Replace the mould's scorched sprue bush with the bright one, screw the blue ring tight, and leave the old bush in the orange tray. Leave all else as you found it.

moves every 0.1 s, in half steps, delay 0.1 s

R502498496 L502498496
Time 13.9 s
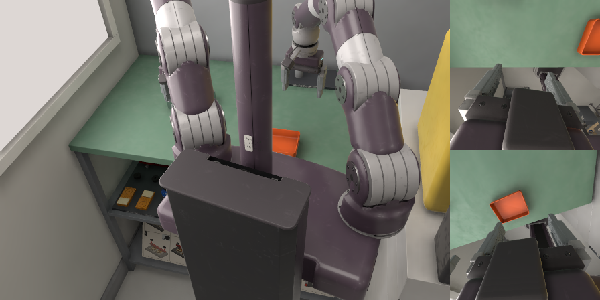C543 R547681499501600500589499455094e554589439 L456690509500600499589499454094e466578466

B500501498
B499502492
B498504485
B496507477
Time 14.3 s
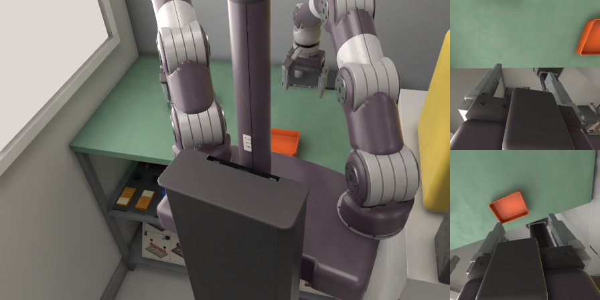C543 R548681499501600500589499454094e554589438 L458690510500600499588499453094e467578467

B495510469
R499498497 B495512461
B494514454
B493516448
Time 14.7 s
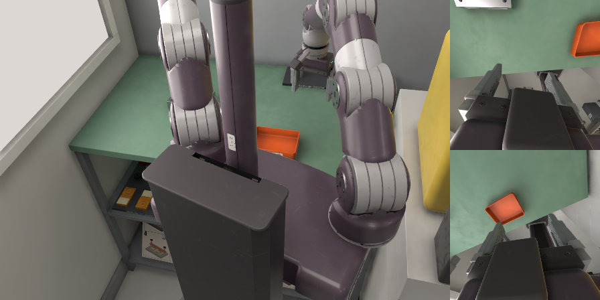C543 R554681495501600500584499445094e554589435 L465690515500600499583499445094e470578471

B492518442
B492520436
B491521431
B491522427
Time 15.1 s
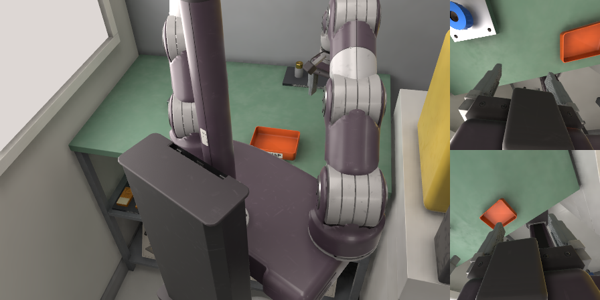C543 R565681487500600500573499431094e554589428 L481690522500600499572499431094e477578478

B490524423
B490525419
B490526417
B490526416
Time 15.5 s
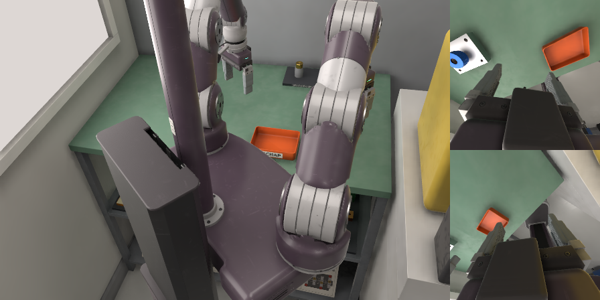C543 R576681473500600500555499416094e552589419 L503690527500600499554499416094e488578485

B489526415
B489526416
B489526416
B490526417
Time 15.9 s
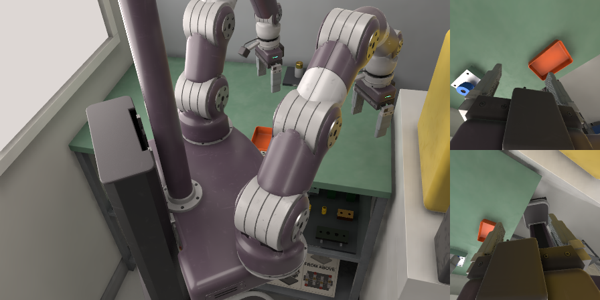C543 R584681457500600500532500405094e548589409 L527690527500600499531499405094e502578490

B490525420
B490524423
B491522426
B491521430
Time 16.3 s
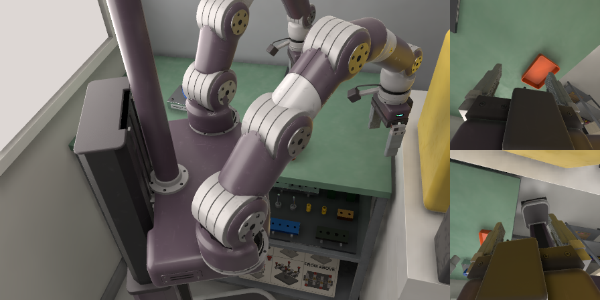C543 R588681440500600499509499400094e541589402 L549690522499600499508499400094e516578491

B492520436
B492518441
B493516447
L498498499 B494514454
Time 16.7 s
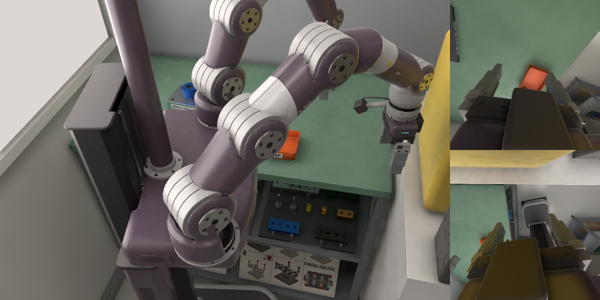C543 R588681425500600499490499400094e535589397 L565690513499600499489499401094e528578489

B495512461
B495510468
B496508476
B498505484
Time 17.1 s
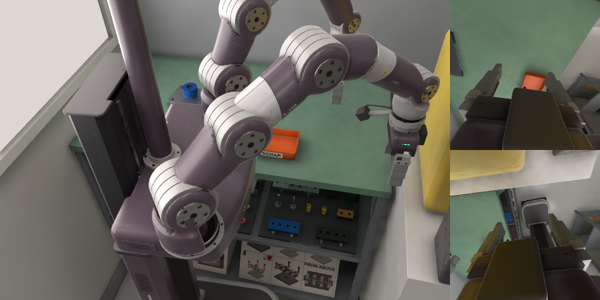C543 R587681417500600499479499402094e531589395 L574690507499600499478499402094e535578487

B499502492
hold
hold
hold
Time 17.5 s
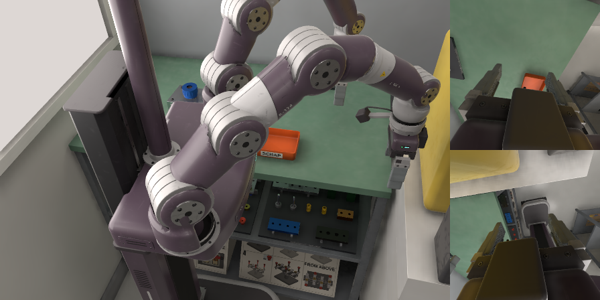C543 R587681416500600499477499403094e529589394 L575690506499600499476499403094e536578486

hold
L476500510500504500500
L452500521500508500500
L424502535501512498500
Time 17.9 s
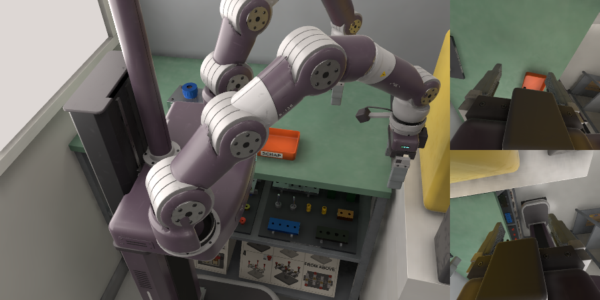C543 R587681416500600499477499403094e529589395 L572690508499600499474499403094e535578487

L404502547501514498500
L391504552502516501500
L388504555502518501500
L386504554502520501500
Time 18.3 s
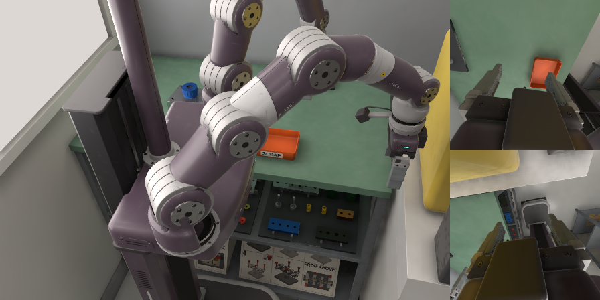C543 R586681416500600499477499403094e529589394 L552691518501600499464500407094e526575492

L386504554502520501500
L386504554503518503500
L383504555503518503500
L383506555501518503500
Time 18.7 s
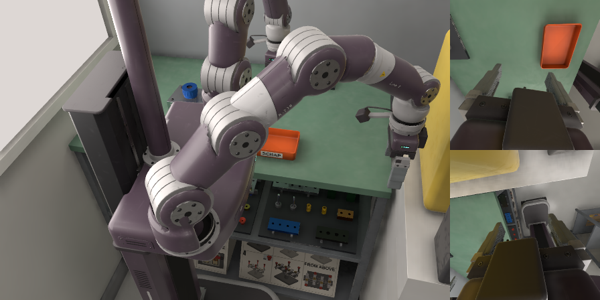C543 R587681416500600499477499403094e530589394 L529693530501600500451500413094e513574499

L383506555501518503500
L385504556503518503500
L386504554503518503500
L386504554503518503500
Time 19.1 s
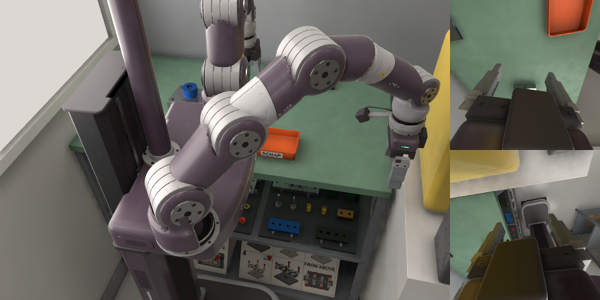C543 R586681416500600499477499403094e530589394 L505694542502600499440501420094e500575507

L383504555500518504500
L383504555500518504500
L385506556501518503500
L387508557503518503500
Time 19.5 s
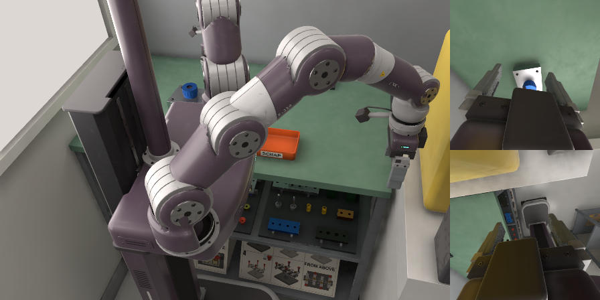C543 R586681416500600499477499403094e530589394 L481695553501600499430500429094e487580513

L389514553503518503500
L399532549501520503500
L414550540501520503500
L446556525501518503500
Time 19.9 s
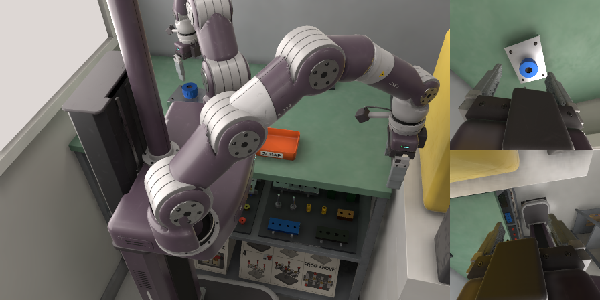C543 R586681416500600499477499403094e530589394 L460701564501600499420500440094e474589521

L478550510501512503500
L495528502
L500508500504502502500
hold
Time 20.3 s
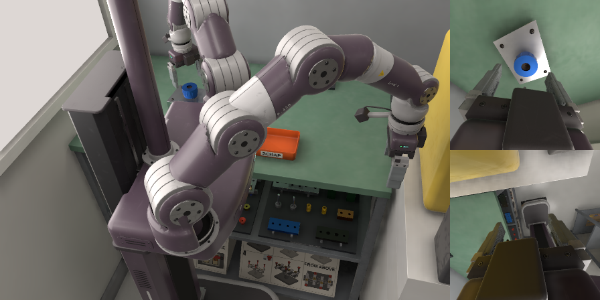C543 R586681416500600499477499403094e529589394 L455709567500600499416500446094e470598526

hold
L498498499500500500500
hold
L501508498
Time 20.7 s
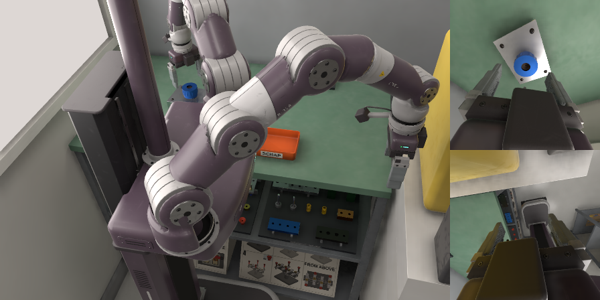C543 R586681416500600499477499403094e530589394 L455709567500600500416500446094e469598526

L502522494
L501534492
L500538496
L500538496
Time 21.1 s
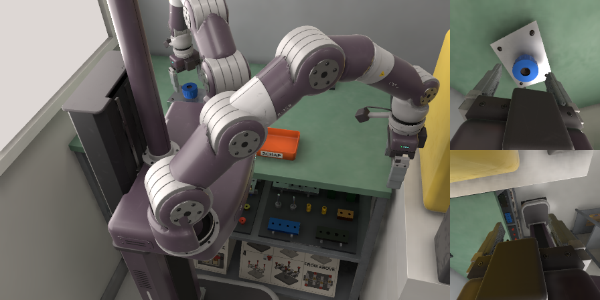C543 R586681416500600499477499403094e529589394 L455715566500600500416500446094e469600527

L499532497
L501522498
L501510498
hold
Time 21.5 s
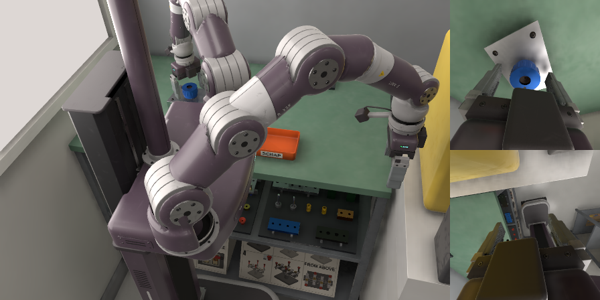C543 R586681416500600499477499403094e529589394 L455721566500600500416500446094e468606529

hold
L499496497500500500460
L499498497500500500460
L500498500500500500460
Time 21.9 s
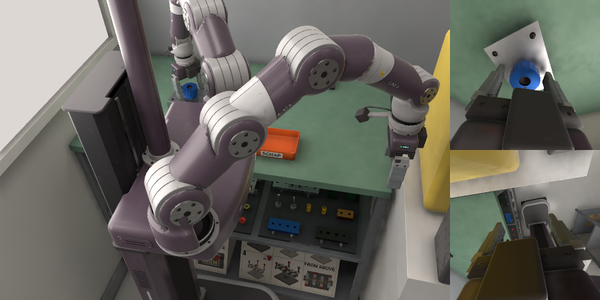C543 R586681416500600499477499403094e529589394 L455721566500600500416500446068e468606529

L500498500500500500460
L500498500500500500490
L500498500500500500490
L500498500500474500490
L500498500500430500500
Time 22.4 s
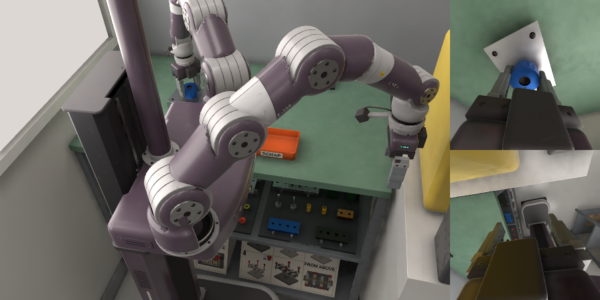C543 R586681416500600499477499403094e529589394 L455721566500600500416500446056e468606529

L500498500500398500500
L500498500500386500500
L500498500502384501500
L500498500503386499500
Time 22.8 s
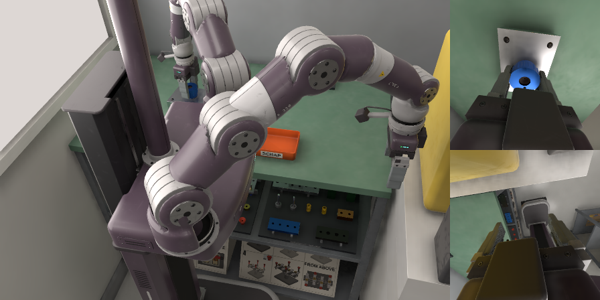C543 R586681416500600499477499403094e530589394 L455721566500600499465500406055e468606529

L500498500501388498500
L500498500503386499500
L500498500502386501500
L500498500502386501500
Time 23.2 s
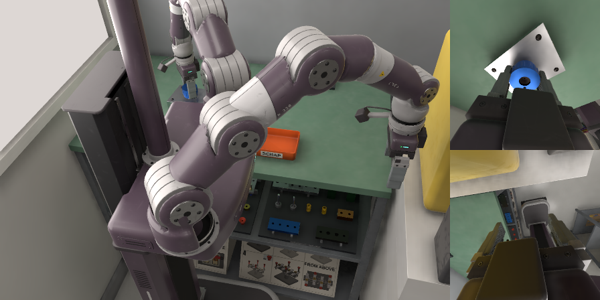C543 R586681416500600499477499403094e530589394 L455721566500600500546499411056e468606529

L499498502502388501500
L499498502502388501500
L499498502502388501500
L499498502502388501500
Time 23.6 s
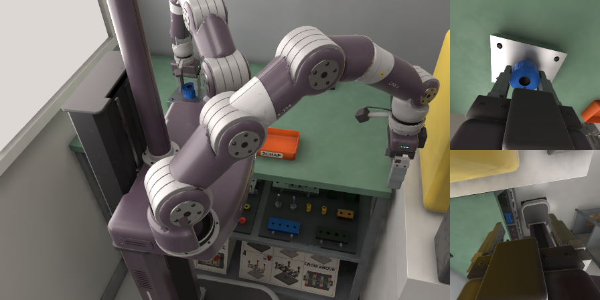C543 R586681416500600499477499403094e530589394 L455721566500600499597500475055e468606529

L499498502502388501500
L499498502503388499500
L499498502503388499500
L499498502501388498500
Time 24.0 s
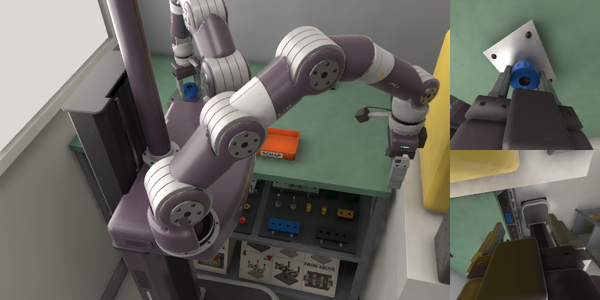C543 R586681416500600499477499403094e530589394 L455721566500600500584500555055e468606529

L499498502501388498500
L499498502503388499500
L497498501502386501500
L497498501502388501500
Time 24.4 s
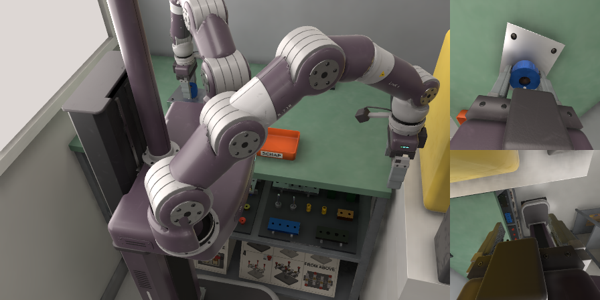C543 R586681416500600499477499403094e530589394 L455721566500600499515501599055e468606529

L497498501503388499500
L498498499503388499500
L498498499502388501500
L498498499502388501500
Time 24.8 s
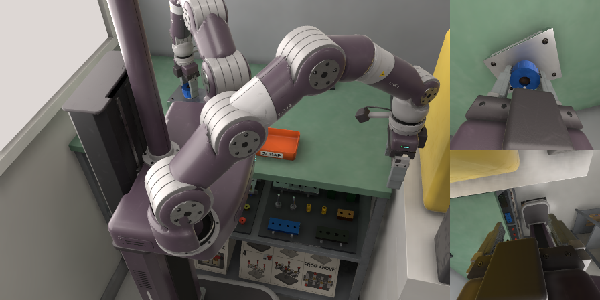C543 R586681416500600499477499403094e530589394 L455721566501600500437501578055e468606529

L498498499502388501500
L498498499500388500500
L498498499500412500500
L500500500500456500500
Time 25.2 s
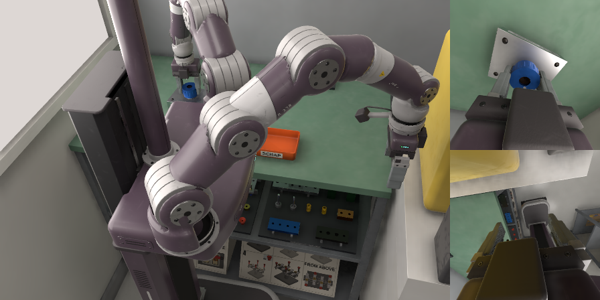C543 R586681416500600499477499403094e529589394 L455721566500600500400500506055e468606529

hold
hold
hold
L500500500500502500514
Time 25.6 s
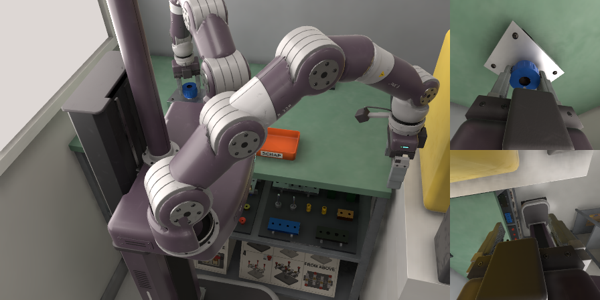C543 R586681416500600499477499403094e530589394 L455721566500600500401500486055e468606529

L500500500500502500513
hold
hold
L500496496502524501500
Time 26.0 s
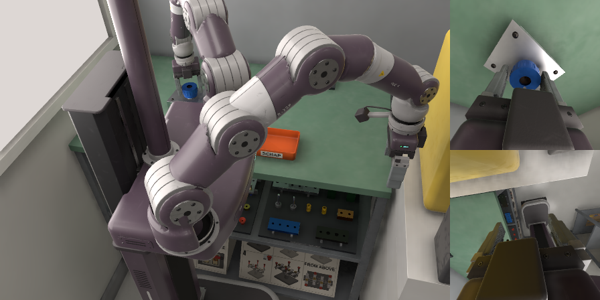C543 R586681416500600499477499403094e530589394 L455721567500600500401500487068e468606529

L500496496502568501500
L499498497500602500500
Re499502502 L499500497500612500500e497500507
L501498498500612500500
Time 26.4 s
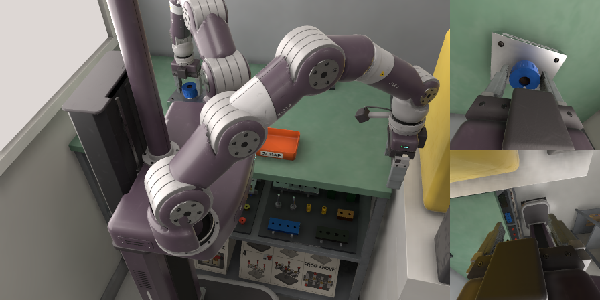C543 R586681416500600499477499403094e529589394 L455721566500600500408500539069e468606529

L501498498499612502500
L498498499499612502500
L499498497500612500500
L499498497500614500500
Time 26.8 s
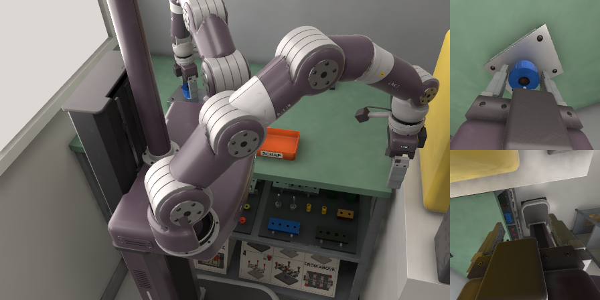C543 R586681416500600499477499403094e529589394 L455721566500600500467500595069e468606530

L501498498500612500500
L501498498500612500500
L501498498500612500500
L499498497499612502500
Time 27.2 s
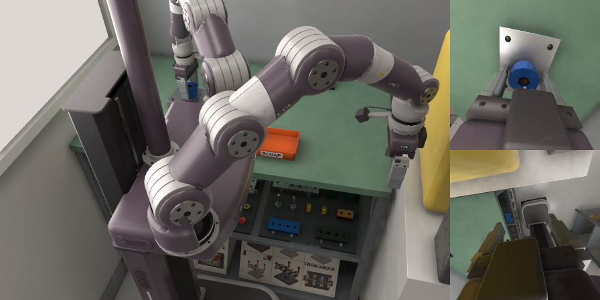C543 R586681416500600499477499403094e529589394 L455721566500600500549500587069e468606529

L499498497499612502500
L499498497500612500500
L501498498500612500500
L501498498499612502500
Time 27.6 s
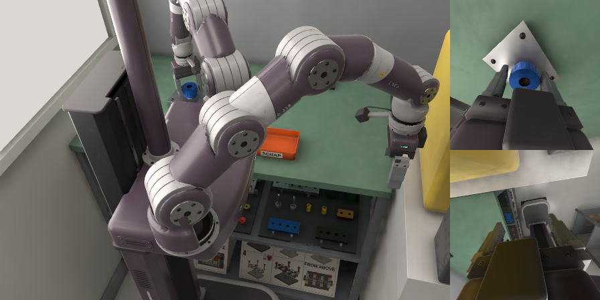C543 R586681416500600499477499403094e529589394 L455721566500600500597500523069e468606529

L501498498499612502500
L499498497500612500500
L499498497500612500500
L498498499500612500500
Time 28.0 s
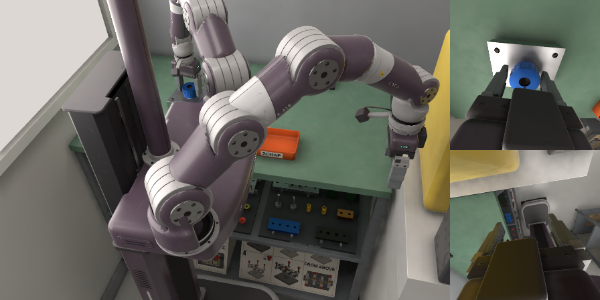C543 R586681416500600499477499403094e529589394 L455721566500600500582500443069e468606529

L500498500500612500500
L501498498502612501500
L499498497501612503500
L499498497501612503500
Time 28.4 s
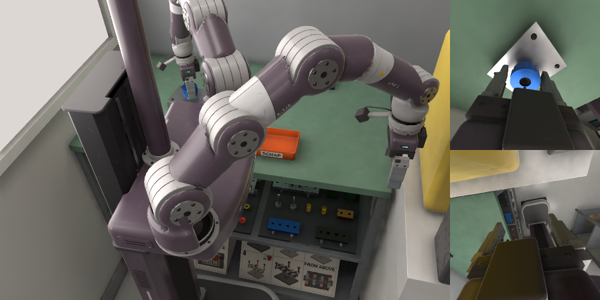C543 R586681416500600499477499403094e529589394 L455721566500600500513500401069e468606529

L501498498500612500500
L501498498500612500500
L499498497500612500500
L499498497500586500500
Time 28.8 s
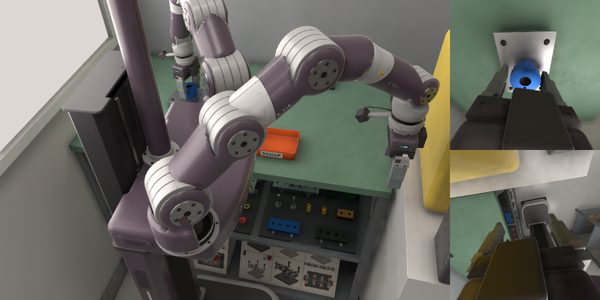C543 R586681416500600499477499403094e529589394 L455721566500600500435500424069e468606529

L499498497500542500500
hold
hold
hold
L500498500500500500500
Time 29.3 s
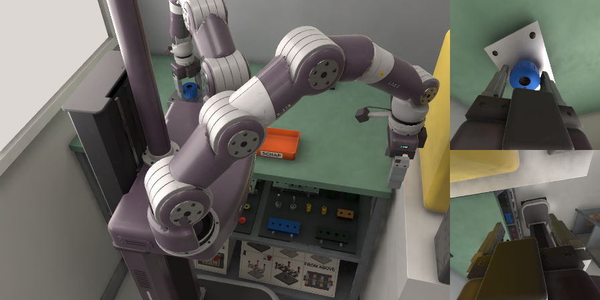C543 R586681416500600499477499403094e529589394 L455721566500600500416500446068e468606529

L500498500500500500460
L501498498500500500460
L499500497502500501460
L501500498502500501490
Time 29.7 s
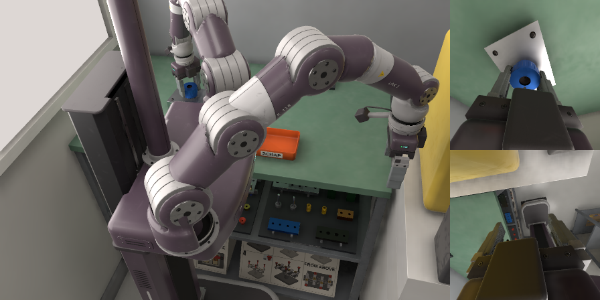C543 R586681416500600499477499403094e529589394 L455721566501600500416500446056e468606529

L501500498500476500490
L501500498497430501490
L501500498497398501500
L501500498497388501500
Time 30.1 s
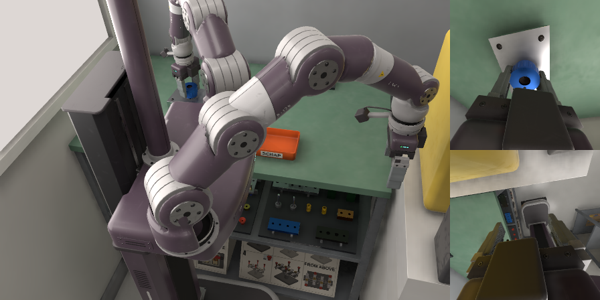C543 R586681416500600499477499403094e529589394 L455721566501600501438501422055e468606529

L501500498498388499500
L500500500498386499500
L500500500498386499500
L500500500500386500500
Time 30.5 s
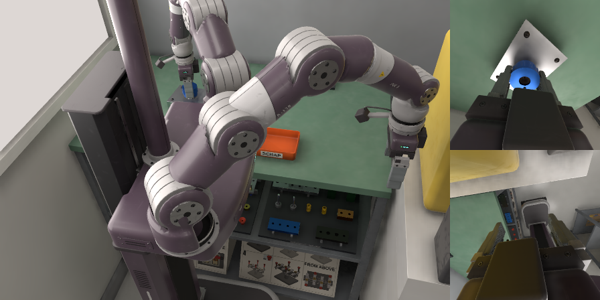C543 R586681416500600499477499403094e529589394 L455721566500600500516500401055e468606529

L500500500500386500500
L502500501498386499500
L502500501501386498500
L500500500501388498500
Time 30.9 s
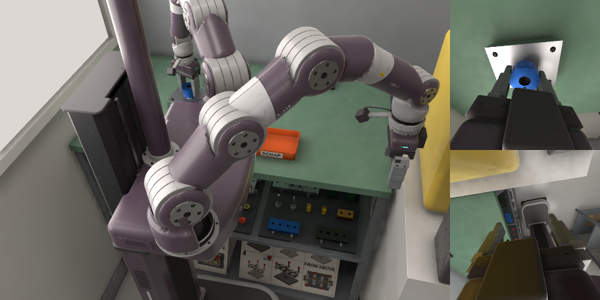C543 R586681416500600499477499403094e529589394 L455721566500600500584500446055e468606529

L500500500501388498500
L499500502501386498500
L499500502501386498500
L499500502501386498500
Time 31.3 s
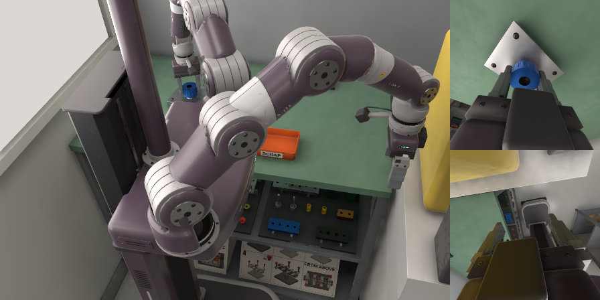C543 R586681416500600499477499403094e529589394 L455721566499600500597501526055e468606529

L499500502501386498500
L499500502503386497500
L499500502503386499500
Re498500499 L499500502503386499500e496498505
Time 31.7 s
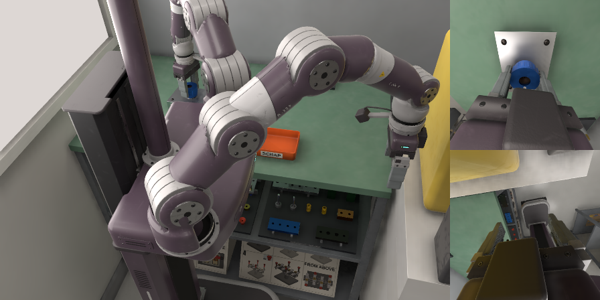C543 R586681416500600499477499403094e529589394 L455721566500600499546501589055e469606529

L499500502503386499500
L499500502503388499500
L499500502504386500500
L499500502504386500500
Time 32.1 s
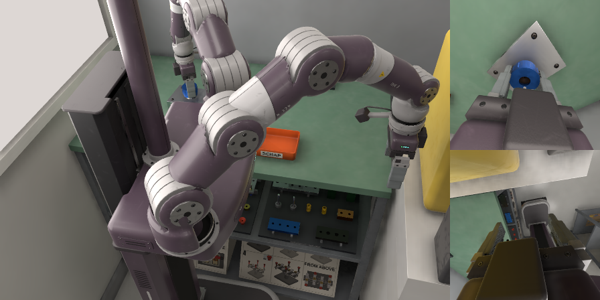C543 R586681416500600499477499403094e529589394 L455721566500600499465501594055e468606530

L497500501504386502500
L498500499502386501500
L498500499502386501500
L498500499502386501500
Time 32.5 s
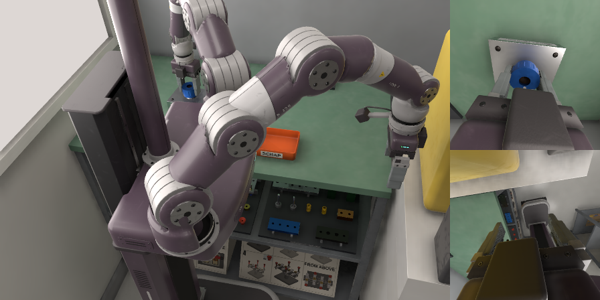C543 R586681416500600499477499403094e529589394 L455720566501600499407501536055e468605529

L498500499502412501500
L500500500501456503500
hold
hold
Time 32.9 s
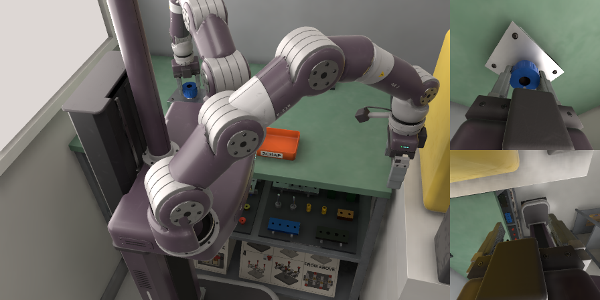C543 R586681416500600499477499403094e529589394 L455720566501600500401501487055e468605529

hold
L498500499501500503514
hold
hold
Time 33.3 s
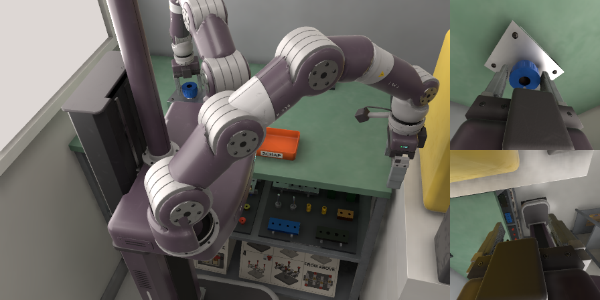C543 R586681416500600499477499403094e529589394 L455721566500600500401500487069e468605529

L501498498500500500500
L499498497500524500500
L499498497500568500500
L499498497500602500500
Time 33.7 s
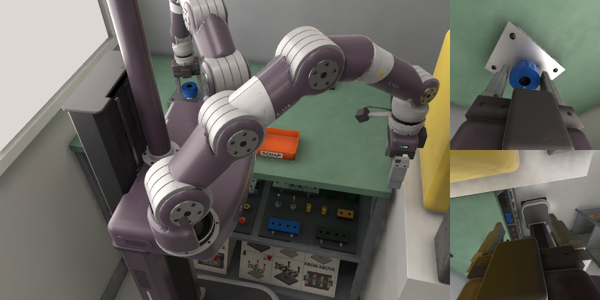C543 R586681416500600499477499403094e529589394 L455721566500600500400500500069e468605529

L501498498500612500500
L501498498500612500500
L501498498500612500500
L499498497500612500500
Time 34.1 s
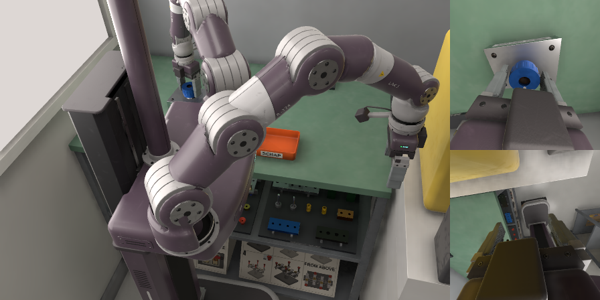C543 R586681416500600499477499403094e529589394 L455721566500600500432500573069e468605529

L498498499500612500500
L498498499500612500500
L501498498502612501500
L501498498502612501500
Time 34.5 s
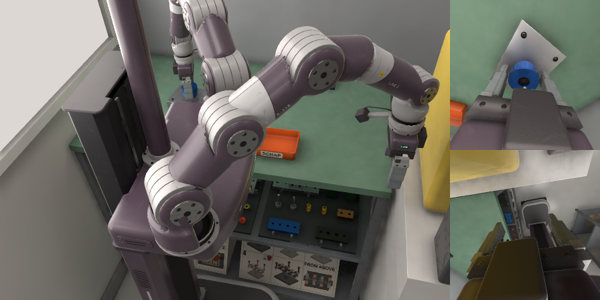C543 R586681416500600499477499403094e529589394 L455721566500600500509500600069e468606529

L501498498499612502500
L499498497499612502500
L499498497500612500500
L499498497500612500500
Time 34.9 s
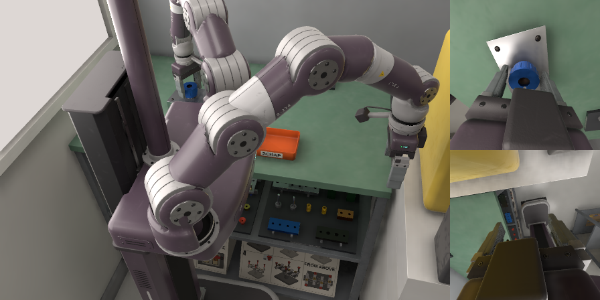C543 R586681416500600499477499403094e529589394 L455721566500600500580500560069e468605529

L501498498499612502500
L501498498499612502500
L501498498500612500500
L499498497500612500500
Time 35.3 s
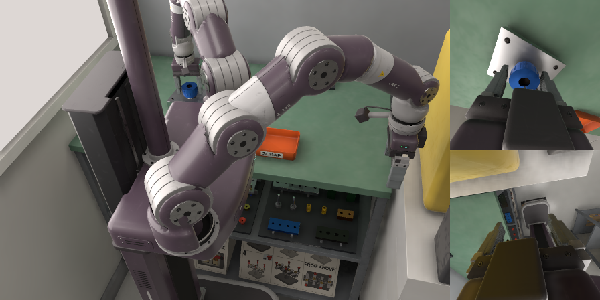C543 R586681416500600499477499403094e529589394 L455721566500600500598500481069e468606529

L498498499499612502500
L498498499499612502500
L501498498500612500500
L499498497500612500500
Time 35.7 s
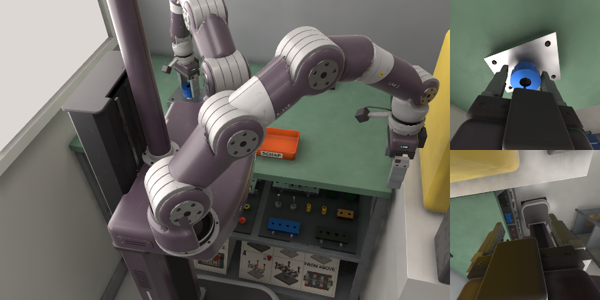C543 R586681416500600499477499403094e529589394 L455721566500600500552500414069e468606529

L499498497502612501500
L499498497502612501500
L501498498500612500500
L501498498499612502500
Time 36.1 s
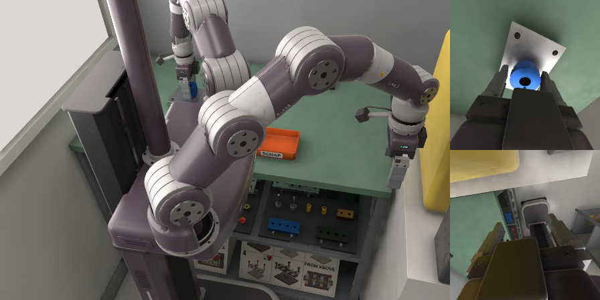C543 R586681416500600499477499403094e529589394 L455721566500600500471500404069e468606529

L501498498499612502500
L499498497500586500500
L499498497501542498500
hold
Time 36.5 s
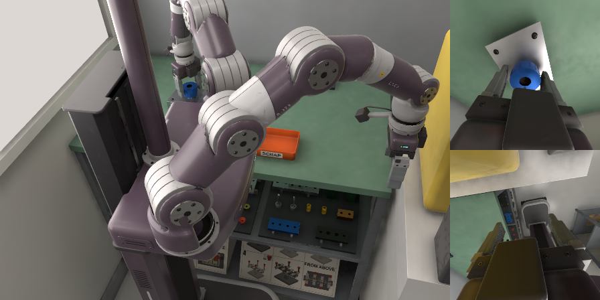C543 R586681416500600499477499403094e529589394 L455721566500600500417500445069e468606529

hold
hold
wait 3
L501496498
hold
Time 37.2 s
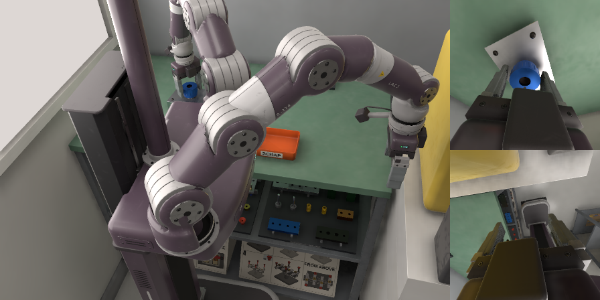C543 R586681416500600499477499403094e529589394 L455721566501600500416500446069e468606529

hold
hold
L499498497500500500460
L499498497500500500460
L501498498502500501460
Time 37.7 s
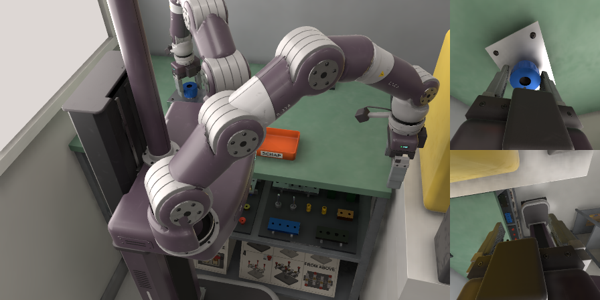C543 R586681416500600499477499403094e529589394 L455720566501600500416500446055e468606529

L501498498502500501490
L501498498500476500490
L501498498500432500490
L501498498500400500500
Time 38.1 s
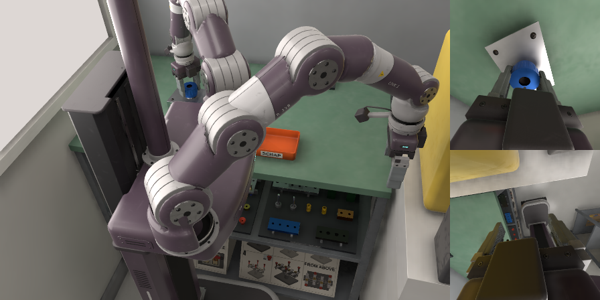C543 R586681416500600499477499403094e529589394 L455720566500600500420500440055e468605529

L501498498500388500500
Re500502500 L501498498501388498500e499498508
L501498498501388498500
L501498498501388498500
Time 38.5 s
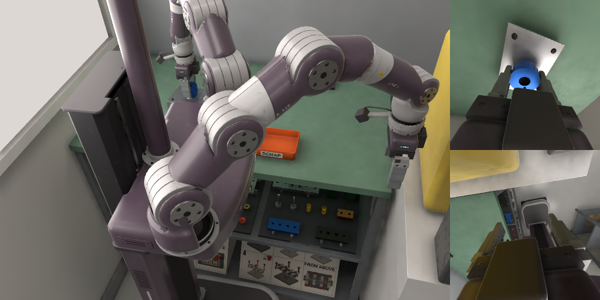C543 R586681416500600499477499403094e529589394 L455720566500600500485500401055e468605529

L501498498501386498500
L501498498501388498500
L501498498500388500500
L501498498500388500500
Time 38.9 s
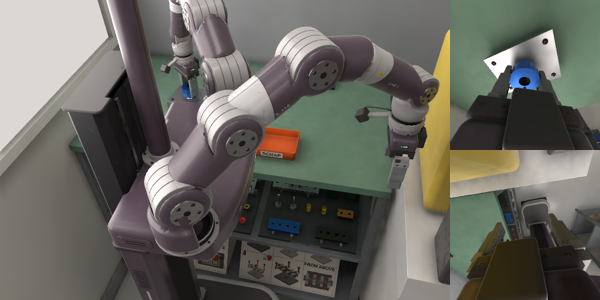C543 R586681416500600499477499403094e529589394 L455720566500600500564500423055e468605529

L501498498500386500500
L501498498502388501500
L501500498503388499500
L501500498501388498500
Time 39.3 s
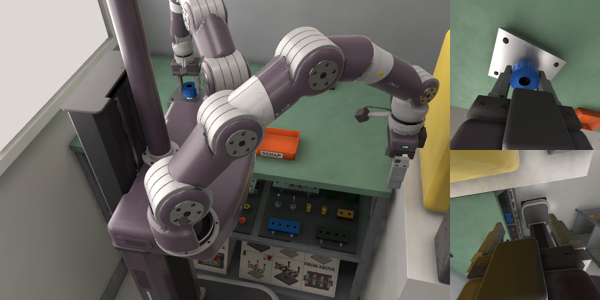C543 R586681416500600499477499403094e529589394 L455720566500600500600500495055e468605529

L501500498500388500500
L501500498501388498500
L501500498501388498500
L501500498501388498500
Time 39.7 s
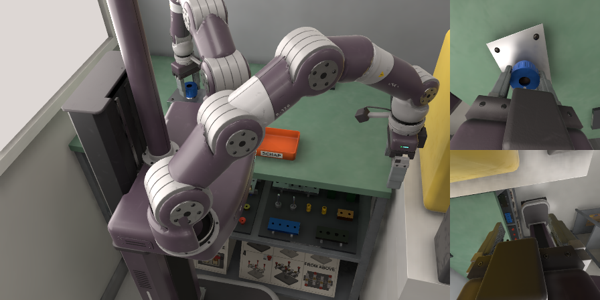C543 R586681416500600499477499403094e529589394 L455720566500600500571500571054e468605529

L501500498501388498500
L501500498503386499500
L501500498503386499500
L501500498503388499500
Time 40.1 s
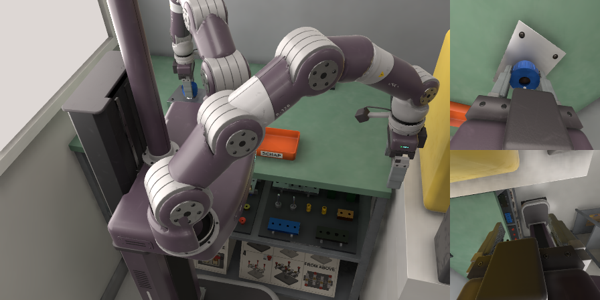C543 R586681416500600499477499403094e529589394 L455720566500600499495501600054e468605529

L501500498503388499500
L501500498503388499500
L501500498502388501500
L501500498502388501500
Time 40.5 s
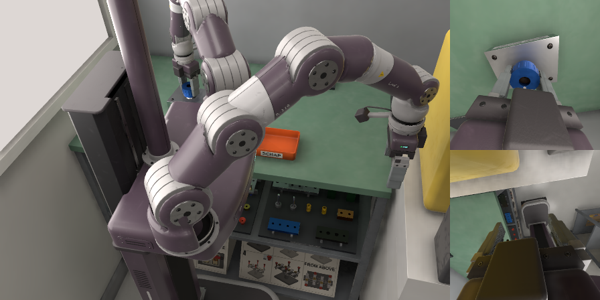C543 R586681416500600499477499403094e529589394 L455720566500600499422501563054e468605529

L501500498502388501500
L501500498502412501500
L501500498500456500500
hold
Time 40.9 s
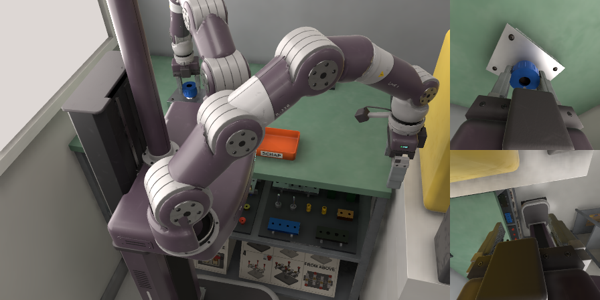C543 R586681416500600499477499403094e529589394 L455720566500600500400500492054e468605529

hold
L501500498500500500514
hold
hold
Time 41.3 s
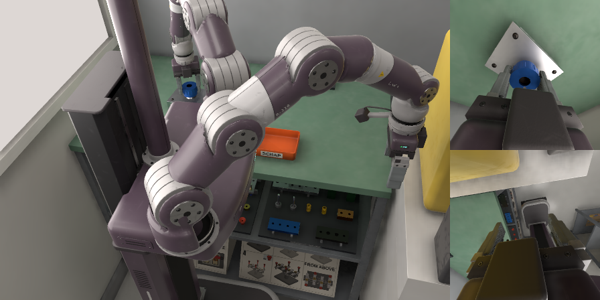C543 R586681416500600499477499403094e529589394 L455720566500600500401500486069e468605529

hold
L498498499502508501500
L498498499502546501500
L499498497500588500500
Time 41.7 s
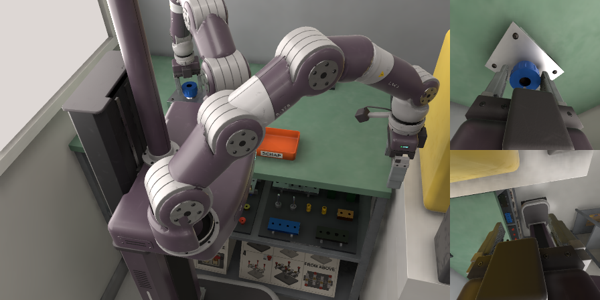C543 R586681416500600499477499403094e529589394 L455720566500600500401500488068e468605529

L501498498500610500500
L501498498500612500500
L501498498499612502500
L499498497499612502500
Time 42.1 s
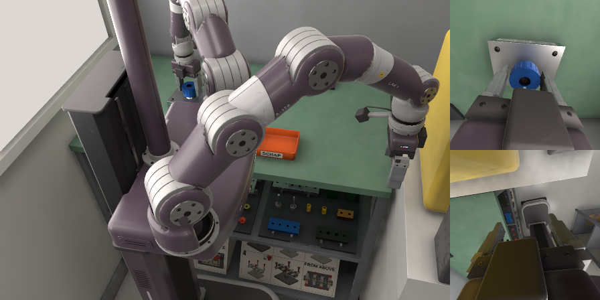C543 R586681416500600499477499403094e529589394 L455720566500600500418500557068e468605529

L499498497500612500500
L499498497500612500500
L499498497500612500500
L501498498500612500500
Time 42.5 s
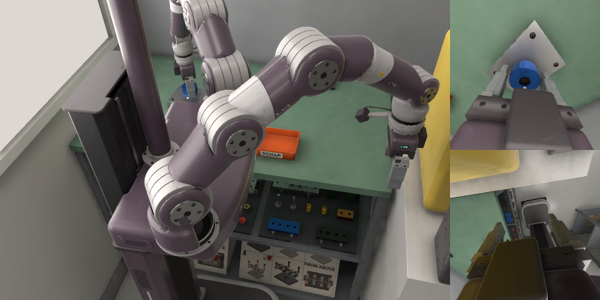C543 R586681416500600499477499403094e529589394 L455720566500600500488500599068e468605529

L501498498500612500500
L500498500500612500500
L498498499499612502500
L499498497499612502500
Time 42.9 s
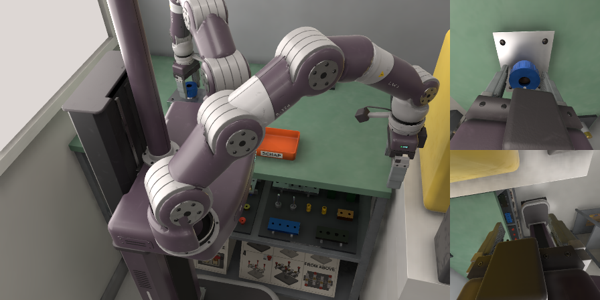C543 R586681416500600499477499403094e529589394 L455720566500600500565500576068e468605529

L501498498500612500500
L501498498500612500500
L499498497499612502500
L499498497499612502500
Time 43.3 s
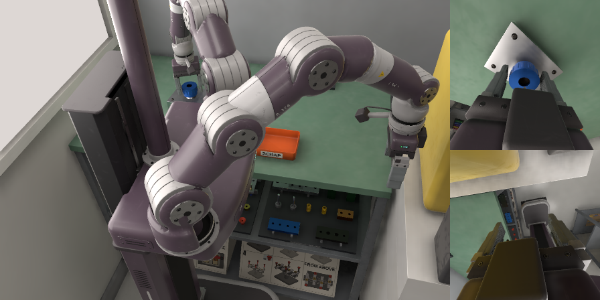C543 R586681416500600499477499403094e529589394 L455720566500600500600500502068e468605529

L501498498500612500500
L501498498500612500500
L499498497500612500500
L499498497500612500500
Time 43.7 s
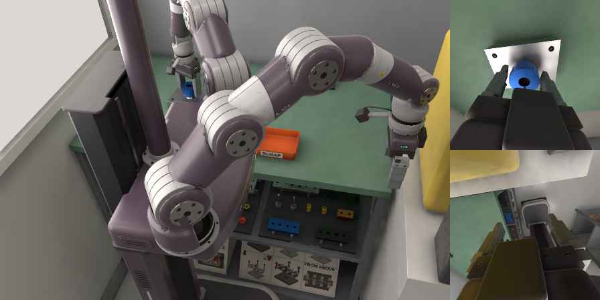C543 R586681416500600499477499403094e529589394 L455720566500600500569500427068e468605529

L499498497502612501500
L501498498502612501500
L501498498499614502500
L499498497499612502500
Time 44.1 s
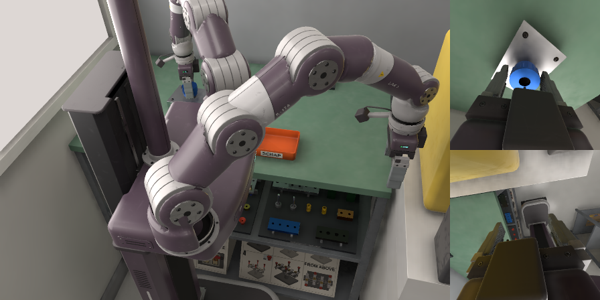C543 R586681416500600499477499403094e529589394 L455720566501600500492500400068e468605528

Re499502502 L499498497500612500500e497498507
L499498497500604500500
L500498500502566501500
hold
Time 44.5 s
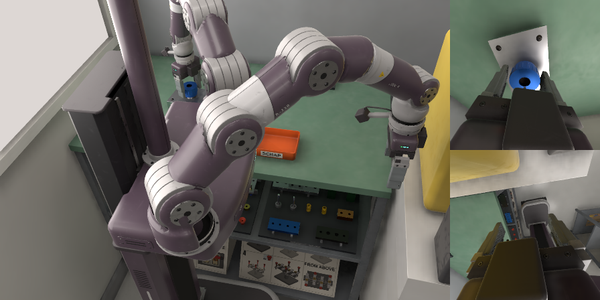C543 R586681416500600499477499403094e529589394 L455720566500600500422500437068e468605529

hold
L499498497
hold
hold
L501498498500500500460
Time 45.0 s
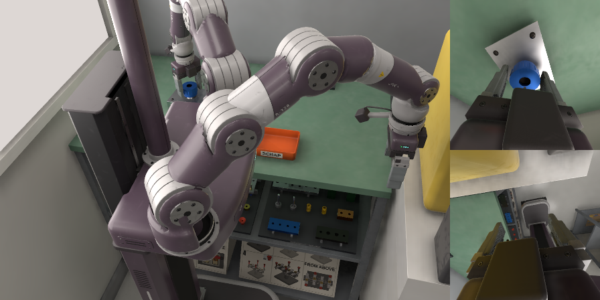C543 R586681416500600499477499403094e529589394 L455720566500600500416500446068e468605529

L501498498500500500460
L501498498500500500460
L501498498500500500490
L501498498500476500490
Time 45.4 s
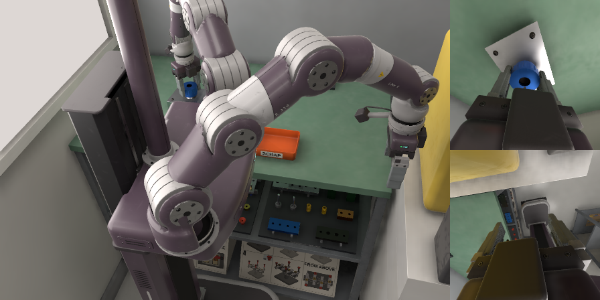C543 R586681416500600499477499403094e529589394 L455720566500600500416500446056e468605529

L501498498500430500490
L501498498500398500500
L501498498501390498500
L501498498501390498500
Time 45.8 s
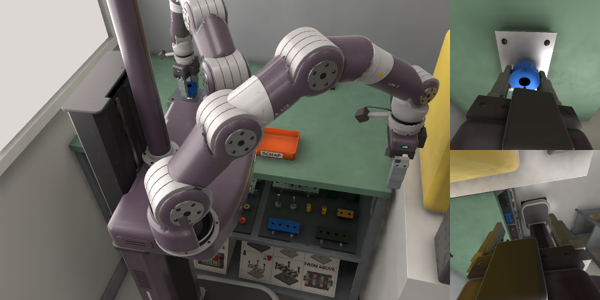C543 R586681416500600499477499403094e529589394 L455720566500600500456500410056e468605529

L501498498501388498500
L501498498501386498500
L501498498501388498500
L501498498501388498500
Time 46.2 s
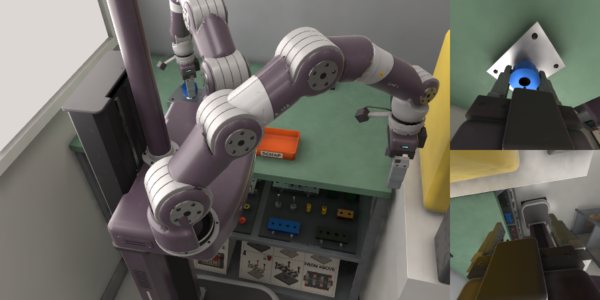C543 R586681416500600499477499403094e529589394 L455720566500600500537500407056e468605529

L501498498501386498500
L501498498501388498500
L501498498501388498500
L501498498501388498500
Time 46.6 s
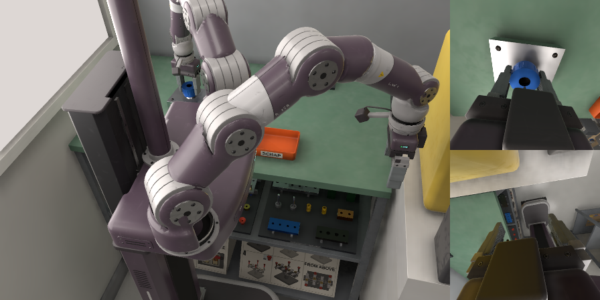C543 R586681416500600499477499403094e529589394 L455720566500600500594500465056e468605529

L501498498501388498500
L501498498501388498500
L501498498503386499500
L501498498503386499500
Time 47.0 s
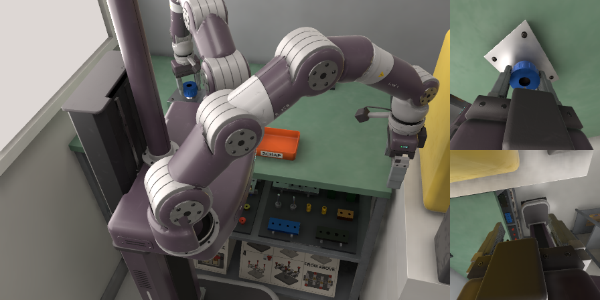C543 R586681416500600499477499403094e529589394 L455720566500600499589500546056e468605529

L501498498503388499500
L501498498503388499500
L501498498503388499500
L501498498503388499500
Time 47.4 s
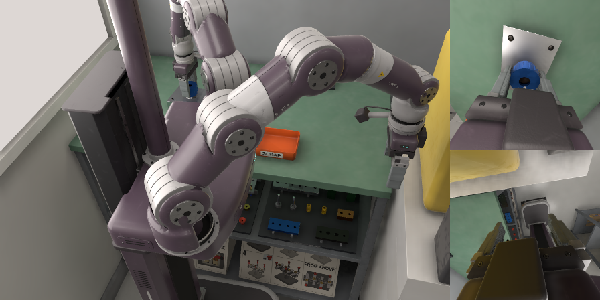C543 R586681416500600499477499403094e529589394 L455720566500600499526501597056e468605529

L501498498503388499500
L501498498503388499500
L500498500503388499500
L500498500502388501500
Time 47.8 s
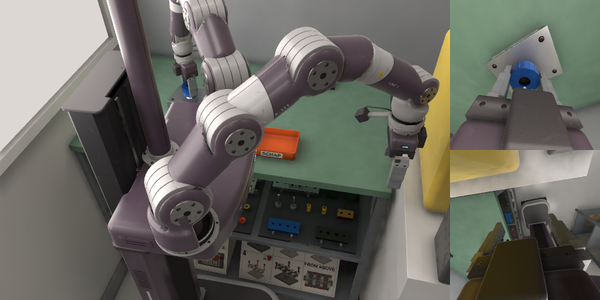C543 R586681416500600499477499403094e529589394 L455720566500600499446501584056e468605529

L500498500502386501500
L500498500502388501500
L500498500502388501500
L500498500502412501500
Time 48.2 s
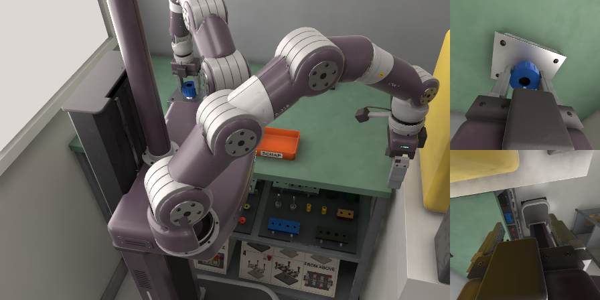C543 R586681416500600499477499403094e529589394 L455720566501600499401501516056e468605529

L500500500502458501500
hold
hold
L501500498500500500514
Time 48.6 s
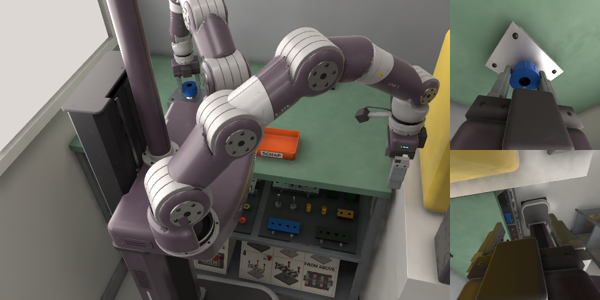C543 R586681416500600499477499403094e529589394 L455720566500600500401500487056e468605529

L501500498500500500513
hold
hold
L499496497500508500500
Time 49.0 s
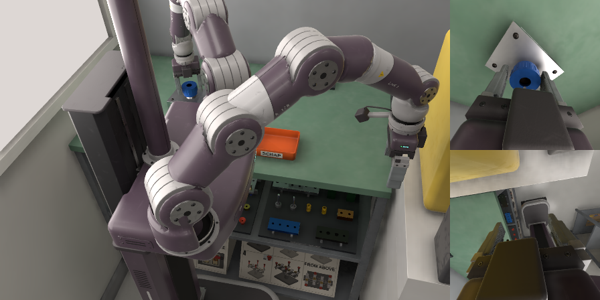C543 R586681416500600499477499403094e529589394 L455720566500600500401500487069e468605529

L499496497500544500500
L498498499502584501500
L501498498502604501500
L501498498499608502500
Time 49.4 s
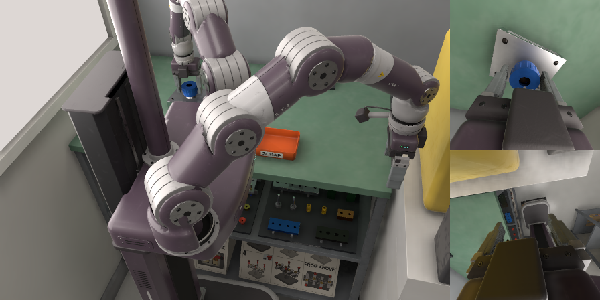C543 R586681416500600499477499403094e529589394 L455720566500600500404500528069e468605529

L499498497499608502500
L499498497500608500500
L499498497500606500500
L501498498500606500500
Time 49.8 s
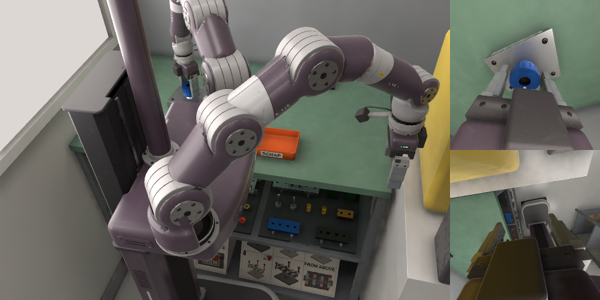C543 R586681416500600499477499403094e529589394 L455720566500600500453500588069e468605528

L500498500500606500500
L500498500500608500500
L499498497499608502500
L499498497499608502500
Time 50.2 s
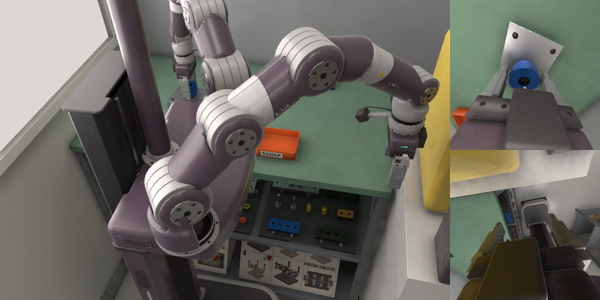C543 R586681416500600499477499403094e529589394 L455720566500600500531500595069e468605528

L499498497500606500500
L499498497500606500500
L501498498500608500500
L501498498499608502500
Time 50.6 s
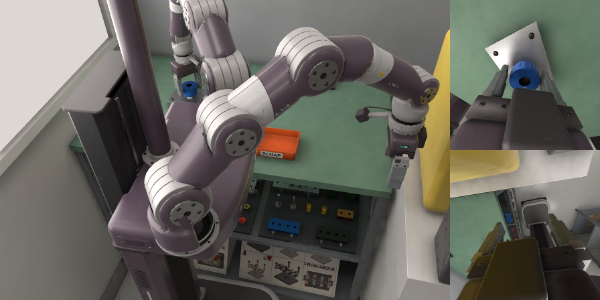C543 R586681416500600499477499403094e529589394 L455720566500600500589500545069e468605528

L501498498499608502500
L501498498500606500500
L499498497500606500500
L499498497500600500500
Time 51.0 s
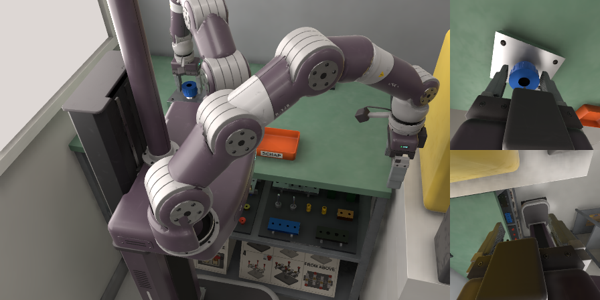C543 R586681416500600499477499403094e529589394 L455720566500600500594500467069e468605528

L499498497500564500500
hold
hold
hold
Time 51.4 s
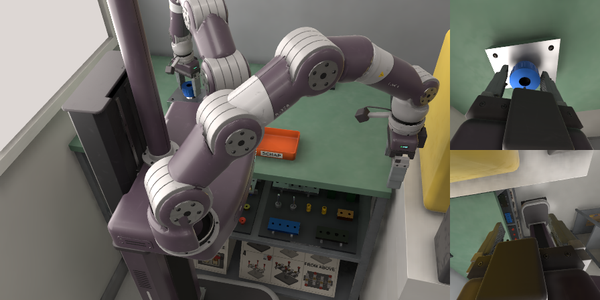C543 R586681416500600499477499403094e529589394 L455720566501600500575499434069e468605528

L501498498500500500460
L501498498500500500460
L501498498500500500460
L501498498500500500490
Re498502504 L501498498500476500490e500496506
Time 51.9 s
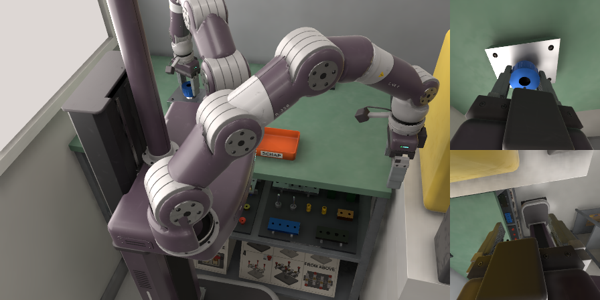C543 R586681416500600499477499403094e529589394 L455720566501600500575499434055e468605528

L501498498500432500490
L501496498500400500500
L501496498500392500500
L501496498500392500500
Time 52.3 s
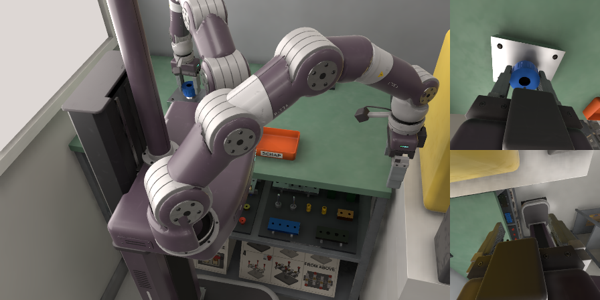C543 R586681416500600499477499403094e529590394 L455719566500600500596500471054e468604529

L501494498500390500500
L501494498500390500500
L501494498500390500500
L501494498500392500500
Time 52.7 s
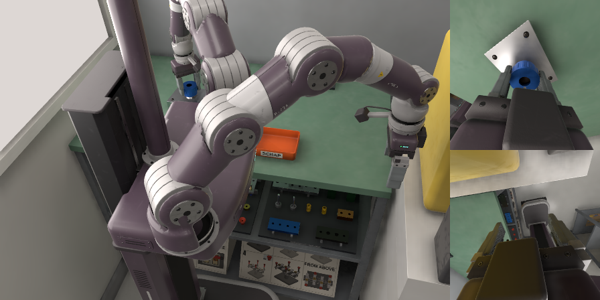C543 R586681416500600499477499403094e529590394 L455719566500600500587500550054e468604529

L501492498501392498500
L501492498503416499500
L501496498500458500500
L501498498500488500500
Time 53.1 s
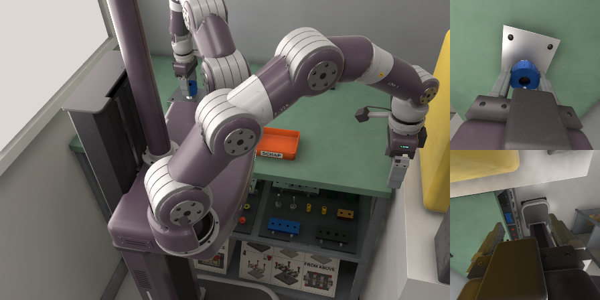C543 R586681416500600499477499403094e529590394 L455719566500600500530500595054e468604528

hold
hold
L499488497
L499478497
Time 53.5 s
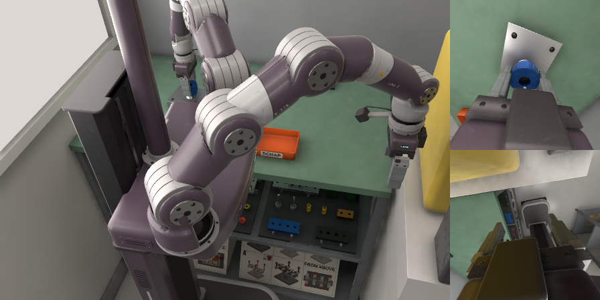C543 R586681416500600499477499403094e529590394 L455719566500600500525500597054e468604529

L499466497
L505458493
L523458475
L543466455
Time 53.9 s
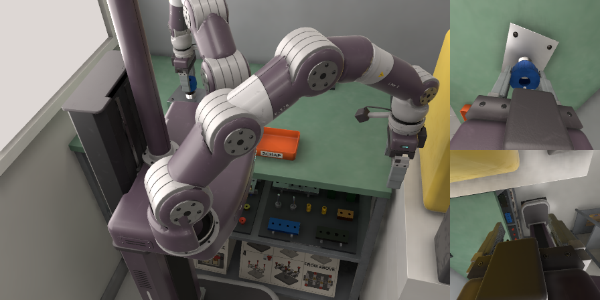C543 R586681416500600499477499403094e529590394 L455713566500600500525500597054e469599526

L561484439
L571498430
L572506426
L572510428
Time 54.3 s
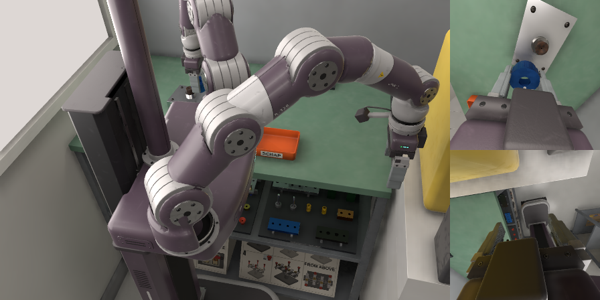C543 R586681416500600499477499403094e529590394 L467709554500600501525499597054e476590521

L568522431
L561536439
L539556460
L515570480
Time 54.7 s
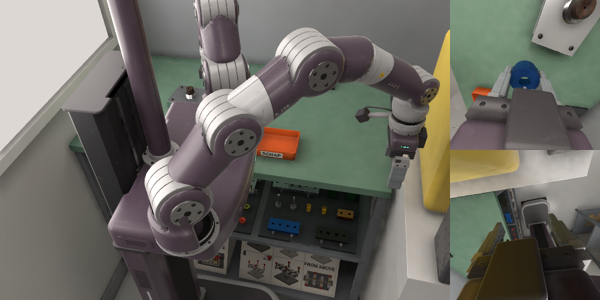C543 R586681416500600499477499403094e529590394 L481714540500600500525500597054e484589520

L502562494
L499546497
L499536497
L499534497
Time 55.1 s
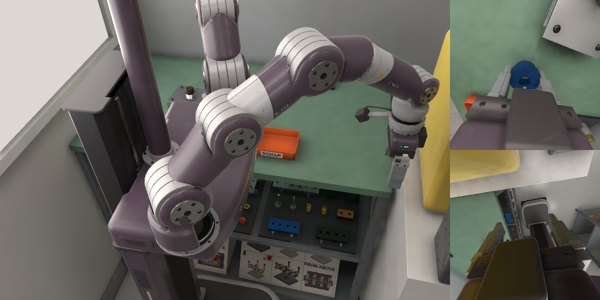C543 R586681416500600499477499403094e529590394 L483727538500600500525500597054e484600526

L499526497
L498516499
L498506499
hold
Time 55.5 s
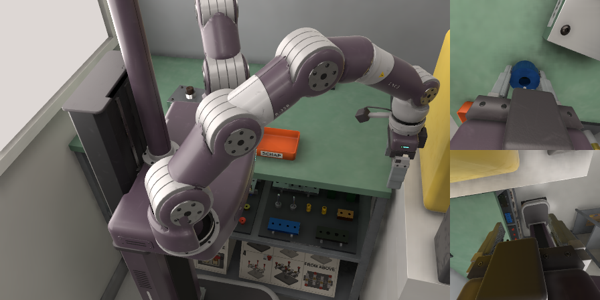C543 R586681416500600499477499403094e529590394 L483732538500600500525500597054e484606529

hold
hold
L498504499500500500520
hold
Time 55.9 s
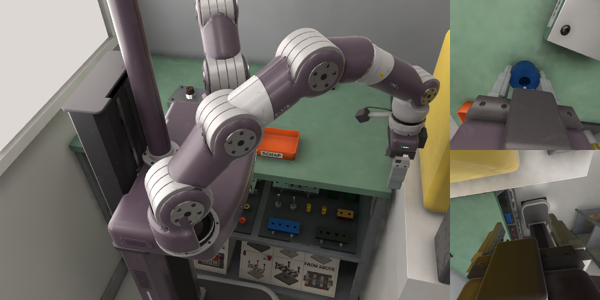C543 R586681416500600499477499403094e529590394 L483732538500600500525500597055e484606529

hold
hold
L501488498502502501500
L501472498501504498500
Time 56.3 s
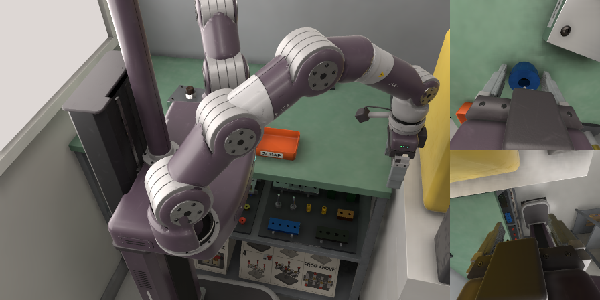C543 R586681416500600499477499403094e529590394 L483733538500600500525500597074e484606529

L499454497500508500500
L499438497500512500500e504448460
L489432506500514500486
L473434523500518500500
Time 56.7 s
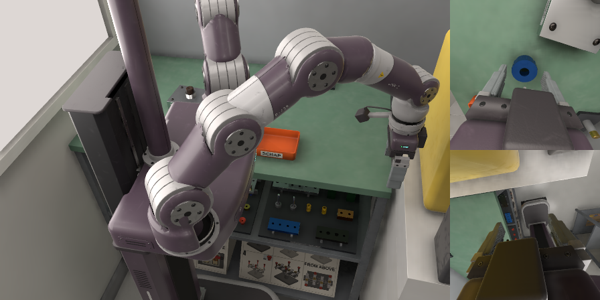C543 R586681416500600499477499403094e529590394 L483723538500600500532500595074e485598524

L454444542498520499500
L439464557498518499500
L431476566500516500500
L427480569499516502500
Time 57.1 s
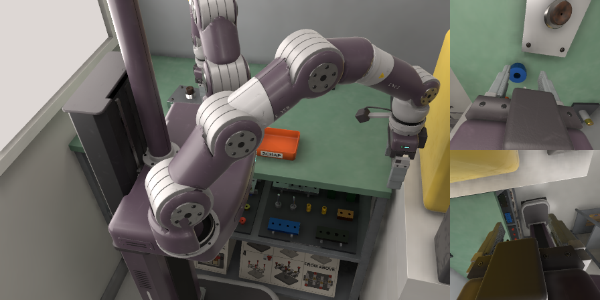C543 R586681416500600499477499403094e529590394 L473713548501600500544500590060e480591519

L428482567499516502500
L430488564501516503500
L443500554502514501500
L464518535502508501500
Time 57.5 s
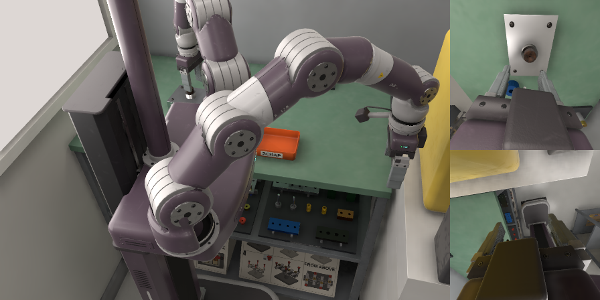C543 R586681416500600499477499403094e529590394 L458710562500600500555500584060e472595523

L482522516502504501500
L493512506
hold
hold
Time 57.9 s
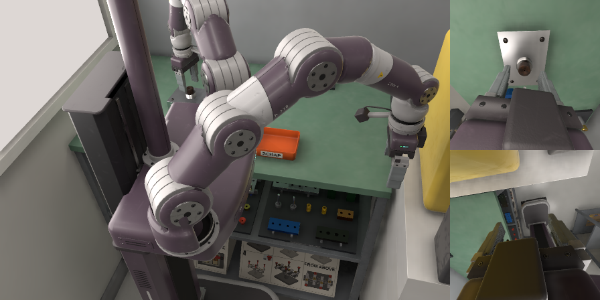C543 R586681416500600499477499403094e529590394 L455714566501600500557500582060e469601526

hold
L502510496
L502522496
L502526496
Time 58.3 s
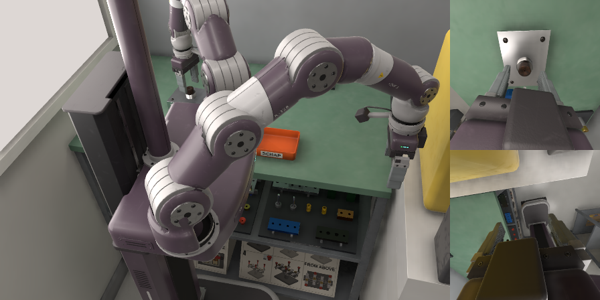C543 R586681416500600499477499403094e529590394 L455715566500600500557500582060e469601526

L501524498
L499514497
hold
hold
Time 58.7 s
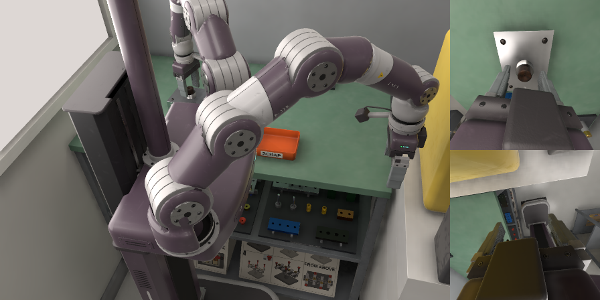C543 R586681416500600499477499403094e529590394 L455719566500600500557500582060e469605528

L501498498500500500460
L501498498500500500460
L501498498500500500460
L499498497500500500473
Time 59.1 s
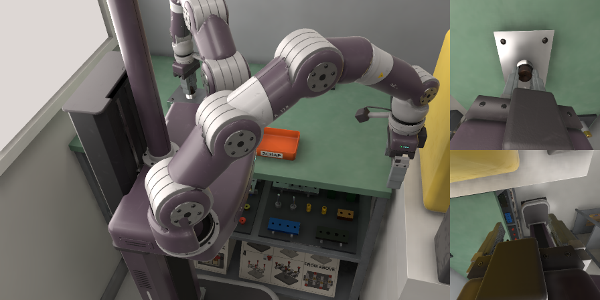C543 R586681416500600499477499403094e529590394 L455719566500600500557500582027e469605528

L499496497
L499484497
L501468498
L501452498
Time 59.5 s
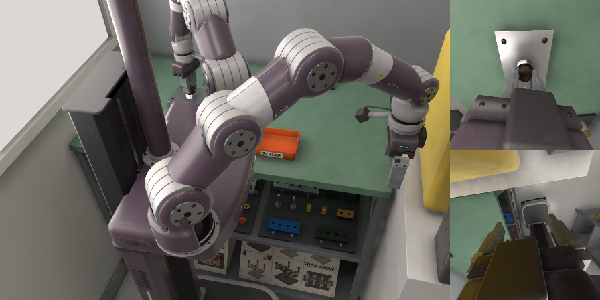C543 R586681416500600499477499403094e529590394 L455718566500600500557500582027e469604527

L504440495
L519440480
L543450460
L563472444
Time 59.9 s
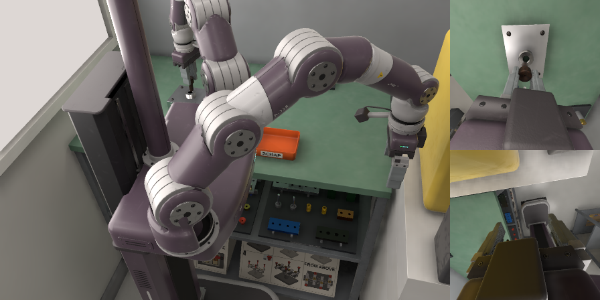C543 R586681416500600499477499403094e529590394 L458706563500600501557499582027e471595523

L574490433
L577500430
L578502429
L578504429
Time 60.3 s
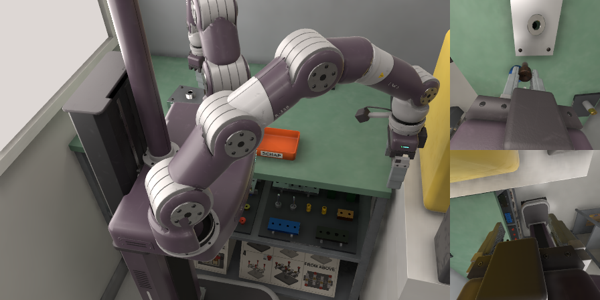C543 R586681416500600499477499403094e529590394 L474704550500600501557500582027e480587516

L579504427499502497500
L579502427
L578502429
L580502429
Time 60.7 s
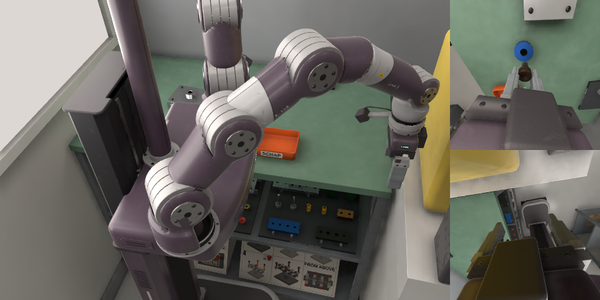C543 R586681416500600499477499403094e529590394 L490705535500600501558500582027e489582511

L580502428
L578502429
L578502429
L578502429
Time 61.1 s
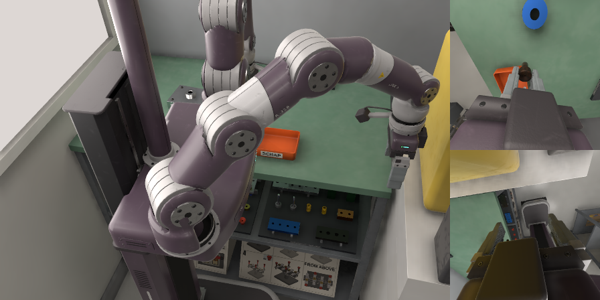C543 R586681416500600499477499403094e529590394 L507706520500600501558500582027e501580505

L578504429e564502462
L578508429e567508459
Re502498501 L574510433e560514449
Re502496501 L554518453e535524452
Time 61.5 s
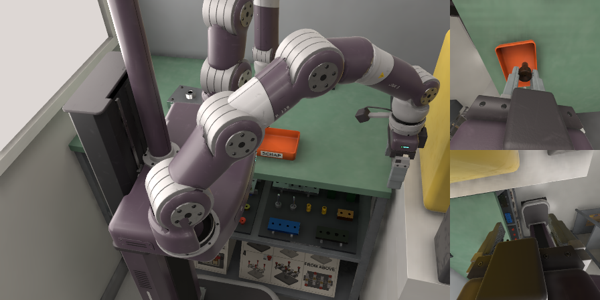C543 R587681416500600499477499403094e529590394 L523708505500600500558500582027e517581500

Re502496501 L532524475e509530463
L513514490
hold
hold
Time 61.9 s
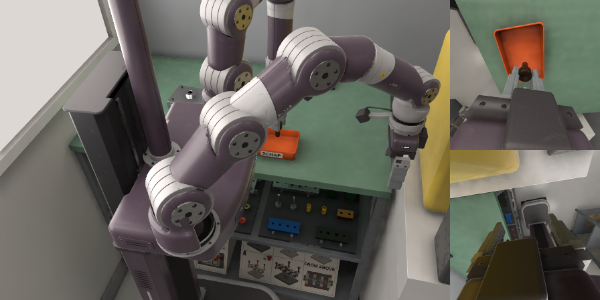C543 R587681416500600499477499403094e529589394 L529712500500600500558500582027e523586494

hold
hold
hold
L496498498
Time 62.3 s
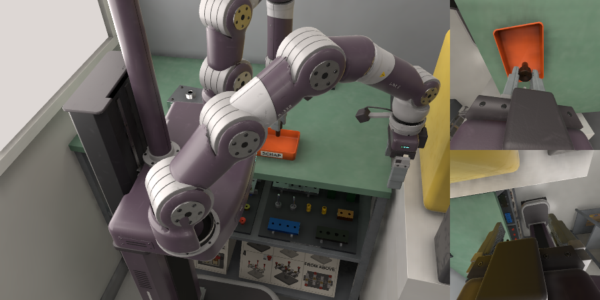C543 R587681416500600499477499403094e529589394 L529712500500600500558500582027e523586494

hold
hold
hold
L496520498
L496540498
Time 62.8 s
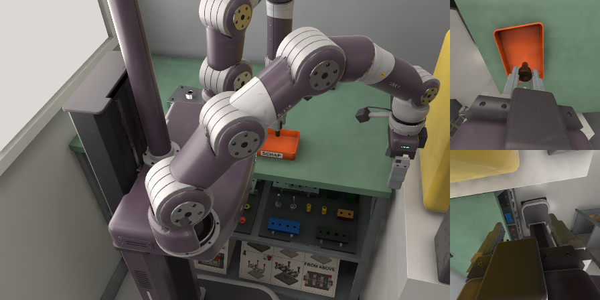C543 R587681416500600499477499403094e529589394 L529712500500600500558500582027e523586494

Re500498500 L498544499e490548493
L498538499
L496528498
L496520498
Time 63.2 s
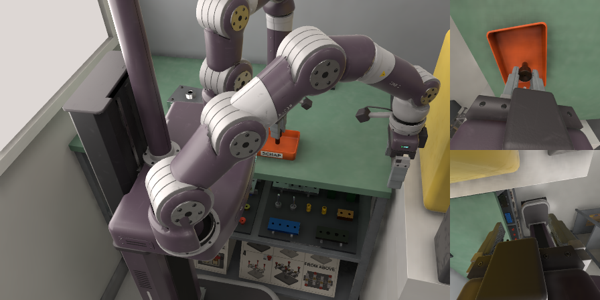C543 R587681416500600499477499403094e529589394 L529722500500600500558500582027e523595494

hold
hold
hold
hold
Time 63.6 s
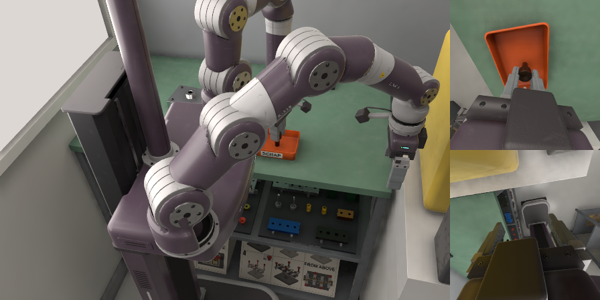C543 R586681415500600500477500403094e530589395 L528723500500600501558499582027e522597494

L498510499498500499529
hold
hold
hold
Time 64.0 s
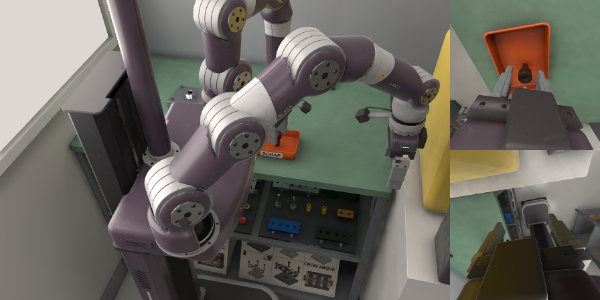C543 R586681416500600499477499403094e530589395 L528725500500600499558501582056e521599493

L498494499
L499486497502504501500
L498476499502508501500
L498466499500512500500
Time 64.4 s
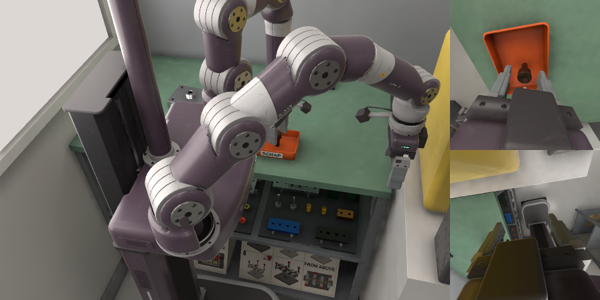C543 R586681416500600499477499403094e529589394 L529724500500600500559500581056e522597494

L497458501500516500500
L500452511500524500500
Re498500499 L506454526500532500500e503458523
Re498502499 L517466557500534500500e507474540
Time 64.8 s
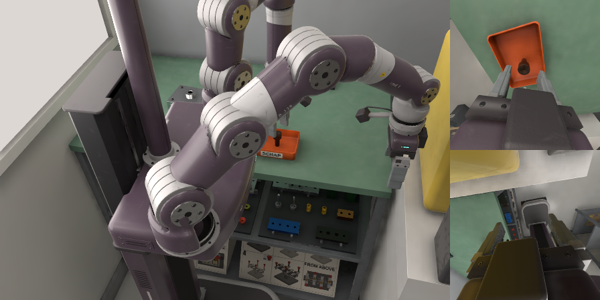C543 R587681416500600499477499403094e529589395 L529715501500600500568500573056e522589495

L525482584499534502500
L528490599499534502500
L527492600500536500500
L528490599502536501500
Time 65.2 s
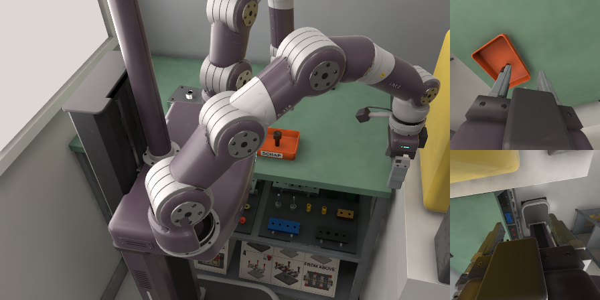C543 R587681416500600499477499403094e529589395 L534711517500600499584500554056e523586503

L529490597502536501500
L531490598503536499500
L530492599503536499504
L528492599506536500500
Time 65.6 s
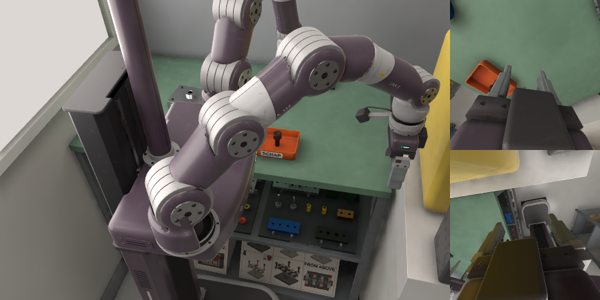C543 R587681416500600499477500403094e529589394 L541709538500600499596500529056e523590511

L527492596508536501500
L529492595511536500500
L528494594513536499500
L528494594515534500500
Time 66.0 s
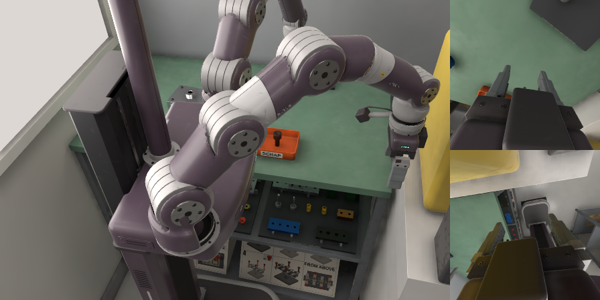C543 R587681416500600499477499403094e529589394 L548708559500600503600500503060e525597519

L528494594513534499500
L529494595514534497500
L529494595515534495500
L529500590513534495500
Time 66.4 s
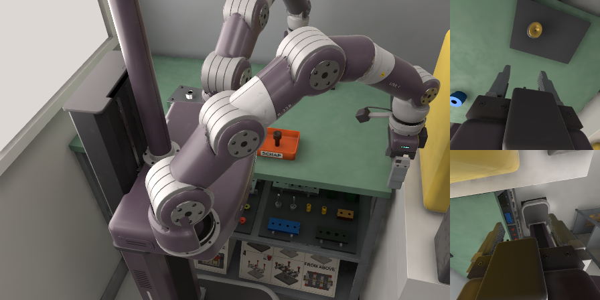C543 R587681416500600499477499403094e529589394 L554708580503599512597500477060e526606526

L526508583512532497500
L519520558510522498500
L508524532506512496500
L502516512
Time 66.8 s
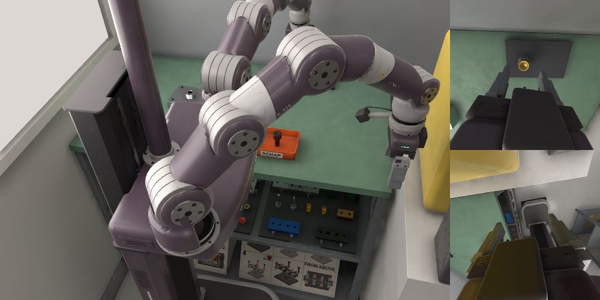C543 R587681416500600499477499403094e529589394 L560710596508598517590500457060e527619532

hold
L499498497
hold
L498502499
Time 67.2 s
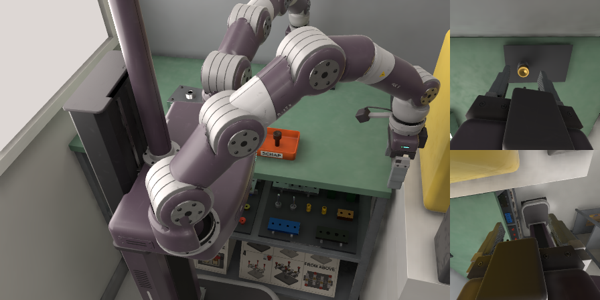C543 R587681416500600499477499403094e529589394 L561712598510598518589500455060e527622533

L494516498
L493530495
L493536495
L494532498
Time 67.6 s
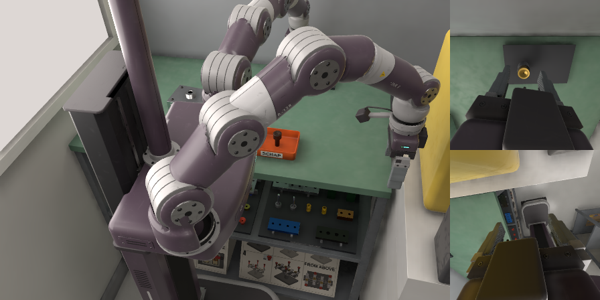C543 R587681416500600499477499403094e529589394 L560716598510598518589500455060e527624533

L496518498
hold
L499498497
L497498497500500500460
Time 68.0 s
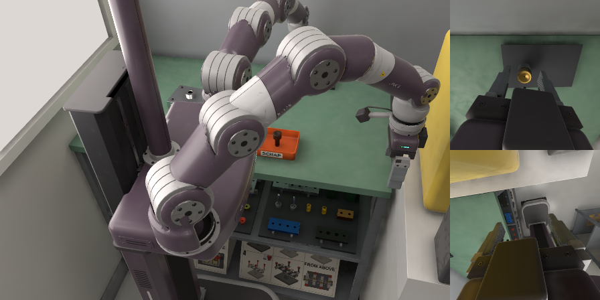C543 R587681416500600499477499403094e529589394 L560721598510598518589500455060e527628534

L497498497500500500460
L498496499500500500460
L498496499500500500473
L498494499
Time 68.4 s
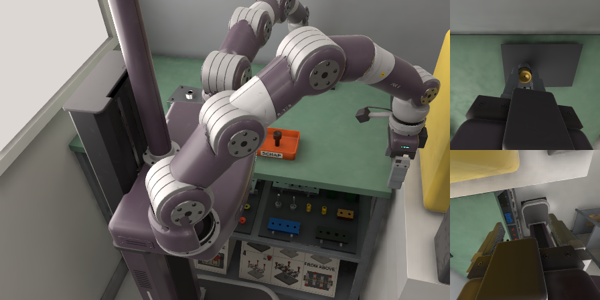C543 R587681416500600499477499403094e529589394 L560721598509598518589500455027e527628534

L497482497500498500500
L497466497503494499500
L496448498503492499500
L491438496500488500500
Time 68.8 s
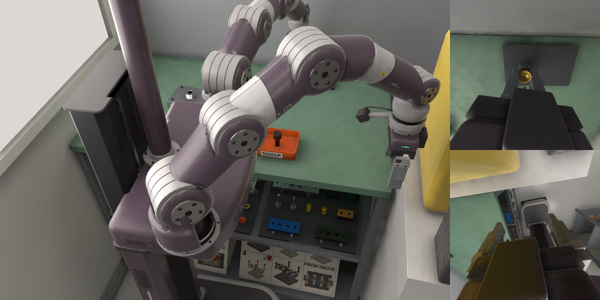C543 R587681416500600499477499403094e529589394 L560716598509598519590500457027e527625533

L468438489497482501500
L439446481498478499500
L411464473500478500500
L395482466499478502500
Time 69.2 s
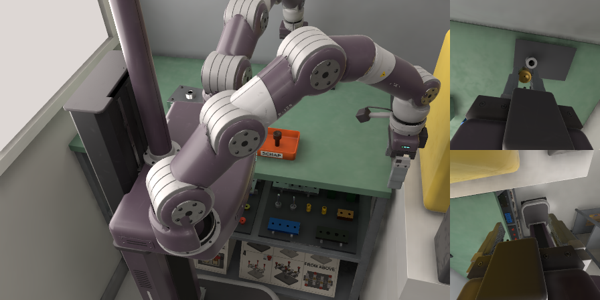C543 R587681416500600499477499403094e529589394 L552705596507598520595499470027e524612531

L387494463497478501500
L385496464497478501500
L385496464499478502500
L387496465500478500500
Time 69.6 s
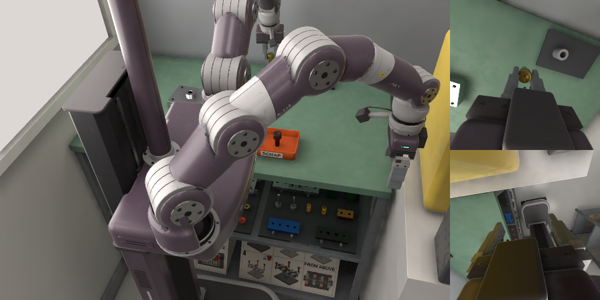C543 R587681416500600499477499403094e529589394 L528704589503598521599500485027e513601528

L387496465500478500500
L386496463497478501500
L386496463497478501500
L385498464499478502500
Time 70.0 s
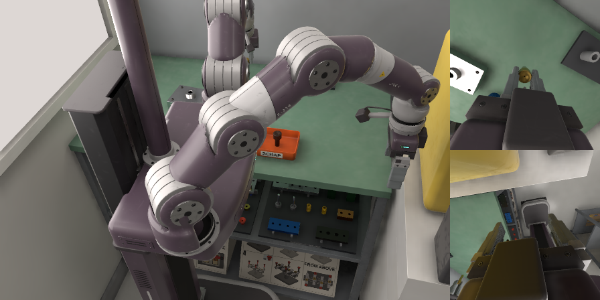C543 R586681416500600499477499403094e529589394 L505703582501598521600499501027e501594525

L385498464499478502500
L386498463499478502500
L387496465499478502500
L387496465499478502500
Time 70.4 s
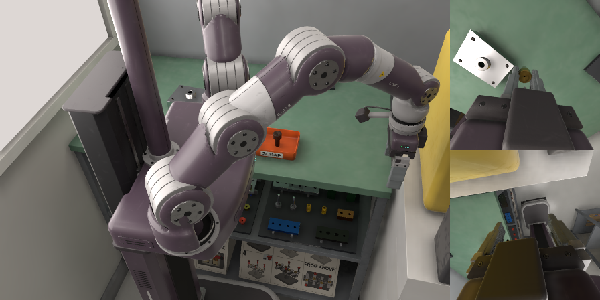C543 R586681416500600499477499403094e529589394 L481703575497598521598499517027e488591521

L387500463499478502500
L393506466499480502500
L420520473499484502500
L449530483500490500500
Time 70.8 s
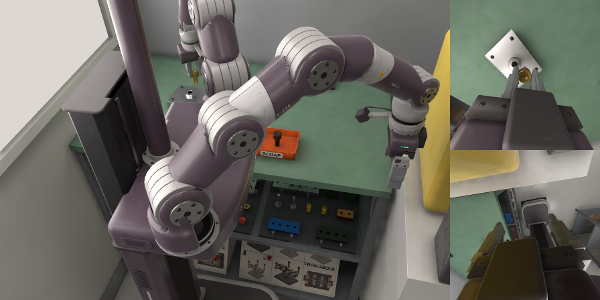C543 R586681416500600499477499403094e529589394 L459704568494598520595499532027e476590518

L475522492
L493506497499498502500
hold
hold
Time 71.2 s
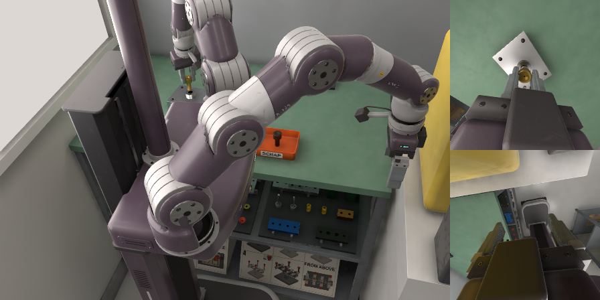C543 R586681416500600499477499403094e529589394 L455708567493598519594500535027e472593519

L500502496
L500510494
L500518496
L501522498
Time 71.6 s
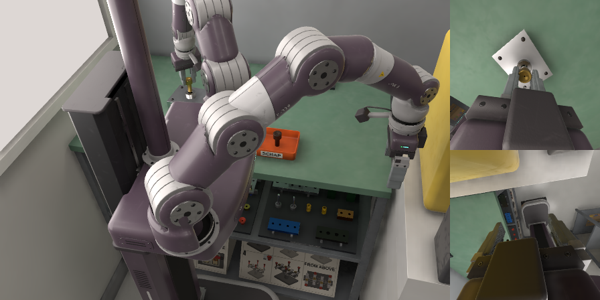C543 R586681416500600499477499403094e529589394 L455710566493598519594500535027e472594520

L501530498
L500538496
L500534496
L501526498
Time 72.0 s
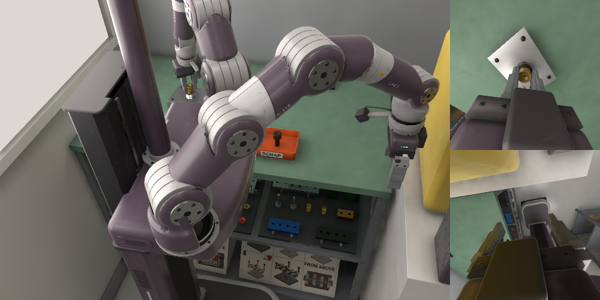C543 R586681416500600499477499403094e529589394 L455717566492598519594500535027e471599523

L501512498
hold
hold
hold
L500502496500500500529
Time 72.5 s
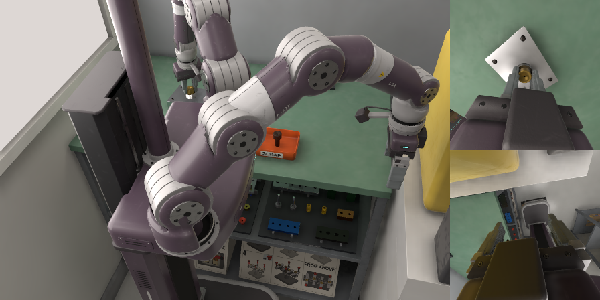C543 R586681416500600499477499403094e529589394 L455719566493598519594500535027e470602524

hold
hold
hold
L499494497500498500500
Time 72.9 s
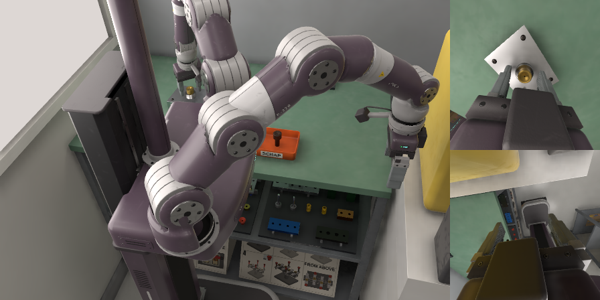C543 R586681416500600499477499403094e529589394 L455720566493598519594500535056e470602524

L499486497498494499500
L501476498497490497500
L501466498495486496500
L502462494491480496524
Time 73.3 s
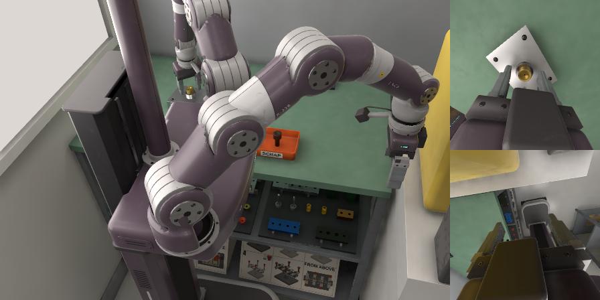C543 R586681416500600499477499403094e529589394 L455717566493598518592500539056e471600523

L507464490489474495500
L521474476490470493500
L542486457489470491500
L554494445489470491500
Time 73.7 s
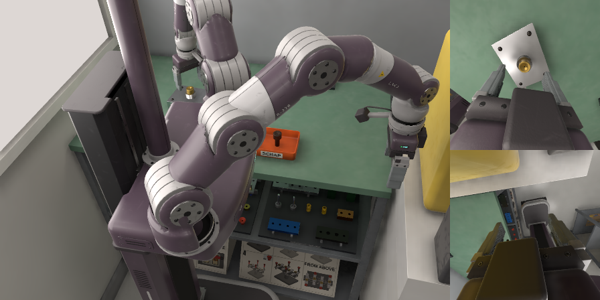C543 R586681416500600499477499403094e529589394 L457711564494599510584500555080e473595521

L555498443489468491500
L554500445491468490500
L553500446494468493500
L553500446497466497500
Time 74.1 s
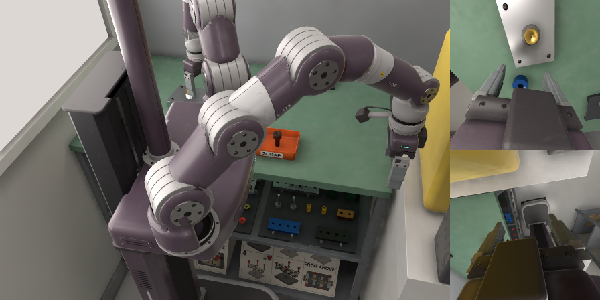C543 R586681416500600499477499403094e529589394 L468710552499600502569500573080e478591519

L554504445499466497500
L550514449499468497500
L539528458499474497500
L528540470501482498500
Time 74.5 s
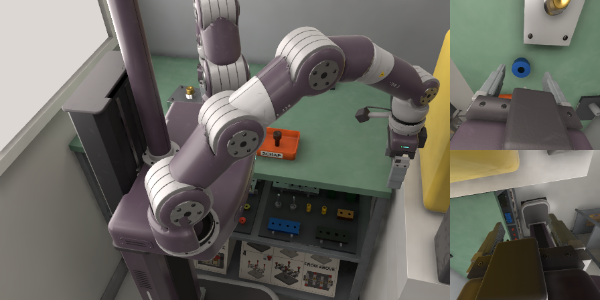C543 R586681416500600499477499403094e529589394 L479711541500600500549500587080e484589516

L513544484
L504534495
hold
hold
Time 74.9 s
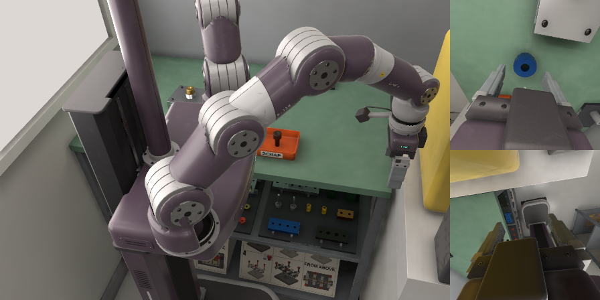C543 R586681416500600499477499403094e529589394 L483720538500600500541500591080e485595520

L499498497500500500500
L499498497
hold
hold
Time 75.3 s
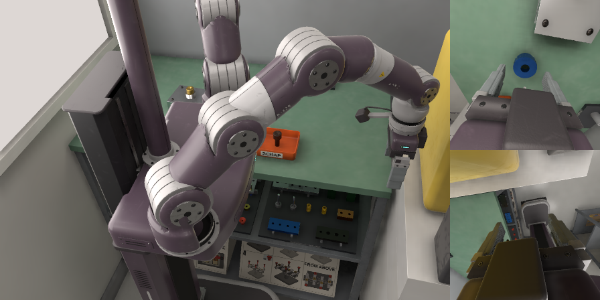C543 R586681416500600499477499403094e529589394 L483720538500600500541500591080e485595520

hold
L499514497
L499532497
L500540500
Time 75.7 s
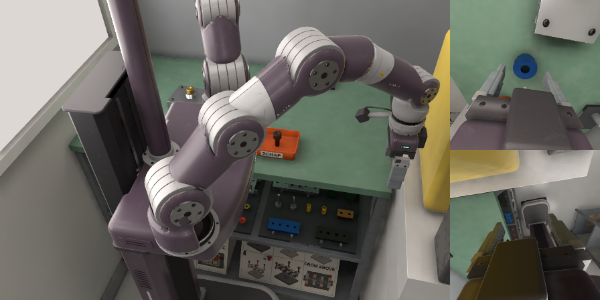C543 R586681416500600499477499403094e529589394 L483723537500600500541500591080e485596521

L501538498
L499534497
L499528497
L498516499
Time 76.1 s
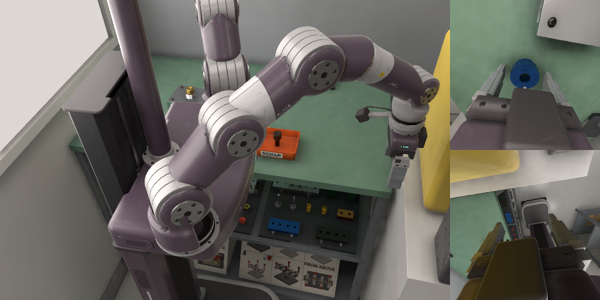C543 R586681416500600499477499403094e529589394 L484731538500600500541500591080e485604525

hold
hold
L499498497500500500460
L499498497500500500460
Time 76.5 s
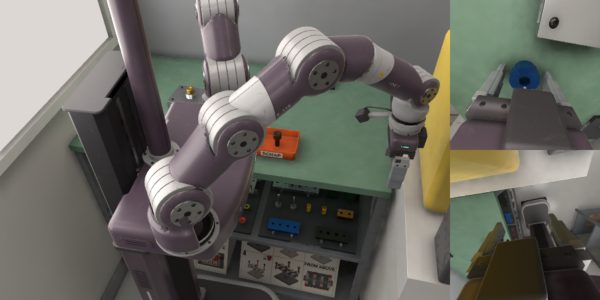C543 R586681416500600499477499403094e529589394 L483732538500600500541500591078e484606526

L499498497500500500460
L501498498500500500490
L501496498500500500490
L499486497500496500490
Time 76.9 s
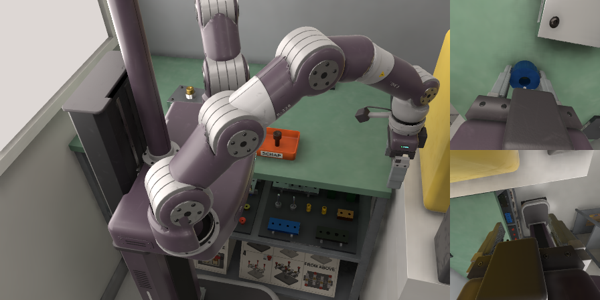C543 R586681416500600499477499403094e529589394 L484732538500600500541500591055e485606526

L498474499500490500500
L498460499500484500500
L498448499500480500500
L492444503500474500500
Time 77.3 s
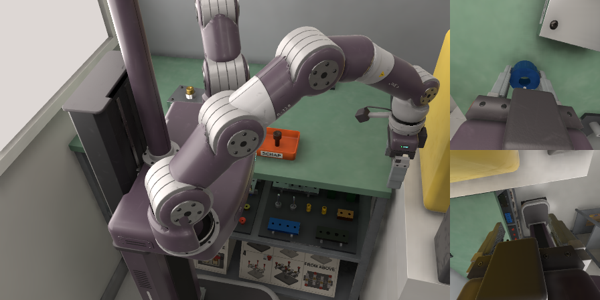C543 R586681416500600499477499403094e529589394 L483726538500600500533500594055e485602524

L484450513500468500500
L464456533500466500500
L445462553500468500500
L436470560500468500500
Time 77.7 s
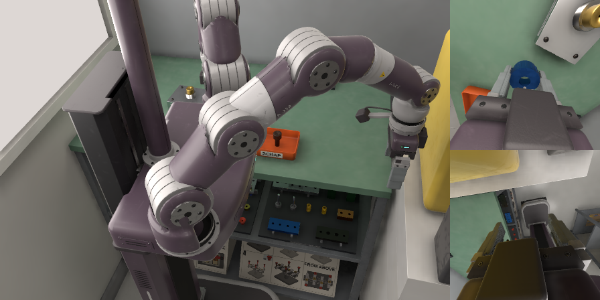C543 R587681416500600499477499403094e529589394 L478716543500600500511500599055e483593519

L436474560500466500500
L437474558500466500500
L437474558502466501500
L439480557502466501500
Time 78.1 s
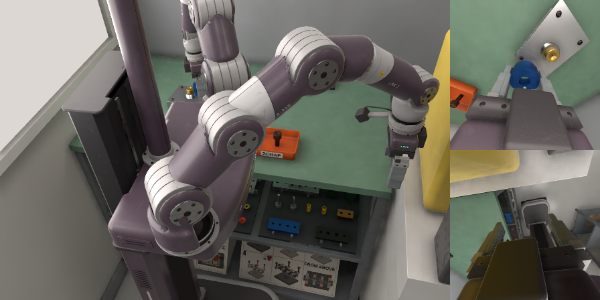C543 R586681416500600499477499403094e529589394 L465711556501600499486501599055e476594521

L446492551502468501500
L464508535502478501500
L480518517501488503500
L491514505
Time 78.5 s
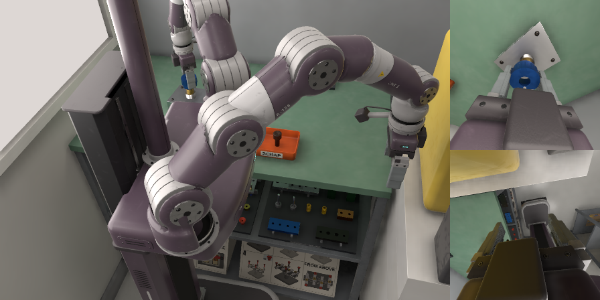C543 R586681416500600499477499403094e529589394 L455711566501600500466500594055e470598524

hold
L501498498
hold
L501498498
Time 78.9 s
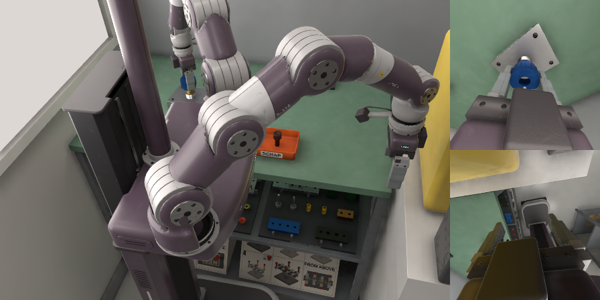C543 R586681416500600499477499403094e529589394 L455712566500600500465500594055e470600525

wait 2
L503496499
hold
L501498498
hold
L499498497
L499502497
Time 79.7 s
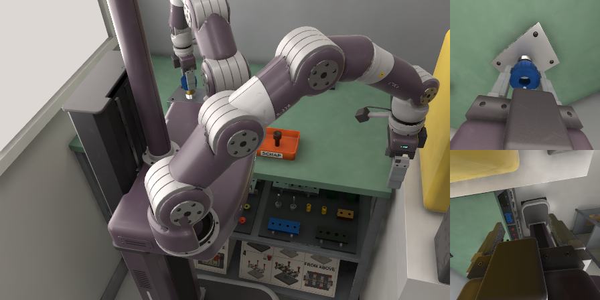C543 R586681416500600499477499403094e529589394 L455712566500600500465500594055e470600525

L497514497
L497522497
L499526497
L499524497
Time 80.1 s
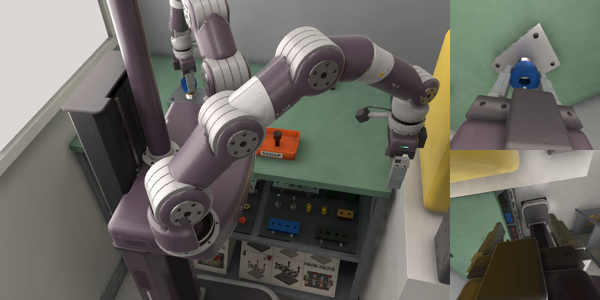C543 R586681416500600499477499403094e529589394 L455715566500600500465500594055e469602526

L501518498
L501510498500524500500
L499502497500566500500
L499502497500598500500
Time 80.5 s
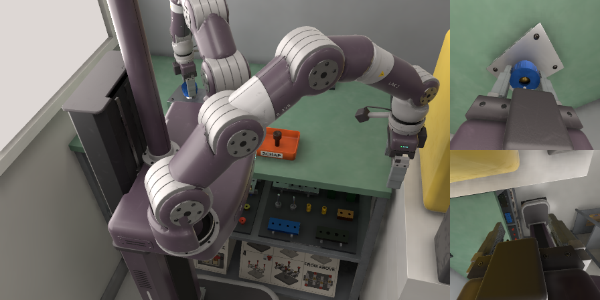C543 R586681416500600499477499403094e529589394 L455719566500600500472500596055e469605527

L499502497500610500500
L499502497500612500500
L499502497500612500500
L499502497500612500500
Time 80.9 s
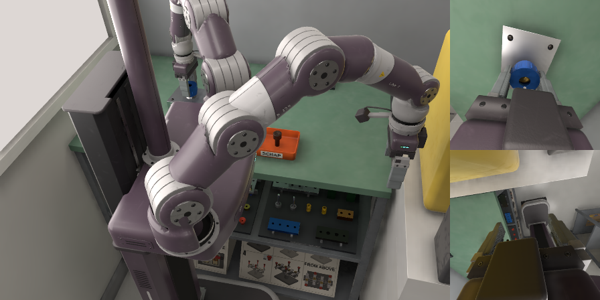C543 R586681416500600499477499403094e529589394 L455719566500600500546500589055e469605527

L499502497500610500500
L499502497499610502500
L499502497499612502500
L499502497499612502500
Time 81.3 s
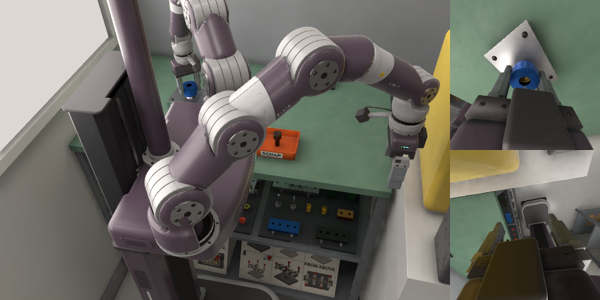C543 R586681416500600499477499403094e529589394 L455719566501600500596499528055e469606527

L499502497501610503500
L499502497501612503500
L499502497501612503500
L499500497501612503500
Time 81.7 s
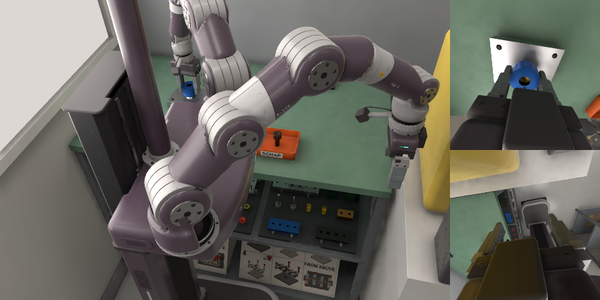C543 R586681416500600499477499403094e529589394 L455720566501600500586499449055e469606527

L499500497501612503500
L499500497501610503500
L499500497501610503500
L499500497502610501500
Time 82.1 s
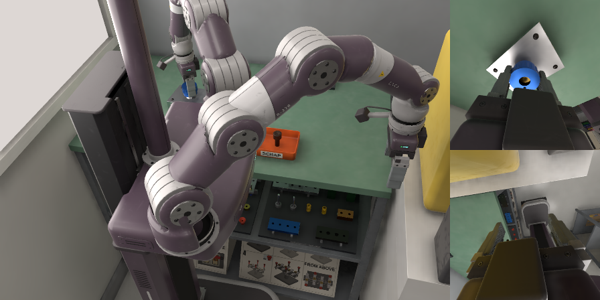C543 R586681416500600499477499403094e529589394 L455720566501600499521499402055e469606527

L499500497502610501500
L499500497502612501500
L499500497502610501500
L499500497500586500500
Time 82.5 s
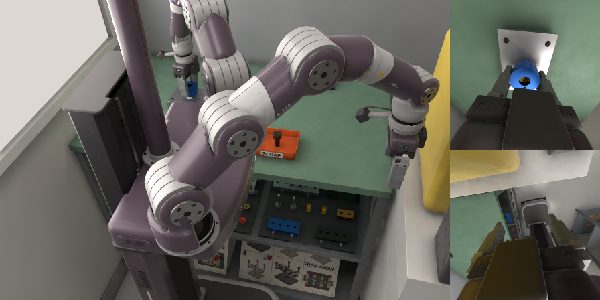C543 R586681416500600499477499403094e529589394 L455720566500600500443500418055e469606527

L499500497500542500500
hold
hold
L499500497500500500514
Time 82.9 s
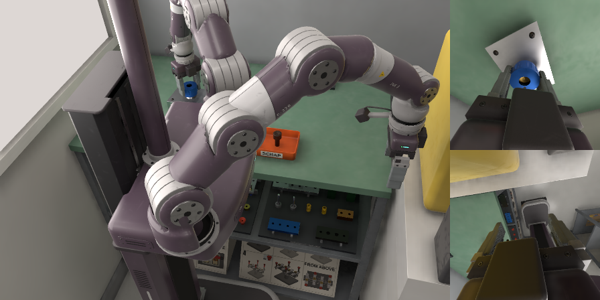C543 R586681416500600499477499403094e529589394 L455720566500600500416500446055e469606527

L499500497500500500513
hold
hold
L501498498500492500500
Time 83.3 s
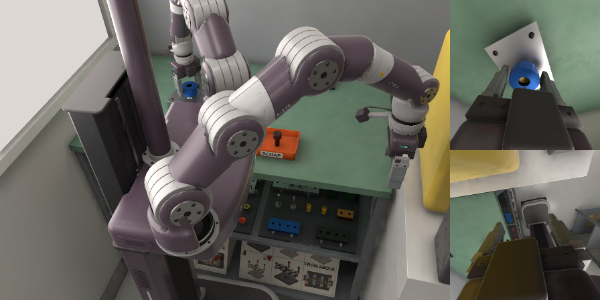C543 R586681416500600499477499403094e529589394 L455720566500600500416500446068e469606527

L501498498501452498500
L501498498501412498500
L499498497500392500500
L501498498500388500500
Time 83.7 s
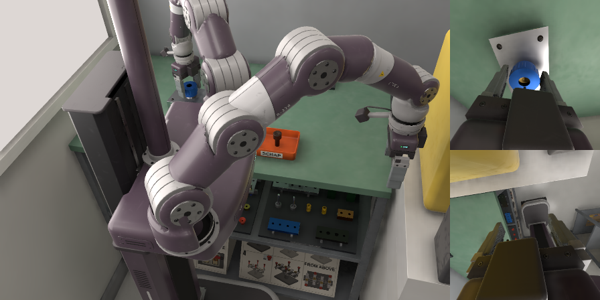C543 R586681416500600499477499403094e529589394 L455720566501600500438500422068e469606527

L501498498500388500500
L501498498500388500500
L500498500500388500500
L498498499501388498500
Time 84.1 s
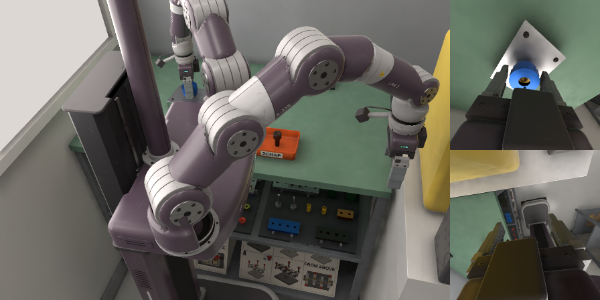C543 R586681416500600499477499403094e529589394 L455720566500600500516500401068e469606527

L499498497501388498500
L501498498500388500500
L501498498500388500500
L501498498500388500500
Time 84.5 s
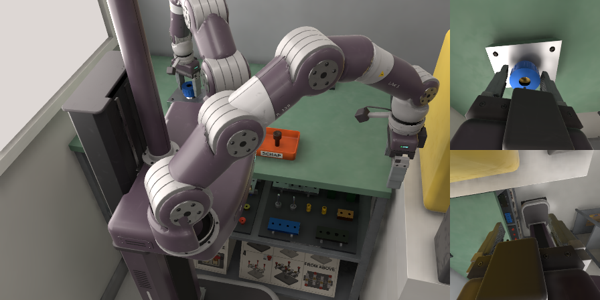C543 R586681416500600499477499403094e529589394 L455720566500600500584500446068e469606527

L499496497501388498500
L499496497501388498500
L499498497501388498500
L501498498500388500500
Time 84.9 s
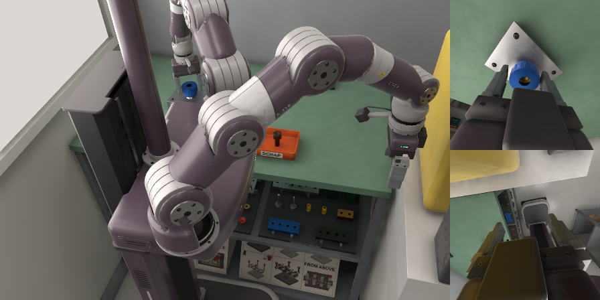C543 R586681416500600499477499403094e529589394 L455720566500600500597500526068e469606527

L501498498500388500500
L501498498501388498500
L501498498501388498500
L501498498500388500500
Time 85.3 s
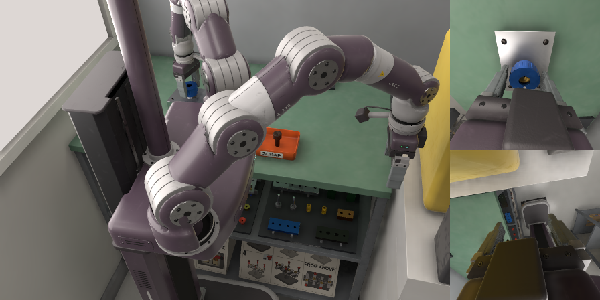C543 R586681416500600499477499403094e529589394 L455720566500600500545500589068e469606527

L500498500500388500500
L498498499501388498500
L499498497503388499500
L501498498502388501500
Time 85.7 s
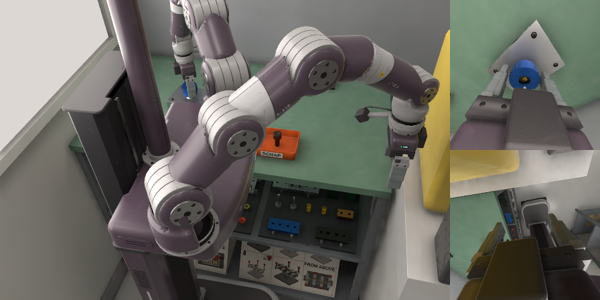C543 R586681416500600499477499403094e529589394 L455720566501600500464501593068e469606527

L501498498500388500500
L501498498500388500500
L499498497500388500500
L501498498501394498500
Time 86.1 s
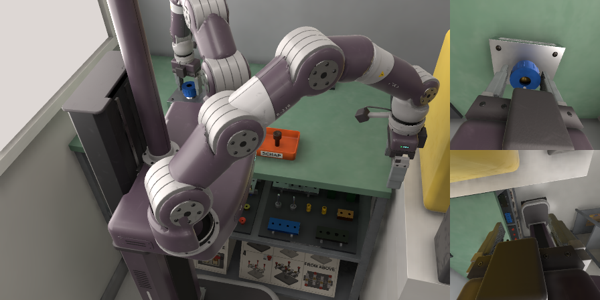C543 R586681416500600499477499403094e529589394 L455720566500600500407500536068e469606527

L499498497501434498500
L499498497500476500500
hold
hold
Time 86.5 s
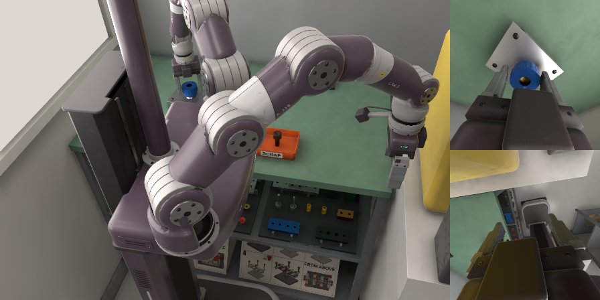C543 R586681416500600499477499403094e529589394 L455720566500600500401500486068e469606527

L500498500500502500460
L500498500500500500460
L501498498500500500460
L501498498502500501490
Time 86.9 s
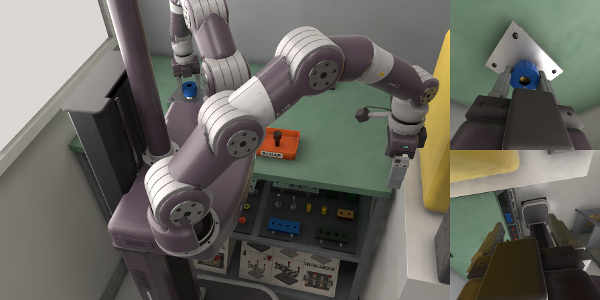C543 R586681416500600499477499403094e529589394 L455720566500600500401500486054e469606527

L501498498502508501490
L501498498500546500490
L501498498500588500500
L501498498500610500500
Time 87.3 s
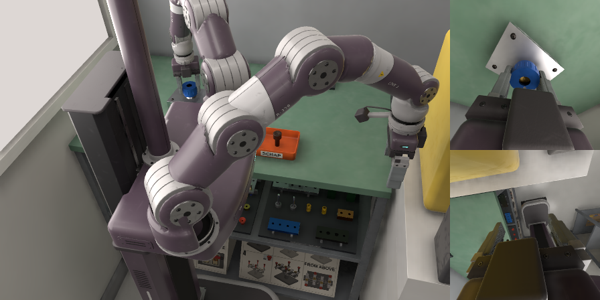C543 R586681416500600499477499403094e529589394 L455720566500600500400500500054e469606527

L501498498500612500500
L501498498500612500500
L501498498502612501500
L501498498501612503500
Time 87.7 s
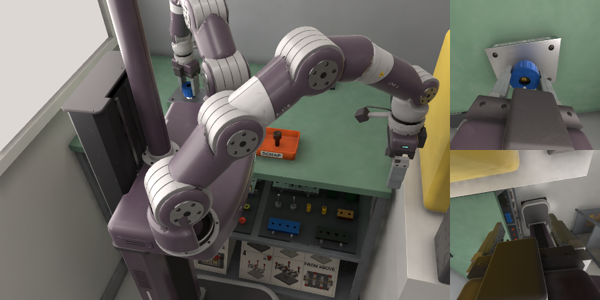C543 R586681416500600499477499403094e529589394 L455720566501600500432501573054e469606527

L501498498501612503500
L501498498500612500500
L501498498500612500500
L501498498500614500500
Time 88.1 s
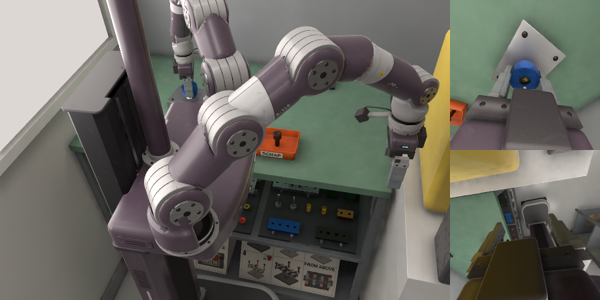C543 R586681416500600499477499403094e529589394 L455720566500600500508500600054e469606527

L501498498500614500500
L501498498500612500500
L503498499500612500500
L503498499500612500500
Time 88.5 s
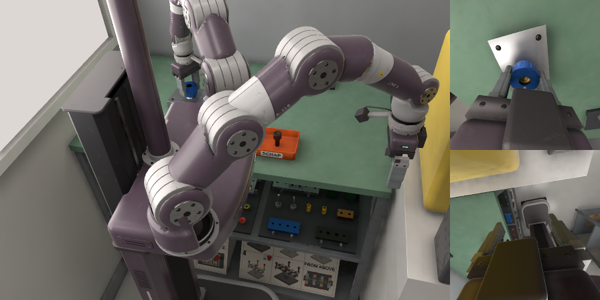C543 R586681416500600499477499403094e529589394 L455720566500600500580500561054e469606527

L503498499499612502500
L503498499501612503500
L503498499501612503500
L503498499501612503500
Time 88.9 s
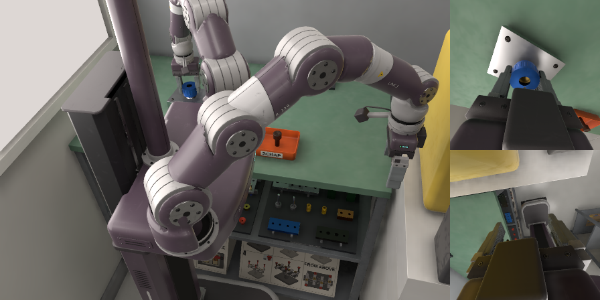C543 R586680416500600499477499403094e529589394 L455720566501600500598499482054e469606527

L503498499501612503500
L503498499501614503500
L503498499501614503500
L503498499502612501500
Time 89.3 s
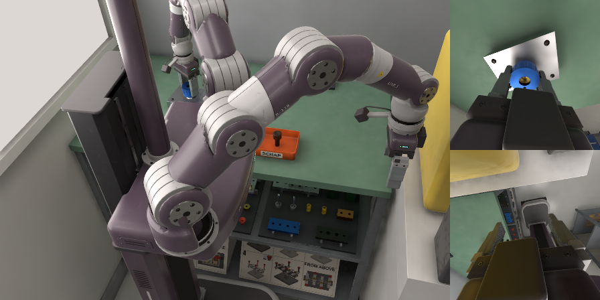C543 R586680416500600499477499403094e529589394 L455720566501600499552499415054e469606527

L503498499502612501500
L503498499502612501500
L503498499502614501500
L503498499502612501500
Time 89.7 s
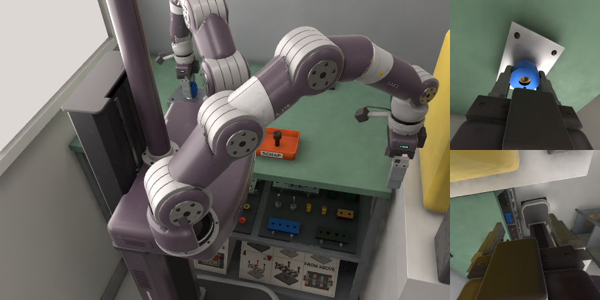C543 R586681416500600499477499403094e529589394 L455720566500600499472499404054e469606527

L503498499502604501500
L503496499502566501500
L503496499500526500500
L503496499500504500500
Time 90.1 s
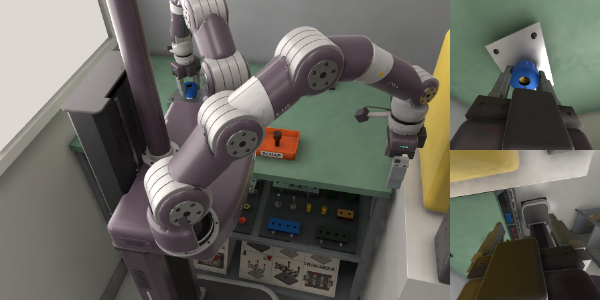C543 R586681416500600499477499403094e529589394 L455720566500600500417500444054e469606527

hold
L503496499502498501515
L503496499502498501514
hold
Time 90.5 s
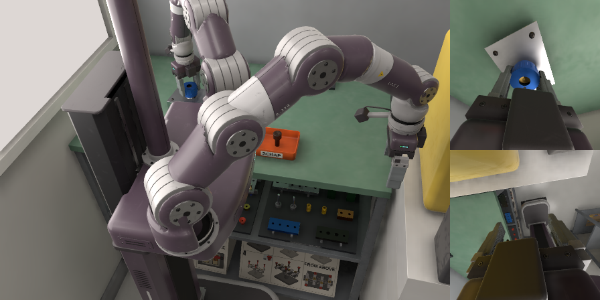C543 R586680416500600499477499403094e529589394 L455720566500600500416500446062e469606527

hold
L499500497500492500500
L499498497501454498500
L499498497501412498500
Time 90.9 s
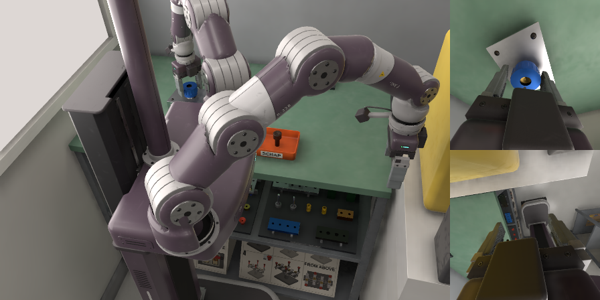C543 R586681416500600499477499403094e529589394 L455720566500600500417500444068e469606527

L499498497500392500500
L501498498500388500500
L501498498501388498500
L499498497501388498500
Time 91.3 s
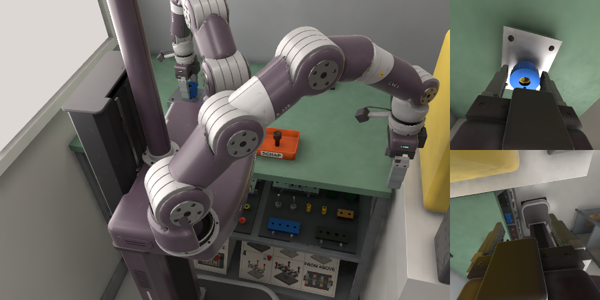C543 R586681416500600499477499403094e529589394 L455720566500600500475500403068e469606527

L499498497500388500500
L501498498500388500500
L501498498501388498500
L498498499501386498500
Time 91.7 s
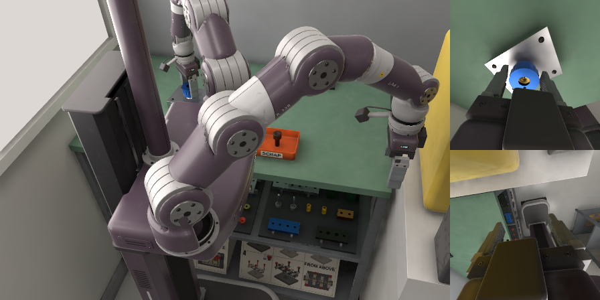C543 R586681416500600499477499403094e529589394 L455720566500600500555500416068e469606527

L498498499501388498500
L501498498501388498500
L501498498499388497500
L499498497498388499500
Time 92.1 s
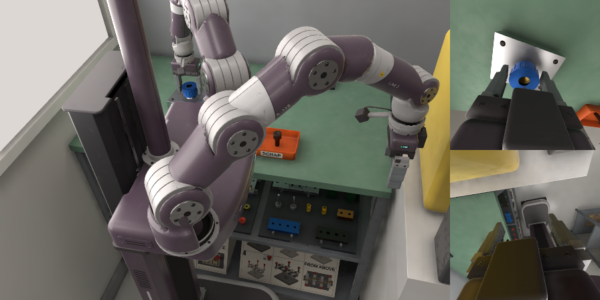C543 R586681416500600499477499403094e529589394 L455720566500600501599500485068e469606527

L499498497500388500500
Re501502503 L501498498502388501500e500496506
L501498498501388498500
L499498497501388498500
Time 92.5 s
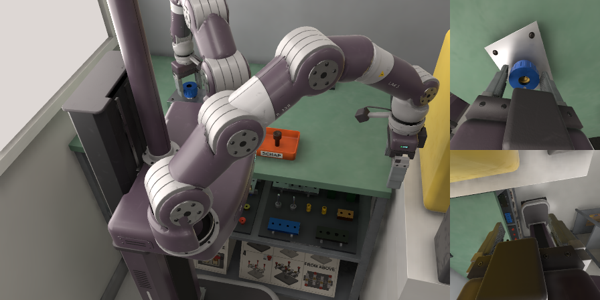C543 R586681416500600499477499403094e529589394 L455720566500600500578500563068e469606528

L499498497501388498500
L501498498500386500500
L501498498500388500500
L501498498500388500500
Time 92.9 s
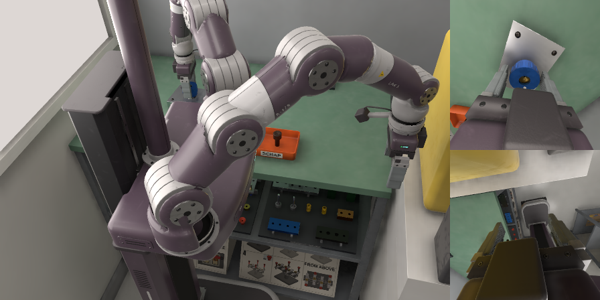C543 R586681416500600499477499403094e529589394 L455720566500600500505500600068e469605528

L499498497501388498500
L499498497503388499500
L498498499502388501500
L501498498500388500500
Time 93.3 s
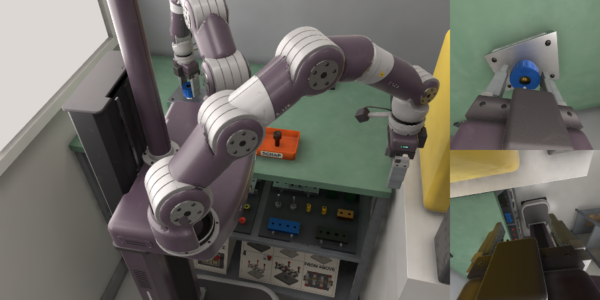C543 R586681416500600499477499403094e529589394 L455720566500600500429500571068e469605528

L501500498500388500500
L501498498500396500500
L499498497500434500500
hold
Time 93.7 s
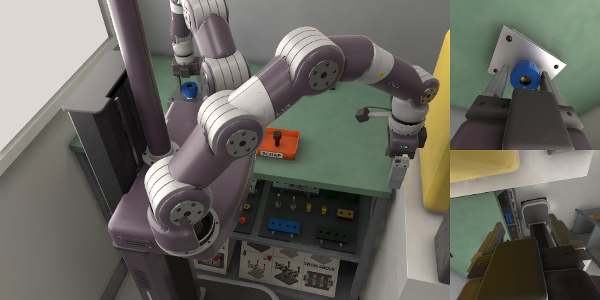C543 R586681416500600499477499403094e529589394 L455720566500600500400500497068e469606528

hold
L501498498
L501498498500500500460
L501498498500500500460
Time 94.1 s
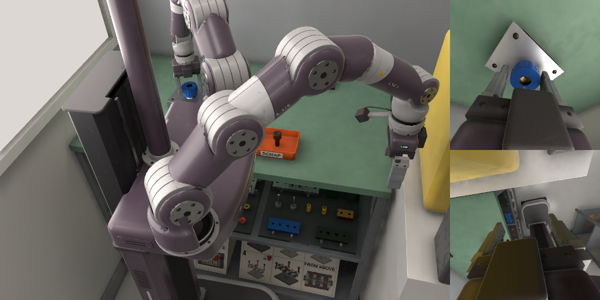C543 R586681416500600499477499403094e529589394 L455720566500600500401500487068e469606528

L499498497501500498460
L503498499500500500490
L503498499500508500490
L503498499500546500490
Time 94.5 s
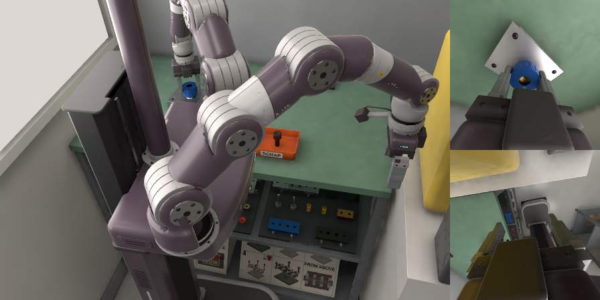C543 R586681416500600499477499403094e529589394 L455720566500600500401500487055e469606528

L503498499500588500500
L503498499500610500500
L503498499500614500500
L503498499500614500500
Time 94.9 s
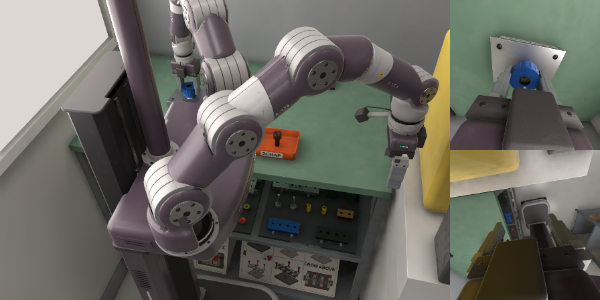C543 R586681416500600499477499403094e529589394 L455720566500600500413500549055e469606528

L503498499500614500500
L503498499500614500500
L503498499500612500500
L503498499500612500500
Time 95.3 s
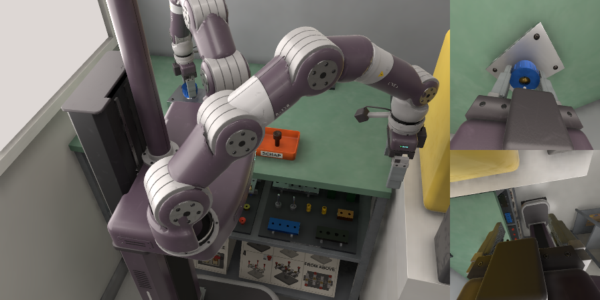C543 R586681416500600499477499403094e529589394 L455720566500600500477500597055e469606528

L501498498502614501500
L501498498502614501500
L501498498501614503500
L503498499501612503500
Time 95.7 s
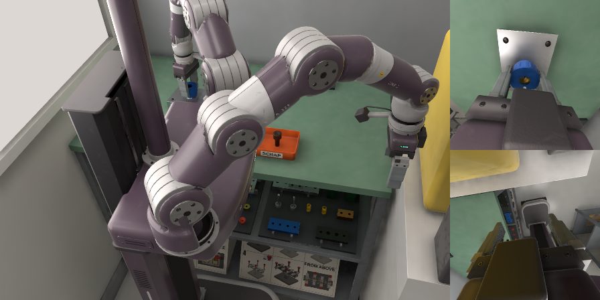C543 R586681416500600499477499403094e529589394 L455720566500600500557500582055e469606528

L503498499500612500500
L503498499500612500500
L503498499499612502500
L503498499499612502500
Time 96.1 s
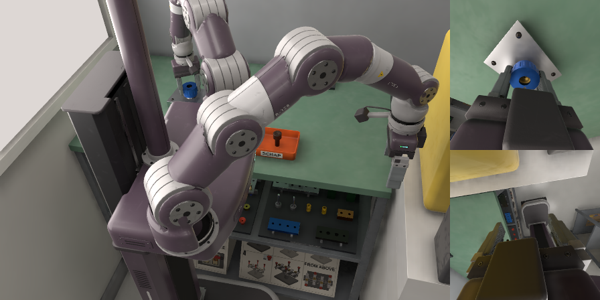C543 R586681416500600499477499403094e529589394 L455720566500600500599500513054e469606528

L503498499499612502500
L503498499499612502500
L503498499501612503500
L503498499501612503500
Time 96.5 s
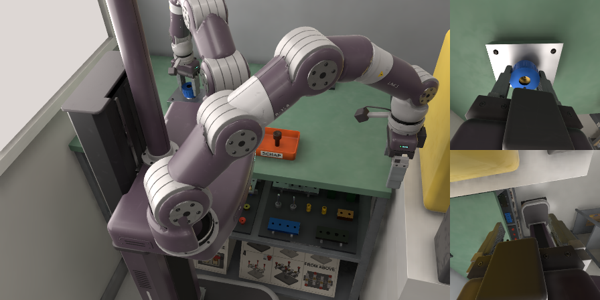C543 R586681416500600499477499403094e529589394 L455720566501600500576499435054e469606528

L503498499501612503500
L503498499502614501500
L503498499502612501500
L503498499502612501500
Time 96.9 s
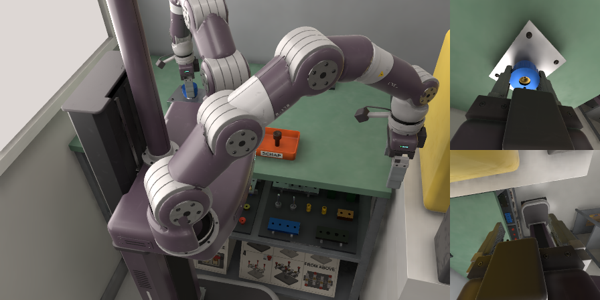C543 R586681416500600499477499403094e529589394 L455720566501600500502500400054e469606528

L501498498502612501500
L503498499502612501500
L503498499502606501500
L503498499502566501500
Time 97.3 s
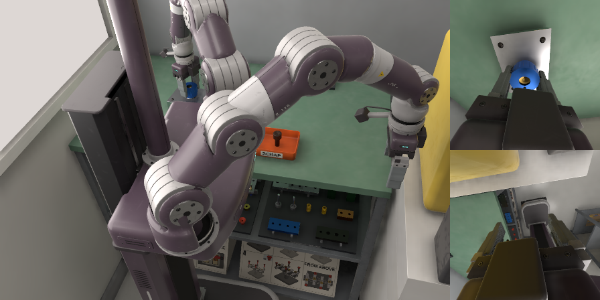C543 R586681416500600499477499403094e529589394 L455720566500600500428500431054e469606528

L503498499500524500500
hold
hold
L503498499500498500514
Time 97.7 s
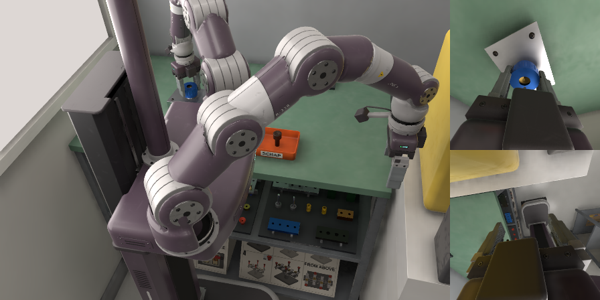C543 R586681416500600499477499403094e529589394 L455720566500600500415500447054e469606528

hold
hold
hold
L497498497500492500500
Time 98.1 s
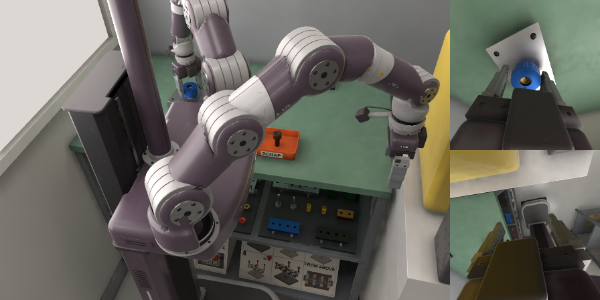C543 R586681416500600499477499403094e529589394 L456720566500600500416500446068e469606528

L499498497500454500500
L498498499501412498500
L500498500501390498500
L501498498500388500500
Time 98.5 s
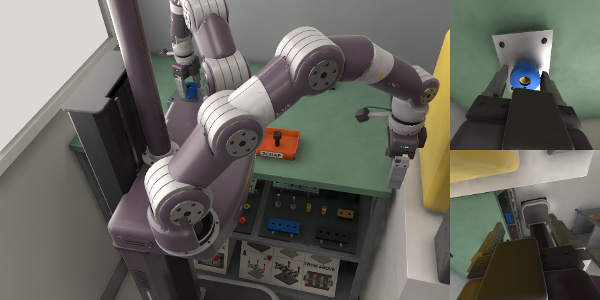C543 R586681416500600499477499403094e529589394 L455720566501600500447500415068e469606528

L501498498500388500500
L499498497500388500500
L499498497500388500500
L499498497500388500500
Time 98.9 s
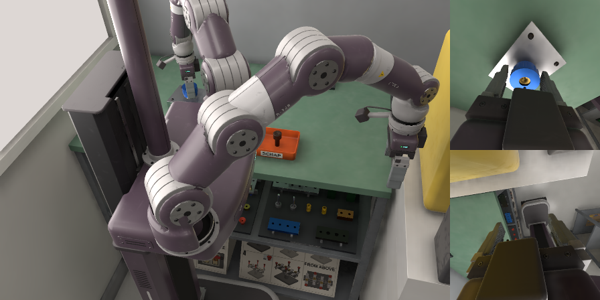C543 R586681416500600499477499403094e529589394 L455720566500600500527500404068e469606528

L501498498500388500500
L501498498501388498500
L501498498501388498500
L499498497500388500500
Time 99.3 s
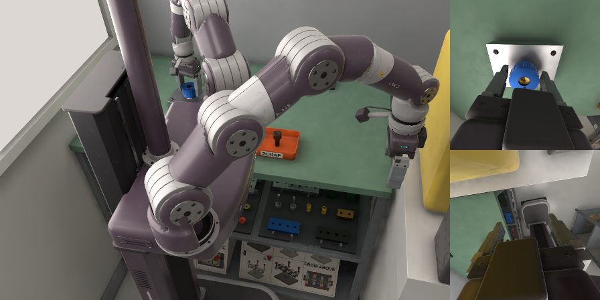C543 R586681416500600499477499403094e529589394 L455720566500600500589500455068e469606528

L499498497500388500500
L501498498501388498500
L501498498501388498500
L499498497500388500500
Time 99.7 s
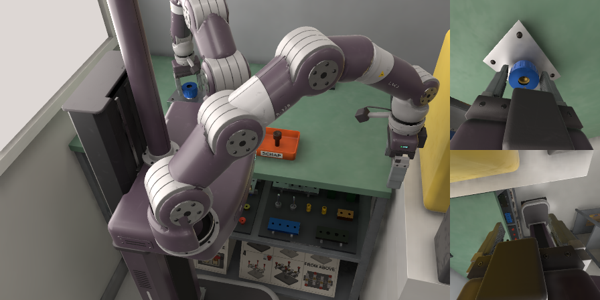C543 R586681416500600499477499403094e529589394 L455720566500600500593500536068e469606528

L499498497500388500500
L501498498501388498500
L501498498501388498500
L498498499500388500500
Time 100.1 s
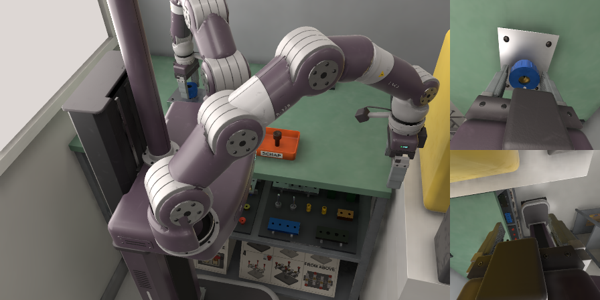C543 R586681416500600499477499403094e529589394 L455720566500600500536500593068e469606528

L498498499500386500500
L501498498503388499500
L501498498503388499500
L499498497500388500500
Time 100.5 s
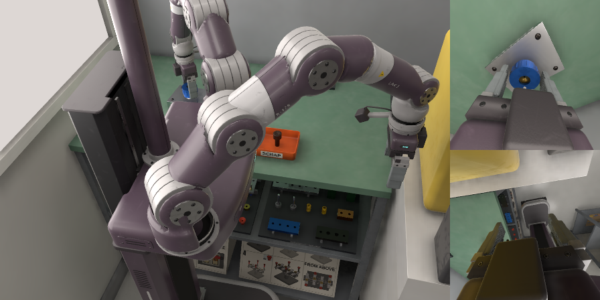C543 R586681416500600499477499403094e529589394 L455720566500600500455500589068e469606528

L499498497500388500500
L501498498500388500500
L501498498501388498500
L501498498501394498500
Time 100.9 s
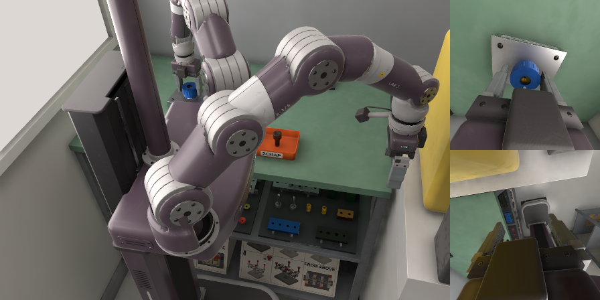C543 R586681416500600499477499403094e529589394 L455720566500600500404500526068e469606528

L499498497500434500500
L499498497500476500500
hold
hold
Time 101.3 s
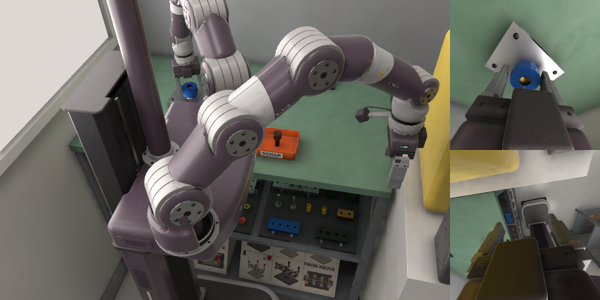C543 R586681416500600499477499403094e529589394 L455720566501600500401501486068e469606528

L501498498500502500460
L501498498500502500460
L499498497500500500460
L501498498500500500490
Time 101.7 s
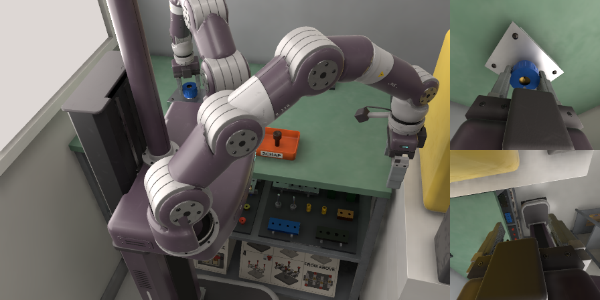C543 R586681416500600499477499403094e529589394 L455720566501600500401501487055e469606528

L501498498500508500490
L501498498500546500490
L503498499499588502500
L503498499499608502500
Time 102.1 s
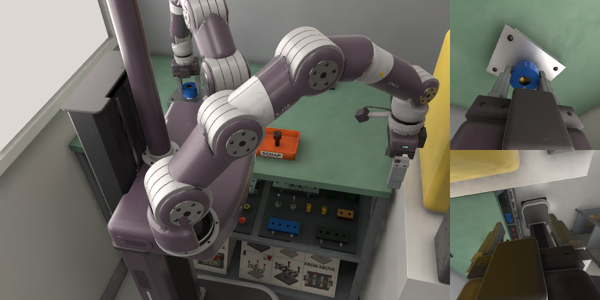C543 R586681416500600499477499403094e529589394 L455720566501600500400501509055e469606528

L503498499501612503500
L503498499502612501500
L503498499501614503500
L501498498501614503500
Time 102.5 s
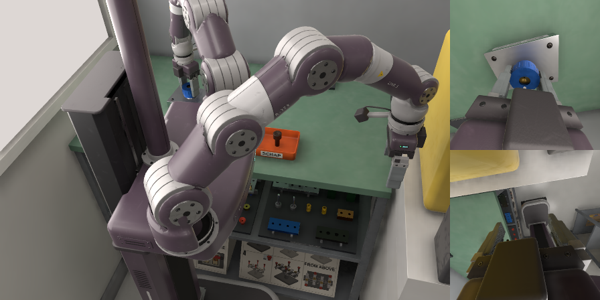C543 R586680416500600499477499403094e529589394 L455720566501600500440501580055e469606528

L503498499502612501500
L503498499502612501500
L503498499502612501500
L503498499502612501500
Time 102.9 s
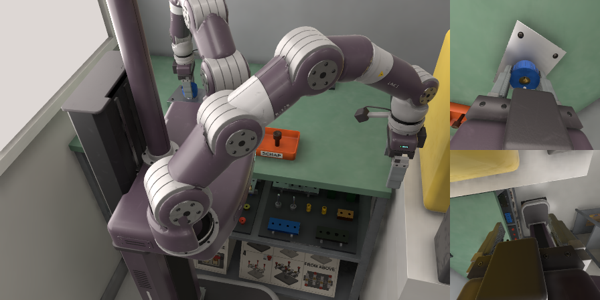C543 R586681416500600499477499403094e529589394 L455720566501600499519501598055e469606528

L503498499502612501500
L503498499502614501500
L503498499502612501500
L503498499502612501500
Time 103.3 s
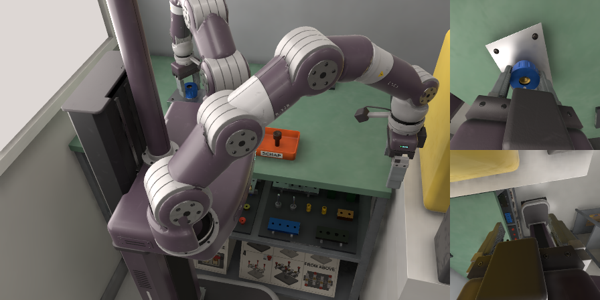C543 R586681416500600499477499403094e529589394 L455721566500600500586500552055e469606528

L503498499500612500500
L503498499500614500500
L503498499500612500500
L503498499500612500500
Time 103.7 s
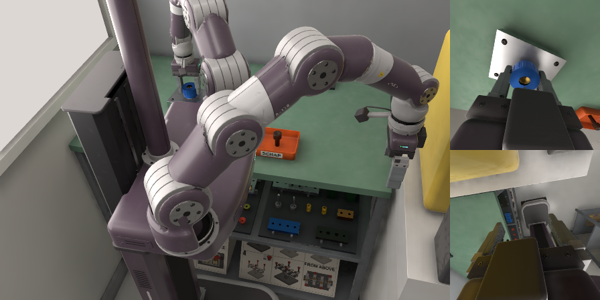C543 R586681416500600499477499403094e529589394 L455721566500600500596500471055e469606528

L503498499500612500500
L503498499499612502500
L503498499501612503500
L503498499502614501500
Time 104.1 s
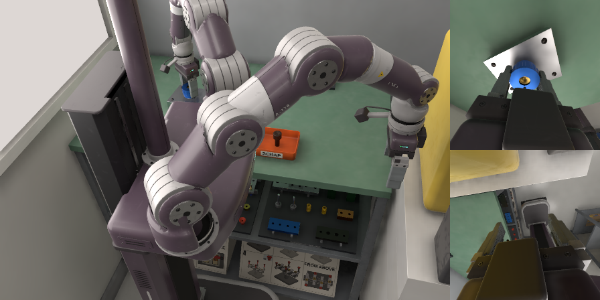C543 R586681416500600499477499403094e529589394 L455721566500600499543499410055e469607528

L503498499502612501500
L503498499502612501500
L503498499502612501500
L503498499502614501500
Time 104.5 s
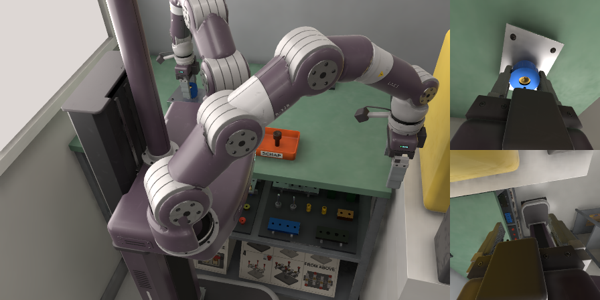C543 R586681416500600499477499403094e529589394 L455721566500600500462500408055e469607528

L503498499502606501500
L503498499502566501500
L503496499500524500500
hold
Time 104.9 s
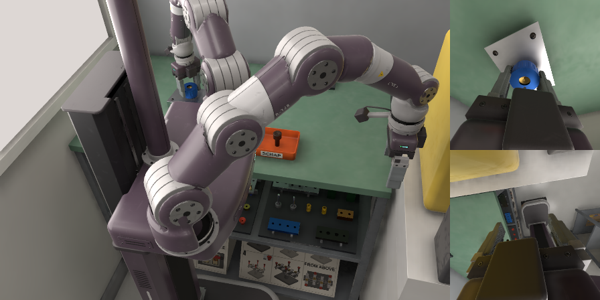C543 R586681416500600499477499403094e529589394 L455721566500600500416500446055e469607528

hold
L503496499500498500515
L503496499500498500513
hold
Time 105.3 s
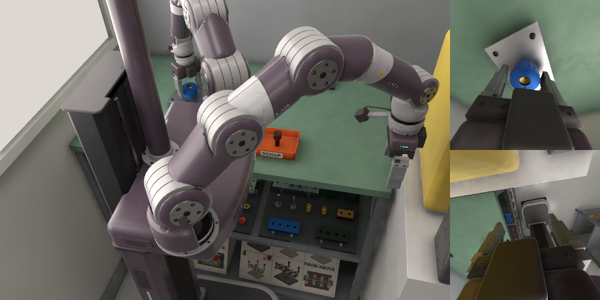C543 R586681416500600499477499403094e529589394 L455721566500600500416500446070e469607528

hold
L498498499502494501500
L498498499502456501500
L499498497501416498500
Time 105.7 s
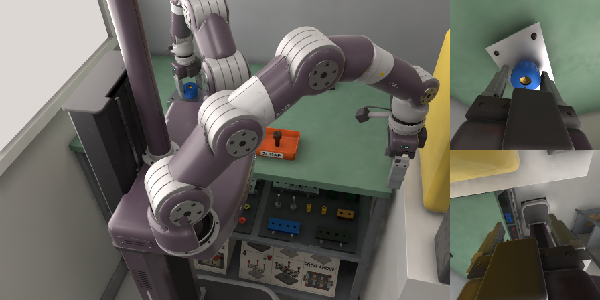C543 R586681416500600499477499403094e529589394 L455721566500600500419500441068e469606528

L499498497501396498500
L499500497500394500500
L501498498500394500500
L501498498501394498500
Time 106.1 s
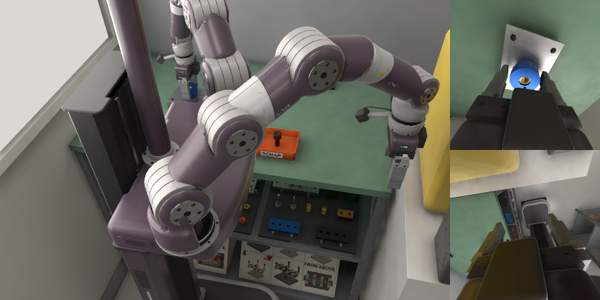C543 R586681416500600499477499403094e529589394 L455721566500600500481500402068e469606528

L499498497501394498500
L499498497500394500500
L501498498500394500500
L501498498501394498500
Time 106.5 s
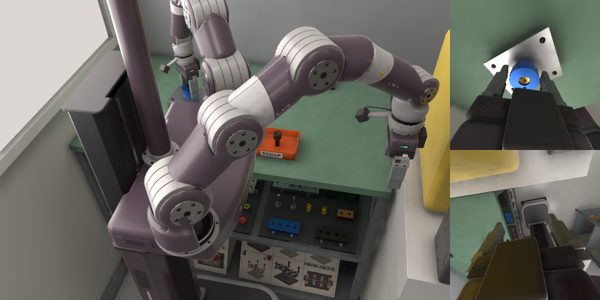C543 R586681416500600499477499403094e529589394 L455721566500600500557500418068e469606527

L499498497501394498500
L498498499501392498500
L500498500498392499500
L501498498498394499500
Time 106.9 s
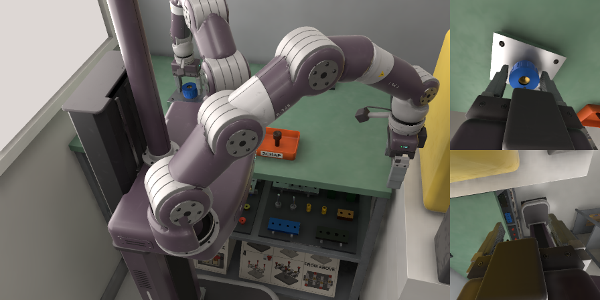C543 R586681416500600499477499403094e529589394 L455721566500600500599500483068e469606527

L501500498501394498500
L499500497503394499500
L499498497500394500500
L499498497500394500500
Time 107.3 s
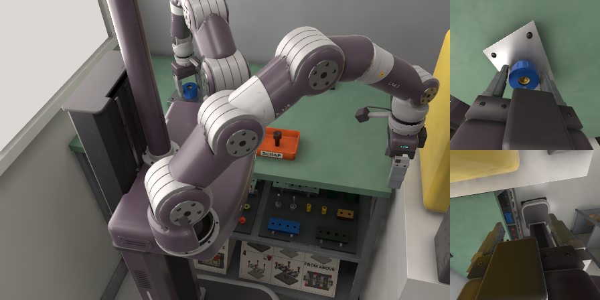C543 R586681416500600499477499403094e529589394 L455721566500600500581500558068e469607528

L501498498501394498500
L501498498501402498500
L501498498500438500500
L499498497500476500500
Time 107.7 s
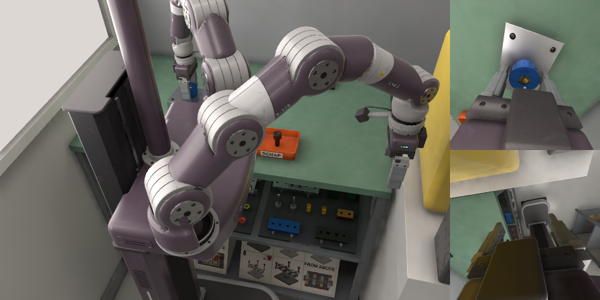C543 R586681416500600499477499403094e529589394 L455721566500600500522500598068e469607528

hold
hold
L501498498500502500460
L501498498500502500460
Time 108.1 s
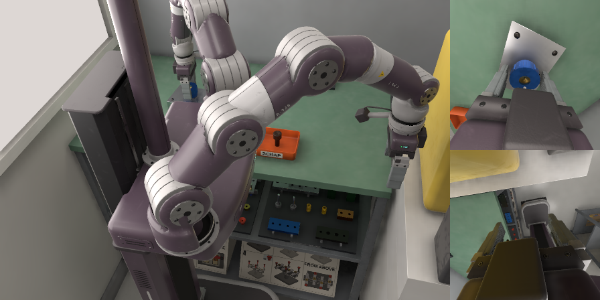C543 R586681416500600499477499403094e529589394 L455721566500600500517500598068e469607528

L500498500500500500460
L500498500500500500490
L500498500502506501490
L500498500502540501490
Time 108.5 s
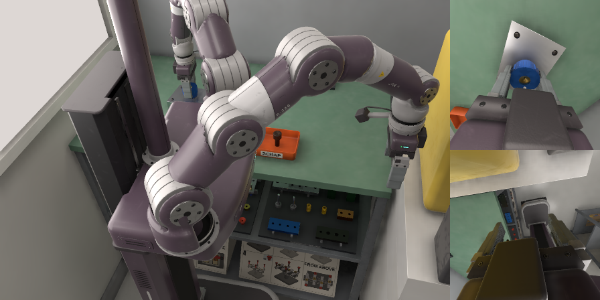C543 R586681416500600499477499403094e529589394 L455721566500600500518500598055e469607528

L500498500500578500500
L500498500500596500500
L500498500500598500500
L500498500500600500500
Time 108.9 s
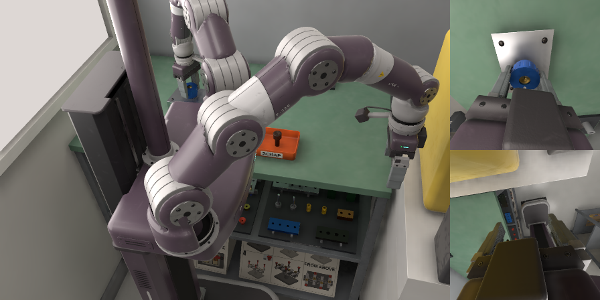C543 R586681416500600499477499403094e529589394 L455721566500600500567500574055e469607528

L500498500500600500500
L500498500500600500500
L502498501502600501500
L502498501502600501500
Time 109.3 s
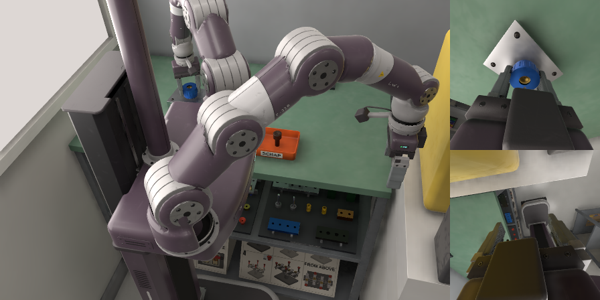C543 R586681416500600499477499403094e529589394 L455721566501600500600499510055e469607528

L502498501501600503500
L502498501499600502500
L502498501501600503500
L502498501502598501500
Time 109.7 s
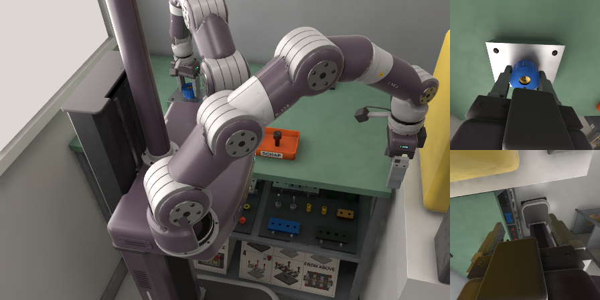C543 R586681416500600499477499403094e529589394 L455721566501600499580499441055e469607528

L502498501502600501500
L504498502502600501500
L504498500502598501500
L504498500502592501500
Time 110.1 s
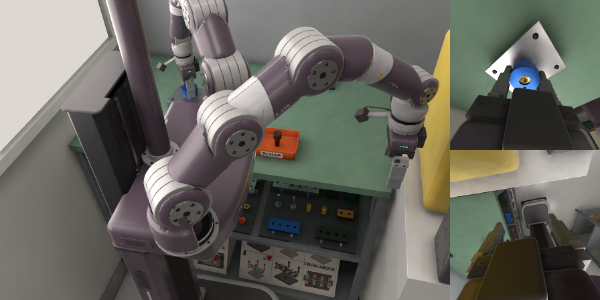C543 R586680416500600499477499403094e529589394 L455721566501600499520499402055e469607528

L504498500502584501500
L504498500502570501500
L503498499502554501500
L501498498502534501500
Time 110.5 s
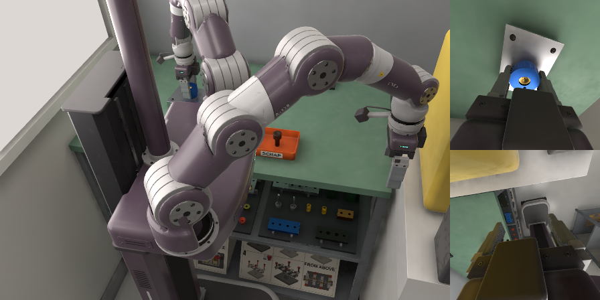C543 R586681416500600499477499403094e529589394 L455721566500600499467500406056e469607528

L500498500
hold
hold
L497498501500502500525
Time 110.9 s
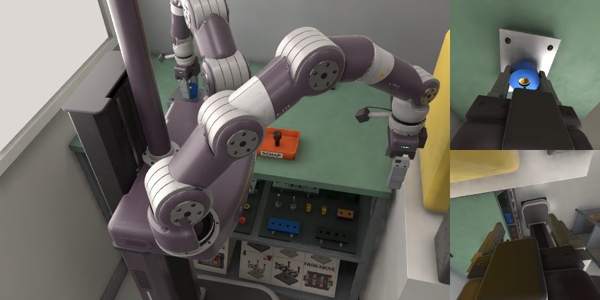C543 R586681416500600499477499403094e529589394 L455721566500600500459500409056e469607528

hold
hold
hold
L502492496
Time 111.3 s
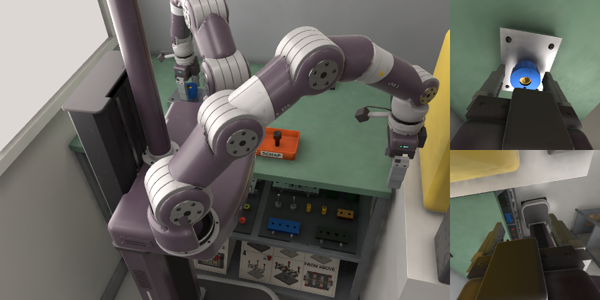C543 R586681416500600499477499403094e529589394 L455721566500600500458500409081e469607528

L502480496
L501466498
L499452497
L501440492
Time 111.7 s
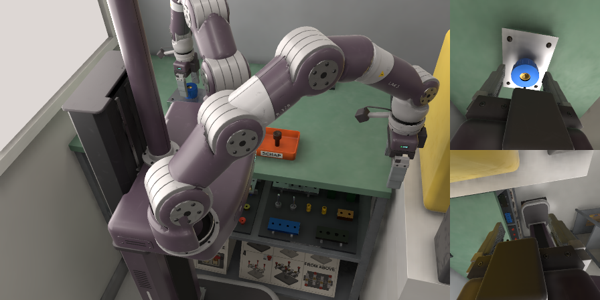C543 R586681416500600499477499403094e529589394 L455716566500600500458500409081e469604526

L507430479
Re497502501 L514432461e514434467
L522444438
L528458423
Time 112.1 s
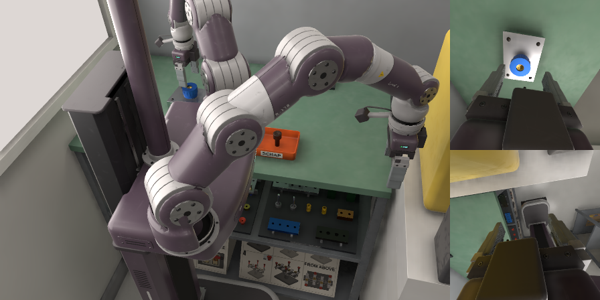C543 R586681416500600499477499403094e529589394 L457703560500600501458500409081e472592520

L530464419
L525472430
L518478447
L512486466
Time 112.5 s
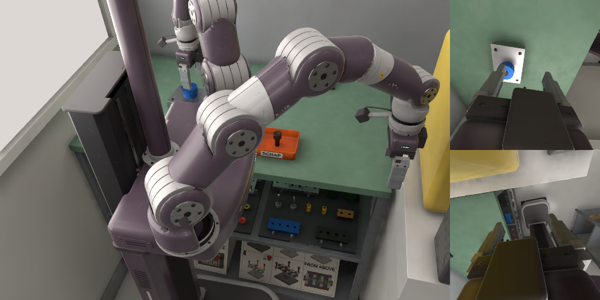C543 R586681416500600499477499403094e529590394 L463696545500600501458501409081e476581509

L504494484
hold
hold
hold
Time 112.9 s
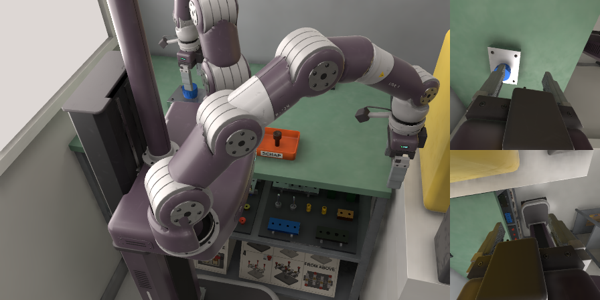C543 R586681416500600499477499403094e529590394 L464695543500600500458500409081e477579507

hold
hold
hold
hold
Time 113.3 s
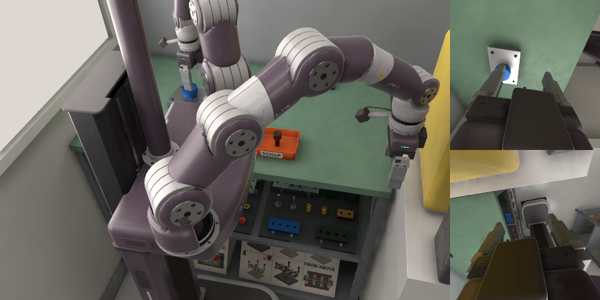C543 R586681416500600499477499403094e529590394 L464695543500600500458500409081e477579507

hold
hold
hold
hold
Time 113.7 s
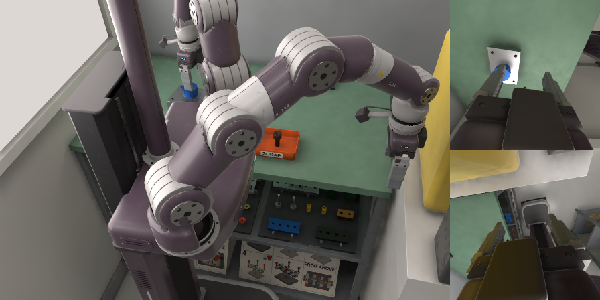C543 R586681416500600499477499403094e529590394 L464695543500600500458500409081e477579507

done
